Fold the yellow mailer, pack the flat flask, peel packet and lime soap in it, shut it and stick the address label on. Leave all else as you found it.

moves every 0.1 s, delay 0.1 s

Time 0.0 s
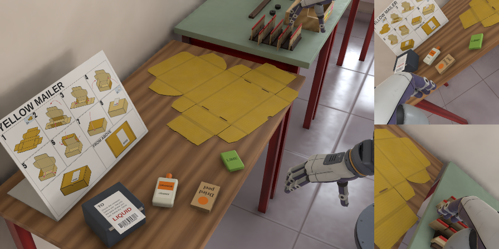C540 R608681604500600500413500549096t515488623i521606624m504606625r487607622l472604602e695663635 L574682410500600500587500451096t515512623i521394624m504394625r487393622l472396602e655686390

hold
B500503498
B500512494
B500524489
B500536483
B499546477
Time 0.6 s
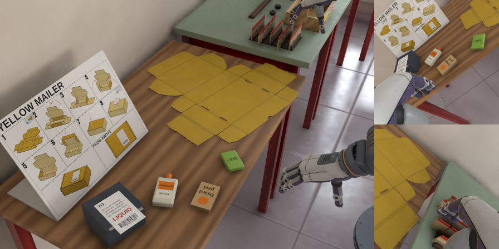C540 R608681602500600500414500551096t515488623i521606624m504606625r487607622l472604602e695663631 L569681409500600500586500449096t515512623i521394624m504394625r487393622l472396602e651686388

B498555473
B497562470
B495565468
B493567466
B492565467
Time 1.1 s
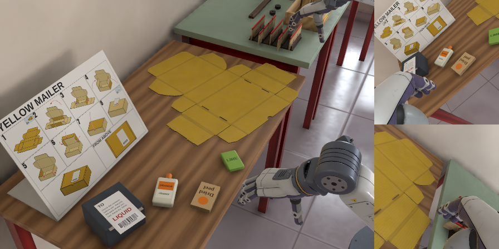C540 R604681586500600500420500560096t515488623i521606624m504606625r487607622l472604602e694663608 L544682398500600500580500440096t515512623i521394624m504394625r487393622l472396602e625686370

B491563469
B490558471
B490551474
B491542478
B493532484
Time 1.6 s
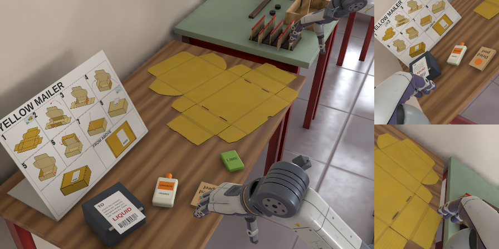C540 R601681569500600500427500568096t515488623i521606624m504606625r487607622l472604602e693663581 L522682389501600500573500432096t515512623i521394624m504394625r487393622l472396602e598686352

B495520490
B497509495
hold
hold
hold
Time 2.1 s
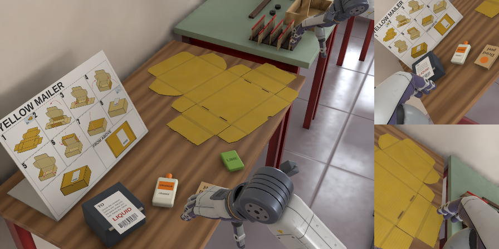C540 R601681566500600500428500570096t515488623i521606624m504606625r487607622l472604602e693663572 L517682387500600500571500430096t515512623i521394624m504394625r487393622l472396602e590686347

hold
hold
hold
hold
hold
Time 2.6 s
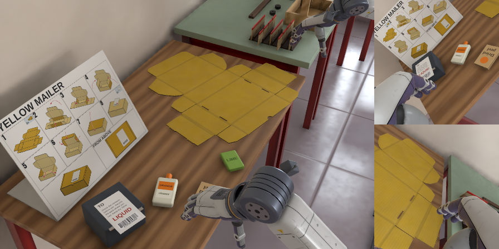C540 R601681566500600500428500570096t515488623i521606624m504606625r487607622l472604602e693663572 L517682387500600500571500430096t515512623i521394624m504394625r487393622l472396602e590686347

R499501499499500500500
R498503497497501501500
R495506494494501502500
R492510491491502504500e501506500
R490514487487503505500e501507500
R488517484483505505500e499510499
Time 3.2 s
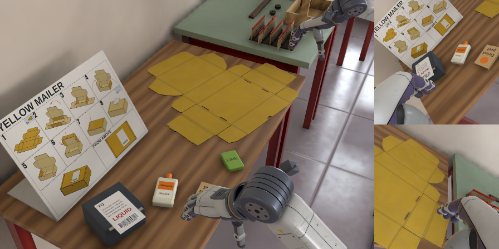C540 R599683563497600492429503571096t515488623i521606624m504606625r487607622l472604602e693665572 L517682387500600500571500430096t515512623i521394624m504394625r487393622l472396602e590686347

R486518480478506506500e498515498
R484517476475507507500e500517498
R483517473471509507500e500516498
R482514470467511507500e499518497
R482509468462513506500e501518497
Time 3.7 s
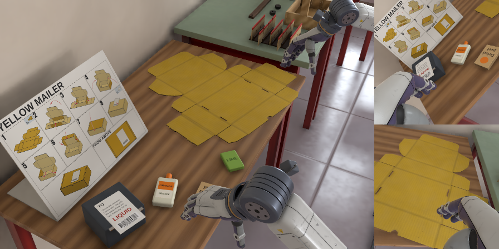C540 R591692550483587455437526573096t515488623i521606624m504606625r487607622l472604602e692672571 L517682387500600500571500430096t515512623i521394624m504394625r487393622l472396602e590686347

R483502468459515505500e501517497
R484492470457515504500e503514498
R486482473457515503500e504510499
R489473478457514501500e506504501
R490467482455514500500e506504501
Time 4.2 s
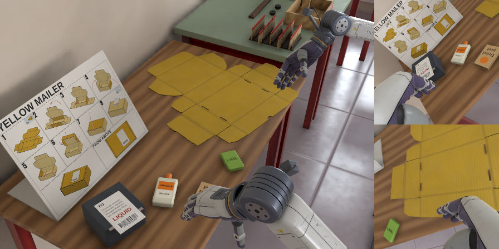C540 R581689533460535415450569552096t515488623i521606624m504606625r487607622l472604602e693680570 L517682387500600500571500430096t515512623i521394624m504394625r487393622l472396602e590686347

R491463489453514498500e505503501
R492460496451514496500e507501502
R491460504448515494500e507500502
R491461513447515492500e507500502
R491466521445514490500e506502501
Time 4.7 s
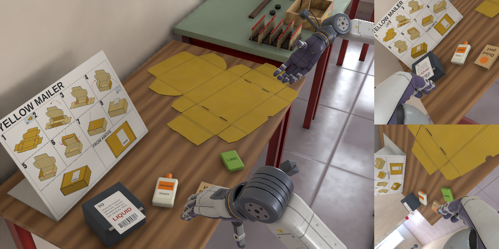C540 R575667528438466430461592490096t515488623i521606624m504606625r487607622l472604602e696680571 L517682387500600500571500430096t515512623i521394624m504394625r487393622l472396602e590686347

R492471529444513488500e506503501
R492477535442512487500e506503501
R492482537442512487500e506499502
R493484535443512488500e504497502
R494483528444511489500e502493502
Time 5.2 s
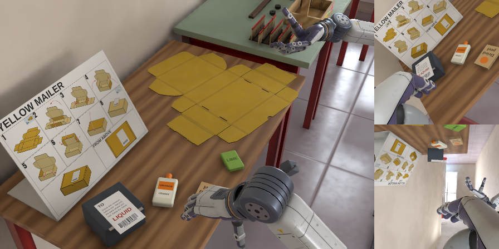C540 R570652546417445500467550420096t515488623i521606624m504606625r487607622l472604602e699680571 L517682387500600500571500430096t515512623i521394624m504394625r487393622l472396602e590686347

R496484518448510489500
R498488509453510488500
R500494503457511487500
R502503502460511486500
R504511505462513485500
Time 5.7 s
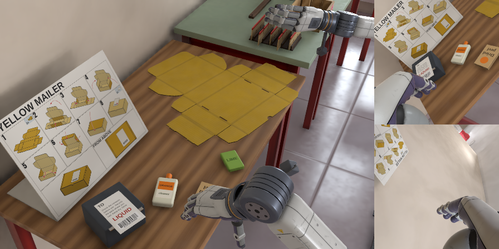C540 R568647557415490551452478415096t515488623i521606624m504606625r487607622l472604602e698674573 L517682387500600500571500430096t515512623i521394624m504394625r487393622l472396602e590686347

R506516511464515485500
R508519515465517486500
R510521517467518487500
R512523516469519487500
R515524513471519488500
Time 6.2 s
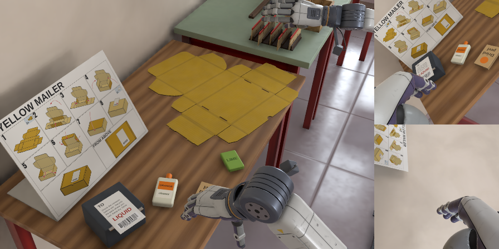C540 R572657564435548559424450458096t515488623i521606624m504606625r487607622l472604602e695671572 L517682387500600500571500430096t515512623i521394624m504394625r487393622l472396602e590686347

R518524511472519488500e495496499
R519523509473519488500
R521523508474519488500
R522523506476518489500
R523522505478518489500
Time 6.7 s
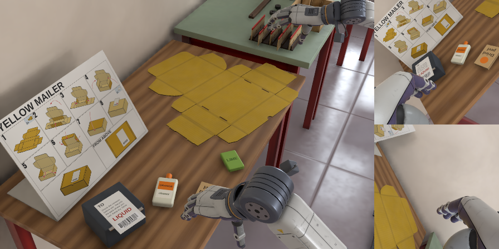C540 R583671568468585541409460512096t515488623i521606624m504606625r487607622l472604602e693670572 L517682387500600500571500430096t515512623i521394624m504394625r487393622l472396602e590686347

R523519504479517489500
R523517502481515490500
R521514501484513491500
R519512500486512491500
R516509500489510492500e502496501
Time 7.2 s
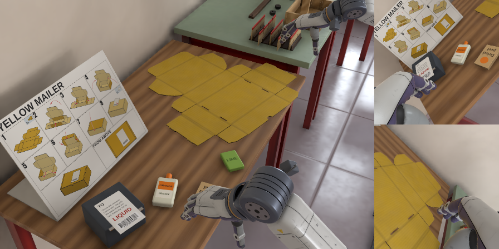C540 R596682569493599512413488548096t515488623i521606624m504606625r487607622l472604602e694672572 L517682387500600500571500430096t515512623i521394624m504394625r487393622l472396602e590686347

R513507499491508494500
R509505499493506495500
R506503500496504497500
R503501500
hold
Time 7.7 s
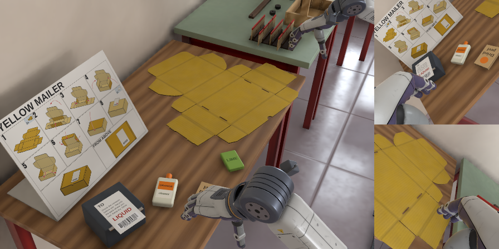C540 R602685568504600497420505560096t515488623i521606624m504606625r487607622l472604602e694671572 L517682387500600500571500430096t515512623i521394624m504394625r487393622l472396602e590686347

hold
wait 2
L500501501
L500503503500499499500
L500506505501498497500e499503502
L500509507501497496500e497505504
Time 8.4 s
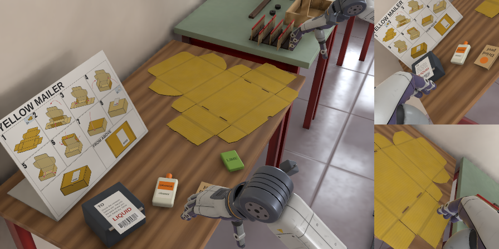C540 R603685568504600497420505560096t515488623i521606624m504606625r487607622l472604602e694671572 L517682388501600500572500430096t515512623i521394624m504394625r487393622l472396602e590686347

L501511509501497495500e497506505
L501513512501496494500e496506506
R500500500499500500500 L501514515501495494500e495506507
L501516518501495493500e495508508
L502518521501495492500e494509510
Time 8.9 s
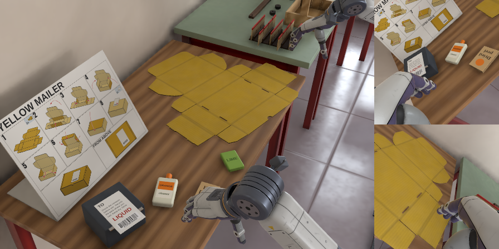C540 R603685568504600497420505560096t515488623i521606624m504606625r487607622l472604602e694671572 L518688393510599502576494435096t515512623i521394624m504394625r487393622l472396602e589689350

L503519524500494491500e493509511
L503520527500493491500e492509512
L504520530500493491500e491509514
L505519533500493491500e490509516
L506518536499493491500e489509518
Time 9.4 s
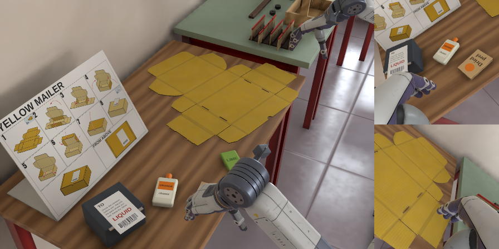C540 R603685568504600497420505560096t515488623i521606624m504606625r487607622l472604602e694671572 L520698406525597505581482444096t515512623i521394624m504394625r487393622l472396602e585693356

L506517538498493492500e488508519
L507516541498492493500e487506521
L508514542497492493500e487505522
L510512544496492494500e486503523
L510510544496492496500e485501524
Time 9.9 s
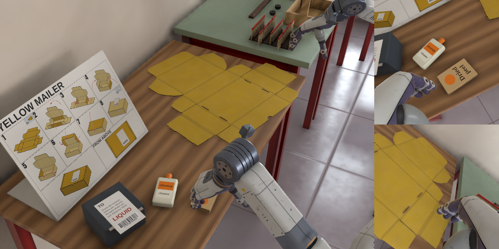C540 R603685568504600497420505560096t515488623i521606624m504606625r487607622l472604602e694671572 L524707427539592505584467456096t515512623i521394624m504394625r487393622l472396602e578697366

L511508544496492497500e485500524
L512506544495492498500e485497525
L513504543494492500500e485495526
L513502541494492502500e485492526
L512500538494492503500e485489525
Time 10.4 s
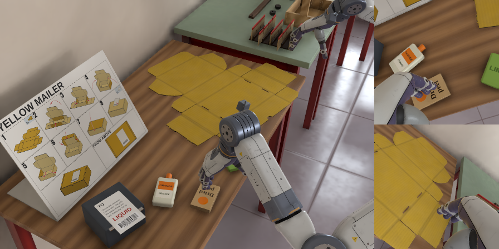C540 R603685568504600497420505560096t515488623i521606624m504606625r487607622l472604602e694671572 L530711450542591503587460472096t515512623i521394624m504394625r487393622l472396602e570696379

L511498536495492505500e486488524
L511497534495491506500e487486523
L511496531495491508500e488484523
L509495527496492509500e489483521
L508494524496492510500e490482519
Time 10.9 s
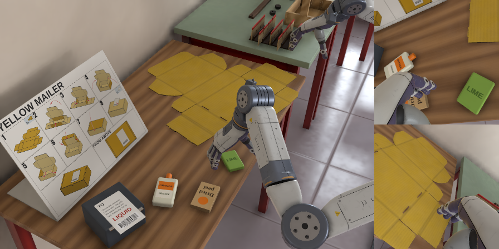C540 R603685568504600497420505560096t515488623i521606624m504606625r487607622l472604602e694671572 L536710468533594499594467491096t515512623i521394624m504394625r487393622l472396602e563689392

L506494521497492510500e491480519
L505493518497492511500e492479517
L504492515498492511500e493480515
L502491513499493512500e494480514
L501492510499493511500e495480512
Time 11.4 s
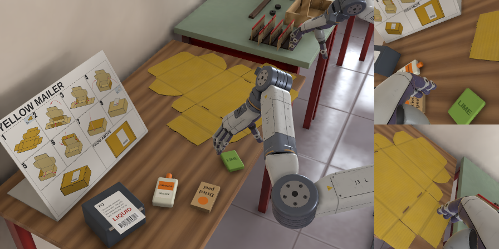C540 R603685568504600497420505560096t515488623i521606624m504606625r487607622l472604602e694671572 L538707479515599497599486507096t515512623i521394624m504394625r487393622l472396602e558679402

L500492508499494511500e496481511
L499492507500494510500e497482509
L499492505500495510500e498485508
L499493503500496509500e499487507
L498494502500496508500e499489506
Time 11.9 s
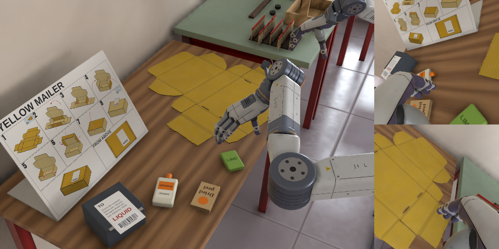C540 R603685568504600497420505560096t515488623i521606624m504606625r487607622l472604602e694671572 L537702483495600496598505518096t515512623i521394624m504394625r487393622l472396602e556669407

L498495502501497506500e499489504
L498496502500498505500e499493502
L499496501500498503500e499493501
L499498500500499502500
hold
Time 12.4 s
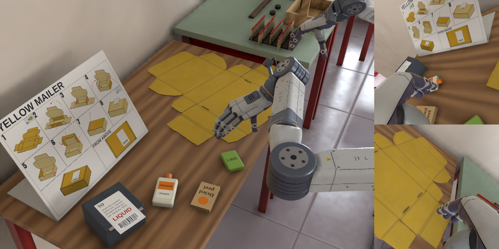C540 R603685568504600497420505560096t515488623i521606624m504606625r487607622l472604602e694671572 L536700484485599496596516523096t515512623i521394624m504394625r487393622l472396602e556664410

L500499500
hold
hold
L500507501501499498500t500497501i500503501m500504500r500504500l500502501e500499500
L499514501501499497500t500489501i500512501m500512500r500512500l500509505e499495498
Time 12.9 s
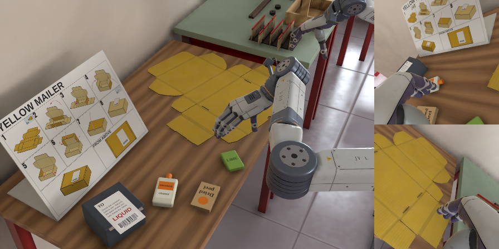C540 R603685568504600497420505560096t515488623i521606624m504606625r487607622l472604602e694672572 L536700484484599496596516523096t515512623i521394624m504394625r487393622l472396602e556664409

L498520500501499495500t500488501m500512500r500512500
L498524500502499494500t500487500i500512500m500512500r500512500
L499527500502499494500t500496500i500501500m500501500r500505500l501505502
L499527500501499494500t500487501i500506501m500504500r500504500l501504501
L499527500501499495500t500494500i500502500m500502500
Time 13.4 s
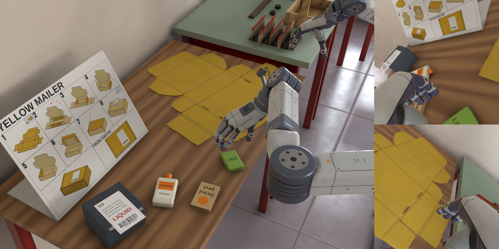C540 R603685568504600497420505560096t515488623i521606624m504606625r487607622l472604602e694672572 L536712484494600498597507525075t515498624i521408626m504407625r488408622l472407608e556666408

L499526501502499496500t500488500i500507500m500505500r500506500l500504501
L499526500501499497500t500500499i500501499m500505500r500505500e501508499
L499526500501499497500i500503500m500505500e501507500
L500522500t500497500i500502500m500502500
L500518500t500502500i500502500m500501500l499496499
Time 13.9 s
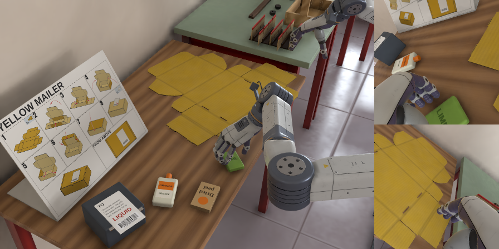C540 R603685568504600497420505560096t515488623i521606624m504606625r487607622l472604602e694672572 L535725484501600500596499527061t515490624i521414626m504414625r488414622l474416611e556671408

L500509501
L500503500
hold
Lt500495500i500505500m500505500r500505500l499501499
Ll500501499
Lm500505500r500505500l500501499
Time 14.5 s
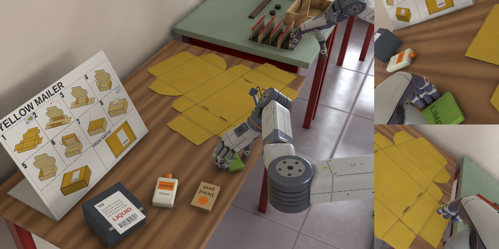C540 R603685568504600497420505560096t515488623i521606624m504606625r487607622l472604602e694672572 L535729484501600500596499527060t515491624i521416625m504415625r488415622l473414610e556673408

Lt500496500i500505500m500505500r500505500l499498499
Lt500496500i500505500m500505500r500505500l499497498
Lt500496500i500505500m500505500r500505500l499496498
Lt500501500i500500499m500505500r500505500l499492498
Lt500496500i500502500m500501500r500505500
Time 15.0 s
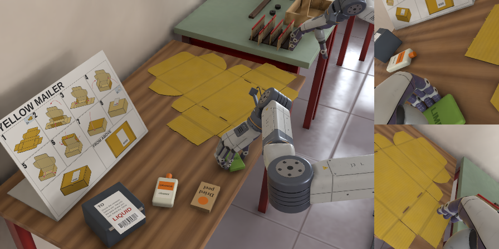C540 R603685568504600497420505560096t515488623i521606624m504606625r487607622l472604602e694672572 L535729484501600500596499527048t515485625i521423626m504423625r488423622l473418611e556673408

Lt501485498i500507499m500502499r500501500
Lt501474495i500512498m500504498r500502500l500498499
Lt501472494i500513498m500506498r500503499
Li500515497m500508498l500501500
Ll500502501
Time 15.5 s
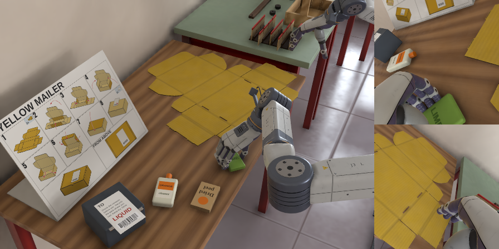C540 R603685568504600497420505560096t515488623i521606624m504606625r487607622l472604602e694672572 L535729484501600500596499527045t516483624i521423625m504423625r487424622l473411609e556673408

Li499516497
hold
L500499500l500499500
L500492500
L499483499
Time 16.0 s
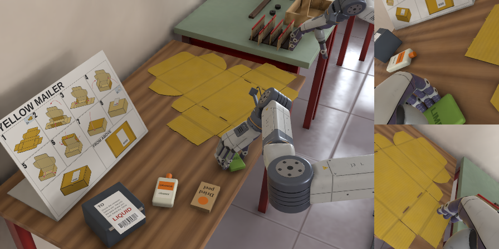C540 R603685568504600497420505560096t515488623i521606624m504606625r487607622l472604602e694672572 L535729484501600500596499527044t516483624i521424625m504424625r487425622l472412610e556673408

L497472495500502500500
L494467488500504500500
L487470477500508500500
L480480465500512500500e506488455
L474490455500516499500e511489442
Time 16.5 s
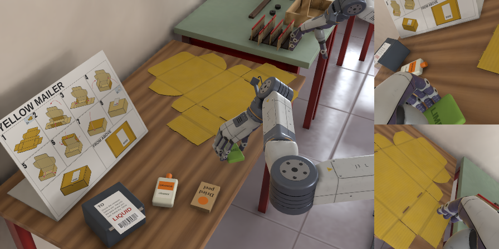C540 R603685568504600496420505560096t515488623i521606624m504606625r487607622l472604602e694672572 L533716480500600500598500521044t516483624i521424625m504424625r487425622l472412610e556668401

L471497450500518500500e517493438
L470501448500518500500t500474494e521496441
L469499447500519500500
L470500447500519500500
L470500447500519501500
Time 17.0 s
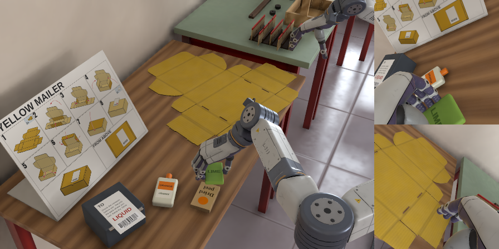C540 R602685568504600497420505560096t515488623i521606624m504606625r487607622l472604602e694672572 L518713454501600500599499490044t515483624i521424625m504424625r487425622l472412610e565664371

L471502449500518501500
L473504452500517500500
L478511461500514500500
L483519471500510500500
L490527482500506500500
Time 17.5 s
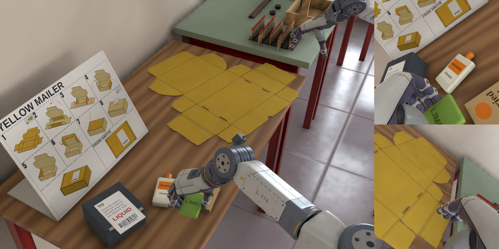C540 R603685568504600497420505560096t515488623i521606624m504606625r487607622l472604602e694672572 L504715429501600500592499460044t515483624i521424625m504424625r487425622l472412610e577662354

L495529492
L499525498500501501500
L500517500t499474494
L501509500
L500503500
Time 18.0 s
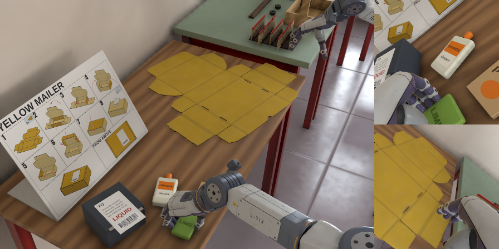C540 R603685568504600497420505560096t515488623i521606624m504606625r487607622l472604602e694672572 L501728424501600500589500454044t515483624i521424625m504424625r487425622l472412610e578663353

hold
hold
Lt500486498i500507499m500504499r500502500
Lt501500500i500500501m500501500r500501500l500499500
Lt500502500i500498500m500498500r500498500l500498499
Lt500504500i500496500m500496500r500496500l500496499
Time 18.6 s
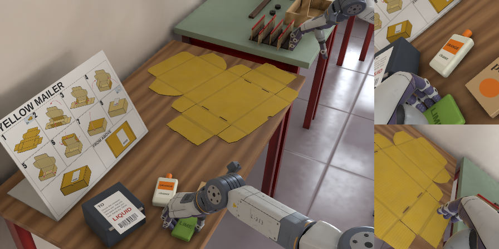C540 R603685568504600497420505560096t515488623i521606624m504606625r487607622l472604602e694672572 L501729424500600500589500455047t515485625i521423626m504424625r487424622l472411609e578663354

Lt500507500i500492500m500492500r500492500l500494498
Li500493500r500492500l500497499
Lt500503500i500496500l500501500
Ll500504502
L500496501t500502500i500497500m500497500r500497500l500503501
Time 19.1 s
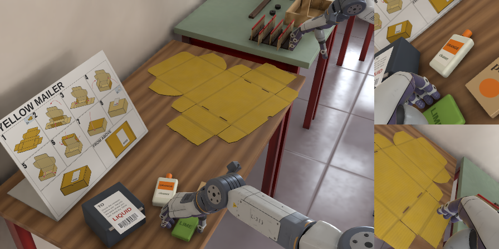C540 R603685568504600497420505560096t515488623i521606624m504606625r487607622l472604602e694672572 L501729424500600500589500455061t515492625i521415626m504416625r487415622l472408608e578663354

L501488501
L501475503
L502461506
L502458516499501500500t500512500i500488500m500488500r500488500l500490496
L502467529499503500500t501519498i500484499m500481500r500480500l500485493
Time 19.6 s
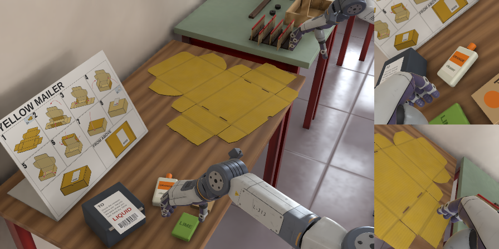C540 R603685568504600497420505560096t515488623i521606624m504606625r487607622l472604602e694672572 L501716426500600500589500455066t515494625i521412626m504413625r487413622l472410609e578662353

L501481544498505500500
L499494555498506500500i500493499e473502535
R497502503501499499500 L499502562498506500500i500496499e471502543
R493505509504498497500 L500504563498506500500t500501500e473502547
R486509517507497495500 L500504563497507501500e476502549
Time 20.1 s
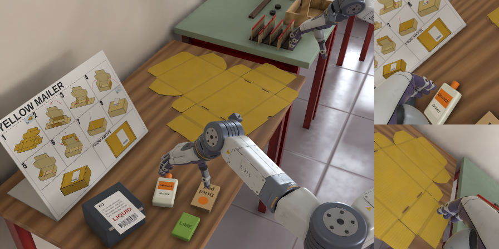C540 R602686569505600498420505559096t515488623i521606624m504606625r487607622l472604602e694671572 L501710452500600497584498446096t515512623i521395624m504394625r487393622l473397603e567663367

R479514525510496492500 L499504563498507501500
R475518531512495491500 L499504562498506501500
R473519533513495491500 L500504562498506501500
R474519534514495491500 L500503564498507501500
R474520534514494491500 L500503564498507501500
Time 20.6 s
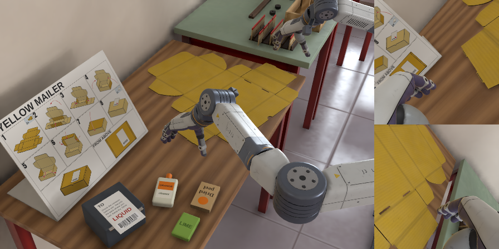C540 R591694584519597517416507554096t515488623i521606624m504606625r487607622l472604602e683669568 L501712484499600492577496437096t515512623i521394624m504394625r487393622l473397603e557665395

R476522534513494492500 L500504563498507501500
R480526533512495493500 L500503563499507502500
R485529533511496495500 L500503562499506502500e509498565
R489532532509497496500 L500503560498506502500
R493529527506497498500 L500502549499505502500
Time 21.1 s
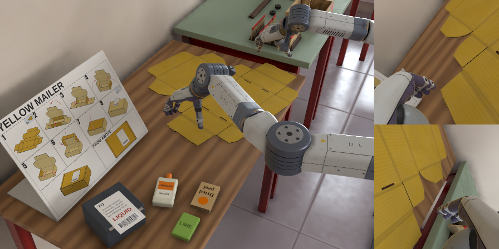C540 R581706602530587539413508548096t515488623i521606624m504606625r487607622l472604602e670669560 L501714517496599489569495428096t515512623i521394624m504394625r487393622l473397603e557666428

R496522519504498499500 L500502535499504501500
R498513510503499499500 L499501518500502501500
hold
hold
L499501499
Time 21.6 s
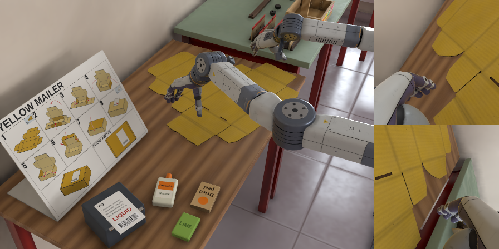C540 R579714609531584544412508547096t515488623i521606624m504606625r487607622l472604602e665672556 L501714530494599488566495425096t515512623i521394624m504394625r487393622l473397603e564665448

hold
hold
hold
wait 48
R500501500 L500501500
R500508500 L500508500
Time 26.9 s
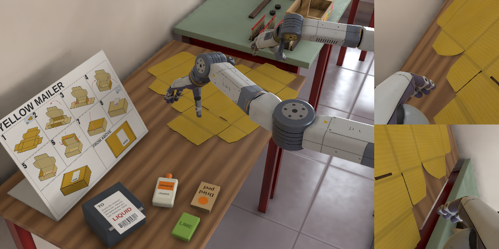C540 R579714609531584544412508547096t515488623i521606624m504606625r487607622l472604602e666672557 L501715530494599488566495425096t515512623i521394624m504394625r487393622l473397603e564666448

R501517500 L500517500
R501529500 L499528500
R500535500e500512497 L500534500
R500528497e501509498 L503528499
R501517494 L505517498
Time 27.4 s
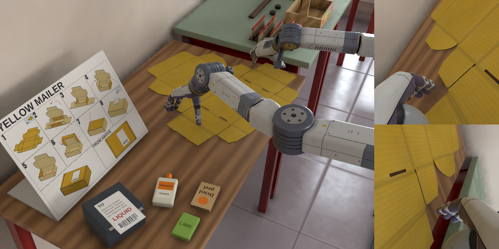C540 R580725609531584544412508547096t515488623i521606624m504606625r487607622l472604602e666677556 L501725530494599488566495425096t515512623i521394624m504394625r487393622l473397603e565671449

R503507490 L508506497
R504504489499500500500 L511504495m501500500
R503503491498500500500 L511503491499499500500
R502503491496499501500i503497501 L511503486499497499500m501502501e491497475
R503503486493499502500 L516503476499495499500m501504501e488494465
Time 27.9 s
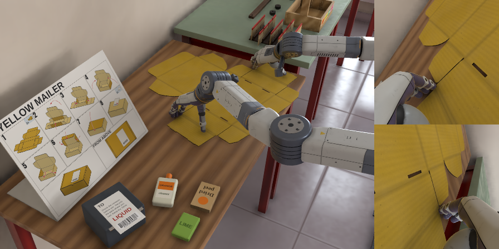C540 R581728605530585544412507547096t515488623i519608623m504606625r487607622l472604602e669679557 L505729528493599489566496425096t515512623i521393624m504391624r487393622l473397603e562673442

R506502482490499504500i504496502 L522503467499494499500
R506502480488499504500 L525503463499493499500i501502501m501506502
R506502481488499504500i505494502 L526503463499493498500
R506503480488499504500i504494502 L528503464499493498500m500505502
R507503480488499504500 L529503464499492498500m500506501
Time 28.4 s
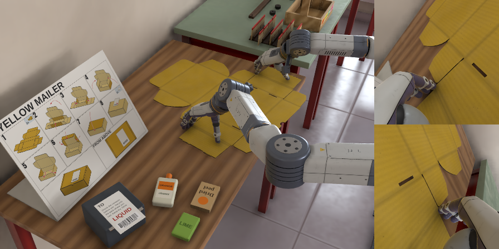C540 R582728596522593531411506545096t515488623i520608623m504606625r487607622l472604602e676682562 L516729513494599489574497432096t515512623i521394624m505391625r487393622l473397603e557671421

R508503481488499504500 L529503466499492498500m499506501
R508503481488499503500i504494502 L530503467498492498500e500496471
R508504481492499501500i503494502 L532503468498493498500e501497474
R507504482496498500500 L531503471499493498500m500504501e502499476
R507504486498497499500 L525504477499495498500i500501500e502500481
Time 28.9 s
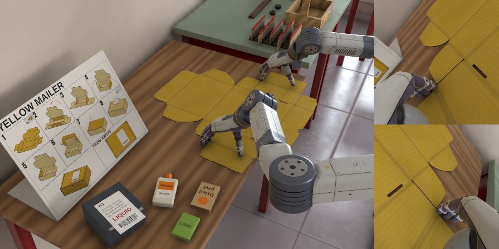C540 R586728586513598515410506543096t515488623i523606624m504607625r487607622l472604602e684685565 L531729496496599488582497443096t515512623i521394624m504394626r487393622l473397603e556670404

R505504491498497498500i501496501 L518504484e501497489
R503504496i501496501m501498500 L510504492e500498495
Ri501495501 Le500500500
R501504499499499498500i500493502m501497501 Li500497499
Ri500491503 Lm501504500
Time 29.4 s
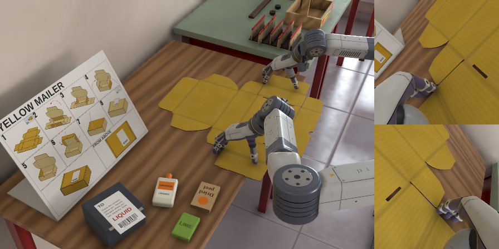C540 R588728582512598514409506540096t515488623i522605624m504607625r487607622l472604602e687687566 L539729489496599489585497447096t515512623i521398625m504394626r487393622l473397603e557670398

Ri500489503 Li501496498
Li501496498
Ri500491502 Lm500503501
Ri500491502 Li501495498
Ri500491502
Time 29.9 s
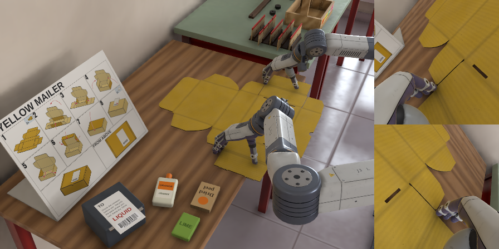C540 R588728582512598514408505539096t515488623i521602625m504605626r487607622l472604602e687686566 L539729489497599488584497447096t515512623i521396625m504394625r487393622l473397603e557670398

Li501495498
Ri500490502 Li501495498
Rm501500500 Li501495498
Li501495498
Ri501490502m500501500 L500503500
R501500501 L500499500
R502493501499500498500 L500494500m501503501
R509487496499500503500i501493501 L499488500i500498499
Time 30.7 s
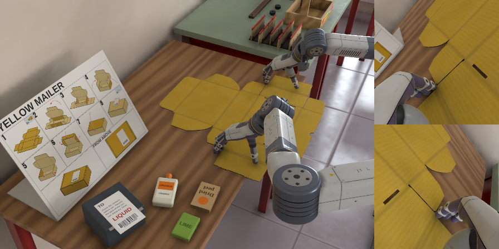C540 R588728582512598513408506539096t515488623i521596627m505606626r487607622l472604602e687686566 L540729488497599488584496447096t515512623i522394624m504396626r487393622l473397603e557669398

R519482491499500510500i500504500 L498483500i499500500m500498500
R530485485498500517500i499511498 L495487498
R536491481497500522500i499513497e565514510 L492496497i500499500m499497499
R532496482497499519500 L492505498
R521498487498499513500 L496510499
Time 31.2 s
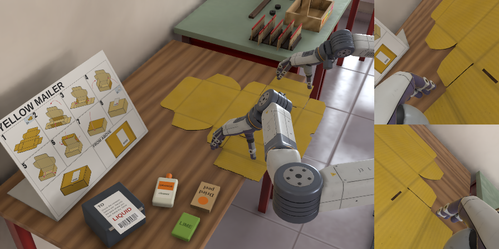C540 R600721575487599511410484539096t515488623i521602626m504606626r487607622l472604602e707690571 L537724488498599487584495447096t515512623i521394624m504394626r487393622l473397603e557668397

R510503493499500507500 L499513500
R503509498 L501513501
R500512500 L504510501
R499513500 L506507500
R496510499 L509505499
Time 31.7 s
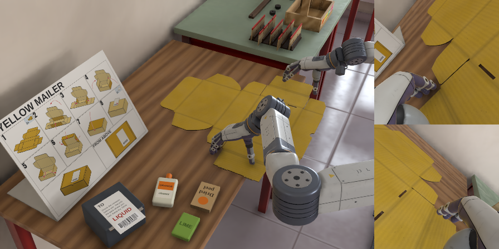C540 R603724573478597509411476539096t515488623i521604625m504606626r487607622l472604602e717693570 L537729488497599487584495447096t515512623i521394624m503393625r487393622l473397603e557670397

R493508499 L511504499
R490505500 L508504499m502504501
R490502501
R493500502 L501503501i500502501m502506502
R496500502500499500500 L499503502m502507502
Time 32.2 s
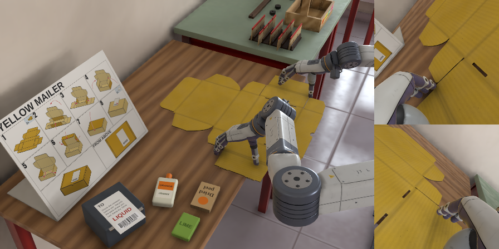C540 R599727573478597509411476539096t515487623i521604625m504606626r487607622l472604602e714695570 L540729488496599488585497447096t515512623i521393624m503390624r487393622l473397603e557670397

R497500502 L498503502m503507502
R497500503 L498504502
R502499502
R507496501
R504483504500500497500 Li500499499
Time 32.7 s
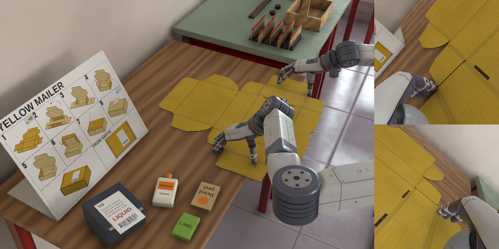C540 R599726574478597509411476538096t515487623i521604625m504606626r487607622l472604602e713695570 L539729488496599488585497447096t515512623i521396625m504395625r487393622l473397603e557670398

R495469508501500494500
R479475516502501486500
R466492522502501477500 Li500497499m503502501
R466503519502501477500 Li500495498
R474504514502500483500
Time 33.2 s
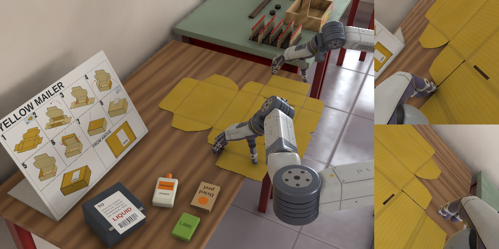C540 R592718581502599511408497539096t515487623i521604625m504606626r487607622l472604602e699686570 L539729489496599488585497447096t515512623i521397625m504395625r487393622l473397603e557670398

R487503508501500491500 Lm502500501
Li500497499
R499501502501500499500
Lm501500501
hold
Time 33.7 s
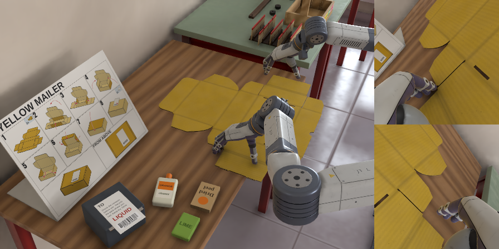C540 R588718584514598513408508539096t515487623i521604625m504606626r487607622l472604602e685681567 L539729488496599488585497447096t515512623i521395624m504395626r487393622l473397603e557670398

Lm501499501
Lm501499500
hold
R499502501
Lm502499500
Lm502498500
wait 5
Lm501498500
hold
hold
Lm501497501
hold
hold
R500500495500497501500 L500498500m502497500
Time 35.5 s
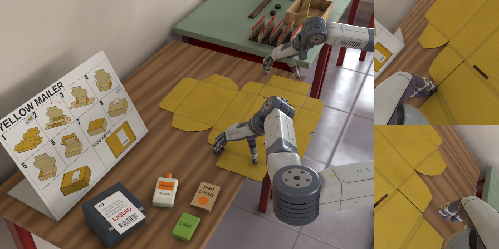C540 R587719584514598513408508539096t515487623i521604625m504606626r487607622l472604602e685681567 L539729488496599488585497447096t515512623i521394624m504394626r487393622l473397603e557670398

R502499487499493501500e509498504 L499489498
R504497474499485503500 L496475494500502499500
R505496462498478504500 L492465488501504500500m499501500
R505497454497473504500 L482470477504508502500m498502500
R503499451496470504500 L470481466507513504500
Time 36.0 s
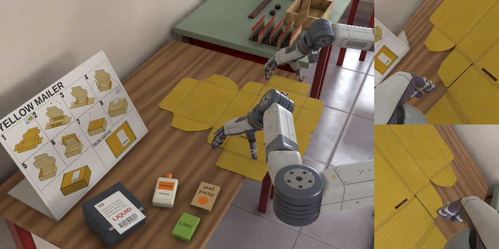C540 R588718574507599514402504520096t515487623i521604625m504606626r487607622l472604602e690682569 L538720486497599488583496444096t515512623i521394624m506392626r487393622l473397603e557667394

R502500451495470504500 L462491459508516504500
R502500451495470504500 L460493457509517504500
R503499452494469504500 L459494456510518504500
R503499453494470503500 L461495457510518503500
R501500452494470502500 L461495459510517502500
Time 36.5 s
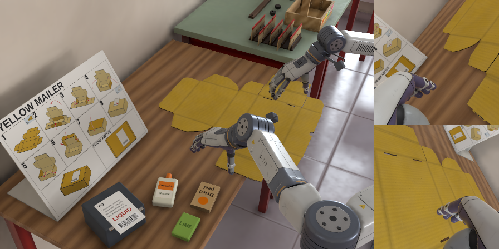C540 R590717549494600507406497467096t515487623i521604625m504606626r487607622l472604602e693687568 L519714467489599505564511424096t515512623i521394624m504393626r487393622l473397603e567665368

R500500453494470501500 L464495464509515502500
R501500454494470501500 L472496472507511502500
R502499456494471501500 L482497482505508501500
R501500465495477500500 L492499492
R500500476496484499500
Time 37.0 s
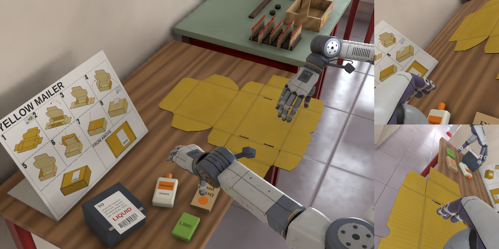C540 R590717524491599493436489424096t515487623i521604625m504606626r487607622l472604602e685692563 L503711451489597521545524414096t515512623i521394624m504393626r487393622l473397603e573664359

R500500488498492499500
R501500496 L501500501
hold
R500500500
hold
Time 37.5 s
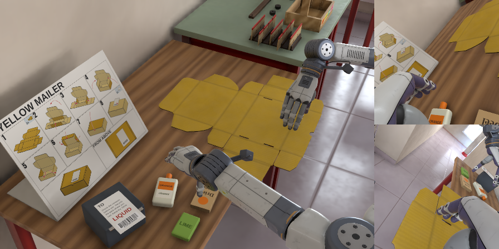C540 R591717517493599488448486415096t515487623i521604625m504606626r487607622l472604602e681692561 L503711450489597522544524413096t515512623i521394624m504393626r487393622l473397603e573664359

hold
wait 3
R500500499 B500501496
B499505483
R500500500 B497511465
B495516449
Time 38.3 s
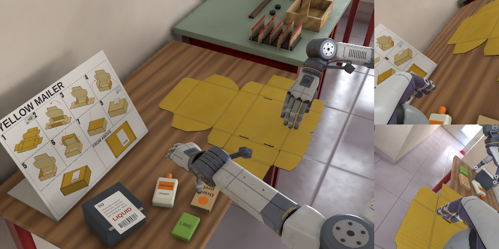C540 R592717519493599488445486417096t515487623i521604625m504606626r487607622l472604602e682692560 L503711455490597522541524412096t515512623i521394624m504393626r487393622l473397603e571664361

B494518441
B494517443
B494514452
B496509468
hold
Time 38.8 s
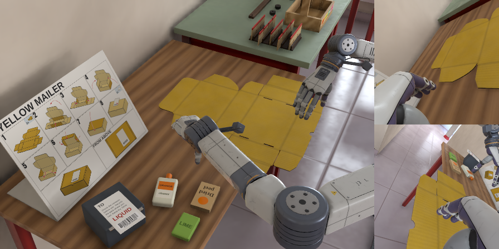C540 R606717528491599490431486429096t515487623i521604625m504606626r487607622l472604602e702692552 L505711483495597523523524406096t515512623i521394624m504393626r487393622l473397603e554664378

hold
hold
hold
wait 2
Lt509495502i501496498m500499499
Lt538472501i502489495m500490498r500496498l499498499
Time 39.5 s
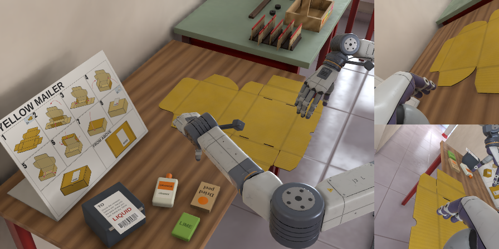C540 R606717529491599490430486430096t515487623i521604625m504606626r487607622l472604602e704692551 L505711485495597524523524406096t515512623i521394624m504393626r487393622l473397603e553664380

Lt558441487i504473484m500477495r499488495l497496498
Lt550416466i505464474m501462484r497471484l493490493
Lt510411453i504472479m501465480r496471482l490484486
Lt483435462i502487488m501483488r497480486l490483483
Li501496495m500492492r498490491
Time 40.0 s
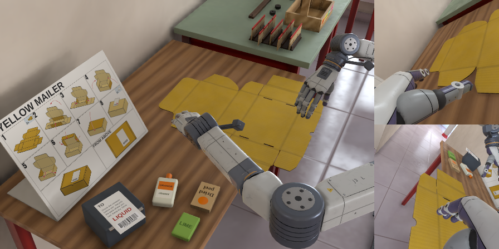C540 R606716529491599490430486430096t515487623i521604625m504606626r487607622l472604602e704692551 L505711485495597524523524406056t580431595i525363604m504356612r485367609l466388597e553664380

Lt487489495i501498497m500496495r499494493l497495493
Lt494497499i501497496l499498497
Rt509506502i501505498m500502499
Rt539530500i502514494m500511498r500505499l500501500 Lm500499499r500499499
Rt559560486i504529483m500523495r498515494l497504497
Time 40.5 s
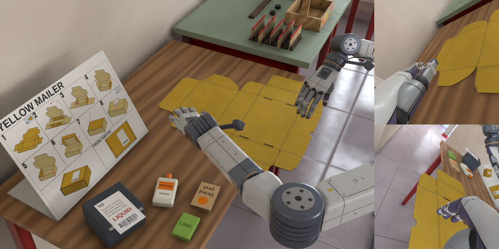C540 R606716529491599490430486430096t516488623i521605625m504606626r487607622l472604602e704692551 L505711485495597524523524406029t556396575i527357597m504347602r483356597l461380588e553664380

Rt550584465i505534475m500534487r497524488l493511491
Rt509589452i504524480m500534480r496527484l490517485
Rt484562464r497518488l491514487
Rm500511490r498510492
Rt487510496i501504495m500505495r499505495l497504495
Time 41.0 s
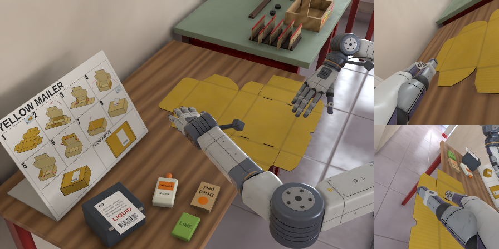C540 R606716529491599490430486430035t571593580i526638603m504648607r484637606l464617593e704692551 L505711485495597524523524406029t555396575i527357597m504347602r483355597l461380588e553664380

Rt493504499r499505494l498504496
R500506500r500504495
R501514499t498502499i500504496r500503496l499505494
R502529498l499503496
R502543498t501500499
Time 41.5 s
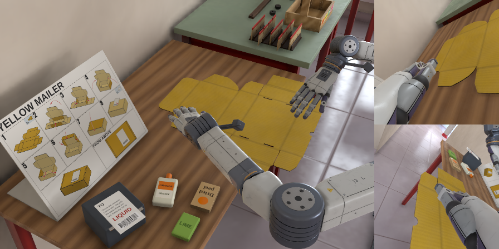C540 R606719529491599490430486430028t556603575i526639602m504653602r483644598l461621588e704694551 L505711485495597524523524406029t555396575i527357597m504347602r483355597l461380588e553664380

R503547498t500500499i500503496
R502538498t499500500
R501527499t499500500 L498505500501501500500
R501520499i501503496 L496512500501502500500
R501516499 L491525501502504501500
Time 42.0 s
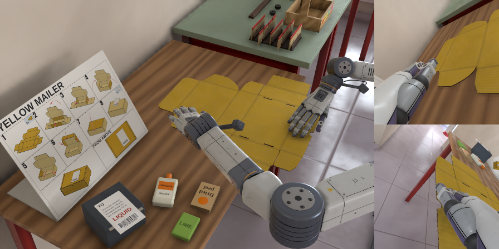C540 R607739528491599490430486430029t555604574i526642600m504654601r483645598l460620588e707703547 L505712485495597524522525406029t555396575i527357597m504347602r483355597l461380588e552664380

R501515499 L486539503504506501500
R500510500501500500500i500502497 L483549504505507501500
R500505500 L482552505506508501500
Rr500499502l500502497 L487543514505509501500
Ri500503496l500502496 L496531525504510501500
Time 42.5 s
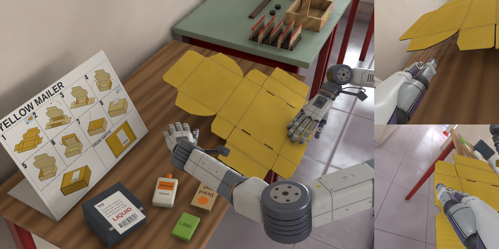C540 R607744528490599490430486430029t555604574i527642599m504654602r482646596l460621588e708706545 L499731487497595531512532406029t555396575i527357597m504347602r483355597l461380588e550671388

Rr500498502l500503496 L505518535504510501500e498527534
Rr500498502l500503495 L510512540503509500500e500526535
Rl500503495 L512508540502508500500
Rl500499500 L512506539502507500500
Rl500499500 L513504538502507500500
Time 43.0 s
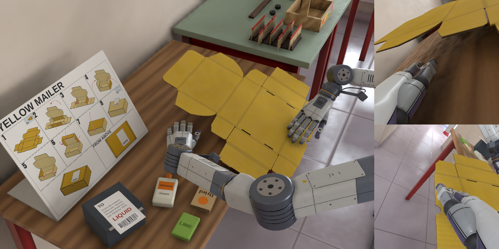C540 R608744528490599490430486430029t555604574i526642599m504654602r482646596l461622587e708706545 L501742504502593537496537407029t555396575i527357597m504347602r483355597l461380588e549685407

Ri500502498r501497503 L514504537502507500500
Ri501503496l499502497 L512503532502505500500
Ri500502497 L508503523501503500500
Ri501502497l499503496 L504501512
Ri500502497r500498502l499503496
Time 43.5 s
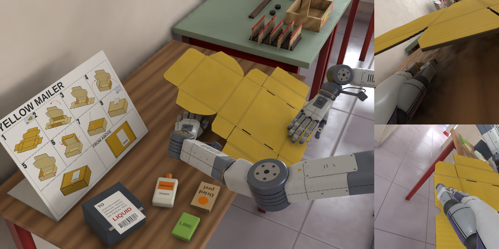C540 R608744528490599490430486430030t555604574i527643598m504654602r483645597l461620589e708706545 L507744521507591540486540410029t555396575i527357597m504347602r483355597l461380588e550690423

Rr500498503l499503495
Ri500502498 L500500500
Ri500503496
R496497499499504500500i500502497l499502497e500497502
R490491498498509502500r499499501e500497501
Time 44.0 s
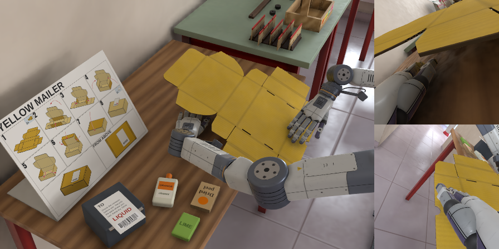C540 R608744528490599490430486430030t555604574i527644597m504654602r483645598l461622587e708706545 L507744522507591540486540410029t555396575i527357597m504347602r483355597l461380588e550690424

R481486496497516503500i500499501r498499501e499499500
R474485494497522504500
R468487492497526505500r499500500
R465489491498528506500r500501498
R464494489498529506500
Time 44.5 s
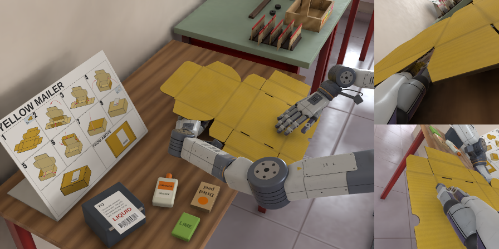C540 R597738526481598490413479455030t555604574i527644597m504654602r482643599l460621587e707706545 L507744522507591540486540410029t555396575i527357597m504347602r483355597l461380588e550690424

R465498489499527506500
R474507492500520504500r500501499
R486518497500510502500
R496524501
R499524501 L501500501500501500500
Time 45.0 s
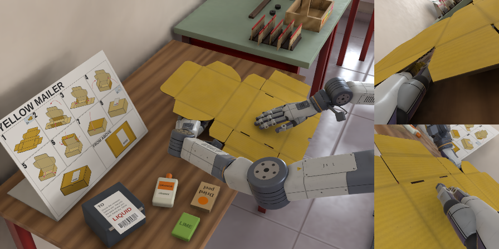C540 R582740522471596497405471492030t555604574i527644597m504654601r482645597l460621587e699712538 L507744522507591540486540410029t555396575i527357597m504347602r483355597l461380588e550690424

R499519501r500498502 L501495502502503500500
Rm499496505l500501498 L501488503505505499500
L505481502506507499500
Ri500497504m500495506r500498503l500501498 L510475500505510499500
Ri500496504m500494507 L515472497502511499500
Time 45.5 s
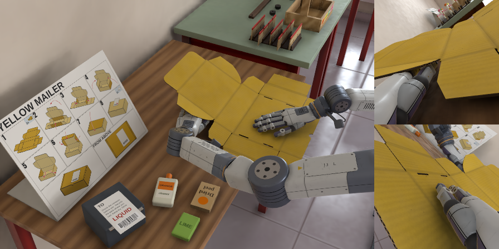C540 R581744522467594498406467492033t555604574i527646594m504657597r482648594l460622586e701715536 L509739523510589545480546413029t555396575i527357597m504347602r483355597l461380588e551690425

Rm500493508r500497504l500501498 L519473495499511500500t502500499
Ri501496504r500495506l500501498 L522478492497510501500
Ri501496505m499493509r500494507l500501497 L525481489496509501500t503499498
Rm499492509r500494507l500501497 L527486486495507501500t505500497
Rm499491510r500494507l500502496 L529492484495505502500
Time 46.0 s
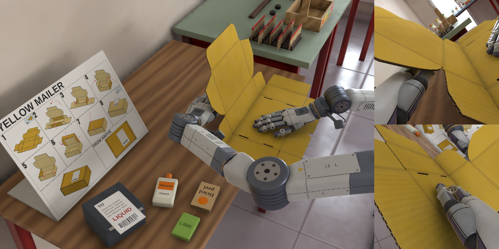C540 R581744522467594498406467492032t555604574i527645594m505656599r482647595l460622586e701716536 L519727520517590541465544417029t552395576i527357597m504347602r483355597l461380588e548685418

Ri500495506m499492509l499503495 L528498484496503502500t507501497
Rm499491509l499503496 L527503484496502502500t506501498
Rm499491510r501494506l499502498 L524510486496501501500t506502499
Rr501494506 L521515487497500501500t506502499
Ri501495505m500491510l500501498 L517517490497499501500
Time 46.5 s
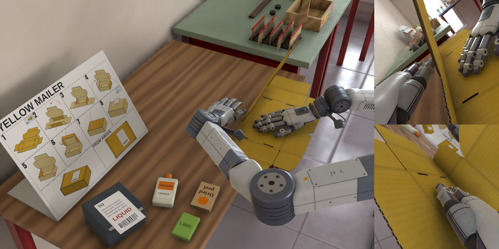C540 R581744522466594498406466492031t555604574i527644596m504655600r482645597l460624585e701715536 L534726511516593532459536416028t554395573i527357597m504347602r483355597l461380588e548681404

Rr501495506l500500499 L513516492t505503501
Rl500499501 L507511496499500501500
L502506498t503502502
Rm500491509
Lt503502503
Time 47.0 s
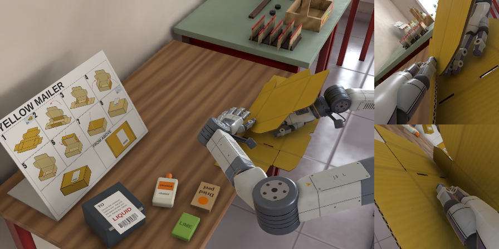C540 R581744522466594498406466492030t555604574i527643597m504654601r482645598l460624584e701715536 L540731508514594530460533414028t556395571i527357597m504347602r483355597l461380588e549680399

Rm499490509r501496505 Lt503503504
Rm499490510
Rr501495506 Lt503504504
Rm499489511r501492508 Lt504504504
Ri500496505m499490510r501495504 Lt504504504
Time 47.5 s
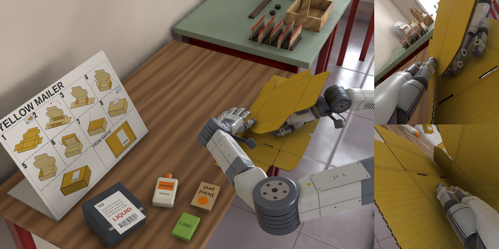C540 R581744522466594498406466492030t555604574i527643597m504654601r482645598l460623585e700715536 L540731507515594530460533414028t556395573i527357597m504347602r483355597l461379588e549680399

Rr501492507 Lt504504504
Rr501496504
Rm500490510r501496504 Lt503504504
hold
Ri501497504m500490511r501496504
Lt503503504
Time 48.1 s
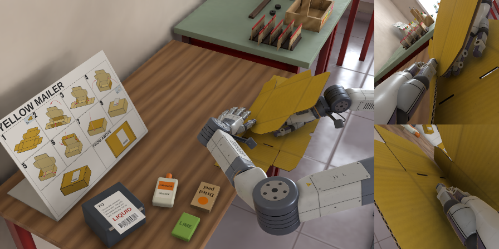C540 R581743522466594497406466492030t555604574i526643597m504654601r482644598l460623585e700715536 L540731508515594530460534414029t555396574i527357597m504347602r483355597l461379588e549680399

Ri501497503
Ri501496504m500490510
Lt503504504
Ri501497503 L495500503500500501500t504504504
Rm500490510 L489494506t504504503
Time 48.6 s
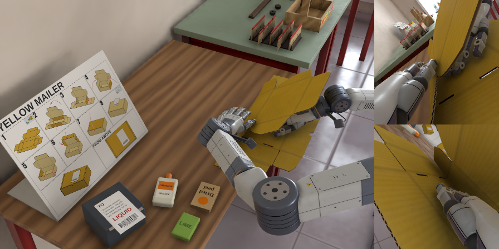C540 R581743522466594497406466492029t555604574i527643598m504653602r482644598l460623585e701715536 L540731507515594530461534414029t554396575i527357597m504347602r483355597l460379588e549680399

Ri501498502 L479488512502500500500t505503501e497497515
L470485517503499499500
Ri501498501 L463489519503498499500t503501500
Ri501498501 L460498518502496500500t503501499
Ri501498500 L459507515501495500500
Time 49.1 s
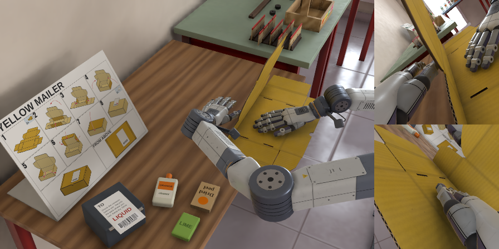C540 R581743522466594497406466492029t555604574i527643598m504653602r483644598l460623585e701715536 L527725514516593534463537415033t560400577i527357597m504347602r483355597l460379588e548681408

Ri501499499 L459514512500494500500t497497498
Ri501500498 L463514496499492501500t495496498
Ri501498499 L468511476498489501500
R504507501500499494500i501501497m499489510r500496505 L471506456498487501500e498494461
R505501501500498493500i501502497m499488511 L473502445498486501500e499486448
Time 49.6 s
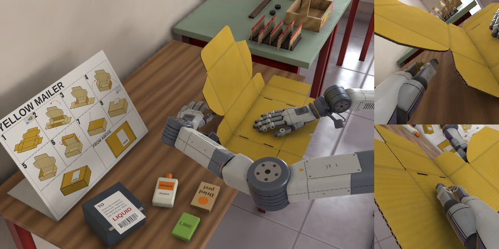C540 R581744522466594497406466492030t555604574i528643595m505654601r483645597l460623585e701715536 L508731511510593535476536410030t556396575i527357597m504347602r483355597l460379588e548684417

R509488503501496492500i500501500r500496505 L476500442497486501500t501500500e502485447
R514474505501494491500i499502500 L478499441497485501500e505483448
R516461507501492491500i499500502m500490509r500500499 L486496444497485500500
R516452507501490492500i499499503m500501499r500503496 L495490446497485500500
R517451506501490492500m501507494r500504496 L509483451497485500500t498499500
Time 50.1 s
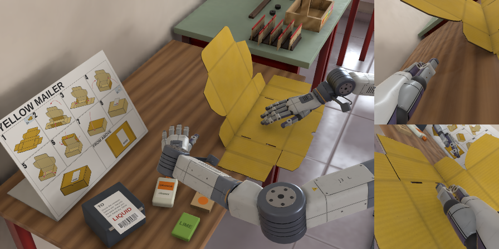C540 R587731524477597496404477482025t555604574i527645594m504642612r483641601l460623585e701707542 L497730481500595531500531405030t557397575i527357597m504347602r483355597l460379587e550676391

R516455505501491493500m501509492r500503497 L523477457497485500500
R512465504501493495500m500507494 L526479468498487500500
R508477503500495497500m500505495 L520486479499491499500t500500499
R504489502500498498500 L510494489499496499500t501500500
L503499496t500500499
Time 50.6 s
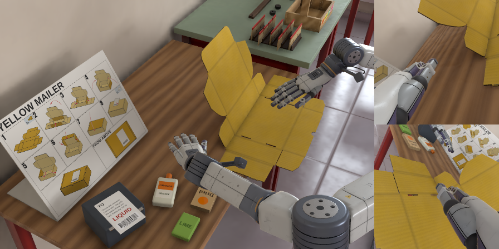C540 R594713526486599496406485470030t555604574i527644597m504653603r482645598l460623585e700694549 L506720464494596527521528406029t555396574i527357597m504347602r483355597l460378587e560658367

R500500501500500499500 Lt500500501
Lt499500500l500500499
Ll500499498
R499498500e500495501 L500497501l500500499e500498500
R499492500e501489501 L500491501l500500499e500492500
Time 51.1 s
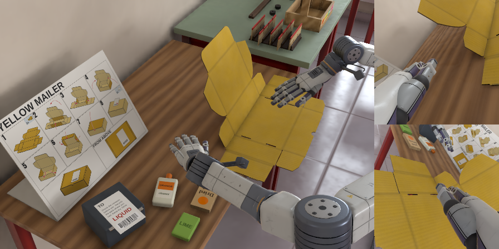C540 R594713526487599496406486470030t555604574i527644597m504653602r482645598l460623585e699693550 L506720463494596527521527406029t555396574i527357597m504347602r483355597l461380589e560657366

R500483500e500483500 L500483500e500484499
R501476500e500478500 L500476500l499497496e501479499
R500473499e499476501 L500473500e501477499
R500477500e500479500 L500478500e501479499
R500479500e500479500 L500479500e500479499
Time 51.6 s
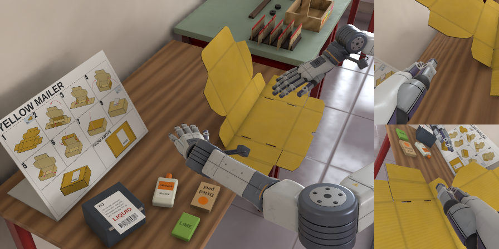C540 R594702526487599496406486470030t555604574i527644597m504654602r482645597l460623585e699684550 L506709463494596527521527406029t555396574i527357597m504347602r483355597l461380589e561648366

R500479500e501478500 L500478501e500478500
R500477500e500477500 L500478500e500477500
R500479500e500479500 L500479500e500478500
R500484500e501482500 L500484500e500481500
R500492500e502488499 L500491500e500486501
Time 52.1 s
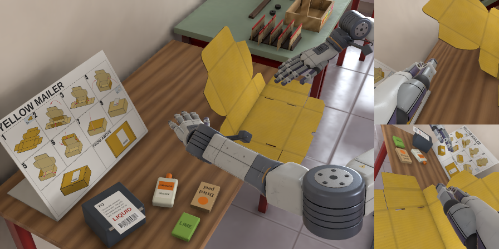C540 R594691526487599496406486470030t555604574i527644597m504654602r482645597l460623585e699672550 L506698463494596527521527406029t555396574i527357597m504347602r483355597l461380589e561637366

L500497500
hold
hold
hold
R500499500
L500500501
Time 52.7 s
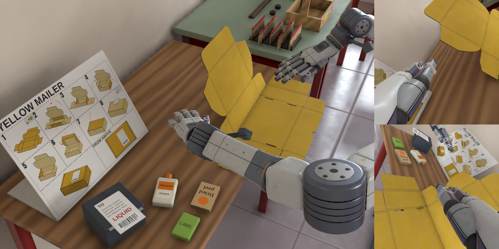C540 R594690526487599496406486470030t555604574i527644597m504654602r482645597l460623585e700669550 L506697463494596527521527406029t555396574i527357597m504347602r483355597l460380589e560634366

R500499501 L500500503 B500499502
R501500502500501500500 L500500504 B500499504
R503500503 L500499505500501500500 B501498506
R504500503500501500500 L500500507500502500500 B501498507
R505500503500502500500 L500500509500502500500 B501498508
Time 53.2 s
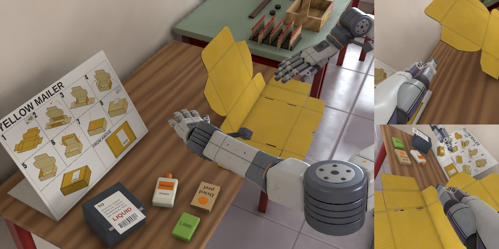C540 R594690526487599496406486469030t555604574i527644597m504654602r482645597l460623585e699669550 L506697463494596527522527406029t555396574i527357597m504347602r483355597l460380588e561634366

R505500503500502500500 L501500510500502500500 B501498510
R506500504500502500500 L501500511500502500500 B502497511
R507500505500503500500 L501500512500503500500 B502496513
R508500506500503500500 L501500515500503500500 B502496514
R508500506500503500500 L501499516500503500500l500498497 B502496516
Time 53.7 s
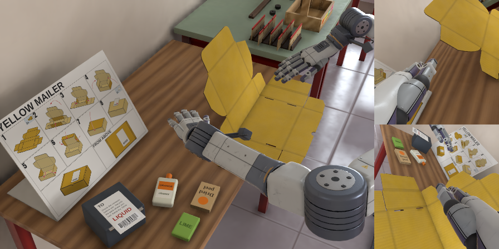C540 R594690526487599496406486470030t555604574i527644597m504654602r482645597l460623585e699670553 L506697463494596527521527406029t555396574i527357597m504347602r483355597l460379588e562637366

R508500506500503500500 L501500518500503500500 B502495517
R509500506500504500500 L501500518500503500500 B502494518
R510500507500504500500 L502499520500504500500 B503494519
R511500509500504500500 L502499521500504500500 B503495520
R510500508500504500500 L500501521500504500500 B502494521
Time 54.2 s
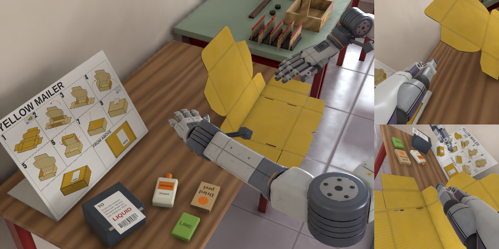C540 R594690526487599496406486470030t555604574i527644597m504654602r482645597l460623585e698670558 L506697463494596527521527406029t555396574i527357597m504347602r483355597l461380589e564642366

R510500508500504500500 L500501521500505500500 B502493522
R511499508500504500500 L502499522501505500500 B503493523
R512500510500505500500 L502499525500505501500 B503493524
R511501510500505500500 L501501526500505500500 B502493525
R511500510500505500500 L500500525500505500500 B502493525
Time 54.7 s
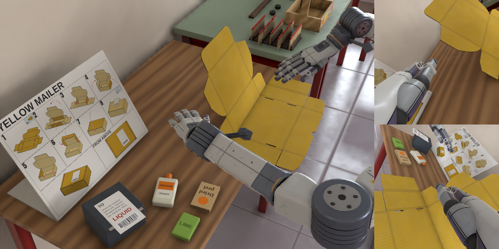C540 R594690526487599496406486470030t555604574i527644597m504654602r482645597l460623585e696671564 L506697463494596527521527406029t555396574i527357597m504347602r483355597l461380589e566648367

R512499509500505500500 L501500524500505500500 B502493525
R512500510500505500500 L500500525500505500500 B502492525
R511501510500505500500 L500500526500505500500 B502492525
R511500510500505500500 L501500527500505500500 B502492525
R511500510500505500500 L500500526500505500500 B502492525
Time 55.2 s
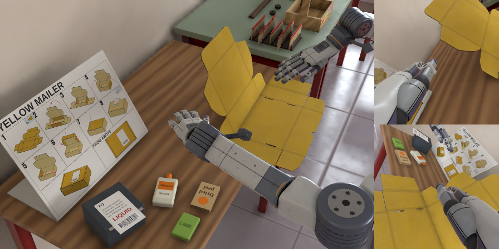C540 R594690526486599496406486469030t555604574i527644597m504654602r482645597l460623585e693671570 L506697463494596527521527406029t555396574i527357597m504347602r483355597l461380588e570653370

R511500510500505499500 L500500524500504500500 B502492525
R511500510500505499500 L500499525500504500500 B501492525
R510500510500505500500 L500500525500505500500e491502521 B501493524
R510500509500505500500 L500500525500505500500 B501493523
R509500510500504500500 L499500524500505501500 B501493523
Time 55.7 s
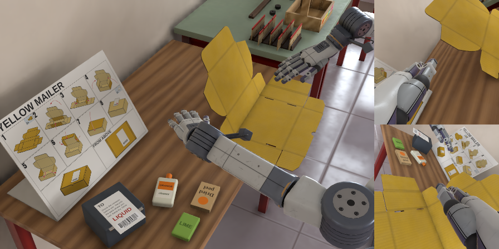C540 R594690526487599496406486470030t555604574i527644597m504654602r482645597l460623585e690671575 L506697462494596527522528406029t555396574i527357597m504347602r483355597l461379588e573656374

R509500509500504500500 L499500523500504501500 B501493522
R509500510500504500500 L499500522500504500500 B501493521
R508500509500504500500 L500500522500504500500 B500494520
R508500509500504500500 L499500521500504500500 B500494520
R507500507500504500500 L499499519500503500500 B500494518
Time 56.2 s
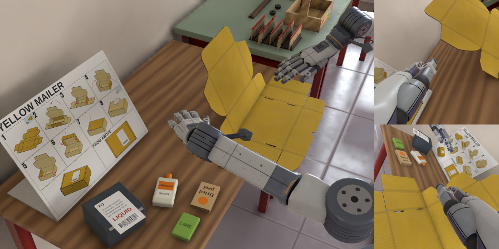C540 R593690526487599496406486469030t555604574i527644597m504654602r482645597l460623585e688671580 L506697462494596527522527406029t555396574i527357597m504347602r483355597l461379588e576658378

R506500507500503500500 L499500517500503500500 B500495517
R506500507500503500500 L500500517500503500500 B500495516
R505500506500503500500 L499500515500503500500 B500496514
R505500505500503500500 L499500513500503500500 B500496512
R505500505 L499500512500502500500 B500497511
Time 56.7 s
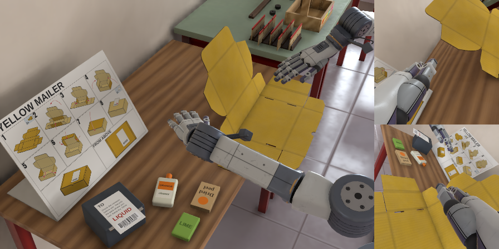C540 R593690525487599496406486469030t555604574i527644597m504654602r482645597l460623585e685671583 L506697462494596527522527406029t555396574i527357597m504347602r483355597l461379588e579659381

R504500505500502500500 L499500510500502500500 B500497510
R503500504 L499500509 B500497509
R502500503500501500500e503496503 L499500507500501500500 B500498507
R502500502500501500500 L500500506500501500500e498497504 B500498505
L500500504 B500499503
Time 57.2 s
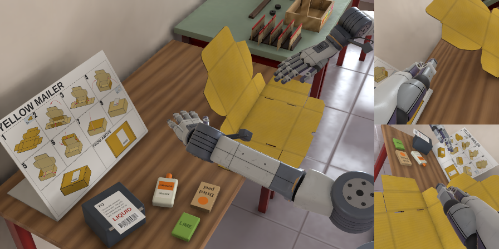C540 R593690526487599496406486469030t555604574i527644597m504654602r482645597l460623585e684670585 L506697462494596527522527406029t555396574i527357597m504347602r483355597l461379588e580659383

hold
hold
Ll499497497
Lt505502502i499502503m500501501
Lt520521513i498510511m500508507r500502503l500499498
Lt521551532i496521519m500523517r502512512l502503504
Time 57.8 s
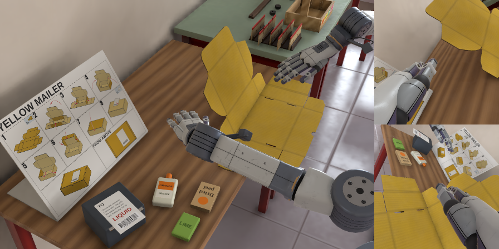C540 R593690525487599496406486469030t555604574i527644597m504654602r482645597l460623585e684669586 L506697462494596527522528406029t556397574i527357597m504347602r483355597l460377585e581658383

Lt497579545i495530522m499532518r503523518l506508509
Lt453592539i496523515m499535516r504525517l510516515
Lt441572521i498517509r503526513l509512511
Li499510504m500515504r502516507
Lt480518497r501510504l503505504
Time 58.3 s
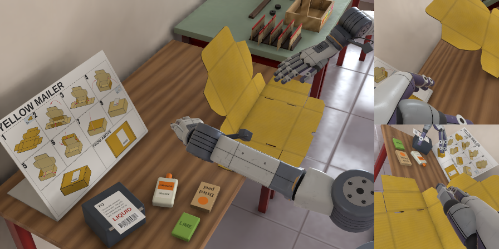C540 R593690525487599496406486469030t555604574i527644597m504654602r482645597l460623585e684669586 L506697462494596527522528406092t537495626i521388622m504387625r486383618l469390598e581658383

Lt493506498l501503502
Rt505498502i499498503m500499501
Rt520479513i498489511m500492507r500497503l501499501
Rt520450532i496479519m500477517r502488511l503496505
Rt496422545i495471521m500468518r503479517l506491510
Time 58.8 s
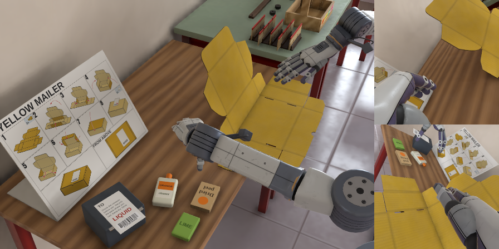C540 R593690525487599496406486469032t562600577i526641600m504652604r482644598l460623585e684669586 L506697462494596527522528406096t516512623i521395624m504394626r487393621l472395602e581658383

Rt453408539i496473517m500469515r504473518l509485514
Rt442428520m500477508l508488511
Rt455459504i499491504m500484504r502484507l505493505
Rt480482497r501490504l503496503
Rt492493498l502497502
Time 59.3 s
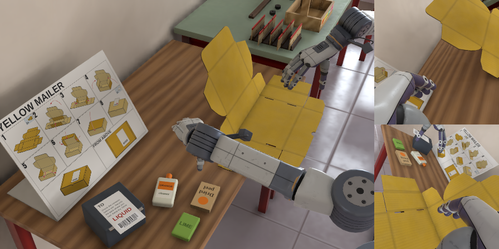C540 R593690525487599496406486469096t523494625i521607624m504611625r487614619l470607600e684669586 L506697462494596527522528406096t516512623i521395624m504394626r487393622l472395602e581658383

Rt497497499
hold
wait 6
R499500501500499500500t500501500i500498501m500499500r500498500l500499501 L501499501t499498501i500501501m500501500r500502500l500501501
R496502505500496499500t500512501i500490501m500488500r500488500l500491505 L507497503500499500500t499484501i500516501m500512499r500512500l501509505
R490504510501491498500i500491501r500488500 L515494506499498500500r500512500
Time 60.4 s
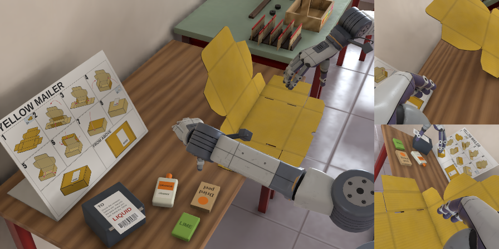C540 R593690525487599496406486468096t515488623i521606624m504606625r487607622l472604602e684669586 L506697462494596527522528406096t515512623i521395624m504394626r487393622l472395602e581658383

R483507517502483496500t500508501m500489500r500489500l500492504 L529489511498496500500t500487501m500511500r500512500l501508504
R477509523503476495500t500504500i500495500r500496500 L542485516498494500500i500504500m500506500r500505500l500508503
R474510527503473495500t500505501i500497501m499499500r500498500 L551485519498492499500i500502500m500505500r500505500l500504502
R474511526504473495500t500511501i500494501m500499500 L553488520499491499500t500500498m500505500r500505500l500503501
R476516523504475496500t500503500i500498500m500499500 L553493521501491500500t500503499i500503500m500502500l500502501
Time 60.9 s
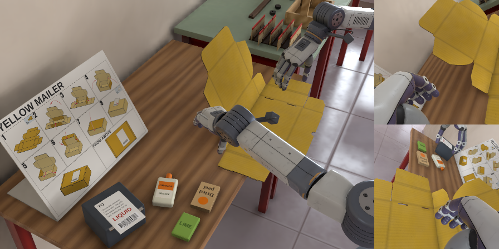C540 R584694535495600496421494440078t515500624i521594625m504593625r487594622l472595607e677667584 L523691468492597523530524408070t515495625i521412625m504409625r487408622l472408608e584654372

R480522519503479497500t500505500i500496500m500497500 L553499521502491500500t501490500i500508500m500506500e505494489
R485532515503484498500t500495499i500501499m500499500 L553506521503491500500t500499500i500502500m500501500e504500493
R491539510503490499500 L552511521504491501500t501488500i500505500m500504500
R496546505502495500500m500501500 L552519521505490502500t500503499i500495500m500499500
R498547502 L550523521506489503500
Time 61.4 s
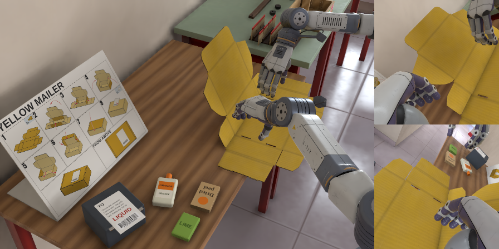C540 R575707544502600501445502416073t515504624i521592625m504591625r487593622l472595607e664668577 L550692479487596524545528415061t515491625i521417625m504413625r488412622l472410609e587653366

R500545500 L551528522506489504500
R500540500 L550530522507489504500
R500531500 L549530521507489505500
R500524500 L549532521507489506500e516555530
R501516501 L546534520507490507500e522554531
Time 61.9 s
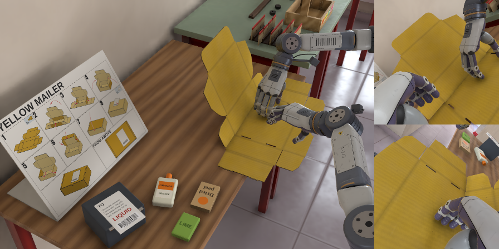C540 R574728544501600501446501416075t515502624i521592625m504591625r487593622l472595607e665677573 L576706490475592531558540429066t515494624i521413625m504413625r487412622l472410609e591675375

Rm499502501 L541539520508491507500e528553528
Rm499503501 L529544518508493508500e532546520
Ri501501501 L520544517508496509500e532537514
Rm499504502 L503532516506498507500e519521510
L486516516504500504500e503507510
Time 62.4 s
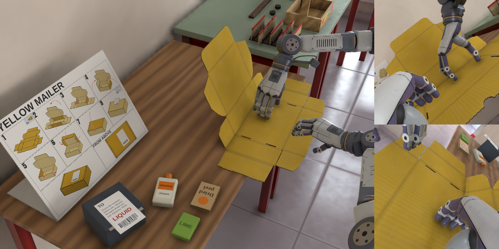C540 R574728544499600500447500415075t515501624i521592625m505590624r487593622l472595607e665678572 L595726500458582539560557445066t515494624i521413625m504413625r487412622l472410609e605700387

Rt500499501m499504502 L477495514500500501500e490495509
Rm499505501 L478479511497500498500e484489510
Ri501502500 L480470510495500494500e480484513
Rt499499500m498506501 L479470511493499492500t499496501e477481517
L474472515490499489500t499493501
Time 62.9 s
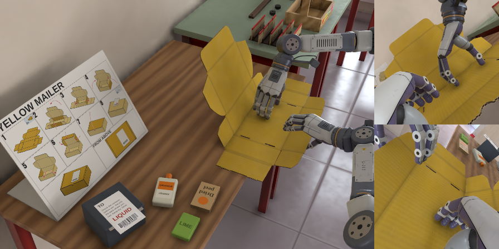C540 R574728544499600501446500416074t516502625i520592626m504590625r487593622l472595607e665678572 L588723505458582538561557445071t516499624i521413625m504413625r487412622l472410609e601699393

Rt499500500i501500500m500502501 L468479518488498487500t499491501
Rt500505500i500497500m501500500 L464489520488497486500t500489501
Rt500506500i500496500m501499500 L463498519488496486500t500488501
L466506517489496487500t500487500e487482528
Rt500505500 L470512514491496489500t500486500
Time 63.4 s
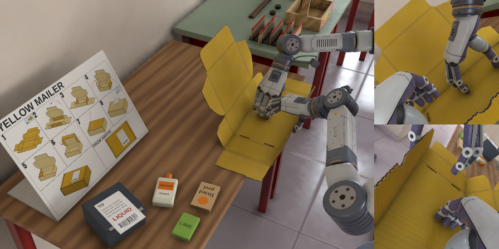C540 R574728544499600501446500416074t515502625i521593625m503591624r487593622l472595607e665678572 L575714513477595519573530439072t515500624i521413625m504413625r487412622l472410609e590688407

Rt500503500i500497500m501500501 L476514511493496492500t500487500
Rt500502500m501501501 L483513507495497494500
Ri500498500 L490509504
Rt500502500 L494505502
Rt500501500
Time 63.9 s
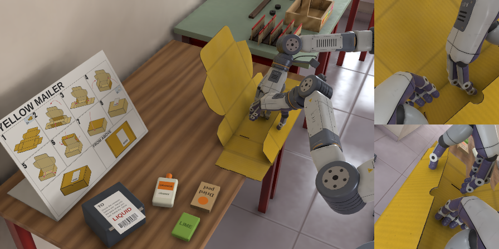C540 R574728544499600501446500416075t515502624i521593625m503590624r487593622l472595607e665678572 L566719517490599508580512441064t515492624i521413625m504413625r487412622l472410609e588684415

Ri500499501 Lt500494500
hold
hold
Lt500495501
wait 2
Lt500496500
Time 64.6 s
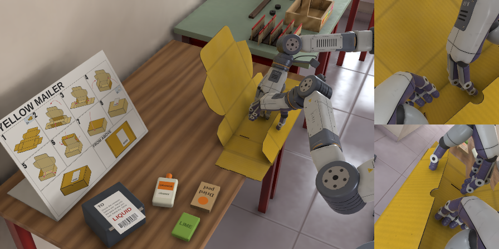C540 R574728544499600500446500416075t515502624i521593625m503591625r487593622l472595607e665678572 L566719517490599508580513441064t515492625i521413625m504413625r487412622l472410609e588684415

hold
hold
Ri500499500
Lt500497500
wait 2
L500496498498500498500t500497499
L502489493497501496500t500498499
L500482485497503495500
L494478476497505494500
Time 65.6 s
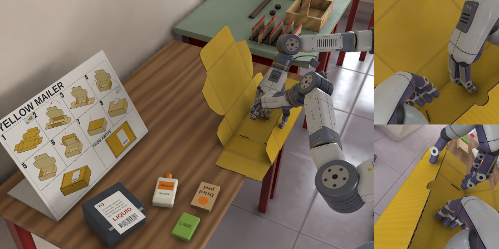C540 R574728544499600501446500416075t515502624i521593625m503591624r487593622l472595607e665678572 L567716514493600505579509440065t516493624i521413625m504413625r487412622l472410609e587683415

L481481465498507494500
L469487457499509495500e492482453
L460493453501510495500t499501500e496482449
L456496455503510494500t500502500e500484452
L454502460504509493500
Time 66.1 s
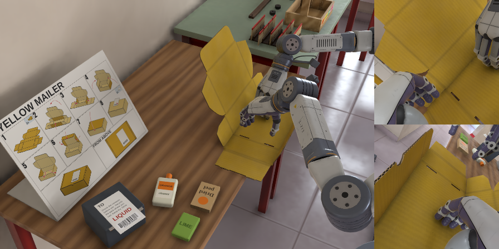C540 R574728544499600501446500416075t515502624i521593625m503591624r487593622l472595607e665678572 L555708494503600505570501429064t515491624i521413625m504413625r487412622l472410609e584675396

L453506469505508493500t500502500
L450514485506505493500
L449522500506501492500
L452527514506499492500
L458529521506498493500
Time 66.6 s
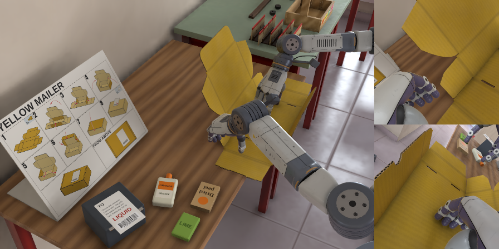C540 R574728544499600501446500416075t515502624i521593625m503590624r487593622l472595607e665678572 L531713485517597514564500423066t515493624i521413625m504413625r487412622l472410609e584673390

L478528528505499495500
L500525530503499496500
L518518520501500499500
L527511506499500502500
L533502496496500505500
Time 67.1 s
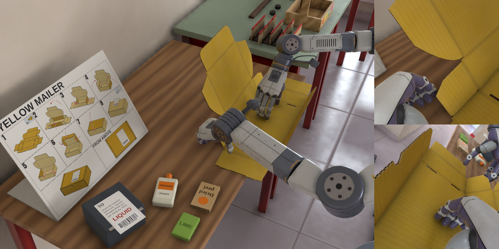C540 R574728544499600500446500416075t516502624i521593625m504591624r487593622l472595607e665678572 L528724496524595520565500424066t515494624i521413625m504413625r487412622l472410609e584677406

L535495494493499508500
L537491500489499511500e500494481
L537489509488498513500i501501500e497493497
L534489520489496511500
L529492527492493508500
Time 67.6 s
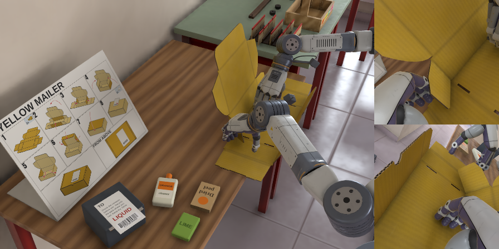C540 R574728544499600500446500416075t515502624i521593625m503590624r487593622l472595607e665678572 L547720495505600506567501426066t515494624i521413625m504413625r487412622l472410609e585677395

L523496530495489504500
L517500529498487501500
L512502526499486500500
L507503521500488500500
L503502512500493500500
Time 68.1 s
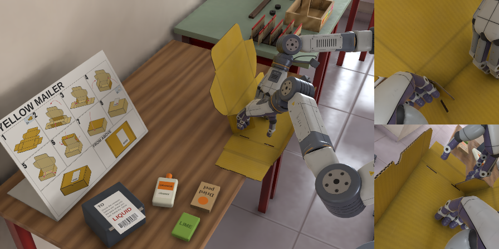C540 R574728544499600500446500416075t515502624i521593625m503590624r487593622l472595607e665678572 L557719508500600500581501442065t515494624i521413625m504413625r487412622l472410609e585680410

hold
hold
L498501502i501499500
L499494503
L501485503
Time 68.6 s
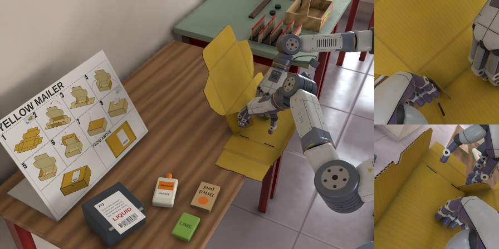C540 R574728544499600500446500416075t515502624i521593625m503590624r487593622l472595607e665678572 L557718510499600500583501445066t515494624i521413625m504413625r487412622l472410609e586681413

L504472501e493487502
L507465497e491484499
L513473484
L520488469499499499500i499500500
L525500456
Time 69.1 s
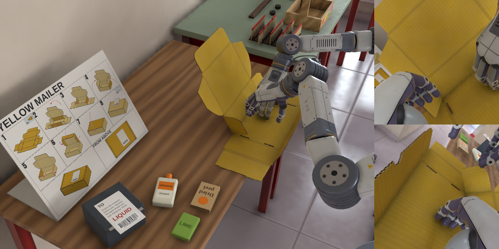C540 R574728544499600500446500416075t515502624i521593625m503591624r487593622l472595607e665678572 L563704505499600500583501445066t515494624i522412625m504413625r487412622l472410609e583676412

L528506451500499499500
L529509448500498499500e510504449
L529510448
L527514452499499499500
L524519460499499500500
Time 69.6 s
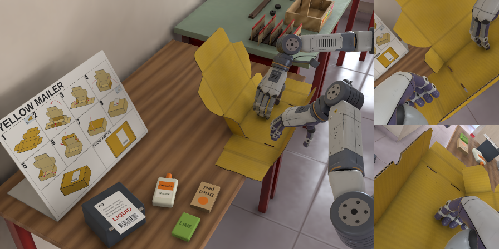C540 R574728544499600500446500416075t515502624i521593625m503591624r487593622l472595607e665678572 L578707479499600501585501447066t515494624i521412625m504413625r487412622l472410609e587678388

L515530476500499501500
L505539492
L491537506
L479525514499500499500
L472512521499500498500e492501518
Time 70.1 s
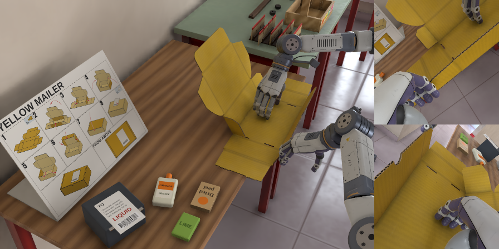C540 R574728544499600501446500416075t515502624i521593625m503591624r487593622l472595607e665678572 L582722472498600501585502448066t515494624i521412625m504413625r487412622l472410609e595683375

L472502526e488498524
L478496531
L485494534
L493495537
L501497537
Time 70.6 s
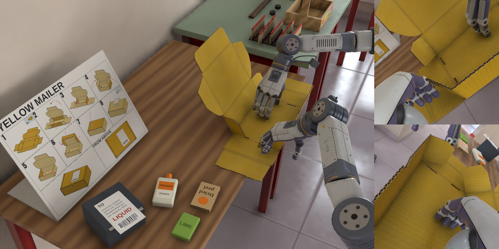C540 R574728544499600500446500416075t515502624i521593625m503590624r487593622l472595607e665678572 L572721486500600500585500448066t515494624i521413625m504413625r487412622l472410609e590684388

L510501534
L514503528
L515504520e501504521
L513505514i501500500
L507504508i501500500
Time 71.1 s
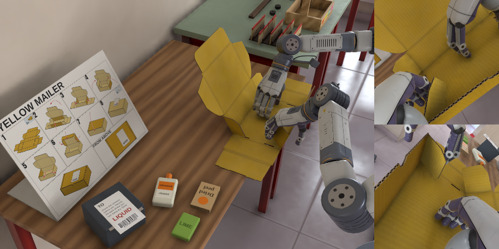C540 R574728544499600500446500416075t515502624i521593625m503591624r487593622l472595607e665678572 L578721500500600500585501448066t515494624i521413625m504413625r487412622l472410609e590687404

hold
hold
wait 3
L497503502
hold
hold
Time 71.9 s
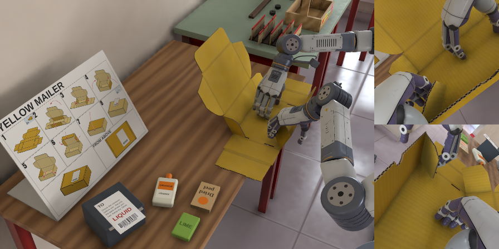C540 R574728544499600500446500416075t515502624i521593625m503591624r487593622l472595607e665678572 L579722501500600501585501448066t515494624i521413625m504413625r487412622l472410609e590688406

L498502501
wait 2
L499496501
L500488500
L502474499
L505461496t500501500i500499500m500499500r500499500l500499499
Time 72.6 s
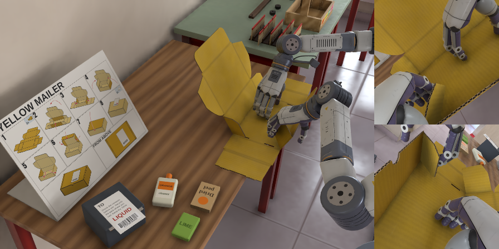C540 R574728544499600500446500416075t515502624i521593625m503590624r487593622l472595607e665678572 L579720501500600501585501448066t515494624i521412625m504413625r487412622l472410609e589687407

L499463488502500504500t500513500i500486500m500487500r500487500l500489495
L488477479505500509500t500514500i500484499m500485500r500486500e495489472
L475496467509499515500t500512500i500489500r500488500e503495449
L465509459512498519500t500505500e514500433
L464519456513498522500l499495498e524503428
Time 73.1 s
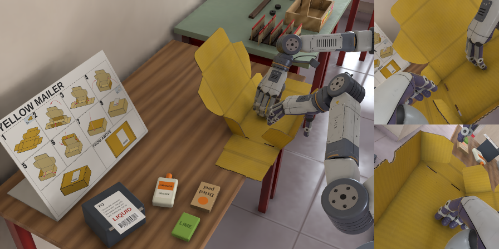C540 R574728544499600500446500416075t515502624i521593625m503591624r487593622l472595607e665678572 L575706493487599508585515449094t515507624i521397625m504399625r487399622l473403606e587682396

L468523458514498524500e530503434
L476528464514499524500l499496498
L484532471514500524500
L490537478513500524500
L495540484513500524500e531524490
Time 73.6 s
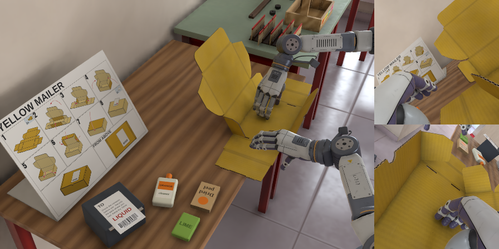C540 R574728544499600500446500416075t515502624i521593625m503591624r487593622l472595607e665678572 L560716473448580530570560461095t515508624i521398625m504398625r487397622l472398604e602685366

L491531496511500519500
L480514508507500512500
L474502514504500506500
L476498513502500503500
L484494508
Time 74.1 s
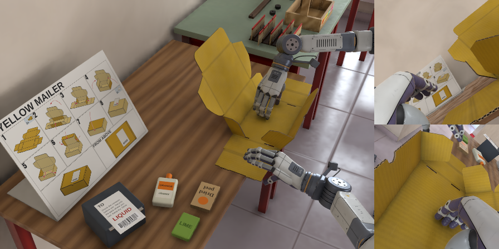C540 R574728544499600500446500416075t515502624i521593625m503591624r487593622l472595607e665678572 L552726472428556541549583472095t515508624i521398625m504398625r487397622l472398604e610694367

L491486504
L496474503499500498500
L496461504498500497500e488484494
L498455510497500495500t500497501e483482499
L501456518496499493500e480485508
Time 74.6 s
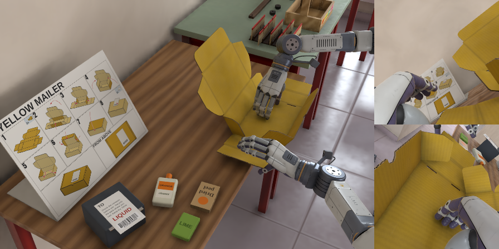C540 R574728544499600501446500416075t515502624i521593625m503591624r487593622l472595607e665678572 L549715474429557541550582472096t515511623i521398625m504398625r487397622l472398604e606691367

L504459527495500490500t500496501
L506465533493500488500
L506473532493500488500t500496501
L506483526494500490500
L503491516496500493500
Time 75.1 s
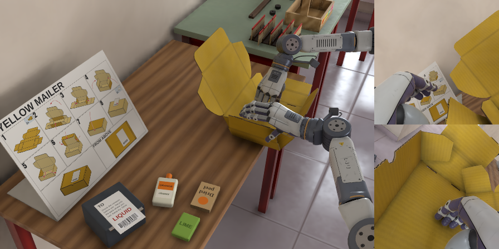C540 R574728544499600500446500416075t515502624i521593625m503591624r487593622l472595607e665678572 L552695487439572534563570465095t515508624i521398625m504398625r487397622l472398604e595685378

L500497508
Lt501500500
Lt501501500
hold
L500502505501499498500t501501499
L502501510504496495500e498504513
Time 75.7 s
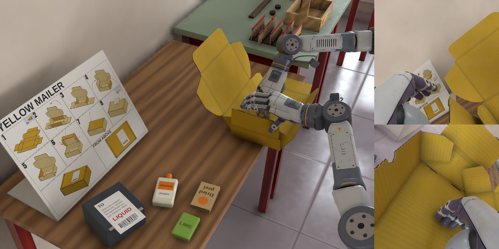C540 R574728544499600500446500416075t515502624i521593625m503591624r487593622l472595607e665678572 L553693491444576532567565463095t515508624i521398625m504398625r487397622l472398604e592684383

L505504514507494493500t501501499
L507509515510493491500
L508518510511496491500
L508527501511500493500
L512531494509503496500t502500500
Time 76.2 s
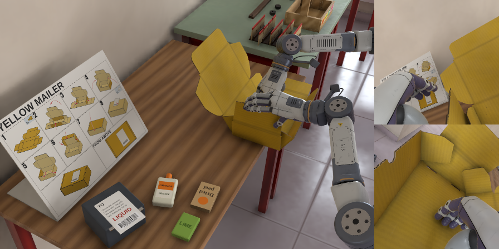C540 R574728544499600500446500416075t515502624i521593625m503591624r487593622l472595607e665678572 L557696496451578538577560477094t514507624i521398625m504398625r487397622l472398604e594690390

L517529491507505497500t503498500e516508476
L522524491504504498500t503498501e514505479
L525520491503502499500e515507484
L526514499502497500500t500501501
L523508510501491501500t499503500
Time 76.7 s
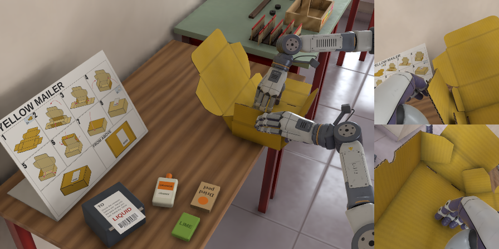C540 R574728544499600500446500416075t515502624i521593625m503590624r487593622l472595607e665678572 L567709492457575550578559479093t517505624i521398625m504398625r487397622l472398604e603695380

L512504517500489502500t498503500
L497502518498492501500
L485502517497496500500i500501500
L478501515497498500500
L481501514495503501500e487491509
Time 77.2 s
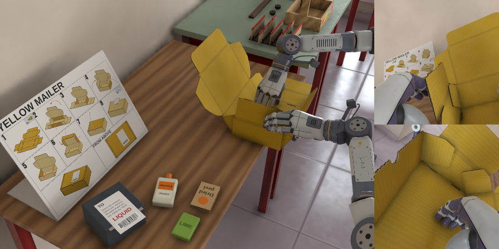C540 R574728544499600501446500416075t515502624i521593625m503591624r487593622l472595607e665678572 L571710498449575543579560489096t515509624i521398625m504398625r487397622l472398604e607703392

L488501513492510501500t501498501
L494502512490514500500
L498503512488515498500t501497501i501499500
L498504512487515496500t501498500i502502500m500501500r500505500l500503501
L497506513486514495500t500494501i502504501m500503500r500507500l500505503
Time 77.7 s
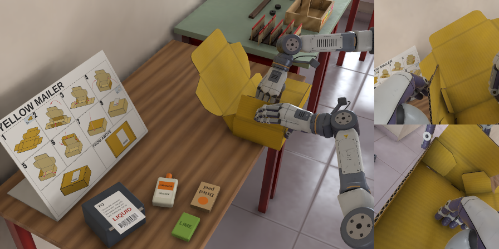C540 R574728544499600501446500416075t515502624i521593625m503590624r487593622l472595607e665678572 L567710503456580540576557469096t515511623i519398625m504398625r487397622l472398604e600697394

L496508512485509493500t500493502i502505501
L495509510483505490500t500490503i501505501m500505501r500505500l500505502
L494509508485500489500t501492502m500503500r500504500l501504502e485486522
L493510504488494490500t501494502i501502500e490491522
R502510501501500497500t500500501m501502501 L494510502492493493500t501496501i501501500l500501501
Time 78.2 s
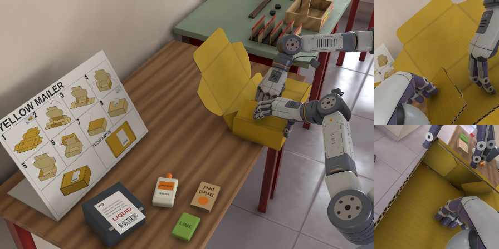C540 R574728544498600501446500416075t515502624i521593625m503591624r487593622l472595607e665678572 L567712506471593523576537447091t514509624i520403626m504403626r488406622l472405607e591689400

R502502501501502497500t500498500i501501500m501503501r500501500l500501500 L494511501495496495500t501498501
R501486500500505498500t501496500i501502500m501504501r500502500l500502499e504490509
R498465500500509499500 Li500504501
R492449500499514500500r500502500
R488448500499517501500t500501500i500498500m500499500r500499500l500499500 Lt501499501m500500501
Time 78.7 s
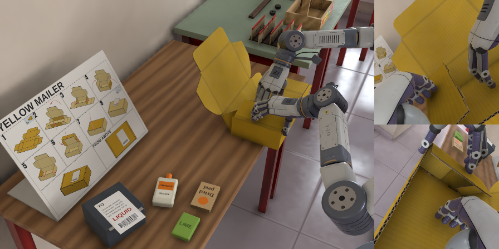C540 R574721544500600501440501420080t515499624i521595625m504595625r487595622l472594607e667674575 L566713507474595517581531450093t514509624i521399625m504402625r488407622l472407608e590688404

R482449501498520501500t500505500i500494500m500495500r500496500l500495502 Li500505501
R478453503498522501500
R473457505498524502500t500505500i500495500m500495500r500496500
R468460506499526503500t500504500m500499500r500496500
R464463506499528503500t500512500i500493500m500497499
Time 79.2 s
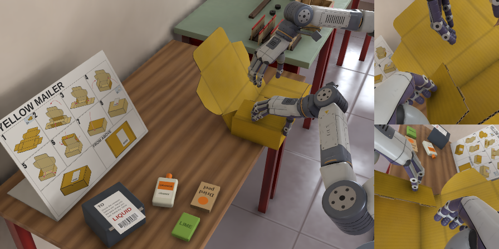C540 R565695545497600498415497448071t515504624i521589625m504590625r487591622l472589609e663665578 L566713507474595517581531450093t515508624i521398624m504401625r488407622l472407608e590688404

R461464506499529503500t500505500i500497500m500498500
R460465506499530503500t500499500i500501500e474475486
R460465507500530504500i500503500
R460465507500530504500
R462468506501528504500
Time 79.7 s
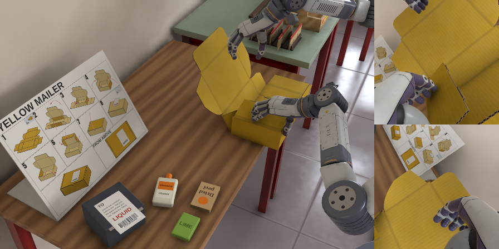C540 R546675548491600500400491498064t515508624i521587625m504587625r487588622l472589609e650653571 L566713507474595517581531450093t515508624i521398624m504401625r488407622l472407608e590688404

R468473505501524503500
R477483504501516502500
R486491503501509501500 Lm500501500
R494498502501504500500
R498501502
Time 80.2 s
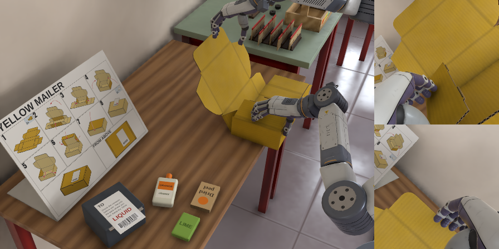C540 R532662550487599504406486532066t515506624i521587625m504587625r487588622l472589609e639642559 L566713507474595517581531450093t515508624i521398624m504401625r488407622l472407608e590688404

hold
hold
hold
hold
R497504501
hold
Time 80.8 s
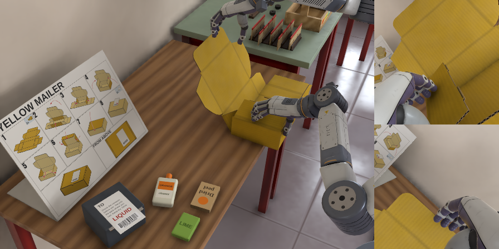C540 R532662550487599505407486533066t515506624i521587625m504587625r487588622l472589609e638642559 L566713507474595517581531450094t515508624i521398624m504401625r488407622l472407608e590688404

hold
hold
R491503506
R482506511
R473510515500501500500
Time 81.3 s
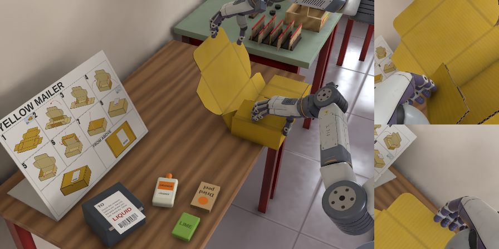C540 R531663551487599505407486534066t515506624i521587625m504587625r487588622l472589609e638642558 L566713507474595517581531450094t515508624i521398624m504401625r488407622l472407608e590688404

R469514517
R477523513
R490532506
R504525499
R516506493e516512529 L499509500
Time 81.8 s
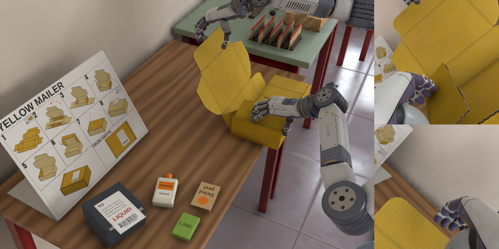C540 R521672557487599505407487534066t515506624i521587625m504587625r487588622l472589609e631641546 L566713507474595517581531450094t515508624i521398624m504401625r488407622l472407608e590688404

R524493488e520508533
R528490485e519507529
R528489484e517505524
R528488484
R529489484
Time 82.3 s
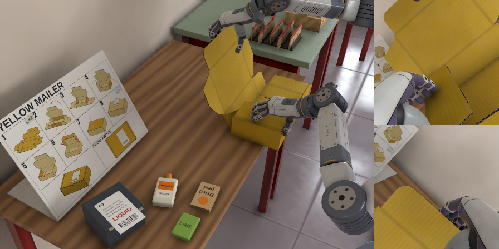C540 R533670551486599506407485534066t515506624i521588625m504587625r487588622l472589609e640646561 L566713507475595516581530450093t515508624i522400625m504401624r488407622l472407608e590688404

R529491484499500499500i500499500
R529493484
R529494484i500498501
R530495483
R530496483i500499500e511498511
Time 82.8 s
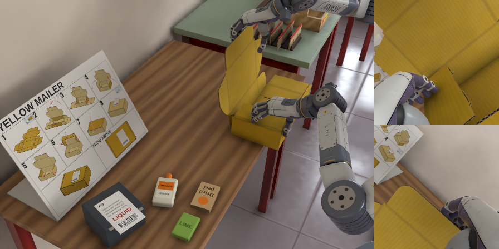C540 R549665542486599505407485535066t515506624i521587625m504587625r487588622l472589609e647648569 L566714507475596516581529450092t515509624i521401625m504401624r488407622l472407608e590688404

R526497486
R521498489i500501500
R512500493i500501500 L500502502497502495500t499500500i500499500m500499501r500498500l500498499
L501499505493504491500t500502500i500496500m500496501r500492500l500493497
L499495507489508486500t500503499m500494501r500491500l500492496
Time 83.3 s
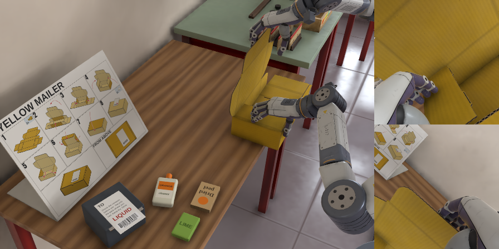C540 R561663535486599505407485535066t515506624i521588626m504587625r487588622l472589609e652648573 L566714507477596515581527448092t515509624i521402625m504401625r488407622l472407608e590687404

L499492507486512481500t500503499i500494499m501494500r500489500
L498492504487516483500m501496500l499493496
L496494501489520487500t500494501i500502500m501504500r500503500l500502501
L494497498493525493500t500484501i500514501m501513501r500511500l500505503
L493500498497528497500t500484501i500514501l500510504
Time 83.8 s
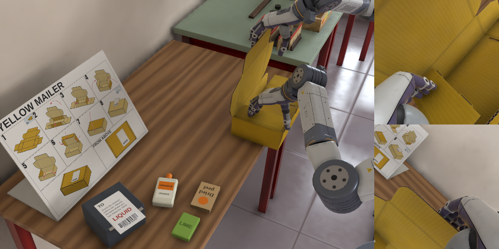C540 R561663535487599505407486535066t515506624i521588626m504587625r487588622l472589609e652648573 L566710508503600496569495428096t515511623i521396625m503393625r487395622l473401605e584678411

L493502498500529499500t500488500i500512500m501513500r500511500l500504502
L492503499501530500500i500504500m500511500r500504500l500504501
L492503500501530500500i500503500m500505500r500504500
L491503501501530500500m500504501r500503500l500502501
L492503501502526500500m501502501
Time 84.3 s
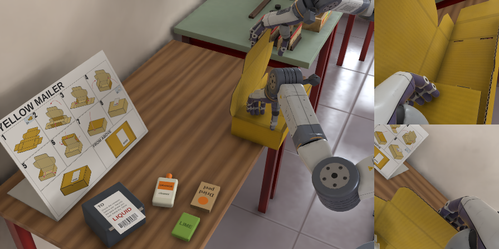C540 R561663535487599505407486535066t515506624i521588626m504587625r487588622l472589609e652648573 L562710508502600493524493403067t515494624i521411626m504411625r488409622l473410609e582674409

L493503502502522500500
L496502502501514500500
L498501501
Lm500498500
Lm499497500
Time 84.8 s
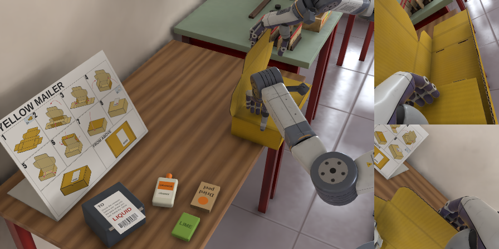C540 R561663535487599505407486535066t515506624i521588626m504587625r487588622l472589609e652648573 L559710509500600496492496400065t515494624i521412626m505415625r488412622l473410609e582673411

hold
Lm499497500
R500500500
R501499500
Lm500498501
R501499500
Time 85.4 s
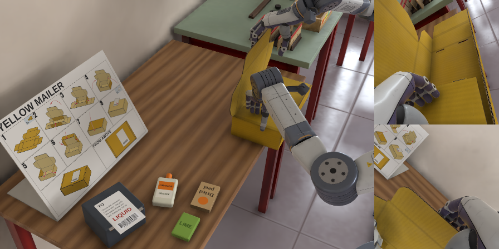C540 R561663535487599505407486535067t515506624i521588626m504587625r487588622l472589609e652648573 L559710509500600495492495400066t515494624i521412626m504413625r488412622l473410609e582673411

Ri500499500
hold
L499502501500502500500
L497506502504508499500
L494510503508516498500
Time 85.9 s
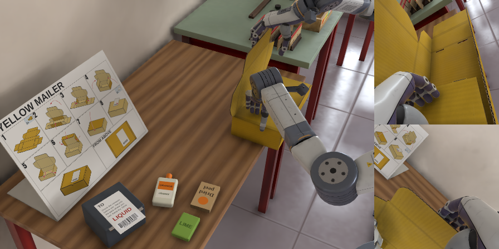C540 R562663535487599505407486535066t515506624i521588625m504587625r487588622l472589609e652648573 L559711509500600496490496401066t515494624i521412626m504412626r488412622l473410609e582673411

L492516503513523497500
L491519503516525495500
Ri500499500 L493520503516522494500m501499500
L496517502512517494500t500494500i500504500m500504500r500504500l500504500
L500513501506510497500i500499500m500500499
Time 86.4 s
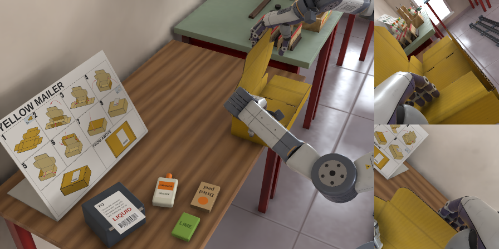C540 R562663535487599505407486535066t515506624i521587625m504587625r487588622l472589609e652648573 L555718511510598520455522413067t515494624i521412626m504410626r488412622l473411609e585678417

L502509500501504500500i500499500r500504500l500504500
L502506500498501501500t500495500m500498500r500505500l500504500
L501505500497500501500t500496500r500505500l500505500
L500505500497500501500t500496500r500500499
L499504499497500502500t500496500r500498500l500504500
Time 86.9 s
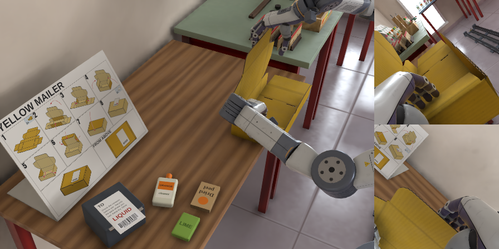C540 R562663535487599505407486535066t515506624i521587625m504587625r487588622l472589609e652648573 L556722511512597520450523416059t515486624i521412625m504411625r487418622l473419609e586679421

L499504499t499500500r500499500l500495500
L499504499498500501500t500495500i500504500m500502500
L499504499497500501500t500495500i500505500m500503500l500495500
L499504498496500502500
L499504498497500502500t500495499i500505500m500503500r500501500l500502500
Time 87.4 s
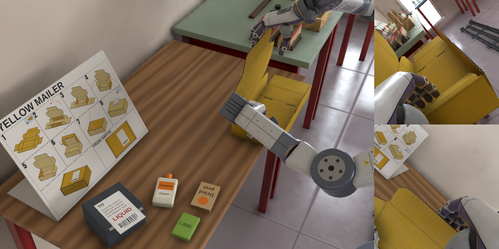C540 R562663535487599505407486535066t515506624i521587625m504587625r487588622l472589609e652648573 L555723511510598516450519415053t515481624i521413625m504412625r487416622l473415609e586679421

L499504498497500502500i500505500m500503500l500503500
L499504498496500502500t500496499i500505500m500503500
L499504499496500502500i500505500m500503500r500501500l500502500
L499504499497500502500t500497500
L499504498497500502500i500504500m500502500l500502500
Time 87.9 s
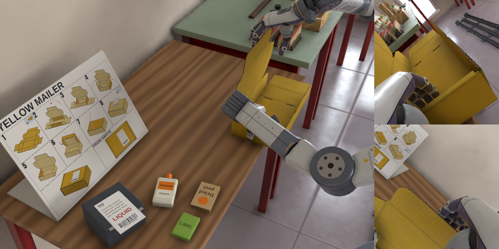C540 R562663535487599505407486535066t515506624i521587625m504587625r487588622l472589609e652648573 L555725510506599510449512415045t515476623i521417625m504416625r487417622l473418609e585678421

L498503498497500502500t500497500i500504500m500502500r500501500l500502500
L498503498497500502500i500504500m500503500l500502500
L499502498t500498500i500504500l500502500
L499502498498500501500t500498500i500504500m500503500r500501500l500502500
Lt500498500i500504500l500502500
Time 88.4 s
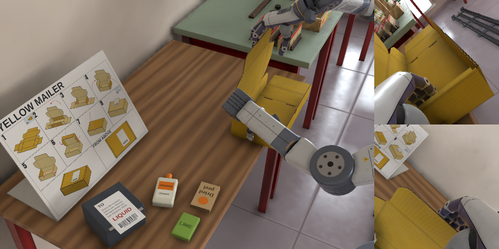C540 R562663535487599505407486535066t515506624i521587625m504587625r487588622l472589609e652648573 L554726509503600506449507414038t516473623i521420625m504419625r487418622l473421609e585677422

L499501499t500498500i500504500l500502500
Lt500498500i500504500m500502500r500501500l500502500
L500500500t500498500l500502500
L500499499t500497499i500504499m500503499r500501500l500502500
L500499498499500500500t500495499i500505499r500501500
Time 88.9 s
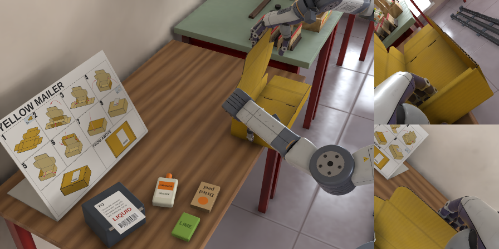C540 R562663535487599505407486535066t515506624i521587625m504587625r487588622l472589609e652648573 L554726508503600505449505414034t516471624i521423625m504422625r487420622l472424609e585677422

R499499500 L500499497499500501500t500493498m500503499r500502500
L500499498499500501500t500492498i500505500l500501500
L499499498t500492498i499506500
Lt501492498i499507500m500503500r500502500
Lt501491498i499507499m500503500l500501500
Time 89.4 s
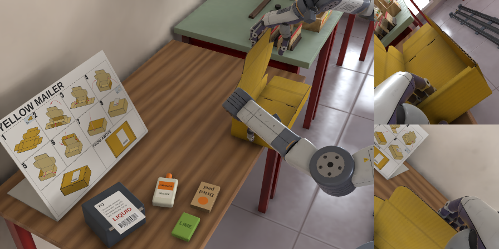C540 R561663535487599505407486535066t515506624i521587625m504587625r487588622l472589609e652648573 L554726507502600503449504414028t515468623i521425625m504424624r488421622l472425609e584677421

L500500500t501491498i500508499m500503500r500502500l500502500
Lt501490497i500509498m500503499r500503499
Lt501488496i500510498m500504499l500502500
Lt501487496m500505499r500503500l500502500
Lt501486496i500511498
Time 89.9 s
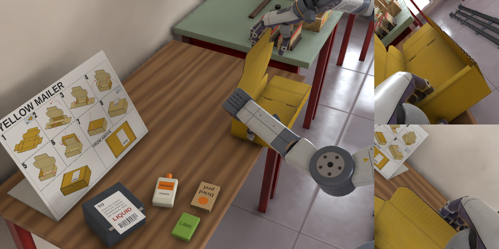C540 R561663535487599505407486535066t515506624i521587625m504587625r487588622l472589609e652648573 L554726507502600503449504414024t516466622i521427625m504427624r488425621l472428609e584677421

Lt502486495r500502500
Lt502485495i500512498m500505499r500503500
Lt502483494i499513497l500501500
Lt502482494m500506499r500503500
Lt502481493i499514497r500503499
Lt502480492i500515496m500507498l500501500
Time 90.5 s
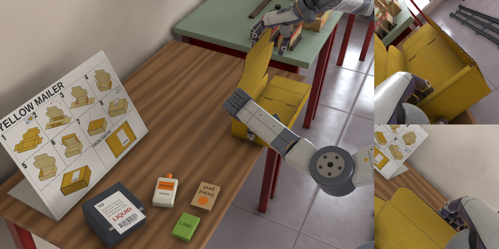C540 R561663535487599505407486535066t515506624i521587625m504587625r487588622l472589609e652648573 L554726507502600503449504414022t516465623i521428625m504428625r488428621l472429609e584677421

Lt502479491i500516496m500508498r500503499
Lt503477491i500516496
hold
Lt503476490i499517496m501507498l500501500
Lt503476489i499518495m501508498r500503500l500502500
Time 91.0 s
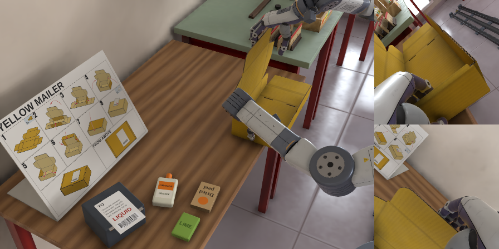C540 R561663535487599505407486535066t515506624i521587625m504587625r487588622l472589609e652648573 L554726507502600503449504414017t516462623i521430625m504430625r487430621l472430609e584677421

hold
Lt503476489i499518495m500508498r500503500
hold
Lt503477489i499517495m500507498r500503500l500502500
Lt503482491i500516495m500506499l500503500
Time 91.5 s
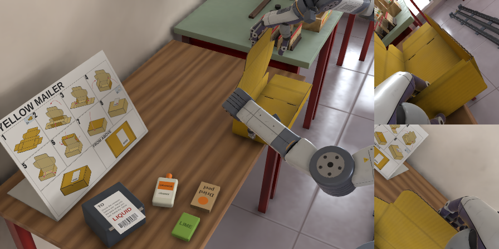C540 R561663535487599505407486535066t515506624i521587625m504587625r487588622l472589609e652648573 L554726507502600503449504414003t516454620i521436624m504435623r487434621l472432609e584677421

Lm500507498r500503500
L501498499t503481491i500517494
Lt502480490i499517494m500507497r500503499l501502500
L501499499
hold
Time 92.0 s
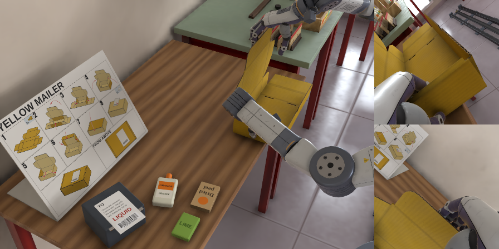C540 R561663535487599505407486535066t515506624i521587625m504587625r487588622l472589609e652648573 L554725507502600503449504414003t516455621i522436625m504436624r487436621l472435609e584677420

hold
Lt502484493i499513496m500506498
Lt501495498i500505499m500502500r500501500
Lt500501500i500499500m500499500r500499500l500499500
Lt500503500i500497500m500497500r500496500l500496500
Lt500505500i500495500m500495500r500495500l500494500
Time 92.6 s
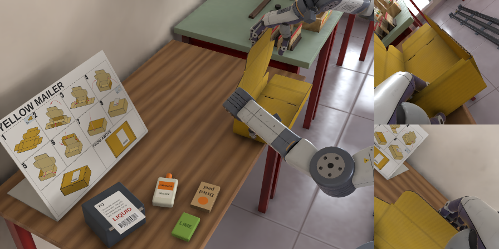C540 R561663535487599505407486535066t515506624i521587625m504587625r487588622l472589609e652648573 L554725507502600503449504414006t516456622i521435625m504435624r487435621l473436610e584677420

Lt499516502i500492500m500492500r500493500l500492500
Lt499517502i500494500m500495500r500497501l500495500
Lt499514502i500499500m500500501
Li500503500
L504496499499499501500
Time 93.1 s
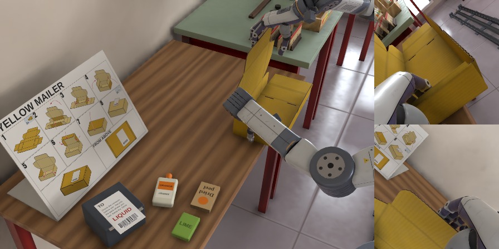C540 R561663535487599505407486535066t515506624i521587625m504587625r487588622l472589609e652648573 L554725507502600503449504414030t515474624i521428625m504429625r487429622l473428610e584677420

L507490498499498501500
L509480497499498501500
L507470497498498500500
L504461499
L500460499498499501500
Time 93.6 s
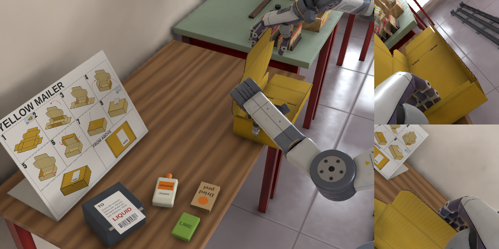C540 R561663535487599505407486535066t515506624i521587625m504587625r487588622l472589609e652648573 L557715505501600501452501412030t515475624i521431625m504431625r487430622l473428610e583675416

L497474494497500502500
L495491490497500502500
L495506492
L497514496499500500500
L499516499
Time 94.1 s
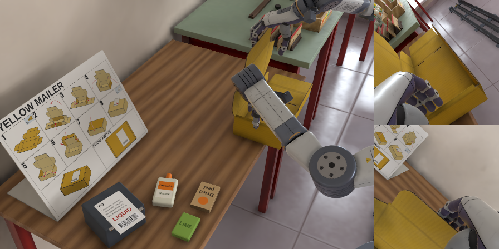C540 R561663535487599505407486535066t515506624i521587625m504587625r487588622l472589609e652648573 L556708502498600497452497412030t515475624i521431625m504431625r487430622l473428610e581670414

L501513500
L500512499m500499500
L500512499i500497502m500498501
Lm500497501
Li500495502m500496501
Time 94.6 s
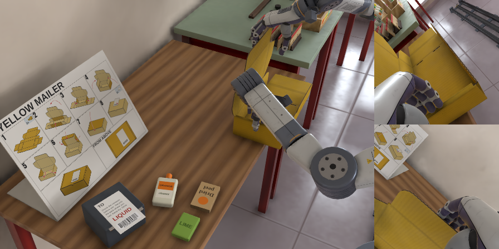C540 R562662535487599505407486535066t515506624i521587625m504587625r487588622l472589609e652648573 L556710503498600499452498412027t515475624i521434624m504432625r487430622l473428610e581672414

Lm500496501
Li501494502
Li501494502
Li501493502m500497501
Li501493502
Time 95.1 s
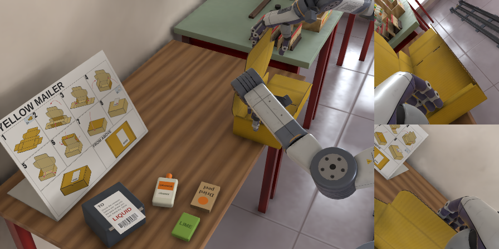C540 R562662535487599505407486535066t515506624i521587625m504587625r487588622l472589609e652648573 L556710503499600499452498412029t515475624i521433625m504430625r487430622l473428610e581672414

Li501492502m500498501
hold
Li501492502m500499501
Li501492502
R496501502 Li501491502
R491501507
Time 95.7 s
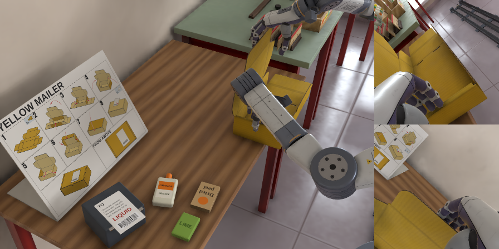C540 R562662535487599505407486535066t515506624i521587625m504587625r487588622l472589609e652648573 L556710503499600499452498412030t515475624i521432625m504429626r487430622l473428610e581672414

R485499512
R479497516 Li501490501m500500501
R478490516 L500512499m500501500
R485477511
R499470509 L500509499i501490501
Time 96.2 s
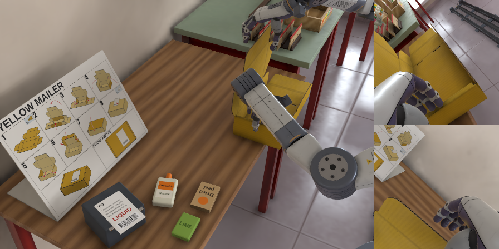C540 R555660540487599505407486534066t515506624i521587625m504587625r487588622l472589609e649646571 L556710503499600499452498412030t515475624i521432625m504429626r487430622l473428610e581672414

R516476515500499500500 L500503499i501489502
R531487526500497499500 L500496499e497493499
R542496534499496498500 L500487500i499504500m500501501
R549501536499495497500e548504533 L503481505499499500500t500512500i499497498m500490500r500489500l500489500
R552503537499495497500 L509483515500497500500t500516501i499493499m500485500r500484500l500485500
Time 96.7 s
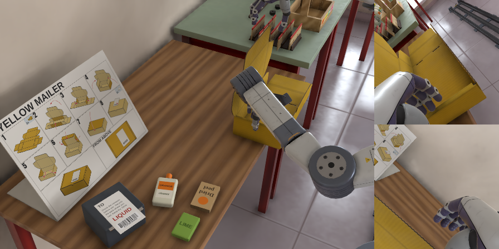C540 R564650551488599504406487531066t515506624i521587625m504587625r487588622l472589609e658643579 L555708502498600497452497412034t515475624i522422627m504430626r487430622l473428610e581670414

R549505537499495497500 L517489529501494500500i500490499r500488500
R545510536499495497500 L523496542501491500500r500493500l500494499
R541518535498495497500 L525504546501490500500
R536526532497496497500 L522515539501492500500l500499500
R529535528496496497500 L516526527501494500500l500499500
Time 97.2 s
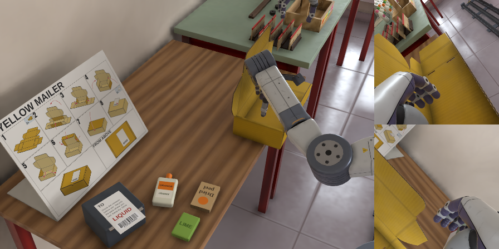C540 R589655569492600501403492523066t515506624i521587625m504587625r487588622l472589609e685647592 L564703518499600498463498407061t515491625i521415625m504415626r487415622l472413609e581669424

R519544523496495497500 L508536514e508513508
R512551520496495497500 L502544506
R506556517495495498500 L499544501
R503558515495495499500 L501540500500500500500
R501556513495495499500e511513498 L500531500
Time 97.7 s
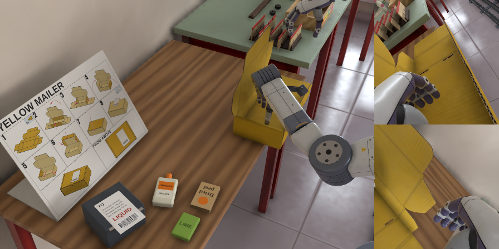C540 R599678581497600494401498514066t515506624i521587625m504587625r487588622l472589609e703654594 L569722526499600498468498405062t515491625i521414625m504415626r487414622l472412609e586677429

R499548510495496499500 L500521500
R498533506497497500500 L499513498
R497522504498498500500 Lm500497500
R497511503
L499512498t501501499
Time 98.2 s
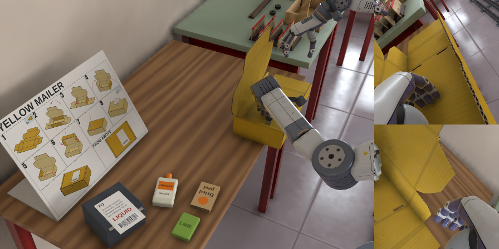C540 R599699585499599486400500508066t515506624i521587625m504587625r487588622l472589609e706660592 L569728526499600500468500405060t514491625i521415625m504417625r487414622l472412609e588680429

Lm499497501
Li499499501
Lm499497501
Li499498501
R497501502
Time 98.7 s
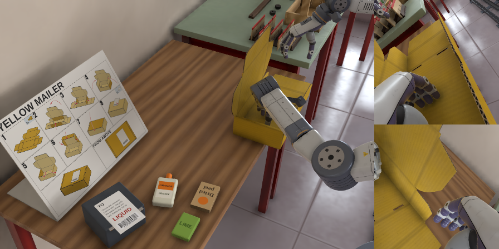C540 R599700585499599486400500508066t515506624i521587625m504587625r487588622l472589609e706660592 L569728526500600501468501405061t515492624i521415625m504415625r487414622l472412609e588680429

R497502503 Lt501500501
Lm500497501
hold
hold
R495507504499500500500
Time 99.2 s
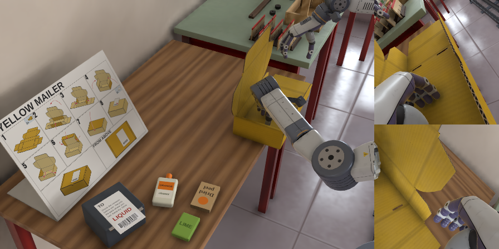C540 R599700586499599486400500508066t515506624i521587625m504587625r487588622l472589609e705660592 L569728526500600501468501405061t515492624i521415626m504415625r487414622l472412609e588680429

R491514507498500500500 Li500497500
R484526513496501500500
R477534517494501500500
R471539520492501500500 Lt501501500
R468537519491501501500
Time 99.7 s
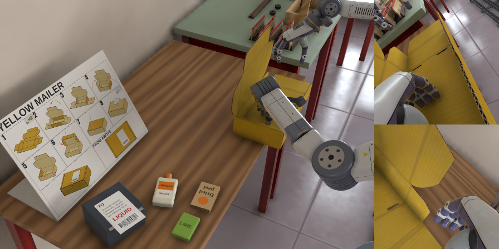C540 R594709590498598481400500508066t515506624i521587625m504587625r487588622l472589609e699665591 L569728526499600501468500405061t515491625i521415626m504414625r487414622l472412609e588680429

R471533506492502501500 Lm500498501
R477527491494501501500
R489520480 Li499497500
R501513475502500500500
R514506474507501499500e524496507 Li499496499
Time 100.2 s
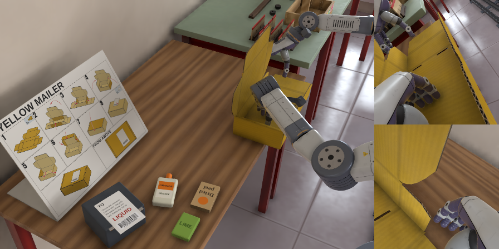C540 R581723589497595469400500510066t515506624i521587625m504587625r487588622l472589609e686674585 L569728526499600501468501405062t515492625i521415626m504415625r487414622l472412609e588680429

R522502474511501499500
R521501471515501498500
R514500465517502497500 Li500501500m500497501
R504500462514504498500i500499500
R496500464510507498500 Li501503501
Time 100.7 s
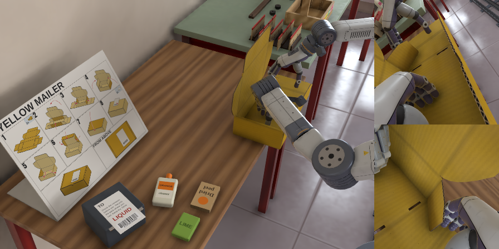C540 R591724574499600491401500512067t515506624i521588625m504587625r487588622l472589609e697671588 L569728527499600500468500405064t515493624i520412625m504415625r487414622l472412609e588680429

R489501466505510499500 Lt501499500
R483501467502512499500 Li501504501
R479501473500511499500
R476501480500510500500 Lt500499500i501505500m500496501
R478502487500508500500i501500500
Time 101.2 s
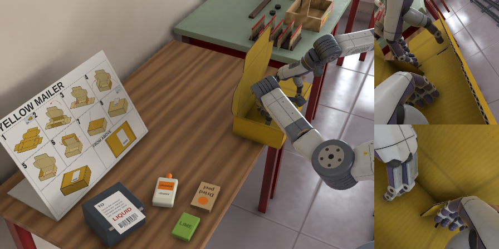C540 R586724557500600500404500529066t515506624i521587625m504587625r487588622l472589609e686678582 L569728526499600501468500405064t515492624i521412625m504415625r487414622l472412609e588680429

R483502491500505499500 Li501506500
R489501496 Lm499496501
R495501500500501500500 Lt500498500i500507501m499496502
hold
R499500501 Lm499495502
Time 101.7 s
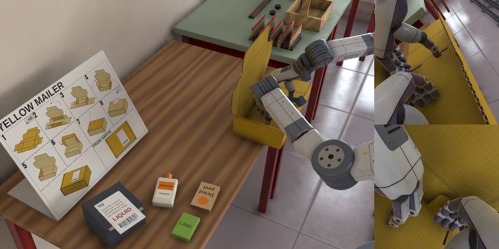C540 R579724553500600500407500538066t515506624i521587625m504587625r487588622l472589609e678680578 L569728526499600500468500405064t515493624i521412625m505415625r487414622l472412609e588680429

R501494502m500501500 Li500507500
R504485504e503489508 L499512497497500500500t500498500
R509471507m500502500 Li501508499
R516463509 Lm499494501
R526466509
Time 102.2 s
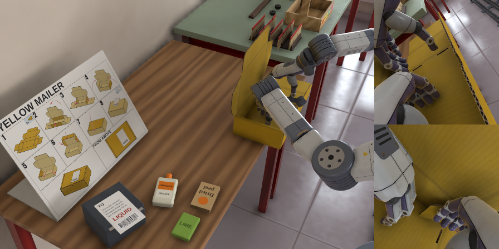C540 R581717554499600500407499538066t515506624i522587625m504587625r487588622l472589609e680677581 L569728526499600501468501405062t515492624i521415625m504415625r487414622l472412609e588680429

R537478510m500499500 L499512498i500502500
R548490510500501499500 Li500500501
R556501510500502499500 Li499499501m499495502
R560506510 Lt500499501i499498501
R558509509499501499500 Li499497501
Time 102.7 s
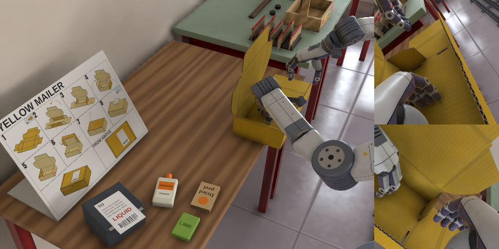C540 R603707558499600501408499539066t515506624i522587625m504587626r487588622l472589609e698670589 L569728526499600501468501405059t515491624i522420625m504415625r487414622l472412609e588680429

R547517506499501500500 Li499496500
R534527502500501501500 Li499495500
R515536499e517499498
R498538500 Li500495500
R480528505 Li500495500
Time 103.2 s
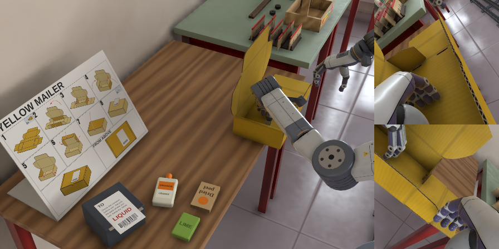C540 R625717560498600501409498540066t515506624i522587625m504587626r487588622l472589609e721663591 L569728526499600500468500405060t515491625i520417626m504414626r487414622l472412609e588680429

R469516509499500498500 Lt500501500
R461507508
R461506502 Lm500498501
R463506492500500499500i499500500 Lt500496500i500502500m500501500
R466505483i499501500 Lt501492500i500504500m500503500
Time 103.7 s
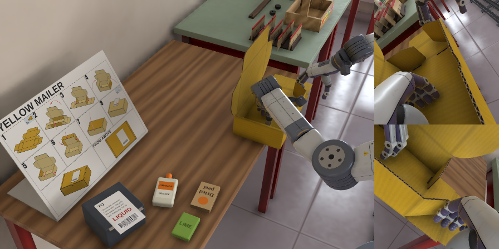C540 R611725562499600500409499540066t515506624i521587625m504587625r487588622l472589609e709672588 L569728526499600500468500405061t515491625i520414626m504415625r487414622l472412609e588680429

R473504474e466515490
R480502469
R491502467 Lt500493499
R498501468i501500500 Lt500494499m500501500
R504502473 Lt500495500i500503500
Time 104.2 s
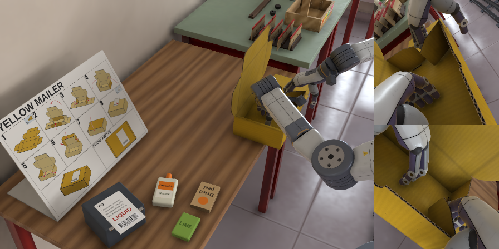C540 R599726549500600500409500541066t515506624i520588625m504587625r487588622l472589609e693681583 L569728526499600500468500405060t515490625i521415625m504415625r487414622l472412609e588680429

R505502480 Lt500498500i500502500
R503502490 Lt500499500i500501500
Lt500501500m500500501
hold
Lt500501500m500499500
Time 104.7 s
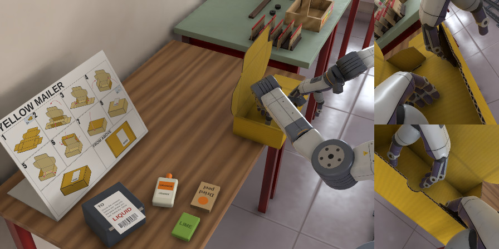C540 R601726540500600500409500541066t515506624i521588625m504587625r487588622l472589609e691684580 L569728527499600500468500405058t515489624i521416625m504416625r487414622l472412609e588680429

Li501500500
Lt500502500
R499500501i500499500
R499493503
R499484506 Li500500501
R498469510
R499460514500500501500
R504465522502500504500e513478514
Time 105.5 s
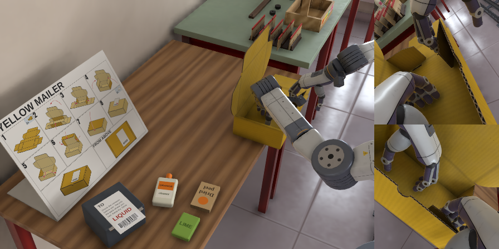C540 R601719542500600500409500541066t515506624i521588625m504587625r487588622l472589609e690681582 L569728527500600500468500405058t515489624i521415625m504415625r487414622l472412609e588680429

R511477531504501508500
R518495543506502514500
R524510550508502519500
R526520550510502522500
R524524544511501523500
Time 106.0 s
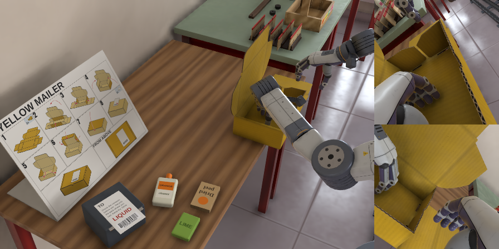C540 R608710560480598509412478542066t515506624i521587625m504587625r487588622l472589609e711671589 L569728526500600501468500405058t515488624i521415625m504415625r487414622l472412609e588680429

R520527533511501522500
R516530523510500520500
R511533516510500520500
R508535513510500521500
R500530510509500519500
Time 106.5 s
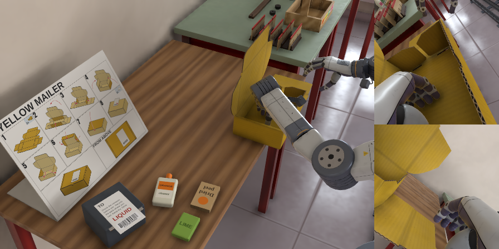C540 R617723577446580527428439534066t515506624i521587625m504587625r487588622l472589609e732670585 L569728526500600501468500405058t515489624i521415625m504415625r487414622l472412609e588680429

R486516512507500514500
R474503514504501508500
R474497514502501504500
R481496510501500502500
R490491505
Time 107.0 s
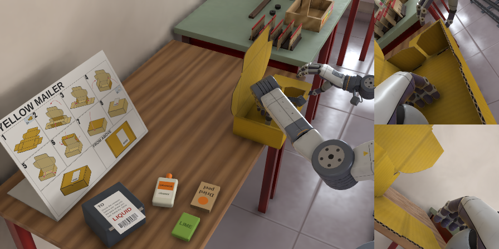C540 R610729583430563534444422527066t515506624i521587625m504587625r487588622l472589609e730683579 L569728527500600501468500405058t515489624i521415625m504415625r487414622l472412609e588680429

R496484502
R498472501499500498500
R496464499499500497500
R493462495498500497500
R490463491498500496500t500502500
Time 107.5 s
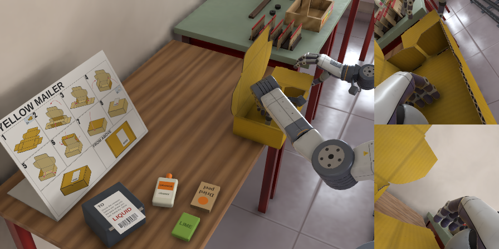C540 R607717584431564534443423528067t515505624i521587625m504587625r487588622l472589609e730678582 L569728527500600501468500405058t515489624i521415625m504415625r487414622l472412609e588680429

R487465486498500495500
R485468482497500494500
R482472478496500493500t499503500
R482477478496500492500
R486485483497500493500
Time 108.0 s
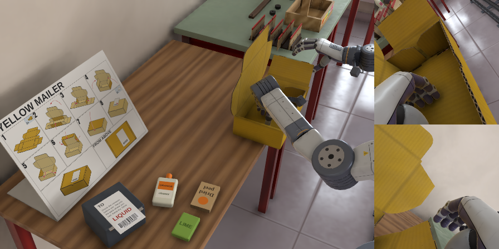C540 R602700576437571531436430531067t515505624i521587625m504587625r487588622l472589609e724674586 L569728527500600501468500405058t515489624i521415625m504415625r487414622l472412609e588680429

R491492489498500495500t501503501
hold
hold
hold
Rt501501500
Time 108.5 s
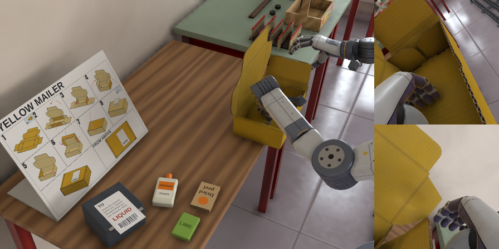C540 R598695570442576529431435533065t514507625i521587625m504587625r487588622l472589609e718675586 L569728527500600501468500405058t515489624i521415625m504415625r487414622l472412609e588680429

R496501499499500499500e496498502
R492499492499500498500t502500500
R486498484498500496500
R478499475497500494500
R474502470495500491500t501500499
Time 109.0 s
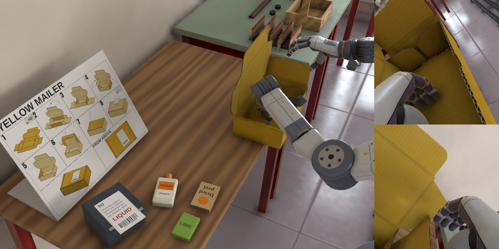C540 R595694565445579527429439534065t515507625i521587625m504587625r487588622l472589609e713677586 L569728527500600501468500405058t515489624i521415625m504415625r487414622l472412609e588680429

R473507470494499487500
R476512474493497484500t501499499e455504491
R479517479491495481500e461497494
R481522483490493478500e464494494
R483526485490492476500t506499501e467494494
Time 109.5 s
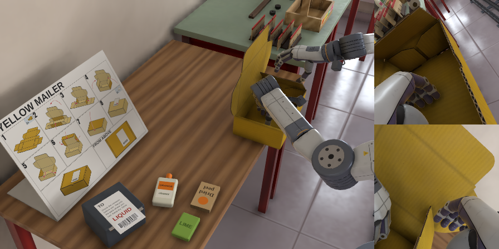C540 R584700551468594514414465536065t511507623i521587625m504587625r487588622l472589609e691681582 L569728527500600501468500405058t515489624i521416625m504415625r487414622l472412609e588680429

R487526489492488477500t507498501
R493520497495482481500t507498501
R497512505497475487500
R501506510498471492500
R503503514499469495500t500499500
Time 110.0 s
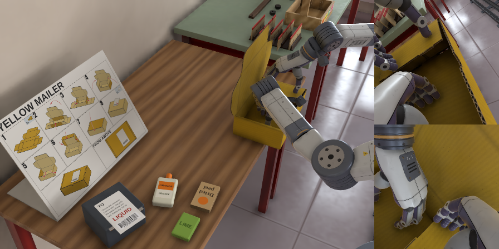C540 R582709548499600501400499507066t519506624i521587625m504587625r487588622l472589609e680676581 L569728526500600501468500405058t515488624i521415625m504415625r487414622l472412609e588680429

R504502515500468496500t497500500
R503503515500467497500t496501500
R502505513500467498500
R501506511499468501500
R500510509496468505500
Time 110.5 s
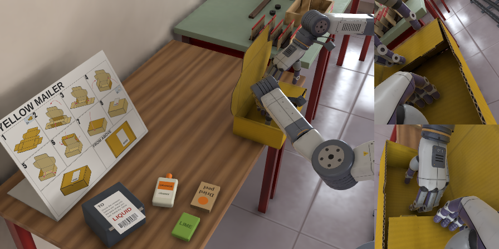C540 R584710554504600502413504451066t515506624i521587625m504588625r487588622l472589609e681671584 L569728526500600501468500405058t515489624i521415625m504415625r487414622l472412609e588680429

R498515507493469508500
R496519506489471510500
R495520506487474510500
R496520505488479508500
R496517503491486505500t500505500i500495500m500495500r500495500l500496500
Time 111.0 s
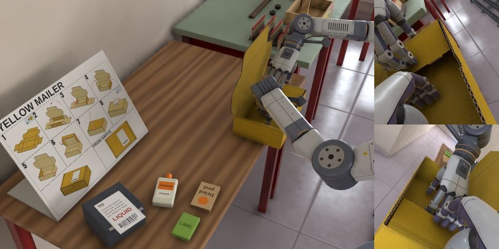C540 R583716556490598484449481416066t515507624i521587625m504588625r487588622l472589609e677676580 L569728526500600501468500405058t515489624i521415625m504415625r487414622l472412609e588680429

R498512500496493502500m500499500
R500508499500498500500i500501500l500497500
R500507499502500498500t500504500m500502500r500495500l500496500
R499507501503500498500t500504500r500495500l500495500
R499506502503500498500t500504500r500495500
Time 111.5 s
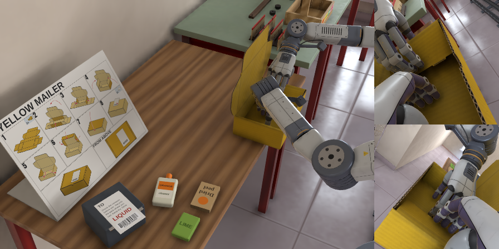C540 R582720556489597478458476413060t515512624i521587625m504587625r487582622l472583609e674679577 L569728526500600501468500405058t515489624i521415625m504415625r487414622l472412609e588680429

R499506502503500498500t500504500r500501500l500496500
R499506503503500498500t500504500l500496500
R499506503503500498500l500496500
R500506503503500498500t499503500l500496500
R500506502503500498500t499503500l500496500
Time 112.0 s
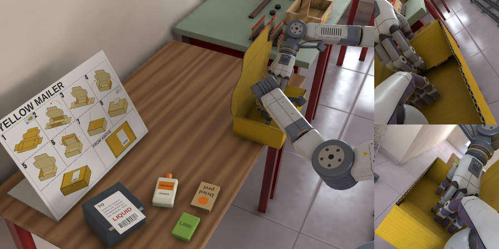C540 R583722557492598483458481411055t516517624i521587625m504587625r487583622l472577609e673678577 L569728526500600501468500405058t515489624i521415625m504415625r487414622l472412609e588680429

R499506503503501498500t500503500l500496500
R499506503503501498500t500503500l500496500
R499506503504500498500t500503500l500495500
R499506503504500498500t500503500l500500499
R499506503503500498500t500503500l500501500
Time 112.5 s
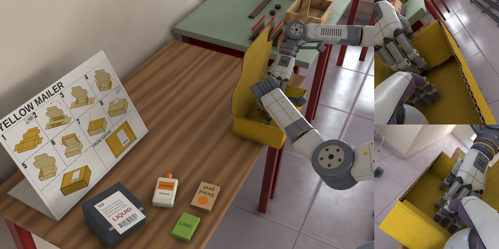C540 R583724558494599489457487410051t515521625i521587625m504587625r487583622l472572609e673678577 L569728526500600501468500405058t515489624i521415625m504415625r487414622l472412609e588680429

R500505503503500498500t500503500
R500505503503500498500t500503500
R500504503503501498500t500503500
R500504503503501498500t500503500
R500504504502500498500t500503500
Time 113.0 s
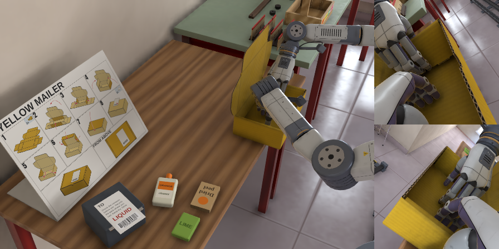C540 R584725559496600494457493410047t515526625i521587625m504587625r487583622l472574609e673677577 L569728526500600501468500405058t515488624i521415625m504415625r487414622l472412609e588680429

R499504504501500498500t500503500
R499503504501500499500t500503500
R500503503501500499500t500503500l500499500
R500503504t500503500l500499500
Rt500503500l500499500
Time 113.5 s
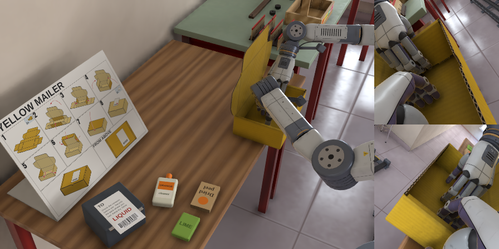C540 R584726560498600496457496410042t515530625i521587625m504587625r487583622l472575609e672677577 L569728526500600501468500405058t515488624i521415625m504415625r487414622l472412609e588680429

R500502503l500499500
Rt499502500l500499500
R499502502t499503500l500499500
Rl500499500
Rt500503500l500499500
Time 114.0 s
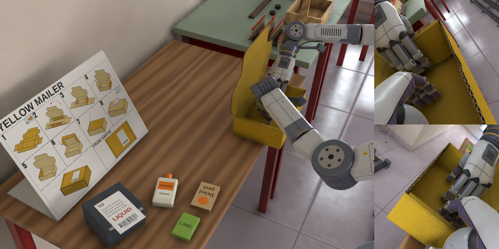C540 R585726560498600497457496410039t515534625i521587625m504587625r487583622l473576609e673676578 L569728526500600501468500405058t515489624i521415625m504415625r487414622l472412609e588680429

Rt500503500l500499500
Rt500503500
Rt500503500
Rt501503498i500497500m500499500l500508500
Rt502516494i500490500m500495500r500498500
Rt503527487i499483499m500491499r500496499
Rt504530484i499481498m500490498r500495499l500501500
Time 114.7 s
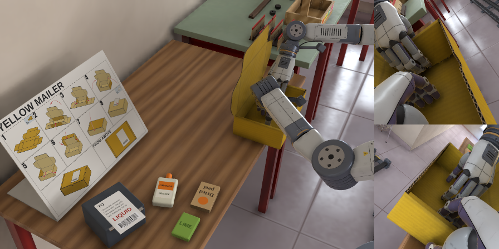C540 R585726561498600497457496410033t515538624i521586625m504586625r487583622l473582609e673676578 L569728526500600501468500405058t515489624i521415625m504415625r487414622l472412609e588680429

R498500499500500500500t504529485i499483498m500492499r500495499l500498500
Rr500496500
Ri500484498r500496500
Rm501494499l500499500
Rr500496500l500499500
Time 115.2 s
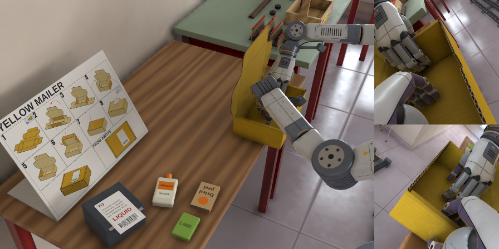C540 R585726561498600497456497410022t515543622i521580625m504580625r487579621l473581609e673676578 L569728527500600501468500405059t515489624i521416625m504415625r487414622l472412609e588680429

hold
hold
Rm500495499r500499500l500499500
R497500497
hold
hold
hold
Rt503526487r501498500
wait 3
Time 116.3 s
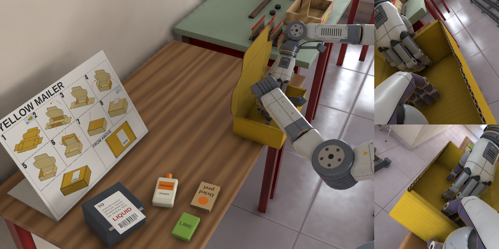C540 R585726561498600497456496410022t515543623i521579625m504579625r488578622l473580609e673676578 L569728527500600501468500405059t515489624i521416625m504415625r487414622l472412609e588680429

hold
hold
hold
hold
hold
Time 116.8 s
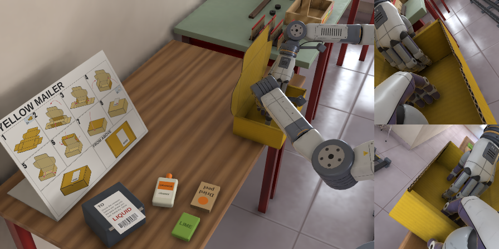C540 R585726561498600497456497410021t515543623i521579625m504579625r488578622l473580609e673676578 L569728527500600501468500405059t515489624i521416625m504415625r487414622l472412609e588680429

hold
hold
Rr500499499
hold
hold
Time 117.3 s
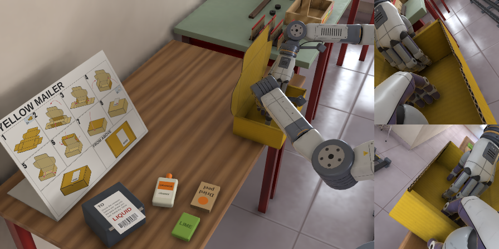C540 R585726561498600497456497410021t515543623i521579625m504579625r488578622l473580609e673676578 L569728527500600501468500405059t515489624i521416625m504415625r487414622l472412609e588680429

Rt503525488r500497500
hold
hold
Rr499500500
Rr500501500
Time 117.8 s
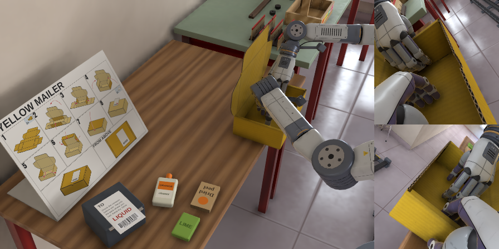C540 R585726562498600497456497410020t515543623i521578625m504578625r488577621l473580609e673676578 L569728527500600501468500405059t515489624i521416625m504415625r487414622l472412609e588680429

hold
Rr500499500
R497499497498500501500r500498500
R497498498495500502500
R497498499493499503500t504526488i500485497m500494499r500496500l500498500
R497496499493499504500i500485497
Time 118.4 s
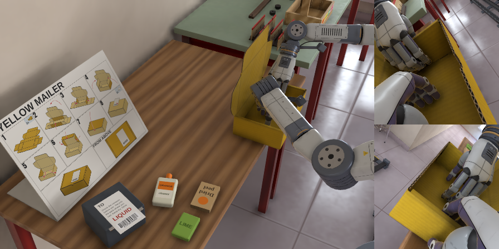C540 R585726562497600494456494410019t515544623i521577625m504578625r487577621l473580609e674677578 L569728527500600501468500405059t515489624i521416625m504415625r487414622l472412609e588680429

R498495499493500504500i500485497m500494499r500496499
R498495499493500504500t503527487i499484497m500493499r500496499l500498500
R497494499493499503500t503527487i499484496r500496499
R497493498494499503500t503527487m500494498
R496493497496500503500t504527487r500497500l500498500
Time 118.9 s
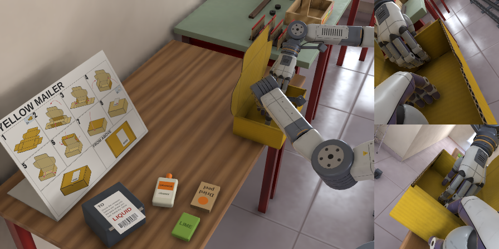C540 R586726563492598484457482411010t515548623i521572625m504573624r487573621l473577609e675679577 L569728527500600501468501405059t515490624i521416625m504415625r487414622l472412609e588680429

R496494497497500502500t503524489i500489497m500496499r500497500
hold
R496494497t503525488r500497500l500498500
Rt504527487i499488497m500496499
Rt504528486i499486496m500494499r500497500
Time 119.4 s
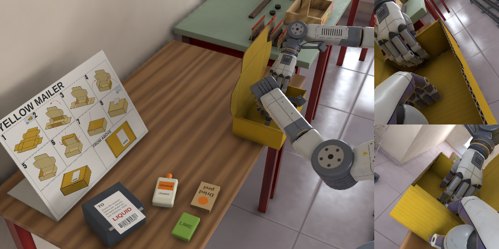C540 R586726562491598481457479412005t515550623i521569624m504570624r487570621l473575609e675679577 L569728527500600501468501405059t515491624i521418625m504415625r487414622l472412609e588680429

hold
Rr501496499l500499500
hold
Rt504529485
Rl499499500
hold
R496496497499500501500
R495497496502500499500l500498500e497494502
R493498494507500497500
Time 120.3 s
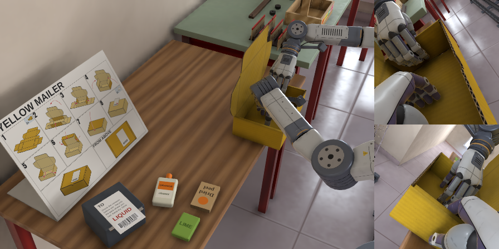C540 R586726562491598481457479412004t515550624i521569624m504569624r488569621l472573609e675679577 L569728527500600501468501405059t515491624i521418625m504415625r487414622l472412609e588680429

R491499493509500496500 L500505497t500501500i500497500
R490501492509500496500l500498500 L499497497t500502500i500495500m500498500r500498500l500499500
R487502490507500497500m500494498 L494492495t500503500i501494500
R485502488t503527486l500498500 L487488491m500498500r500498500l500498500
R482502485r500497499l500498500 L481490485
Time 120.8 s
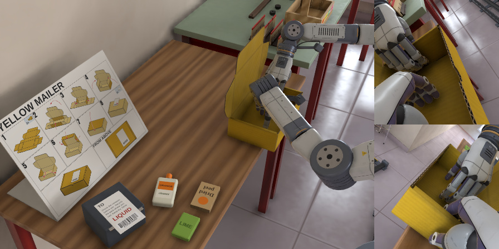C540 R582725559497600495457495410004t515551624i521569624m504569624r488569621l472570609e671676577 L567726525499600499468499405065t515493624i521413625m504413625r487413622l472411609e587679428

R477502482 L478496482
R474502480 L475500481
R474502480 L475501481
R475502480 L475500481
R475502480 L475499481
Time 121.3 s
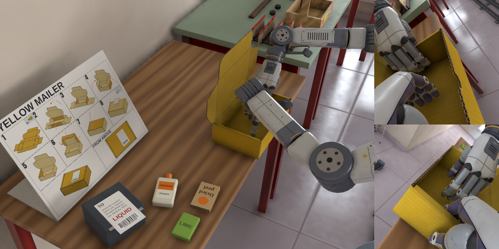C540 R570725550498600495457495410004t515551624i521570624m504569624r488568620l473569609e660675570 L556725515499600499468498405066t515494624i521413625m504413625r487412622l472411609e585677424

R475502480 L475501481
R475502480 L475501481
R475502480 L475501481
R475502480 L476501481
R477502482 L479505484
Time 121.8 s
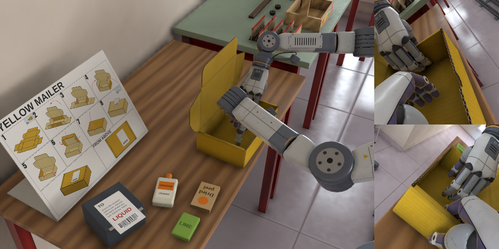C540 R558725540498600495457495410004t515551624i521570624m504569624r488568620l473569609e647672559 L543725505500600499468498405066t515494624i521413625m504413625r487412622l472411609e583674422

R481502485 L483510488
R488502491 L491515493
L497517497
Rt502526486m501493497 L500513500
Lm500499501
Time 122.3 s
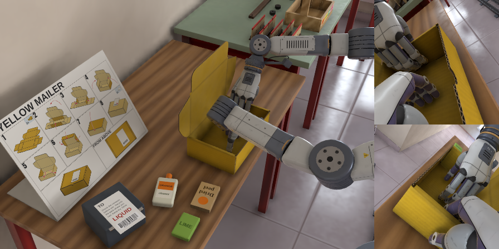C540 R551725535497600496456495410004t515551624i521570624m504569624r488568620l473569609e639668550 L537728501499600500468500405065t515494624i521413625m504414625r487412622l472411609e583674423

Lm500498501
Li500498500
Rt501522489i500487497m500494498r500498500 L500512499m500497501
Rt501509496i500495499m500498499r500499500
Rt500499500i500501500m500501500r500501500l500501500 Li499497501m500496502
Rt500497500i500503500m500503500r500503500l500503500
Rt500496499i500505500m500505500r500505500l500505500 Lt500500501
Rt500475499i500515500m500516501r500513501l500514500 Li499496500m500495501
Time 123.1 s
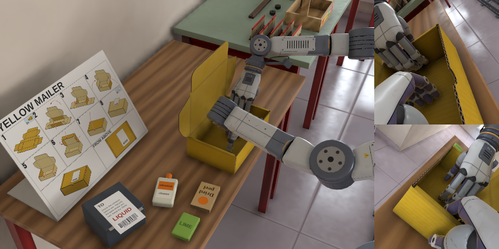C540 R552725535497600496456495410008t515548624i521571625m504570624r488569621l473570609e639668549 L537728501499600501468501405065t515494624i521414626m504414625r487412622l472411609e584674423

Rt501471499i500515501r500512501l500509500
Rt500474500i500508500m500508501r500506501l500504500
R498501501t500487501i500498501m500498501r500498500l500497500 Lt500502500m500496501
R499495500501503499500t499496501i500492500m500493500r500494500 Lt500498500i499500500m500499500
R500487500502507498500i500491500m500492500e511500518 Lt500493500i500503500m500501500
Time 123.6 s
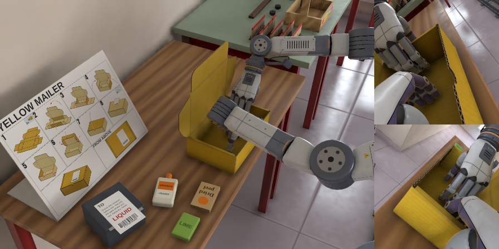C540 R552725535497600496457495410050t515519623i521585625m504584625r488580622l473579609e639669550 L537728501499600501468500405065t515494625i521413626m504413625r487412622l472411609e583674423

R500473500503507498500m500494500r500498500e510493521 Lt500491500i500504500m500502500e500499502
R499461500502505498500e506485517 Lt500491500
R500460503502502498500 Lt500494500i500502500m500500501
R504472508503501498500 Li500501500m500499500
R504491509503500498500 Lt500498500i500501500
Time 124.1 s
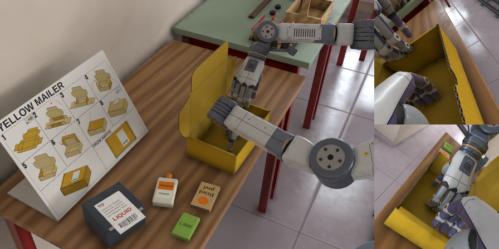C540 R553710535500600500449500414043t515518624i521576625m504575625r488576622l473578609e642664558 L537728501499600500468500405062t515492625i521414625m504415625r487412622l472411609e583673423

R502509507 Lt500499500i499500500m500499500
R499518503 Lt500500499
R498519501 Li500499500m500498500
R498516502 Lt500501500
R499516503i500502501
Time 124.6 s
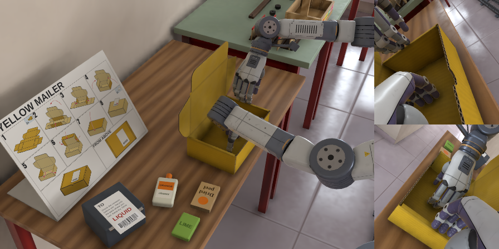C540 R554710537500600502449502414041t515518624i521574624m504574625r488576622l473578609e643664559 L537728501499600500468500405062t514491624i521414625m504414625r487412622l472411609e583673423

Rm500502501 L499512500
Ri500503502
hold
Ri501504502m500503501 Lt501502500
hold
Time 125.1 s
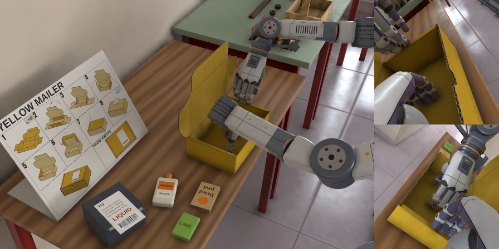C540 R554710537500600501449501414041t515518624i521574625m504574625r488576622l473578609e643664559 L537728501499600500468500405063t514491625i521414625m504414625r487412622l472411609e583673423

hold
Ri500504501
R499513502
R499506502
R500496503502501498500i500504501
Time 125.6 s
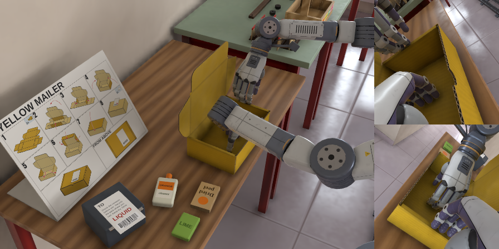C540 R554710537500600501448501414042t515518624i521574626m504576625r488576622l473578609e643664559 L537728501499600500468500405063t514492624i521414625m504414625r487412622l472411609e583673423

R503485505502504498500
R508477509501510500500t500492500i500509499m500507500r500508500l500508500
R517480516499519501500t500488500i500510499m500511500r500512500l500512500
R522487522498527501500i500508499e541503538
R520490524498530500500
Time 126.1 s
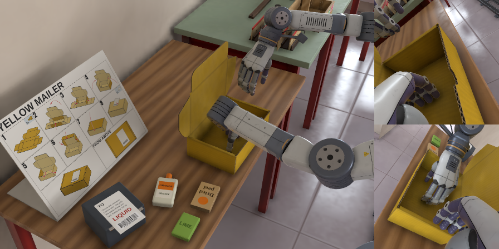C540 R560701542501600502432502426060t515510624i521586626m504585626r488585622l472588609e650664568 L537728501499600500468500405063t515492624i521414625m504413625r487412622l472411609e583673423

R515490522499531500500
R508492521499531500500
R501494520499531501500
R492495520500531500500
R484496518500530500500
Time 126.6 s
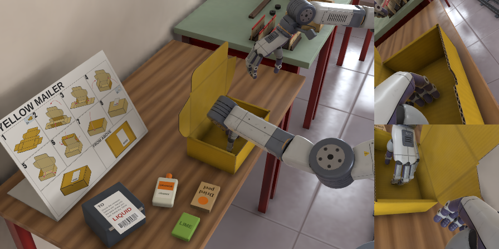C540 R565696554500600500403500474066t515507624i521587625m504588626r488588622l473590609e666663580 L537728501499600500468500405063t515492624i521414625m504414625r487412622l472411609e583673423

R476497517500530500500
R472499515500531500500
R468500512500529500500
R468502504500524500500
R471503490500515500500e471493478
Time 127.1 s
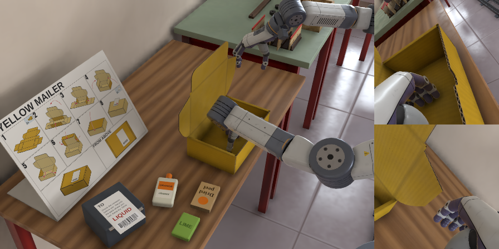C540 R553694561500600500404500527066t515507624i521587625m504588626r488588622l473590609e658661575 L537728501499600500468500405063t515492624i521414625m504414625r487412622l472411609e583673423

R478505478501507499500
R490505474
R502504476500501500500
R514504481
R519503483
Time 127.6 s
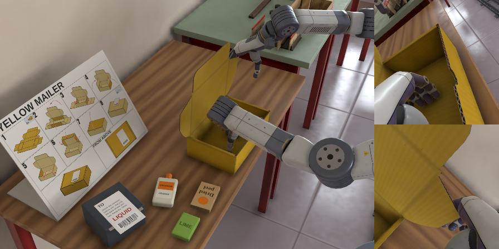C540 R548695550500600500407500537066t515507624i521587625m504588626r488588622l473590609e649660567 L537728501499600500468500405063t515492624i521414625m504413625r487412622l472411609e583673423

R519502479500499501500
R514501475502499503500
R508499471504499508500i500497500
R501499471506500514500i501496500e504507501
R492499474508499521500e504512499
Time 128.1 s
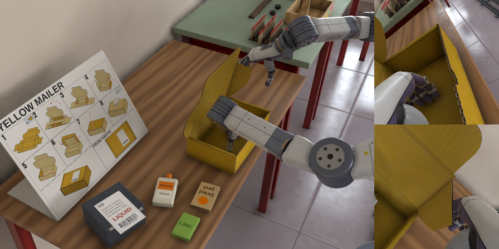C540 R556695539491600504407490537067t515506624i520589625m504588626r488588622l473590609e653664570 L537728501500600500468500405063t515493624i522415625m504414625r487412622l472411609e583673423

R484500478510499526500i501497501e503518494
R477502478511499529500e500523488
R472503479512499529500
R470508482511499525500i502501500
R470511487509499520500
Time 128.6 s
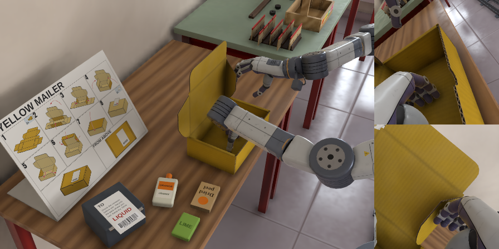C540 R546695529448583521423444531064t515506624i520584626m504588626r488588622l473590609e654673566 L537728501499600500468500405063t515493624i521415625m504414625r487412622l472411609e583673423

R474510494505499513500i502504500
R477507500503499508500
R480503504i501504499
R485502505
R491501503i500504499
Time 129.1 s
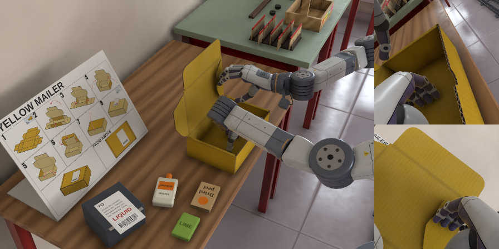C540 R534697527434570526434429526065t515506624i522586625m504587626r488588622l473590609e650680558 L537728501499600500468500405063t515492624i521414625m504413625r487412622l472411609e583673423

R495502502i500503500
R497502501
Ri500502500
Ri499502500
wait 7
Ri499501501
hold
hold
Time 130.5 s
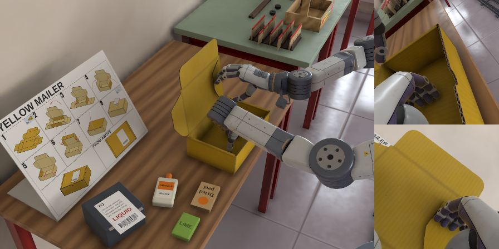C540 R533697528434570526434429525067t515506624i521588626m504588626r488588622l473590609e650679557 L537728501499600500468500405063t515492624i521414625m504413625r487412622l472411609e583673423

hold
Ri500500499
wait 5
R497503500
R497504500
Ri501500500m500500499
hold
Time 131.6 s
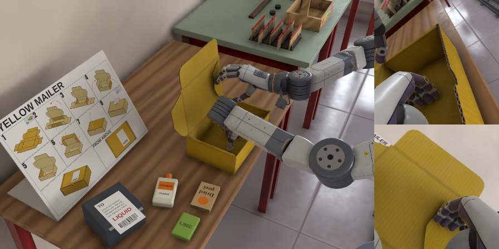C540 R533697528434570526434429525066t515506624i521588625m504588626r488588622l473590609e650679557 L537728501499600500468500405063t515492624i521414625m504413625r487412622l472411609e583673423

hold
R504502497499499498500e502497505
R512501494499497496500e506496510
R521501491499496495500e510497514
R526501488498495494500 L500511498i500498501m500499501
R528501487497495493500 L500505497t500502500m500498501r500499500l500498499
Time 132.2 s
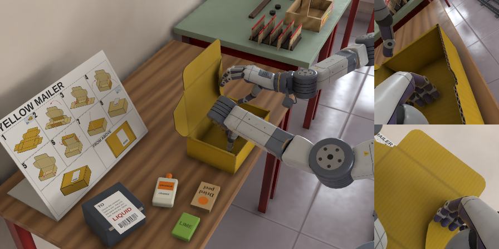C540 R538697525436573523431432524066t515506624i521587625m504588625r488588622l473590609e652678560 L537728501499600500468500405063t515492624i521414625m504413625r487412622l472411609e583673423

R527501487497494492500 L500496495498499500500t500503500i500496501m500497501r500498500l500497499
R525501487498492492500m500500501 L500478492499498500500t500504500i500497500m500498500r500497500
R522500487498490491500e508488515 L500458489500497500500t500503500
R511501489498486487500 L500446486501497500500m500499500l500498499
R498503490498481484500 L498447484501496500500t500498500i500502500m500502500r500502500l500502501
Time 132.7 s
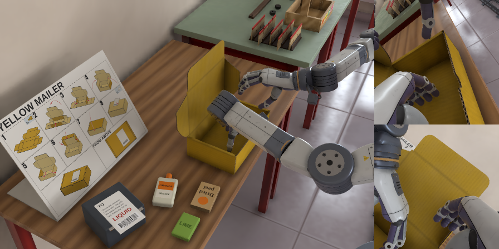C540 R552698518444582512420443517066t515506624i522587625m504588625r488588622l473590609e658677568 L537720498500600499470499405071t515496624i521410626m504410625r487410622l472409608e581671417

R489504492499477482500i499500500 L490459475500495499500t500494500m500502500
R487504492500475481500 L481473465500494499500t500497500e495486474
R486504492502476482500 L475485456500493499500t500492500i500504500m500502500e497489472
R486504491503476482500 L472491452500493500500t500501500i500501500m500501500e499492474
R486505491505477483500 L470494452500492500500e500493477
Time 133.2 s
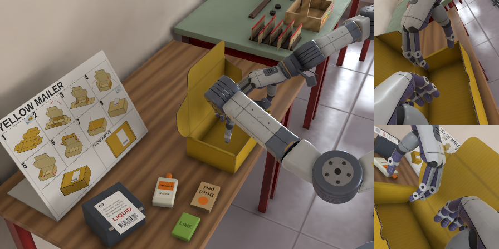C540 R549701513472596496406471482066t515506624i521587625m504587626r488588622l473590609e652659571 L530701483500600500480500402064t515492625i521413626m504412625r487411622l472411609e579664403

R486507491505478484500 L470495455500490500500
R490516491505481487500 L472495461500487500500
R493525492504484490500 L473494468500485500500
R496535495503490494500 L475493477500482500500
R497542498502495497500 L476493483499479500500
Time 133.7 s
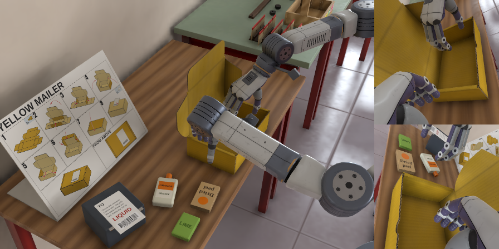C540 R544708508499600499415498447066t515506624i521587625m504587626r488588622l473590609e639652557 L515697461500600501500501400065t515493625i521413626m504413625r487411622l472411609e579661393

R499544500 L478494491499476500500
R500542501501499500500 L479494496500475500500
R500535500 L483494500500478501500
R500526500e500512492 L487495501500482501500
R501517500e501505496 L493497501500490501500
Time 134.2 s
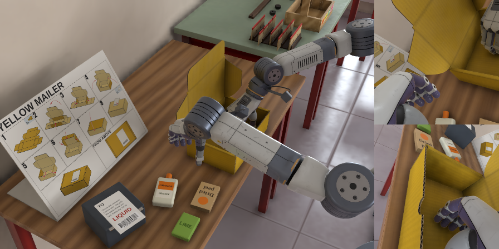C540 R543728508501600501418502443065t515506624i521587625m504586625r488588622l473590609e637664550 L504694456501600500540500408065t515493625i521413626m504413625r487411622l472411609e579659391

Rm500503501
Ri501502501m500503501
hold
Rt501500501m500505501
hold
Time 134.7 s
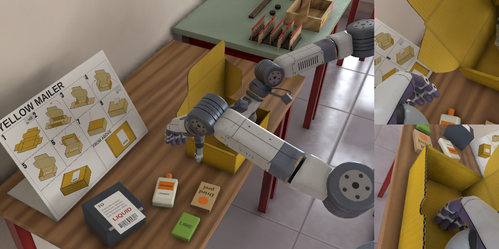C540 R543728507499600500418499443064t515506624i521585625m504585625r488588622l473590609e637664550 L503693456499600500548500412065t515493625i521413626m504413625r487411622l472411609e579659390

Ri501503500m500505501 L496503501
R502517501i501504500 L495505501500500499500
Rt501500500 L495505502
Rm500504501
Ri501505500m500504501
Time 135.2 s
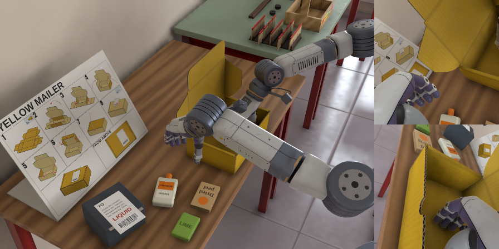C540 R543728508500600500418500443065t515507625i521586626m504587625r488588622l473590609e637664549 L502693456500600500548500412065t515493625i521413626m504413625r487411622l472411609e579659391

hold
Rm500504501
Rt501499500i501505500 L493503504500496500500
L487504509500491500500
Rm500504501 L479505519500484499500
Ri501506500 L472506528500477499500
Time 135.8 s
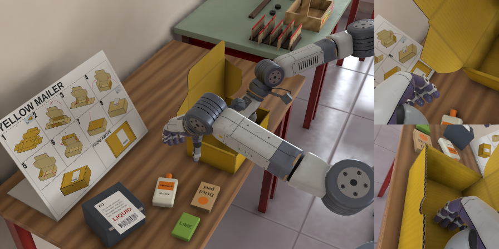C540 R543728508499600500418500443065t515507624i521586625m504587625r488588622l473590609e637664550 L500693458500600500553500415065t515493625i521413626m504413625r487411622l472411609e578658393

L478506533500479500500e495491533
L493507534499486500500
Rm499504501 L507506529499493500500
Rt501498500 L515506523
Ri500506499 L520505508
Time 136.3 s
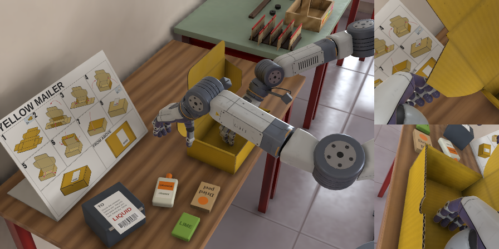C540 R543728508499600500418500443065t515507624i521587626m504588625r488588622l473590609e637664550 L496695473501600500575499434065t515493625i521413626m504413625r487411622l472411609e576656407

L522505494500500500500
Ri500507499 L524503488
Rt501498500i500499500m499505502 L526503492501500500500
Ri500496500 L527501499503500503500
Ri500495501 L529499506506500506500i500502500e509507470
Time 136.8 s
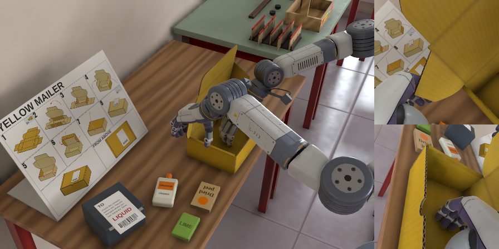C540 R543728507500600501418500443069t515505624i521593625m504586624r488588622l473590609e637664549 L508696472499600500576501435066t515493625i521411625m504413625r487411622l472411609e579661394

Rt501500501i500494501m500507503 L523499513511501512500i500503500
Rt502501501m500508503 L515500519516501518500
Ri500494501 L509502525519501522500i501502500
Rt502501500i500495500 L506502531521501523500
Rt501501500i500497500m500505501 L504505535520502523500
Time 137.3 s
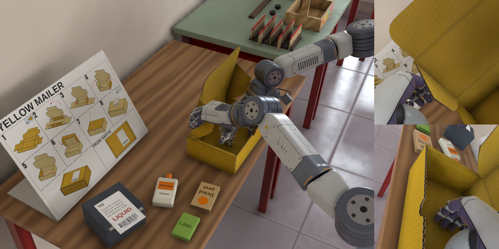C540 R543728507499600501418500443067t515505625i521589625m504585625r488588622l473590609e637664549 L518695478475594521572533439065t515493625i520414625m504413625r487411622l472411609e585669381

Rt501506500i499496500m500501500 L502509535518501521500i502499500
Rt501509500i500496500m500499500 L497511531514501516500i502498500
Rt501506500i500496500m500499500 L492511525509501510500i502497500
Rt501504500i500497500m500500501 L487508518504500506500i502497500
L487505514i501496500
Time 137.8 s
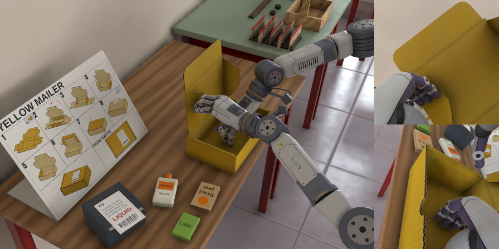C540 R543728507500600501418500443067t514506624i521589625m504586625r488588622l473590609e637664549 L518697495448573546555569452064t515493625i521415625m504413625r487412622l472411609e594690389

Rt501503501 L490503509
L493503505
Ri500498501m500501501 L496503502i500497500
Rt501502500 Li500497500
Rt501504500
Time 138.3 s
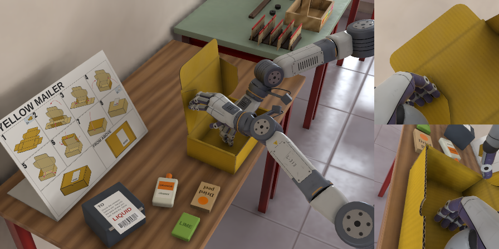C540 R543728507500600501418500443067t514505625i521588625m503586625r488588622l473590609e637664549 L515697498446571546553571453065t515493625i522413625m504413625r487412622l472411609e594691394

Rt501507500i500496500m501500500
hold
Rt501506500
Rt501504500i500496500 Li499497500
Rt501503500i500497500m500500501
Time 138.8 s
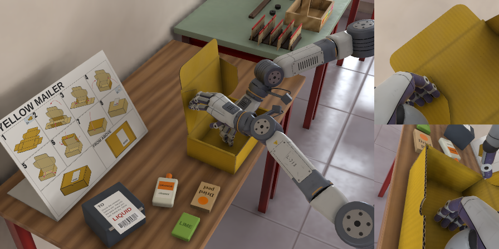C540 R543728507500600501418500443067t514506624i521589625m504586624r488588622l473590609e637664549 L515697498446571546553571453065t515493625i522413625m504413625r487412622l472411609e594691394

hold
Rt501502501i500498501m500501501 Li500498499
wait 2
Rt501502500i500498500
Rt501506500i500496500m500500501 Li500499500
Rt501509499i500494500m500499500
Rt501508500i500495500
Rt501506500i500496500 Li499499501
Rt501505501m500500501
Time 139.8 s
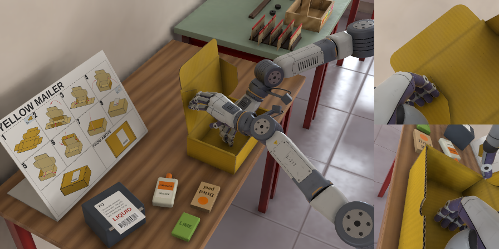C540 R543728507500600500418500443066t514506624i521588625m504586624r488588622l473590609e637664549 L515697498446571546553571453066t515493625i521412625m504413625r487412622l472411609e594691394

Rt501504501i500497501
Rt501503501m500501501 Li500499500
Rt501502500i500498501 L499503499500500499500i500499500
Rt501503500i500497500 L505503496499500498500i500500499
Rt501507500i500496500m501500500 L515502490498500496500
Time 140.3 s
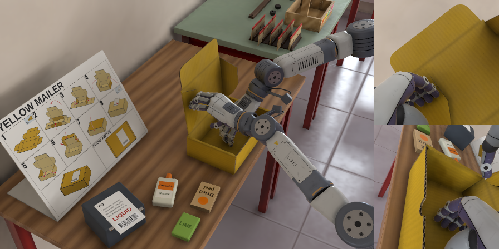C540 R543728507500600500418500443066t514506625i521588625m504586625r488588622l473590609e637664549 L516697498447571546553571453066t515493625i521412626m504413625r487412622l472411609e594691393

Rt501506500 L529500483496500495500
R502514502 L538499476494500493500e505490464
R503507502t501503500i500498500m500502500r500501500l500501500 L543498473493500492500i501500501e504485461
R503494502500500499500t501499500i500501500m500504501r500503500l500503499 L534495470492500491500t500507500i501493501m500493500r500494500l500494498
R504473501500501500500t501495500i500502500m500504501r500504500l500503499 L511486465490499489500
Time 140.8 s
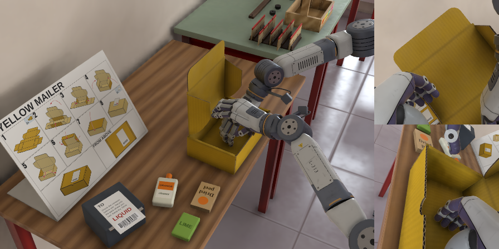C540 R544728508500600501418501443065t515508624i521589625m504587624r488588622l473590609e637663550 L534696486454580540560560448066t515493625i521412625m504413625r487411622l472411609e597688379

R504450501499503502500t500494500 L489476460488498486500i500495500l500494498
R506440502498505503500m500502500e508468524 L475473459488497485500
R508438503497507504500t500493500i500507500m500507500r500506500l500505498e510466525 L469479464488494485500
R509440504496510506500t500485499i500515499m500516500r500515500l500511495e514468526 L465492478489490485500
R510441505496512508500m500514500e516469525 L462505493491485485500
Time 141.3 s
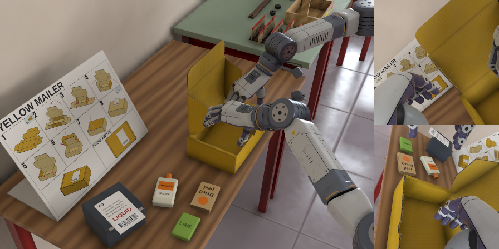C540 R547702508495600498413494450080t515499624i521595625m504594625r488595622l473595607e640651560 L526687466474595519576532443079t515500625i521406626m504406625r487406622l473405607e591669368

R513440506495515509500l499507496 L460520508492479486500
R515444508495516510500l499504498 L460530517493476488500
R517451513496517511500 L460535522495474488500
R518461520497517511500 L464533521496476490500
R520472529497516510500 L473525517497482493500
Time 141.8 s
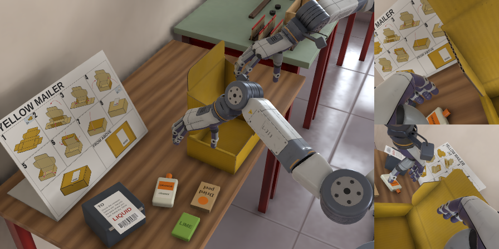C540 R553673513475597495406474477096t515488623i521606624m504606625r488606622l472604602e651638573 L506699471496600502597504476079t515500625i521406626m504406625r487406622l473405607e581668394

R522484538498515508500 L484516510498489496500
R523495546499513507500e538505525 L493507504
R524503552500512507500e543507525 L498503501500498501500
R524508555500511506500e546510522 L499501500500499501500e501503499
R524509555500511506500e546512519 Le499498500
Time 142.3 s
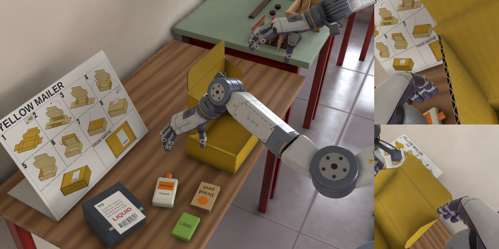C540 R564667536460591501409460501096t515488623i521606624m504606625r488606622l472605602e670639586 L500705475501600500599499489079t515500625i521406626m504406625r487406622l473405607e579666410

R524508556501511506500e547511516
R524509555501510506500e545509512
R523509553501510506500e543508509
R521507547501509505500
R515505533501507504500
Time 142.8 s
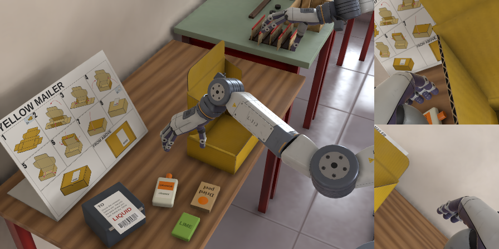C540 R577671565450586510416449518096t515488623i521606624m504606625r488606622l472605602e694644594 L500705475501600500599499490079t515500625i521406626m504406625r487406622l473405607e579666410

R508504521501504502500
R503503509
R501500503500501500500
R500500500
hold
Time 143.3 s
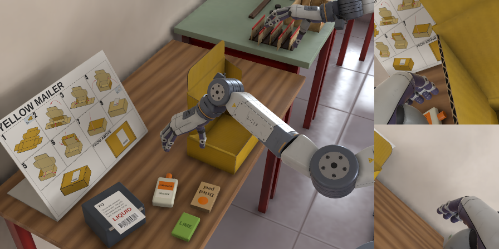C540 R580672573449585514418447522096t515488623i521606624m504606625r488606622l472605602e701646595 L500705475501600500599499490079t515500625i521406626m504406625r487406622l473405607e579666410

hold
hold
R501499499 L501499500
R502498499 L503498500
hold
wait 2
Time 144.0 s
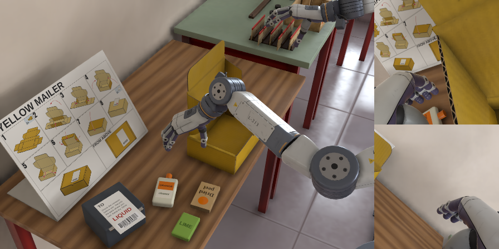C540 R580672573449585514418447522096t515488623i521606624m504606625r488606622l472605602e702645595 L501704475501600500599499490079t515500625i521406626m504406625r487406622l473405607e579666409

hold
B500505500
B501517498
B502533497
B503546496
B503554495
B503555495
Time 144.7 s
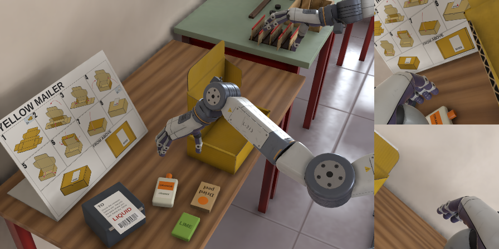C540 R576672564449585514418447523096t515488623i521606624m504606625r488606622l472605602e697645584 L496704466501600499599499489079t515500625i521406626m504406625r487406622l473405607e573666400

B503549495
B502537496
B500521498
hold
hold
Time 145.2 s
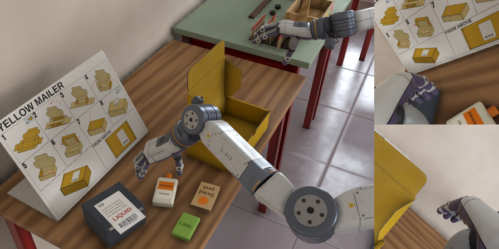C540 R566672545449585515418447524096t515488623i521606624m504606625r488606622l472605602e688645564 L484705448501600500599499487079t515500625i521406626m504406625r487406622l473405607e561666382

hold
hold
hold
hold
hold
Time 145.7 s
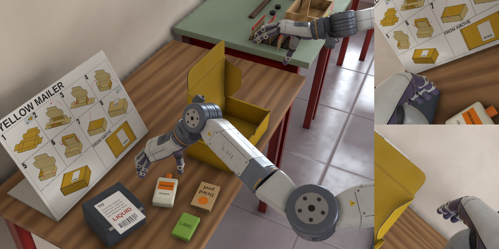C540 R566672546449585515419447524096t515488623i521606624m504606625r488606622l472605602e688645565 L485705449501600500599499487079t515500625i521406626m504406625r487406622l473405607e561666382

hold
hold
hold
hold
hold
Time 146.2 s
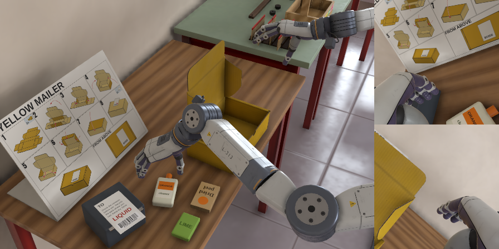C540 R566672546449585515419447524096t515488623i521606624m504606625r488606622l472605602e688645564 L485704449501600500599499487079t515500625i521406626m504406625r487406622l473405607e561666382

hold
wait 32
L501507501
L502515503
L504528506500501500500
L505538507500502500500t500496500i500504500m500504500r500503500l500502501
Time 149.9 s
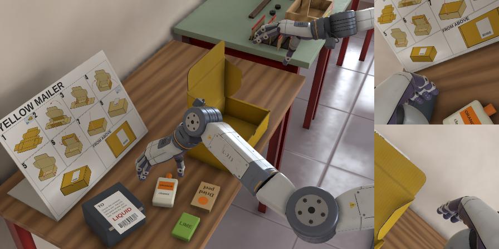C540 R566672545449585515419447524096t515488623i521606624m504606625r488606622l472605602e688645564 L485708450501600500599499487079t515500625i521406626m504406625r487406622l473405607e562667382

L505541506t500495500i500502500m500502500
L503539504t500497500i500503500m500503500l500502501
L501529502t500493500i500503500m500502500
L501521501t499500500i500499500m500501500
L501511500t500501500i500501500
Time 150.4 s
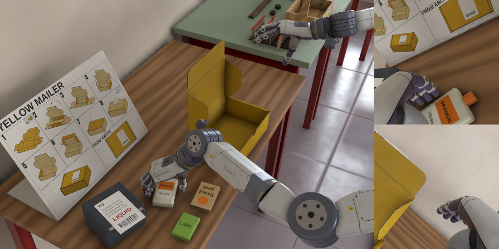C540 R566672546449585515419447524096t515488623i521606624m504606625r488606622l472605602e688645564 L487727452501600500599499486069t515494625i521410626m504410625r487408622l473407608e565675385

L500503500
Li500501500
Lt500496500i500504500m500505500r500504500l500505501
hold
Li500504500m500505500r500504500l500506501
Lt500496500i500504500m500505500r500504500l500505500
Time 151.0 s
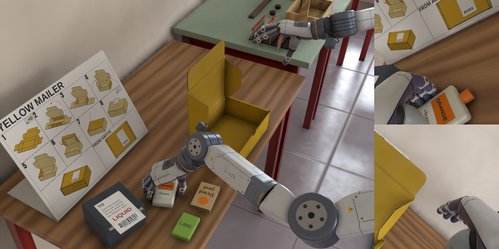C540 R566672545449585515419447524096t515488623i521606624m504606625r488606622l472605602e688645564 L487729452501600500599499486065t515493625i521413626m504414625r487412622l473412609e566676386

Lt500496500i500504500m500505500r500504500l500505500
Li500504500m500505500r500504500l500504500
Lt500496500i500504500m500505500r500505500l500505500
Lt500496500i500505500m500501500r500505500l500505500
Lt500501500i500505500m500499500r500505500l500505500
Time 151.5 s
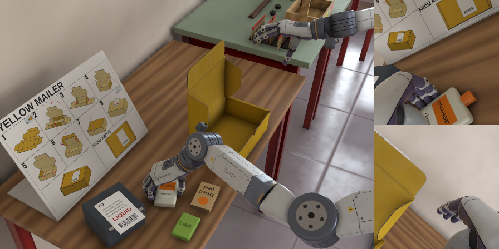C540 R566672545449585515419447524096t515488623i521606624m504606625r488606622l472605602e688645564 L487729452501600500599499486056t515490625i521418626m504419626r487418622l473420609e566676386

Lt500496500i500502500m500502500r500505500l500501500
Lt501486499i500505499m500504499r500502499
Lt501476497i500509499m500507499r500503499
Lt501475496i500511499
Lt501475496i499513499m500508499l500502500
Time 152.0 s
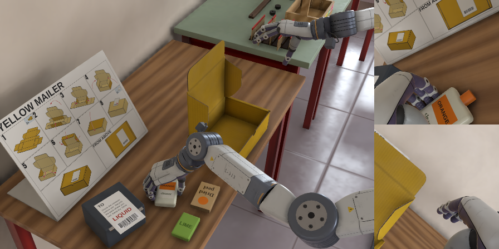C540 R566672545449585515419447524096t515488623i521606624m504606625r488606622l472605602e688645564 L487729452501600500599499486053t516488625i521420625m504420625r487421622l473422609e566676386

Li499514498
Lt500476496m500509498r501503500
hold
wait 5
L500492500
L500481500
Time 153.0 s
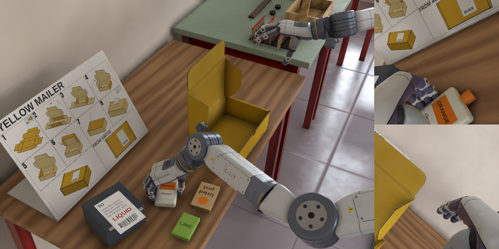C540 R566672546449585515419447524096t515488623i521606624m504606625r488606622l472605602e688645564 L487729452501600500599499486052t516488625i521420626m504420625r488421622l473424609e566676386

L500464500e493485493
L503453500500501501500
L512452502501505502500
L524460504501510504500t499476495i500513498
L539473508502515508500
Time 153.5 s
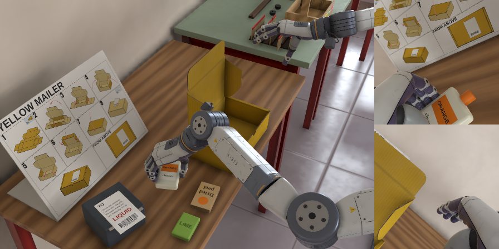C540 R566672546449585515419447524096t515488623i521606624m504606625r488606622l472605602e688645564 L490709453499600500598501481052t516488625i521420625m504421625r488421622l473424609e563670381

L551485512503519510500
L557494516504521509500e508511467
L556496520504520508500
L553498526504517507500
L549498531504514506500
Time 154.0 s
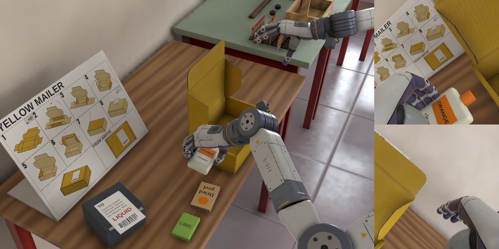C540 R566672545449585515419447524096t515488623i521606624m504606625r488606622l472605602e688646564 L516702461483598509585519451052t515488624i521421625m504421625r488421622l473424609e566674365

L545498537504511504500
L540499541503508503500e501508525
L532500547501504501500
L524501552499501498500
L514504556497497495500
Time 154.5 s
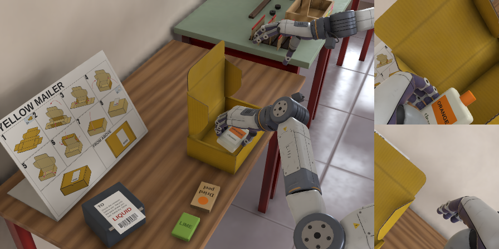C540 R566672545449585515419447524096t515488623i521606624m504606625r488606622l472605602e688645564 L536701482479596516576526440052t515488624i521421625m504421625r488421622l473424609e567679375

L505507556495494493500
L498513553494492491500
L494520545493492490500
L494530527494495491500e512493539
L496537510496498494500e509502517
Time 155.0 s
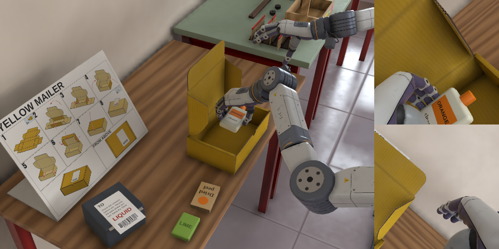C540 R566672546449585515418447524096t515488623i521606624m504606625r488606622l472605602e688645564 L537709508493600505585508447052t515488624i521421625m504421625r488421622l473424609e572677409

L496539501497499495500e508508507
L498536500498500496500e508509505
L499529500499500497500
L500521500
L500511500500500500500
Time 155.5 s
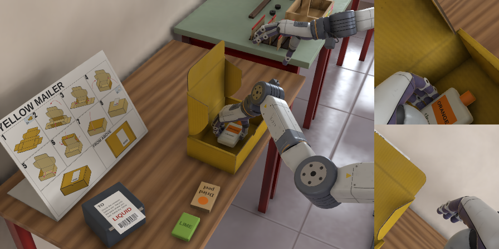C540 R566672546449585515419447524096t515488623i521606624m504606625r488606622l472605602e688645564 L537726509501600500585499448052t515488624i521421625m504421625r488421622l473424609e576679415

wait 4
Lt500478497i500511499m501507499r500503500
Lt500490500i500505500m500503500r500501500
Lt500501500i500499500m500499500r500499500l500499500
Lt500503500i500498500m500498500r500497500l500497500
Lt500504500i500496500m500495500r500495500l500495500
Lt500508500i500491500m500490500r500490500l500486499
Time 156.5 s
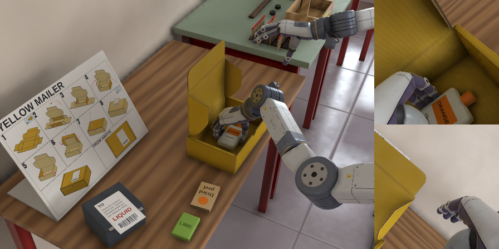C540 R566672545449585515419447524096t515488623i521606624m504606625r488606622l472605602e688645564 L537728509501600500585499448056t515490624i521419626m504419625r487419622l473423609e577680415

Lt500506500m500491500r500492500
L500501500t500503500i500495500m500492500l500491499
hold
L500495500m500497500
L500486500501500501500
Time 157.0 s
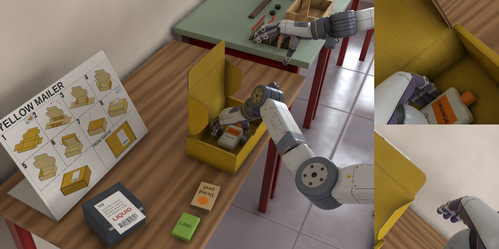C540 R566672545449585515419447524096t515488623i521606624m504606625r488606622l472605602e688645564 L537728509501600500585500448071t515496624i521411626m504410625r487410622l472408608e577680415

L500469500502500504500m500501500
L502454498503500506500m500502500
L504450490505502507500e485490481
L506455479506504509500m500502500
L506470463506506509500m500501500
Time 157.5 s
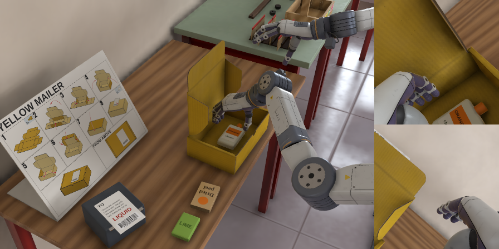C540 R566672546449585515419447524096t515488623i521606624m504606625r488606622l472605602e688645564 L537711508493600505585509447071t515496624i521411626m504410625r487410622l472409608e573677410

L504483449506508509500t500503500i500497500m500498500r500497500l500497499
L497493441505507507500m500497500
L490496440504505505500e496502431
L482499444501502501500e497494441
L475501448498498498500e499491452
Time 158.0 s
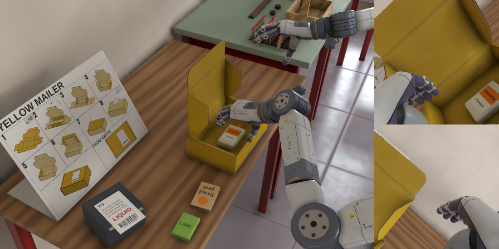C540 R566672545449585515419447524096t515488623i521606624m504606625r488606622l472605602e688645564 L537701483479596516576526441076t515499624i521408626m504408625r487407622l472406607e568680379

L471504453496494495500e499489465
L470504457495491492500
L469504460494488490500
L470506462493486488500
L475506470493487488500
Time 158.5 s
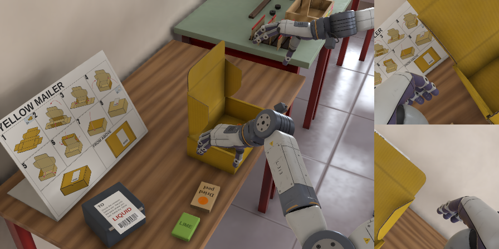C540 R566672545449585515419447524096t515488623i521606624m504606625r488606622l472605602e688645564 L523703458488599508584515449076t515499624i521408626m504408625r487407622l472406607e567675362

L482505479495489490500
L490503490497493495500
hold
hold
hold
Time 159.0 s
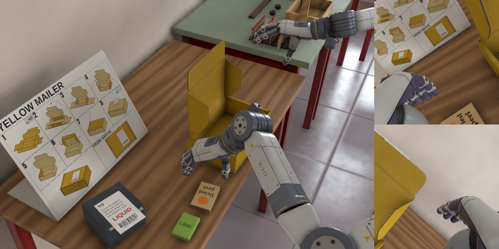C540 R566672546449585515419447524096t515488623i521606624m504606625r488606622l472605602e688645564 L515705449501600500593499462076t515499624i521408626m504408625r487407622l472406607e566673362

hold
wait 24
L500506500
L500515500
L501528500500500499500
L501536500t500496500i500503500m500504500r500503500l500503501
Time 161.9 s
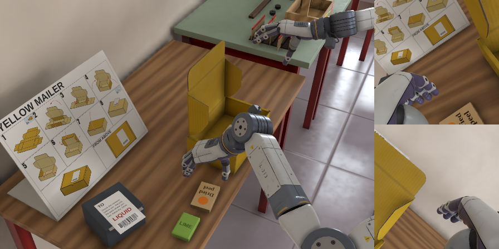C540 R566672545449585515419447524096t515488623i521606624m504606625r488606622l472605602e688645564 L515708449500600500593500462076t515499624i521408626m504408625r487407622l472406607e566674362

L500539501t500495500i500501500m500501500
L500537501t500497500i500503500m500503500e506511501
L500530500t500494500i500502500m500502500
L500520500t500501500m500501500
L501511500t500501500
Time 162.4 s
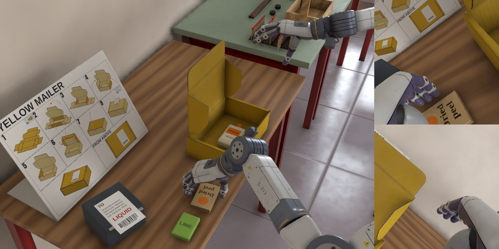C540 R566672546449585515419447524096t515488623i521606624m504606625r488606622l472605602e688645564 L515726449501600500593499462069t515495624i521411626m504411625r487410622l473409608e570680362

Lt500502500
hold
Lt500495500i500504500m500505500r500504500l500506501
Ll500507501
Li500504500m500505500r500504500l500507501
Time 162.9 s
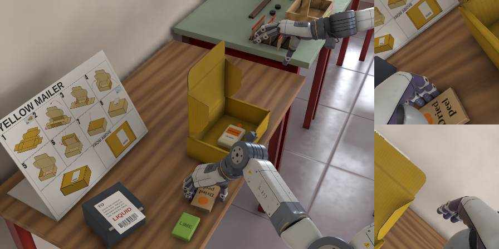C540 R566672545449585515419447524096t515488623i521606624m504606625r488606622l472605602e688645564 L515729449501600500593499462065t515493624i521413626m504413625r487412622l473412609e570681362

Lt500496500i500504500m500505500r500505500l500505500
Lt500496500i500504500m500505500r500505500l500504500
Lt500496500i500504500m500505500r500505500l500504500
Lt500496500i500505500m500505500r500505500l500504500
Lt500501500i500505500m500500499r500505500l500504500
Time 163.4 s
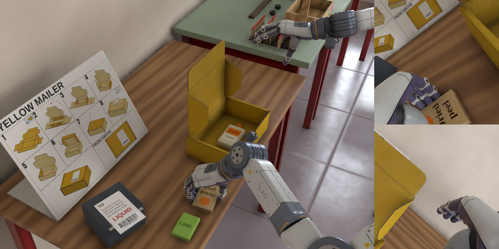C540 R566672545449585515419447524096t515488623i521606624m504606625r488606622l472605602e688645564 L515729449501600500593499462054t515488624i521419626m504419625r487419622l473420609e570681362

Lt500499500i500500499m500501500r500505500l500502500
Lt500492499i500502499m500501499
Lt501483498i500505499m500504499r500501499
Lt501481497i500508499m500505499r500503499
Lt500483498i500509499
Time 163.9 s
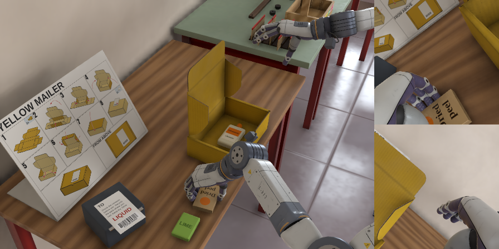C540 R566672545449585515419447524096t515488623i521606624m504606625r488606622l472605602e688645564 L515729449501600500593499462051t516487624i521420625m504421625r487422622l473423609e570681362

Lt500483498i500511499m500506499l500502500
hold
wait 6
L500493500
L500483500
L500466500
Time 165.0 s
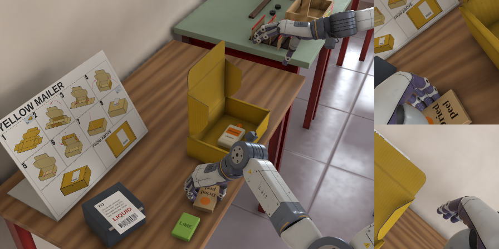C540 R566672545449585515419447524096t515488623i521606624m504606625r488606622l472605602e688645564 L515728449501600500593499462050t516487624i521421625m504422625r487422622l473425609e570681362

L501454502
L505453508500502502500t499482497i500509499r501503500
L512461517501504503500e492487507
L520473530503507505500e494494513
L527484541504509507500e497502519
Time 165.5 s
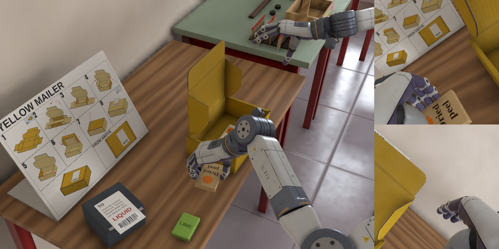C540 R566672545449585515419447524096t515488623i521606624m504606625r488606622l472605602e688645564 L518708452499600501592502460050t515487624i521421625m504422625r488422622l473425609e566674364

L532493547504510509500e500508524
L534495549505510509500e502509527
L533496549505510508500e503509529
L531497550505509507500e503508533
L522500551503506503500e503504542
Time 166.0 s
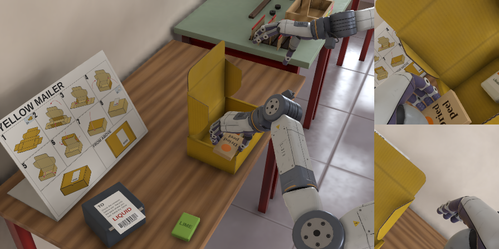C540 R566672545449585515419447524096t515488623i521606624m504606625r488606622l472605602e688645564 L533702476485598510582518446050t515487624i521421625m504422625r488422622l473425609e566677376

L513503553500502499500e505500551
L502506555497496495500e508493562
L495512552494493492500e511488565
L494521537494494491500
L495529521495496492500
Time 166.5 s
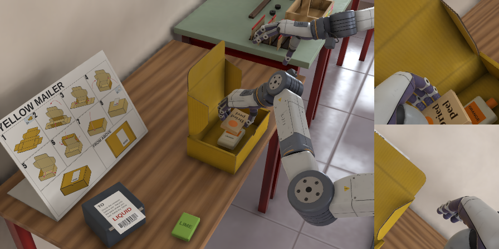C540 R566672546449585515419447524096t515488623i521606624m504606625r488606622l472605602e688645564 L538705504489599508583514445050t515487624i521421625m504422625r488422622l473425609e570676404

L496534508496498493500
L497532501497499495500
L499528500498500496500
L499521500
L500511500
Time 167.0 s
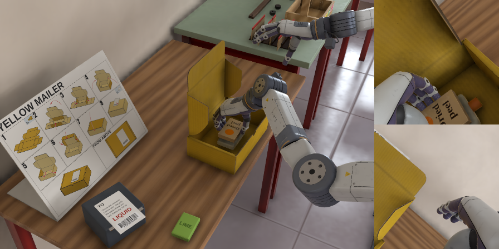C540 R566672545449585515418447524096t515488623i521606624m504606625r488606622l472605602e688645564 L537720509500600500585500448050t515487624i521421625m504422625r488422622l473425609e575677414

L500504499500500500500
L500501499
L500501500
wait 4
Lt500483498
Lt500492500i500504500m500502500r500502500
Lt500501500i500499500m500499500r500499500
Lt500502500i500497500m500497500r500497500l500497500
Lt500504500i500496500m500496500r500495500l500495500
Lt500507500i500492500m500492500r500490500l500487500
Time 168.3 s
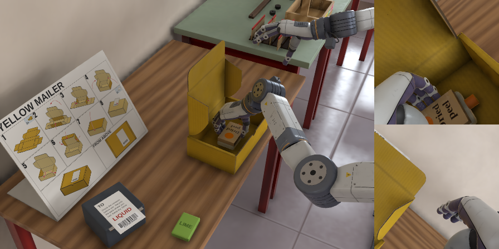C540 R566672545449585515419447524096t515488623i521606624m504606625r488606622l472605602e688645564 L537723509501600500585499448054t515489624i521420625m504420625r488421622l473424609e575678415

Lt500506500r500492500l500490500
Lt500503500i500496500
Ll500497499
L500494500500500501500
L500485500501500502500
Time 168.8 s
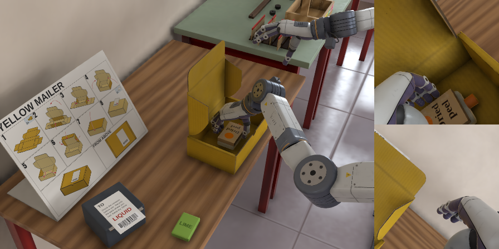C540 R566672545449585515419447524096t515488623i521606624m504606625r488606622l472605602e688645564 L537723509501600500585499448067t515495624i521412625m504412625r488412622l473412609e575678415

L501471498503500505500e491492492
L503456495505500507500
L505456482506503509500
L507467463507507511500
L505483447506508509500
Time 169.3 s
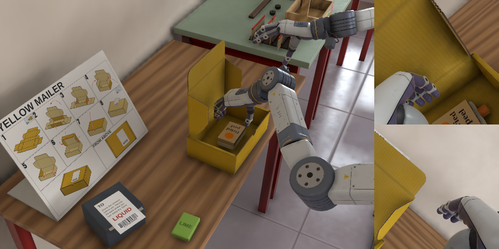C540 R566672546449585515419447524096t515488623i521606624m504606625r488606622l472605602e688645564 L538707507491599507584511447067t515495624i521412625m504412625r488412622l473410609e571676408

L498491440505506506500i500499500m500499500r500499500l500499500e490506430
L488497441t500501500i500498500e494499436
L478501442499499499500e497495445
L471503444496497496500m500499500e499492453
L467504445495495494500e500490457
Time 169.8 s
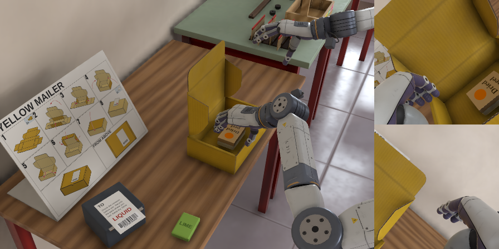C540 R566672545449585515419447524096t515488623i521606624m504606625r488606622l472605602e688645564 L534702478482597514578523442069t515495624i521411625m504411625r488411622l472409608e566678375

L465503445496494494500e501487461
L465503445496494494500
L464503444496494494500
L466503446496494494500
L466503445496494494500
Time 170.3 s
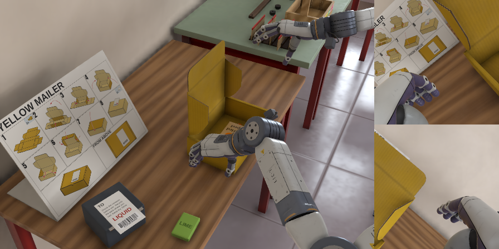C540 R566672545449585515419447524096t515488623i521606624m504606625r488606622l472605602e688645564 L517704449491599506585510449070t515495624i521411625m504411625r488411622l472409608e567672355

L467503448497495494500
L473503457498495495500
L482501471498497497500e501491490
L490501484498498498500
L496500494
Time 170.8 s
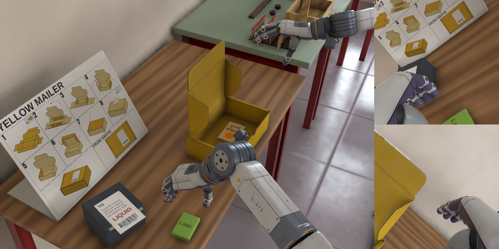C540 R566672545449585515419447524096t515488623i521606624m504606625r488606622l472605602e688645564 L503705425501600500590500456070t515495624i521411625m504411625r488411622l472409608e570667344

hold
L500500500
hold
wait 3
L500507500
L500515500
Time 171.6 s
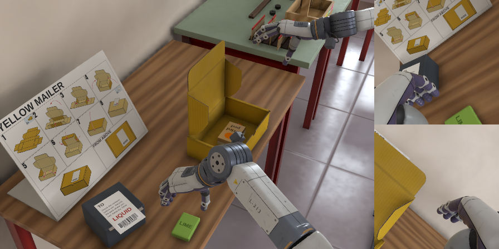C540 R566672546449585515419447524096t515488623i521606624m504606625r488606622l472605602e688645564 L502705423501600499590499457070t515495624i521411625m504411625r488411622l472409608e569666344

L500527500
L499535501t500499500i500501500r500503500l500503501
L500541501500499500500t500492500i500504500m500502500
L500538500t500496500m500504500
L500530500t500490500i500506500
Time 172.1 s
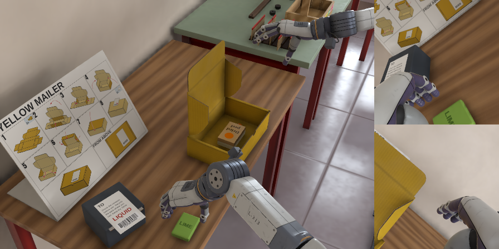C540 R566672545449585515419447524096t515488623i521606624m504606625r488606622l472605602e688645564 L501719423501600499590498457067t515494624i521412625m504411625r488413622l472411609e571671345

L500520500t500501500i500501500l500501500
L501510500
Ll500499500
Ll500499500
Lt500495500i500505500m500505500r500504500l500504500
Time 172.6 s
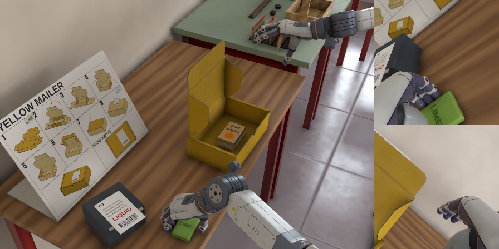C540 R566672545449585515419447524096t515488623i521606624m504606625r488606622l472605602e688645564 L502729423501600499591499458061t515491624i521415625m504415625r488414622l473412609e573675346

Lt500495500l500504500
Lt500495500i500505500m500505500r500505500
Lt500496500i500505500m500505500r500505500l500503499
Lt500496500i500505500m500505500r500505500l500504500
Lt500496500i500505500m500505500r500505500l500505500
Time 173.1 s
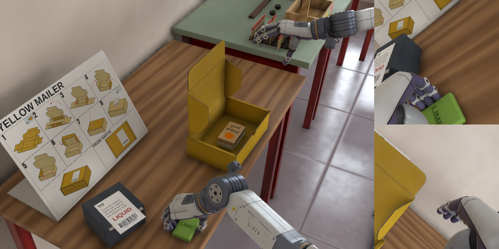C540 R566672545449585515419447524096t515488623i521606624m504606625r488606622l472605602e688645564 L502729423501600499591499458050t515486624i521420625m504420625r488419622l473416609e573675346

Lt500501500i499500500m500499500r500506500l500506500
Lt500491499i500504500m500501500l500506500
Lt501480497i500508499m500503499r500503499
Lt502473494i500513497m500507498r500505499
hold
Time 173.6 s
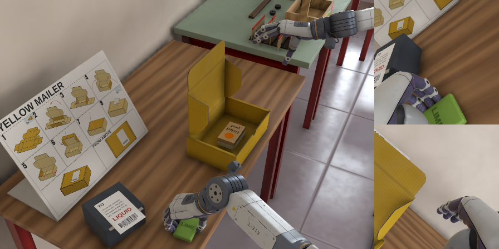C540 R566672545449585515419447524096t515488623i521606624m504606625r488606622l472605602e688645564 L502729423501600499591499458046t516484624i521423626m504423625r487424622l473425609e573675346

Lt501474494i499516497m500508498l500502500
Lt500475494
Ll500502500
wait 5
Lt499474494m501507499r501505499
L500499500
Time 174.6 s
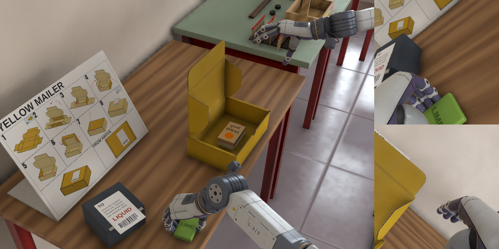C540 R566672545449585515419447524096t515488623i521606624m504606625r488606622l472605602e688645564 L502729423501600499591499458044t517483624i520423625m503424625r487425622l473427609e573675346

L500492500
L500482500
L500465501e495485495
L502452503
L507451511501501502500t498474494
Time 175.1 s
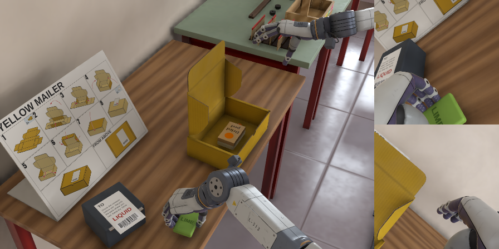C540 R566672545449585515418447524096t515488623i521606624m504606625r488606622l472605602e688645564 L502721423501600500591499458044t516483624i520424625m504424625r488425622l473427609e572672345

L514461523502503503500
L523476537502504504500
L529489548502505505500
L533496553503506505500e494508524
L534497554504506505500
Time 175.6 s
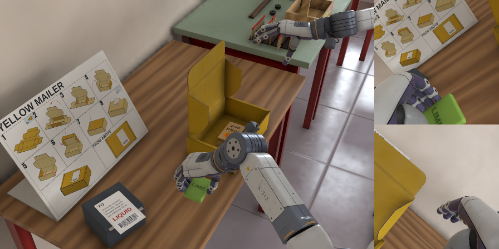C540 R566672545449585515419447524096t515488623i521606624m504606625r488606622l472605602e688645564 L510704438495600503588506453044t515483624i520424625m504424625r488424622l473427609e568670350

L534496554504506506500
L535498555504506506500
L535497556504506506500
L534497554504506505500e499510539
L531498555503505504500e500507544
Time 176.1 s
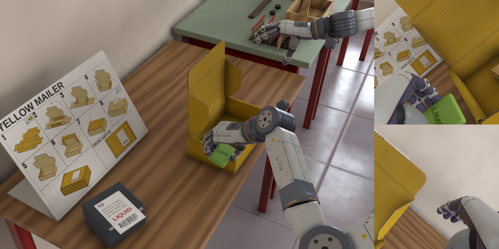C540 R566672545449585515418447524096t515488623i521606624m504606625r488606622l472605602e688645564 L528703467485598510581518445044t515483624i520424625m504424625r488424622l473427609e566676367

L526499556502503503500e501505550
L517502559500500499500e504502559
L507506559497496495500e507495566
L498512553494493492500
L493518544493493490500
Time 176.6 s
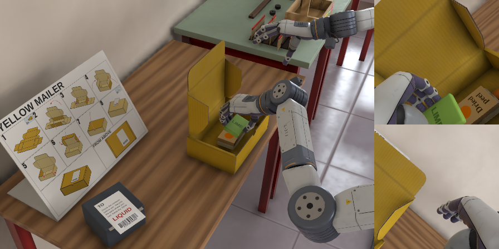C540 R566672545449585515419447524096t515488623i521606624m504606625r488606622l472605602e688645564 L539703497485598512580519443044t515483624i520424625m504424625r488424622l473427609e568677395

L493526527494495491500
L495531511495498492500
L497531500497499494500
L498524499498500496500t501474494r500505499
L499514499
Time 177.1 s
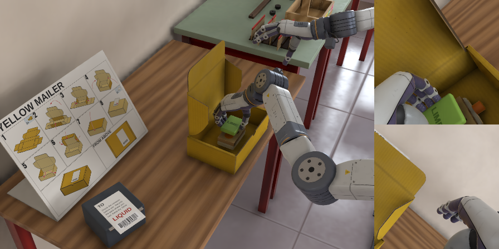C540 R566672546449585515418447524096t515488623i521606624m504606625r488606622l472605602e688645564 L537716509500600501585501448044t515483624i520424625m504424625r488424622l473427609e574676414

L500505500
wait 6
Lt500480496i500511498m500506499r501504499
Lt500493500i500504500m500502500r500501500
Lt500501500i500499500m500499500r500499500l500499500
Lt500503500i500497500m500497500r500497500l500496500
Lt500505500i500495500m500495500r500495500l500494500
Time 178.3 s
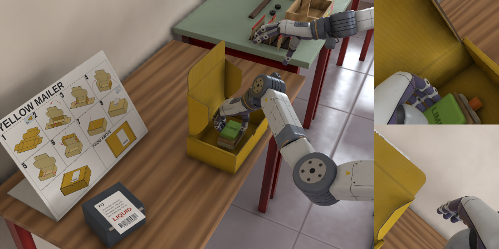C540 R566672545449585515419447524096t515488623i521606624m504606625r488606622l472605602e688645564 L537720509501600500585499448046t515485625i521423625m504423625r487424622l473427609e575677415

Lt500508500i500491500m500491500r500491500l500488500
Lt500506500i500494500m500495500r500493500
Lt500502500i500497500r500496500
L500498500i500501500l500497500
L500492500501500502500l500499500
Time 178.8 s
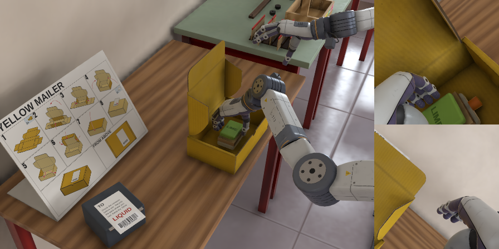C540 R566672545449585515419447524096t515488623i521606624m504606625r488606622l472605602e688645564 L537720509501600500585499448062t515492625i521415625m504415625r487415622l473414609e575677414

L501483499502500503500
L502470496504500506500e490494488
L504461489506502509500
L506467473507506510500
L507479457506510509500
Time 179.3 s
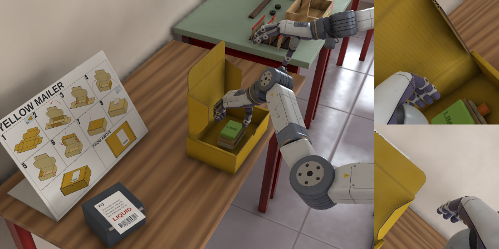C540 R566672546449585515418447524096t515488623i521606624m504606625r488606622l472605602e688646564 L537708507492600505584510447060t515491625i521416625m504416625r487415622l473413609e571675409

L505490450505515507500
L501494450504520505500t500505500i500495500m500495500r500495500l500498500e491500429
L496497454502523501500
L491499458499526499500
L487500462497528498500l500497499
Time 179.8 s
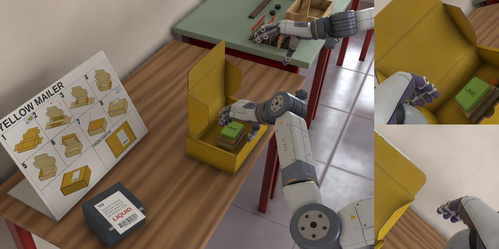C540 R566672545449585515419447524096t515488623i521606624m504606625r488606622l472605602e688646564 L539702484484597518564524427067t515494625i521412626m504412625r487411622l473411609e566676376

L484499463496529497500
L483499464495529497500
L483499465496528498500
L487499472497523499500
L491499481498516499500
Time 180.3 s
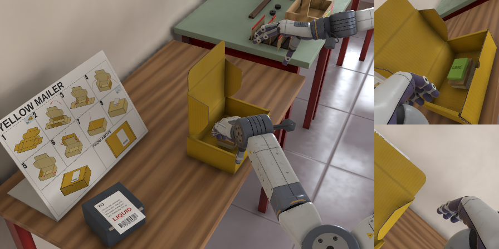C540 R566672545449585515419447524096t515488623i521606624m504606625r488606622l472605602e688646564 L532701465496599515521516404070t515496625i521411625m504411625r487410622l473409608e564666357

L495499492499509499500
L498500497
hold
hold
hold
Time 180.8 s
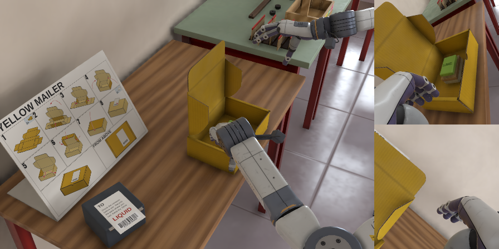C540 R566672546449585515419447524096t515488623i521606624m504606625r488606622l472605602e688646564 L530701460499599514506514401070t515496625i521411625m504411625r487410622l473408608e564665356

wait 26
R494499494501501503500 L497503502504505500500
R487499485502502506500 L495507503509510500500
R476499472504504510500 L492512504514515499500
R466499461505506514500 L489514505517519498500
R459498454506507518500e441531481 L488515506518520497500
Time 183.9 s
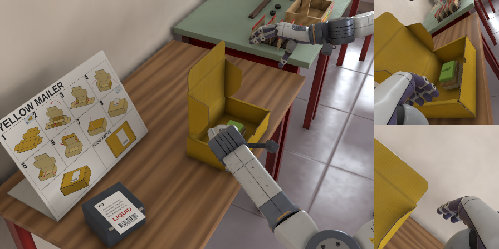C540 R561671540443580519424440524096t515488623i521606624m504606625r488606622l472605602e682650563 L528703462502597525493525403070t515496625i521411625m504411625r487410622l473408608e566670358

R456497452507508519500e436531473 L488515507517520496500
R457497452508508519500e436531465 L490515507515517496500
R457498451509507519500e438530458 L493516506512514496500
R456498455509507518500e443525454 L495518503508509498500
R455498459509507516500e447518450 L497519502504505499500
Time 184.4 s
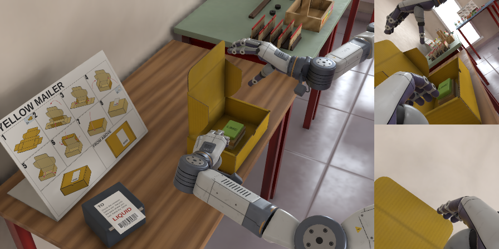C540 R539669516424555536451416524096t515488623i521606624m504606625r488606622l472605602e650665549 L524711466521585548468553421070t515496625i521411625m504411625r487410622l473408608e566678376

R453499471508506513500e455509453 L498518500501502499500
R453501483506504511500e463504457 L500514500500501500500
R456504495504503508500e471501463 L501509500
R461508503503502505500e478499469
R477512505 Lm501503501
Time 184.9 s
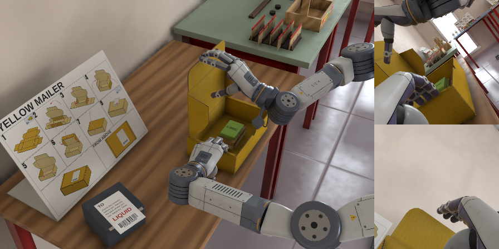C540 R514668503419532549473405516096t515488623i521606624m504606625r488606622l472605602e628671525 L523717466524582552464557426072t515496625i521410625m504408625r487410622l473408608e567678384

R495515502 Li501502500m501504501
R507512498 Lm500505501
R511508495 Li501503500
R513508494i500494503 Lm501506500
R513508494i500492503
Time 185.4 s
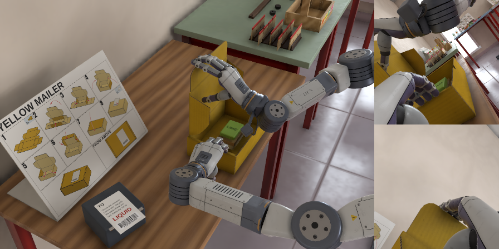C540 R511672502418528550476404515096t515488623i521612622m504606625r488607621l472605602e626672520 L523717466524582552465557426072t515496625i521410625m503408625r487410622l473408608e567678384

R513510494i499489504 Lm501506500
R513514494i499488505
R513519495i499487505e507507504 Li500502501m501506501
R514523495i500486505r500497501e507508503 Lm501507501
R513528497i500483506e508511502
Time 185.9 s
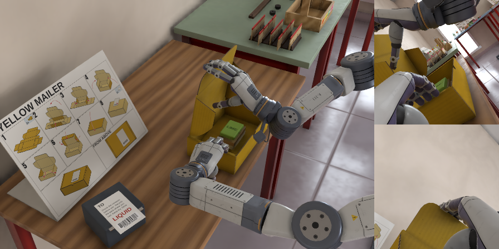C540 R519673497418527550477404515096t515488623i521613621m504607625r487610621l472605602e629676522 L523717466524582552465557426071t515496625i521411625m504409625r487410622l473408608e567678384

R512534498i499481507r500494502e509514501 Lm501507500
R510540500i499478507r500493502e509516499 Lm501507499
R508535500i499481506e508514498
R508529500r500501500e507511498
R507523500i499492502
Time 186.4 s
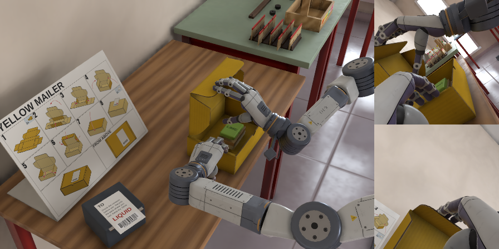C540 R526686494418528550476404515096t515488623i522600626m504606625r487604622l472605602e632682522 L523717466524582552465558426071t515496625i521411626m505409625r487410622l473408608e567679384

R503516502i498493502r500502499 Li501502500m500508500
Ri498495501 L499507500
Ri498497501 Lm500508500
Ri498499500 Li500501500
Ri498501500 Lm500509500
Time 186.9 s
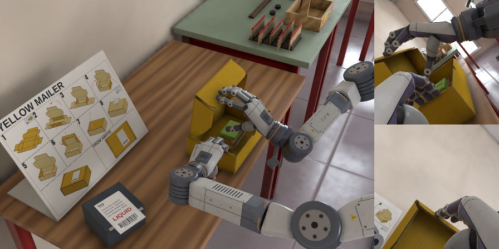C540 R528691493418528550476404515096t515488623i522598627m504606625r487606621l472605602e634684521 L523717466524582552464558426070t515496625i522411626m505410625r487410622l473408608e567678384

Ri498500500 Lm499509500
Ri498500500 Li500501500
Li500501499
Ri498499500
Ri499499500
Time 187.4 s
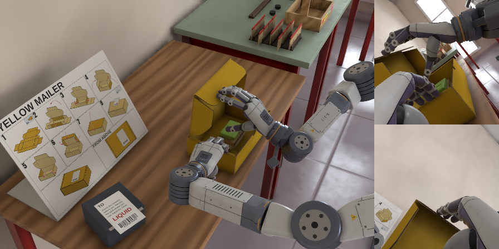C540 R528691493418528550476404515096t515488623i521604625m504606625r487607621l472605602e634684521 L523717466524582552464558427070t515496625i521411625m504410625r487410622l473408608e567678384

hold
hold
Ri499500500 Li500500501
hold
Ri500501500 Li500500501
Lm499509499
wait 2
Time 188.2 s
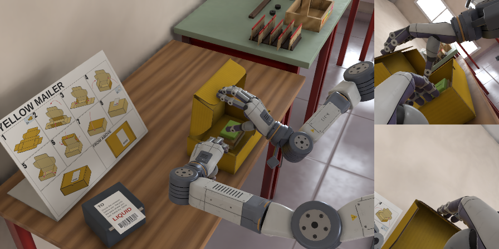C540 R528692493418529550475404515096t515488623i521606624m504608625r487607621l472605602e634684521 L523717466524582552464558427070t515496625i521411626m504410625r487410622l473408608e567678384

R500494502498500497500
R501484502497500495500m499498500 Lm500509500
R501471503495501491500m499497500 Lm500510500
R501462503492501488500t500510501m500498500r500493500l500496502e497480514
R499459502491500486500t500517501i500499500r500487500l500491505e494476513
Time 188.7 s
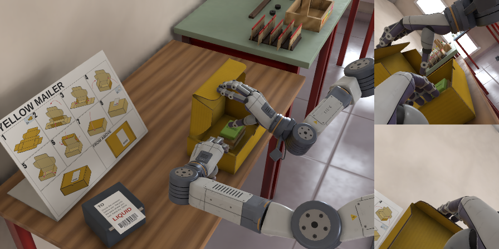C540 R529685494421536549469407519096t515488623i521606624m504607625r487607621l472605602e634682524 L523717466524582552464558427070t515496625i521411626m504410625r487410622l473408608e567678384

R496462503491500486500t500516501m500501500r500487500e492476509
R493466506491500485500t500513500r500487500l500494503 Li500499500
R491469507490500484500t500507501i500490502m500494501r500500501l500498501
R489472507489500483500t500504500i500491501m500494500r500496500l500497501
R488474508489500483500i500485501m500488500r500495500l500496502
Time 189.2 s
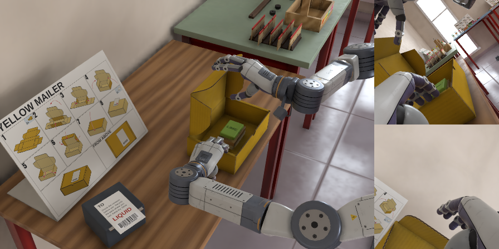C540 R528667496434563541446422533082t515508624i521603625m504605625r487590622l472595607e630670528 L523717466524582552464558427070t515496625i521411626m504410625r487410622l473408608e567678384

R487474508490500483500i500489500m500489500r500496500e485469495
R487475508490500483500i500490500m500488500r500496500l500494501
R486478508490500483500i500496500m500490500
R484482509489499483500i500497500m500495500
R479490512489500483500t500504500m500499500l500499500
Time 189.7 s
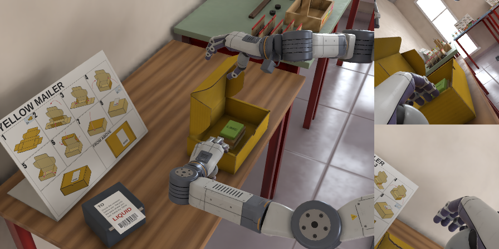C540 R523655499457586527426450545063t515509624i521585626m504588625r488586622l472588609e622655525 L523717466524582552464558427071t515496625i521410626m504410625r487410622l473408608e567678384

R476499515490500483500t500516499i500492500m500498500 Li500501500
R476508514491500484500t500499500i501500500
R479514513491500485500t500496500i500501500e487474477 Li500501499
R486520509492500487500e491479482
R492522506493500489500e494484486 Le499500500
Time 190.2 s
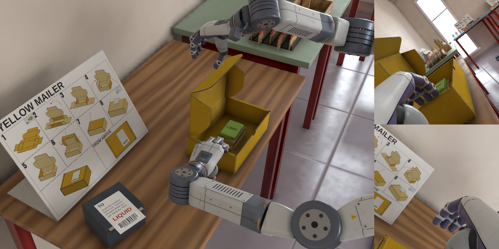C540 R513655504486599509416483551056t515513624i521583626m504585625r488585622l472587609e614642513 L523717466524582552464558427070t515496625i521411625m504410625r487410622l473408608e567678384

R498526502493500490500e495491489 Lm499510500
R501526500494501491500e497496492 Li500500501
R506525496496501493500e501500502
R512524492497500495500e504504514
R518525490t500499500e511513525
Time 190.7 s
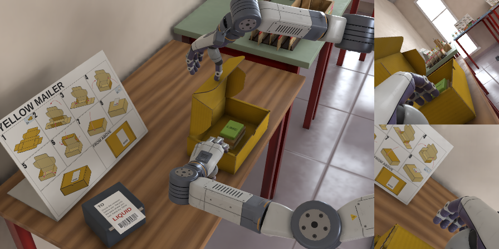C540 R514667504503600498415504552059t515510624i521584626m504584625r488585622l472587609e613637508 L523717466524582552464558427071t515496625i521410625m504410625r487410622l473408608e567678384

R521525489
R521526488
R520526488
R518527488t499499500 Li500501500
R517529489
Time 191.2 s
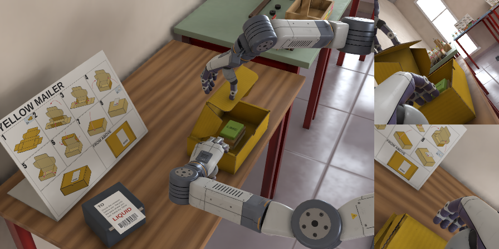C540 R525679497505600497415506552060t515509624i521584626m504584625r488585622l472587609e618646520 L523717466524582552464558427070t515496625i521410625m504411625r487410622l473408608e567678384

R516531490501500502500
R513531492504500505500 Lm500510500
R509531495507500510500t499502501
R507531496508500513500e513519512
R506531497508500513500t499505501e512520509
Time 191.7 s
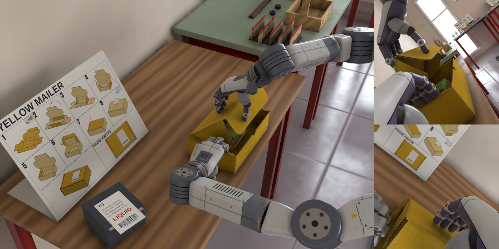C540 R533693492498600502415497552063t515506624i521584626m504584625r488585622l472587609e624657526 L523717466524582552464558427070t515496625i521411625m504411625r487410622l473408608e567678384

R504530498507500511500t500506500e511524504
R503525499505500508500t500507500
R502520499503500505500i500497500m500497500r500494500l500495500
R500514500m500497500
Rt500506500
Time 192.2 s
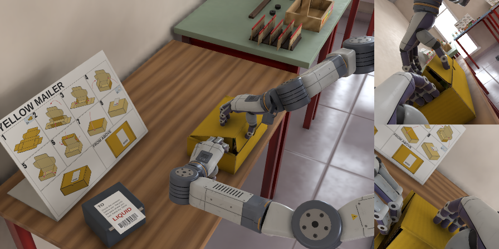C540 R536705491480597512417477550065t515505625i521584626m504585625r488584622l472586609e629666529 L523717466524582552464558427070t515496625i521411625m504411625r487410622l473408608e567678384

Rm500497500
hold
R498503502t500505500m500498500
R502503499498500497500t500502500i500499500m500499500
R507502495497500495500t500499500i500501500m500501500r500501500l500501500
R513502490495500492500t500497500i500501500r500502500l500502500 Lm500509499
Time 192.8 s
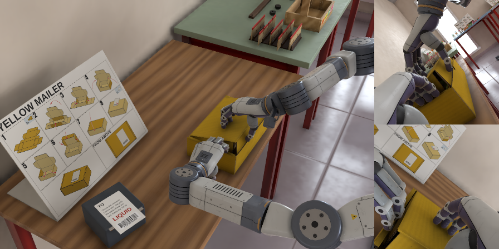C540 R537706490481597512417477550064t515506625i521584626m504586625r488579622l472582609e629667529 L523717466524582552464558427070t515496625i521411625m504411625r487410622l473408608e567678384

R515502488495500491500t500499500
R513507490495500491500m500499500r500501500
R509511493496500492500 L499506500
R504514496497500494500 L498499500
R501512499498500497500i500498500m500499500 L497490498498499500500
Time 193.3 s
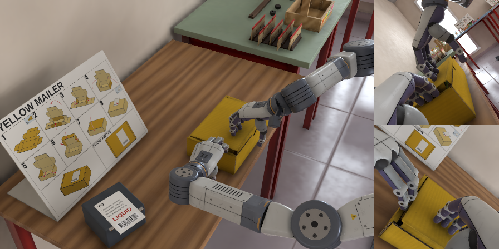C540 R545709485494600504415493552066t515505625i521586626m504587625r488581622l472583609e629668528 L523717467524582552464558427070t515496625i521411625m504411625r487410622l473408608e567678384

R499501502498499498500 L494476490499495500500
R500488505499497499500t500506500i500495500m500494501r500494500l500493500 L491465480500490499500t500496500i500506500m500508500r500505500l500506501
R498477513500491500500t500512500i500488500m500488501r500488500l500487500e505483516 L486465465502483499500t500490500i500512500m500512501r500512500l500514501
R497472521500484500500i500488500m500488500r500488500l500487500e511479524 L482471454504477499500t500490500i500512500m500511501l500514501
R496476530500477499500t500511500i500488500m500487500r500495500l500495500 L480477448504475499500t500490500i500512500m500511501r500512500l500511500
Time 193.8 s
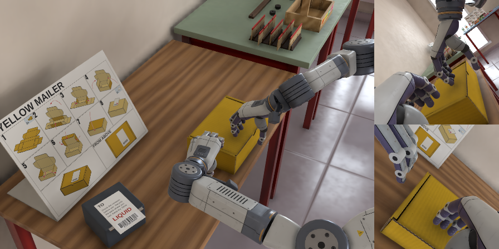C540 R545707487497600502412497546056t515510625i521580626m504581626r488576622l472577609e630666531 L519704459517582555475558422057t515493625i521417626m504425625r487415622l473415609e567678368

R495484536499472498500t500510500i500494500r500495500l500496500 L478479448505475499500t500490500i500512500m500505500r500512500l500510500e521497439
R494489541499470499500t500511500i500494500r500497500 L476484449505474500500t500490500i500512500m500504500r500512500l500510500e522495446
R493489540499469499500t500502499i500497499 L474490451505475500500t500489500i500506500r500506500l500504500e523496455
R493489539500469499500t501512497i500490498m500494499 L472496451506476501500t500498499m500502499r500505500l500503500e523499464
R494490539500468499500t500505499i500497499m500498499 L470501452507476502500t501490498i500506499m500503499e522502472
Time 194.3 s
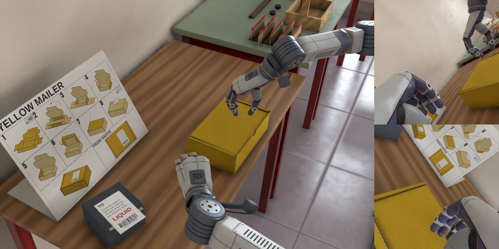C540 R542698505499600500400499499028t515525625i521567625m504568626r488567622l472569609e640659544 L506694432490577563512564424027t515477625i521434626m504435626r487432622l473432610e578677338

R494490540500468499500t501514497i500494499m500496499 L468507454507476503500t500497499i500502499m500501499
R494490540501469499500t499497501i500504501m500501500 L466511456506477503500t501489498i500506499m500502500
R493491538501469499500t500501500i500499500m500499500 L466516459506478503500t499500501i500498501m500499501
R493491536501470499500t499493502i500504501m500501501 L468517463505480503500t500498500i500501500m500501500
R495493529501475499500 L475515472504485503500t499503501i500497500m500498500
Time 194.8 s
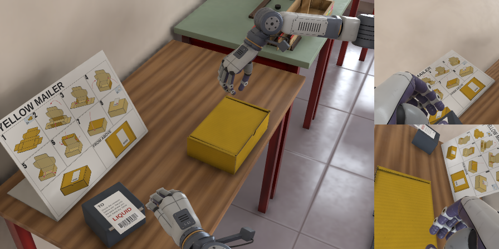C540 R539692526502600501416502446018t515532623i521564625m504565625r488566622l472568609e638654543 L488697408460568561537573443014t516468623i521439625m504437625r487435622l473433610e588682330

R497494522501481500500 L483510482503490503500i500498500m500499500e504511506
R499497512501490500500 L492505491e501504502
R500499505 L498501497e500501500
hold
R500501501500500500500
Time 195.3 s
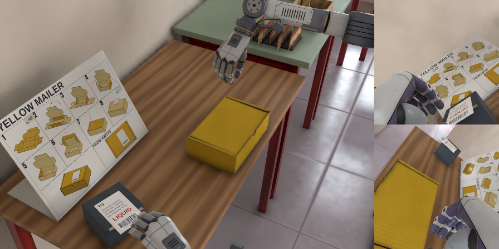C540 R537690535502600502434502425022t515528624i521565625m504566626r488566622l472568609e628648534 L480702399449564557543577453019t515470624i521436625m504436625r487435622l473433610e590687332

L500500500500499500500
hold
L500500500
L500501501
R500500500 L497505503502500502500
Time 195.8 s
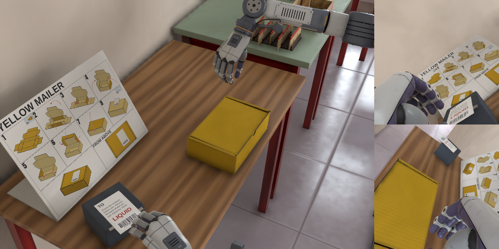C540 R537690535502600502434502425022t515528624i521565625m504566626r488566622l472568609e628648534 L480702399448564557543577453019t515470624i521436625m504436625r487435622l473433610e590687332

L494511506504501504500
L489522513508501507500
L483529518511500510500
L482526521509499508500
L483515521505500504500
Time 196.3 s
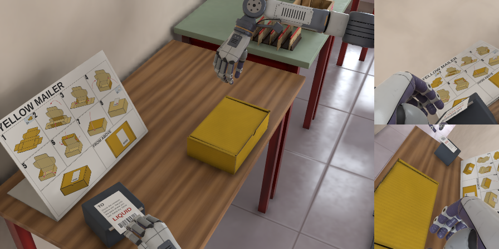C540 R537690535502600502434503425022t515528624i521565625m504566626r488566622l472568609e628648534 L474710405442550564534587463019t515470624i521436625m504436625r487435622l473433610e588697348

L486506517502500502500
L489503513
L494501507
hold
hold
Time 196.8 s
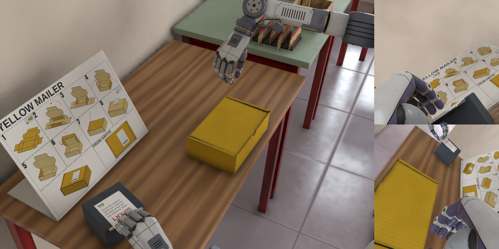C540 R537690535502600502434503425022t515528624i521565625m504566626r488566622l472568609e628648534 L469713412441547566531589466019t515470624i521436625m504436625r487435622l473433610e581696363

L500500499t500496500i500505500m500505500r500506500l500506500
hold
R500500500 Li500505500m500505500r500506500l500506500
Lt500497500i500505500m500505500r500506499l500506500
Lt500497500i500505500m500505500r500506500l500506500
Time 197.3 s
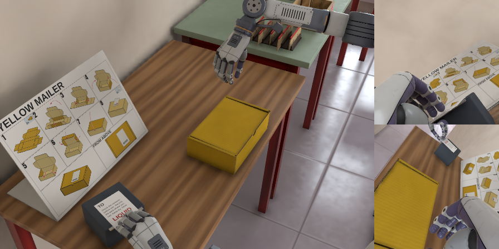C540 R537690535502600502434502425022t515528624i521565625m504566626r488566622l472568609e628648534 L469713412441547565531588465011t515467624i521441625m504441625r487441622l473439610e581696363

Lt500497500i500506500m500505500r500506500l500506500
Lt500496501i500506500m500505500r500505500l500505499
Li500505500m500503500
Lt500496500i500501499m500500499
Lt500494498i500505498m500503498r500504500l500504500
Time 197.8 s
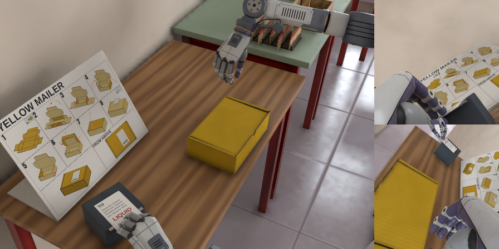C540 R538690535502600502434502425022t515528624i521565625m504566626r488566622l472568609e628648534 L469713412440547566531589466001t515463625i521447626m504446626r487449622l473447609e581696363

Lt502481492i499512495m500506497r500505500
Lt503471486i498519492m501510496r501505498l500504500
Lt504466482i498521490m501511495r502508496
L500502500t504468483r502508496
L500495499r502507497
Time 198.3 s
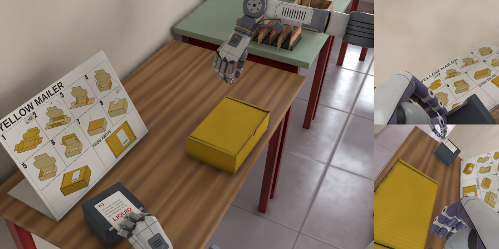C540 R538690535502600502434502425022t515528624i521565625m504566626r488566622l472568609e628648534 L469712412440546566531589466000t515459624i521449626m504448625r487450622l472451609e581696363

L501485498
L502472497i499519491r502508496
L504461496
L505455497t504471485i499520490r500502499
L507454500500499500500
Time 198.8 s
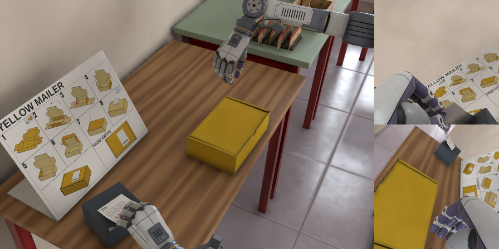C540 R538690535502600502434502425022t515528624i521565625m504566626r488566622l472568609e628648534 L470699411441547565531588465000t515457623i521448626m504448625r489457619l472451609e583696357

L514461511500498500500
L523470523500496500500
L532483535501494500500
L539490544501492500500
L542495550500492500500e502488480
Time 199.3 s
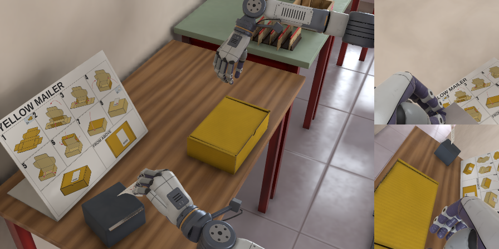C540 R538690535502600502434502425022t515528624i521565625m504566626r488566622l472568609e628648534 L481684422436547561535588468000t515457623i521448626m504448625r488456620l472451609e587695345

L543495550500492501500e493482486
L542498548500492500500t504473486e489487500
L541497548501492501500e489498513
L539498548500492500500e492509526
L539498550500493500500e495517537
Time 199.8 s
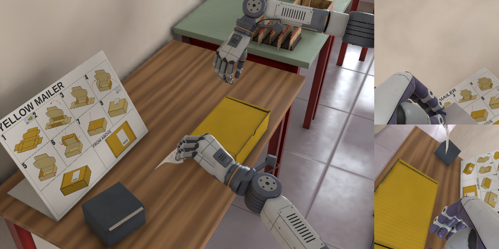C540 R538690535502600502434503425022t515528624i521565625m504566626r488566622l472568609e628648534 L502682447428546551538589474000t515457623i521448626m504448625r488456620l472451609e585689341

L536499549500493500500e497520543
L533501548500494500500e500521547
L530502548500496500500e502519548
L527502548500497500500e505516549
L525504548
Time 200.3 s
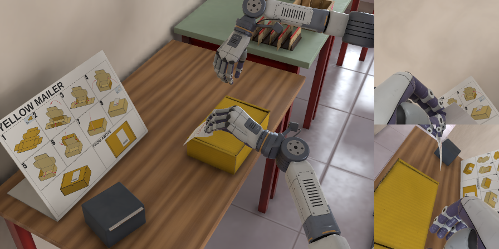C540 R537690535502600502434503425022t515528624i521565625m504566626r488566622l472568609e628648534 L520682472423547543541588478000t515457623i521448626m504448625r488456620l472451609e584699363

L523506548
L521507548
L520506548
L520507547
L519507545
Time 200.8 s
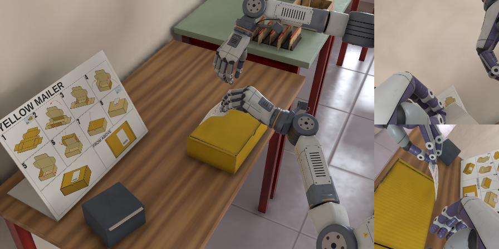C540 R537690535502600502434503425022t515528624i521565625m504566626r488566622l472568609e628648534 L531685497422547542541588478000t515457623i521448626m504448625r488456620l472451609e588704388

L516505536
L511503525t503474487i498522489m501511494
L506502513
hold
hold
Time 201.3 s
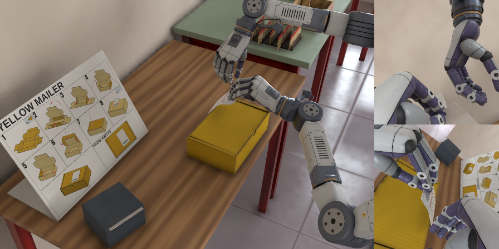C540 R538690535502600502434502425022t515528624i521565625m504566626r488566622l472568609e628648534 L537687512422547542541588478000t516457623i521448626m506448625r488456620l472451609e592703404

hold
L502505498
L504511497
L506515496
R499500499 L508516496
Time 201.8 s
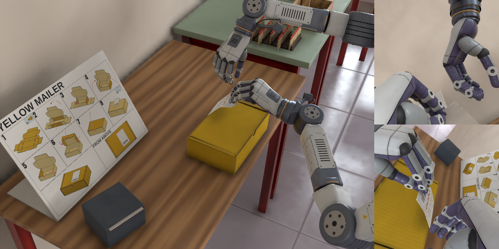C540 R538690535502600502434502425022t515528624i521565625m504566626r488566622l472568609e628648534 L538690511422547542541588478000t516457623i521448626m506448625r488456620l472451609e593704403

R497502493 L509517496499500499500
R493505485 L510518495499500498500e505506494
R487510471 L510518495499500497500e504505493
R481514460 L509518494498500497500
R481521460 L508516495498500497500
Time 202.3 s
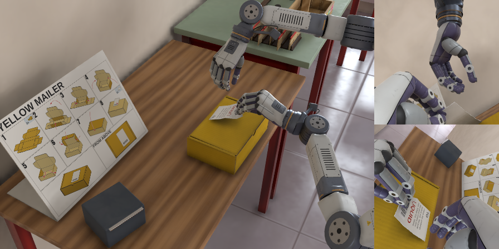C540 R534693527502600502434502425022t515528624i521565625m504566626r488566622l472568609e626649532 L544699508424550542544587477000t516457623i521448626m506448625r488456620l472451609e596708400

R486527469 L506512496499500497500
R494533483 L504507498499500498500
R499535494 L502503500
R501531500
R500524500
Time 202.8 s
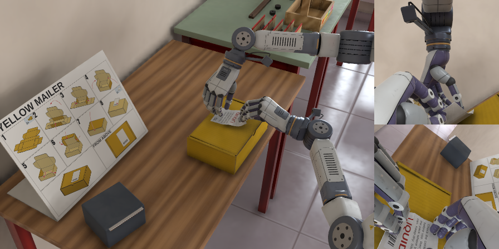C540 R529708516502600502434503425022t515528624i521565625m504566626r488566622l472568609e621656523 L546704507426553541547585475000t516457623i521448626m506448625r488456620l472451609e598709398

R500513500 Lt504474487m499512493
Rm500502501
Ri501502501m500503501
hold
Rm500504501 Lt502480491i498516493m497510494
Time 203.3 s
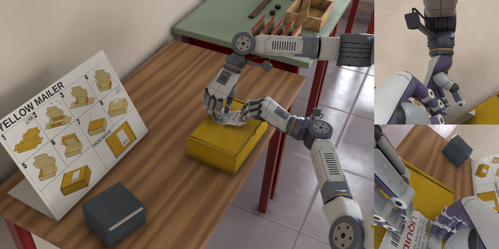C540 R529710515501600502434502425022t515527624i521564625m504564625r488566622l472568609e621657522 L546704507425553541546585475000t516458623i521449626m508448625r488456620l472451609e598709398

Rt500501500i500503501 Lt501493498i499506498m499503499
Rm500504501 Lt500501500i499499500m501499500r500499500l500499500
Ri500504501 Lt500503500i499496500m503497500r500496500l500496500
Lt500505500i500495500m502495500r500494500l500495500
Lt499511500i500487500m500490500r500486501l499485500
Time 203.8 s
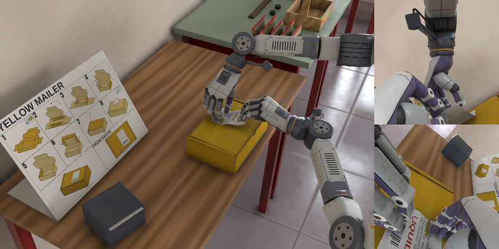C540 R529710515501600502434502425023t515528624i521564625m504566625r488566622l472568609e621658522 L546703507425553541546585475000t516461624i522447626m508446625r488454619l473449609e598709398

Ri501504502m500503502 Lt499512500m498492500l499489500
Rt501501501 Lt499511500i500494500m498494500r500491501
Ri501505501 Lt499507500i500499500m497498500r499493501l501495500
hold
L499501500
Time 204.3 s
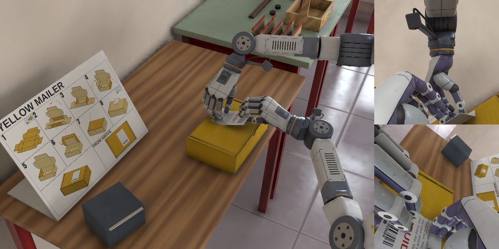C540 R529710515500600501434501425022t515528625i521565626m504566625r488566622l472568609e621658522 L546703507425553541546585475023t516475624i522436626m505437626r488439621l472436609e598709398

Ri500504501 L502502498t498500501m499500500
L506503496t498498501r500499500
L509503495t498497500
Ri499504501 L511502494t497496500
Rt499500500 L514502493t499497499
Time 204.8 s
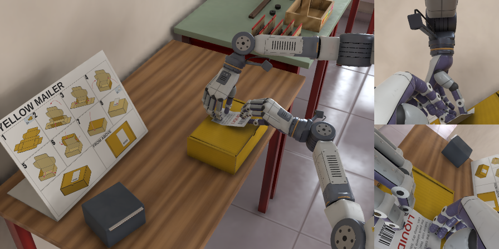C540 R529710515501600501434501425022t516528625i522565625m504565625r488566622l472568609e621658522 L548705505425553540546585475022t514474625i522437626m504437626r487436621l473434609e599710397

Rt498500499m499504502 L518501493t499503499i499494500m500494500r500494500l500494500
Rt497499499 L522499491500500499500t501516499i499482500m500486500r500482500l500485501
L520500489499500498500t501518500i500480500m500481500r500483501l499482501
Rt499499500 L522498488499500498500m500485500r500487500l500487500
R500511503 L524497487499500498500m500491500r500493500l500493499
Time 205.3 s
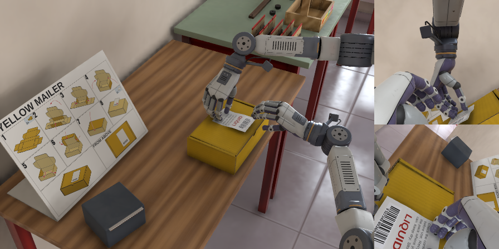C540 R529710515500600501434501425023t514528624i521566626m504566625r488566622l472568609e621658522 L558704500426554541547584474051t514487624i521419626m504422626r487420622l472418610e603714392

R500503502t501500500 L522497488499500498500l500496499e507505491
R502496501i500504500 L515498491
R508491497m500503501 L507500496l500499500
R516489491i500498499m500500499e520503527
R521495488i500497500m501498499
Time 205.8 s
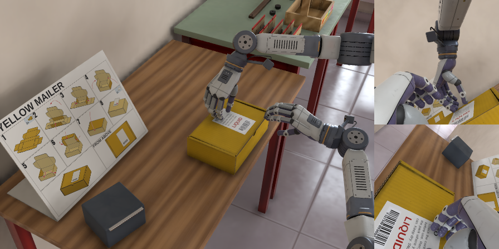C540 R531708514502600502434502425027t515528624i521570626m503569627r488566622l472568609e623658525 L567703495427556540549583474059t515491624i521416626m504416626r487415622l472413609e607716388

R519505489i500496500m501497499
R510514494
R503515498
R500503499
R503493499
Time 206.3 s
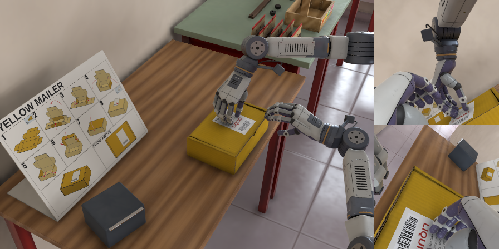C540 R537710510501600502434502425022t515528624i521564625m504565625r488566622l472568609e631662533 L567703495427556540549583474059t515491624i521416626m504416626r487415622l472413609e607716388

R509488495i500501500
R517489491
R520499489
R517508490
R509514494 L500500500
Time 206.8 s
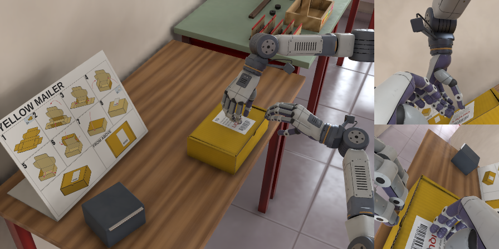C540 R544707507501600502434503425023t515528624i521566625m504566625r488566622l472568609e636663538 L567703495427556540549583474059t515491624i521416626m504416626r487415622l472413609e607716388

R502515498
R499510500
hold
Rm499502501
Ri501502501
Ri501503501m499503501
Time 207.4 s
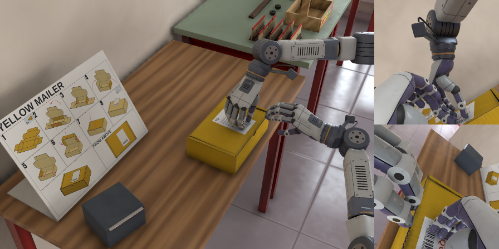C540 R545711505501600501434502425021t515528624i521564625m504564625r488566622l472568609e638666539 L567703495427556540549583474059t515491624i521416626m504416626r487415622l472413609e607716388

hold
R501506501m500504501
Ri500504501 L499501501
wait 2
Ri500504501m500503502
hold
R500502501t500488500i501518500m500517501r500511500l500513500 L499496499
R500494501t500482500i501526500m501520501r500518500l500516500 L499489498501500501500
R503481504500501499500i500528498m501521500r500517500e502488507 L500477496502500503500
R508465511499504501500i500509499m501514499l501506500 L501464493502499506500
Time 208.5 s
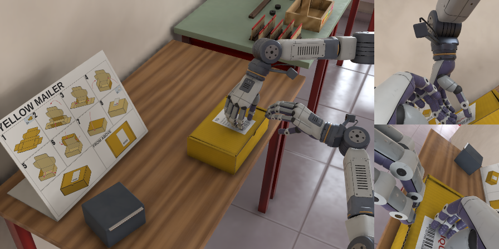C540 R545710506501600502434502425045t515519624i522579626m504578626r487575622l472579609e638665539 L567701495427555540548584474059t515491624i521416626m504416626r487415622l472413609e607716388

R517461523498508503500i499497500m500502499l500503500 L502461493503499506500
R527468536496512504500i500492501m499497500l500503500 L502470495502500504500
R533476545495515505500t500499500 L501482498501500503500
R536479549495516506500l500501500e556495531
R536479548495516506500m500499500 L500499500
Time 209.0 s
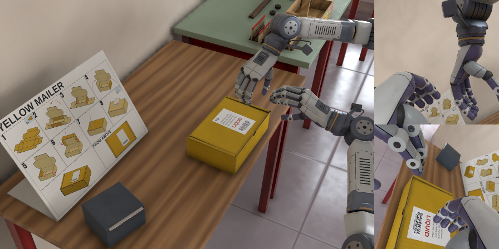C540 R555693519496600497422495437061t515509624i521585625m504585625r487585622l473587609e653661552 L567685492423548542542588477059t515491624i521416626m504416626r487415622l472413609e604714389

R535479546496516506500
R529483537497513504500
R520489527498509503500
R510494515499505502500
R504498506
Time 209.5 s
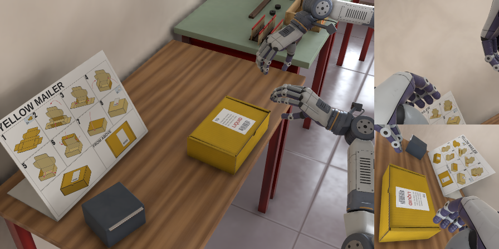C540 R571684540485599493410483459060t515509624i521584625m504585625r487585622l473587609e678658561 L567684492422547542541588478059t515491624i521416626m504416626r487415622l472413609e604714389

hold
hold
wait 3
L501500500
hold
hold
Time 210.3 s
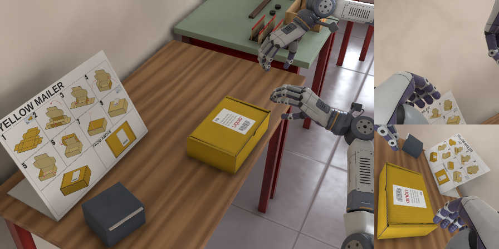C540 R572683542484599493410483460060t515509624i521584625m504585625r487585622l473587609e680657562 L567684492422547542541588478059t515491624i521416626m504416626r487415622l472413609e604714389

hold
hold
hold
hold
hold
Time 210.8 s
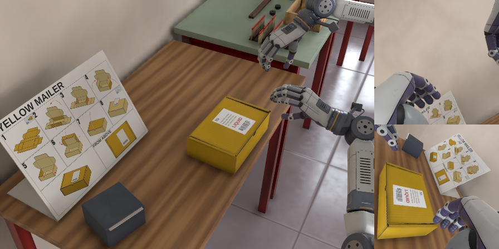C540 R572683542484599493410483460060t515509624i521584625m504585625r487585622l473587609e680657562 L568684492422547542541588478059t515491624i521416626m504416626r487415622l472413609e604714389

hold
hold
hold
hold
hold
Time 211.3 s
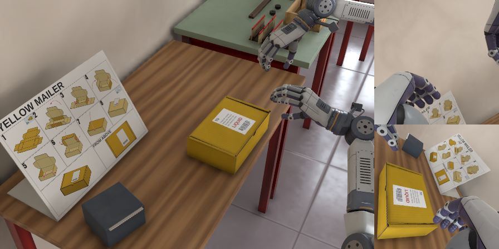C540 R572683542484599493410483460060t515509624i521584625m504585625r487585622l473587609e680657562 L568684492422547542541588478059t515491624i521416626m504416626r487415622l472413609e604714389

done
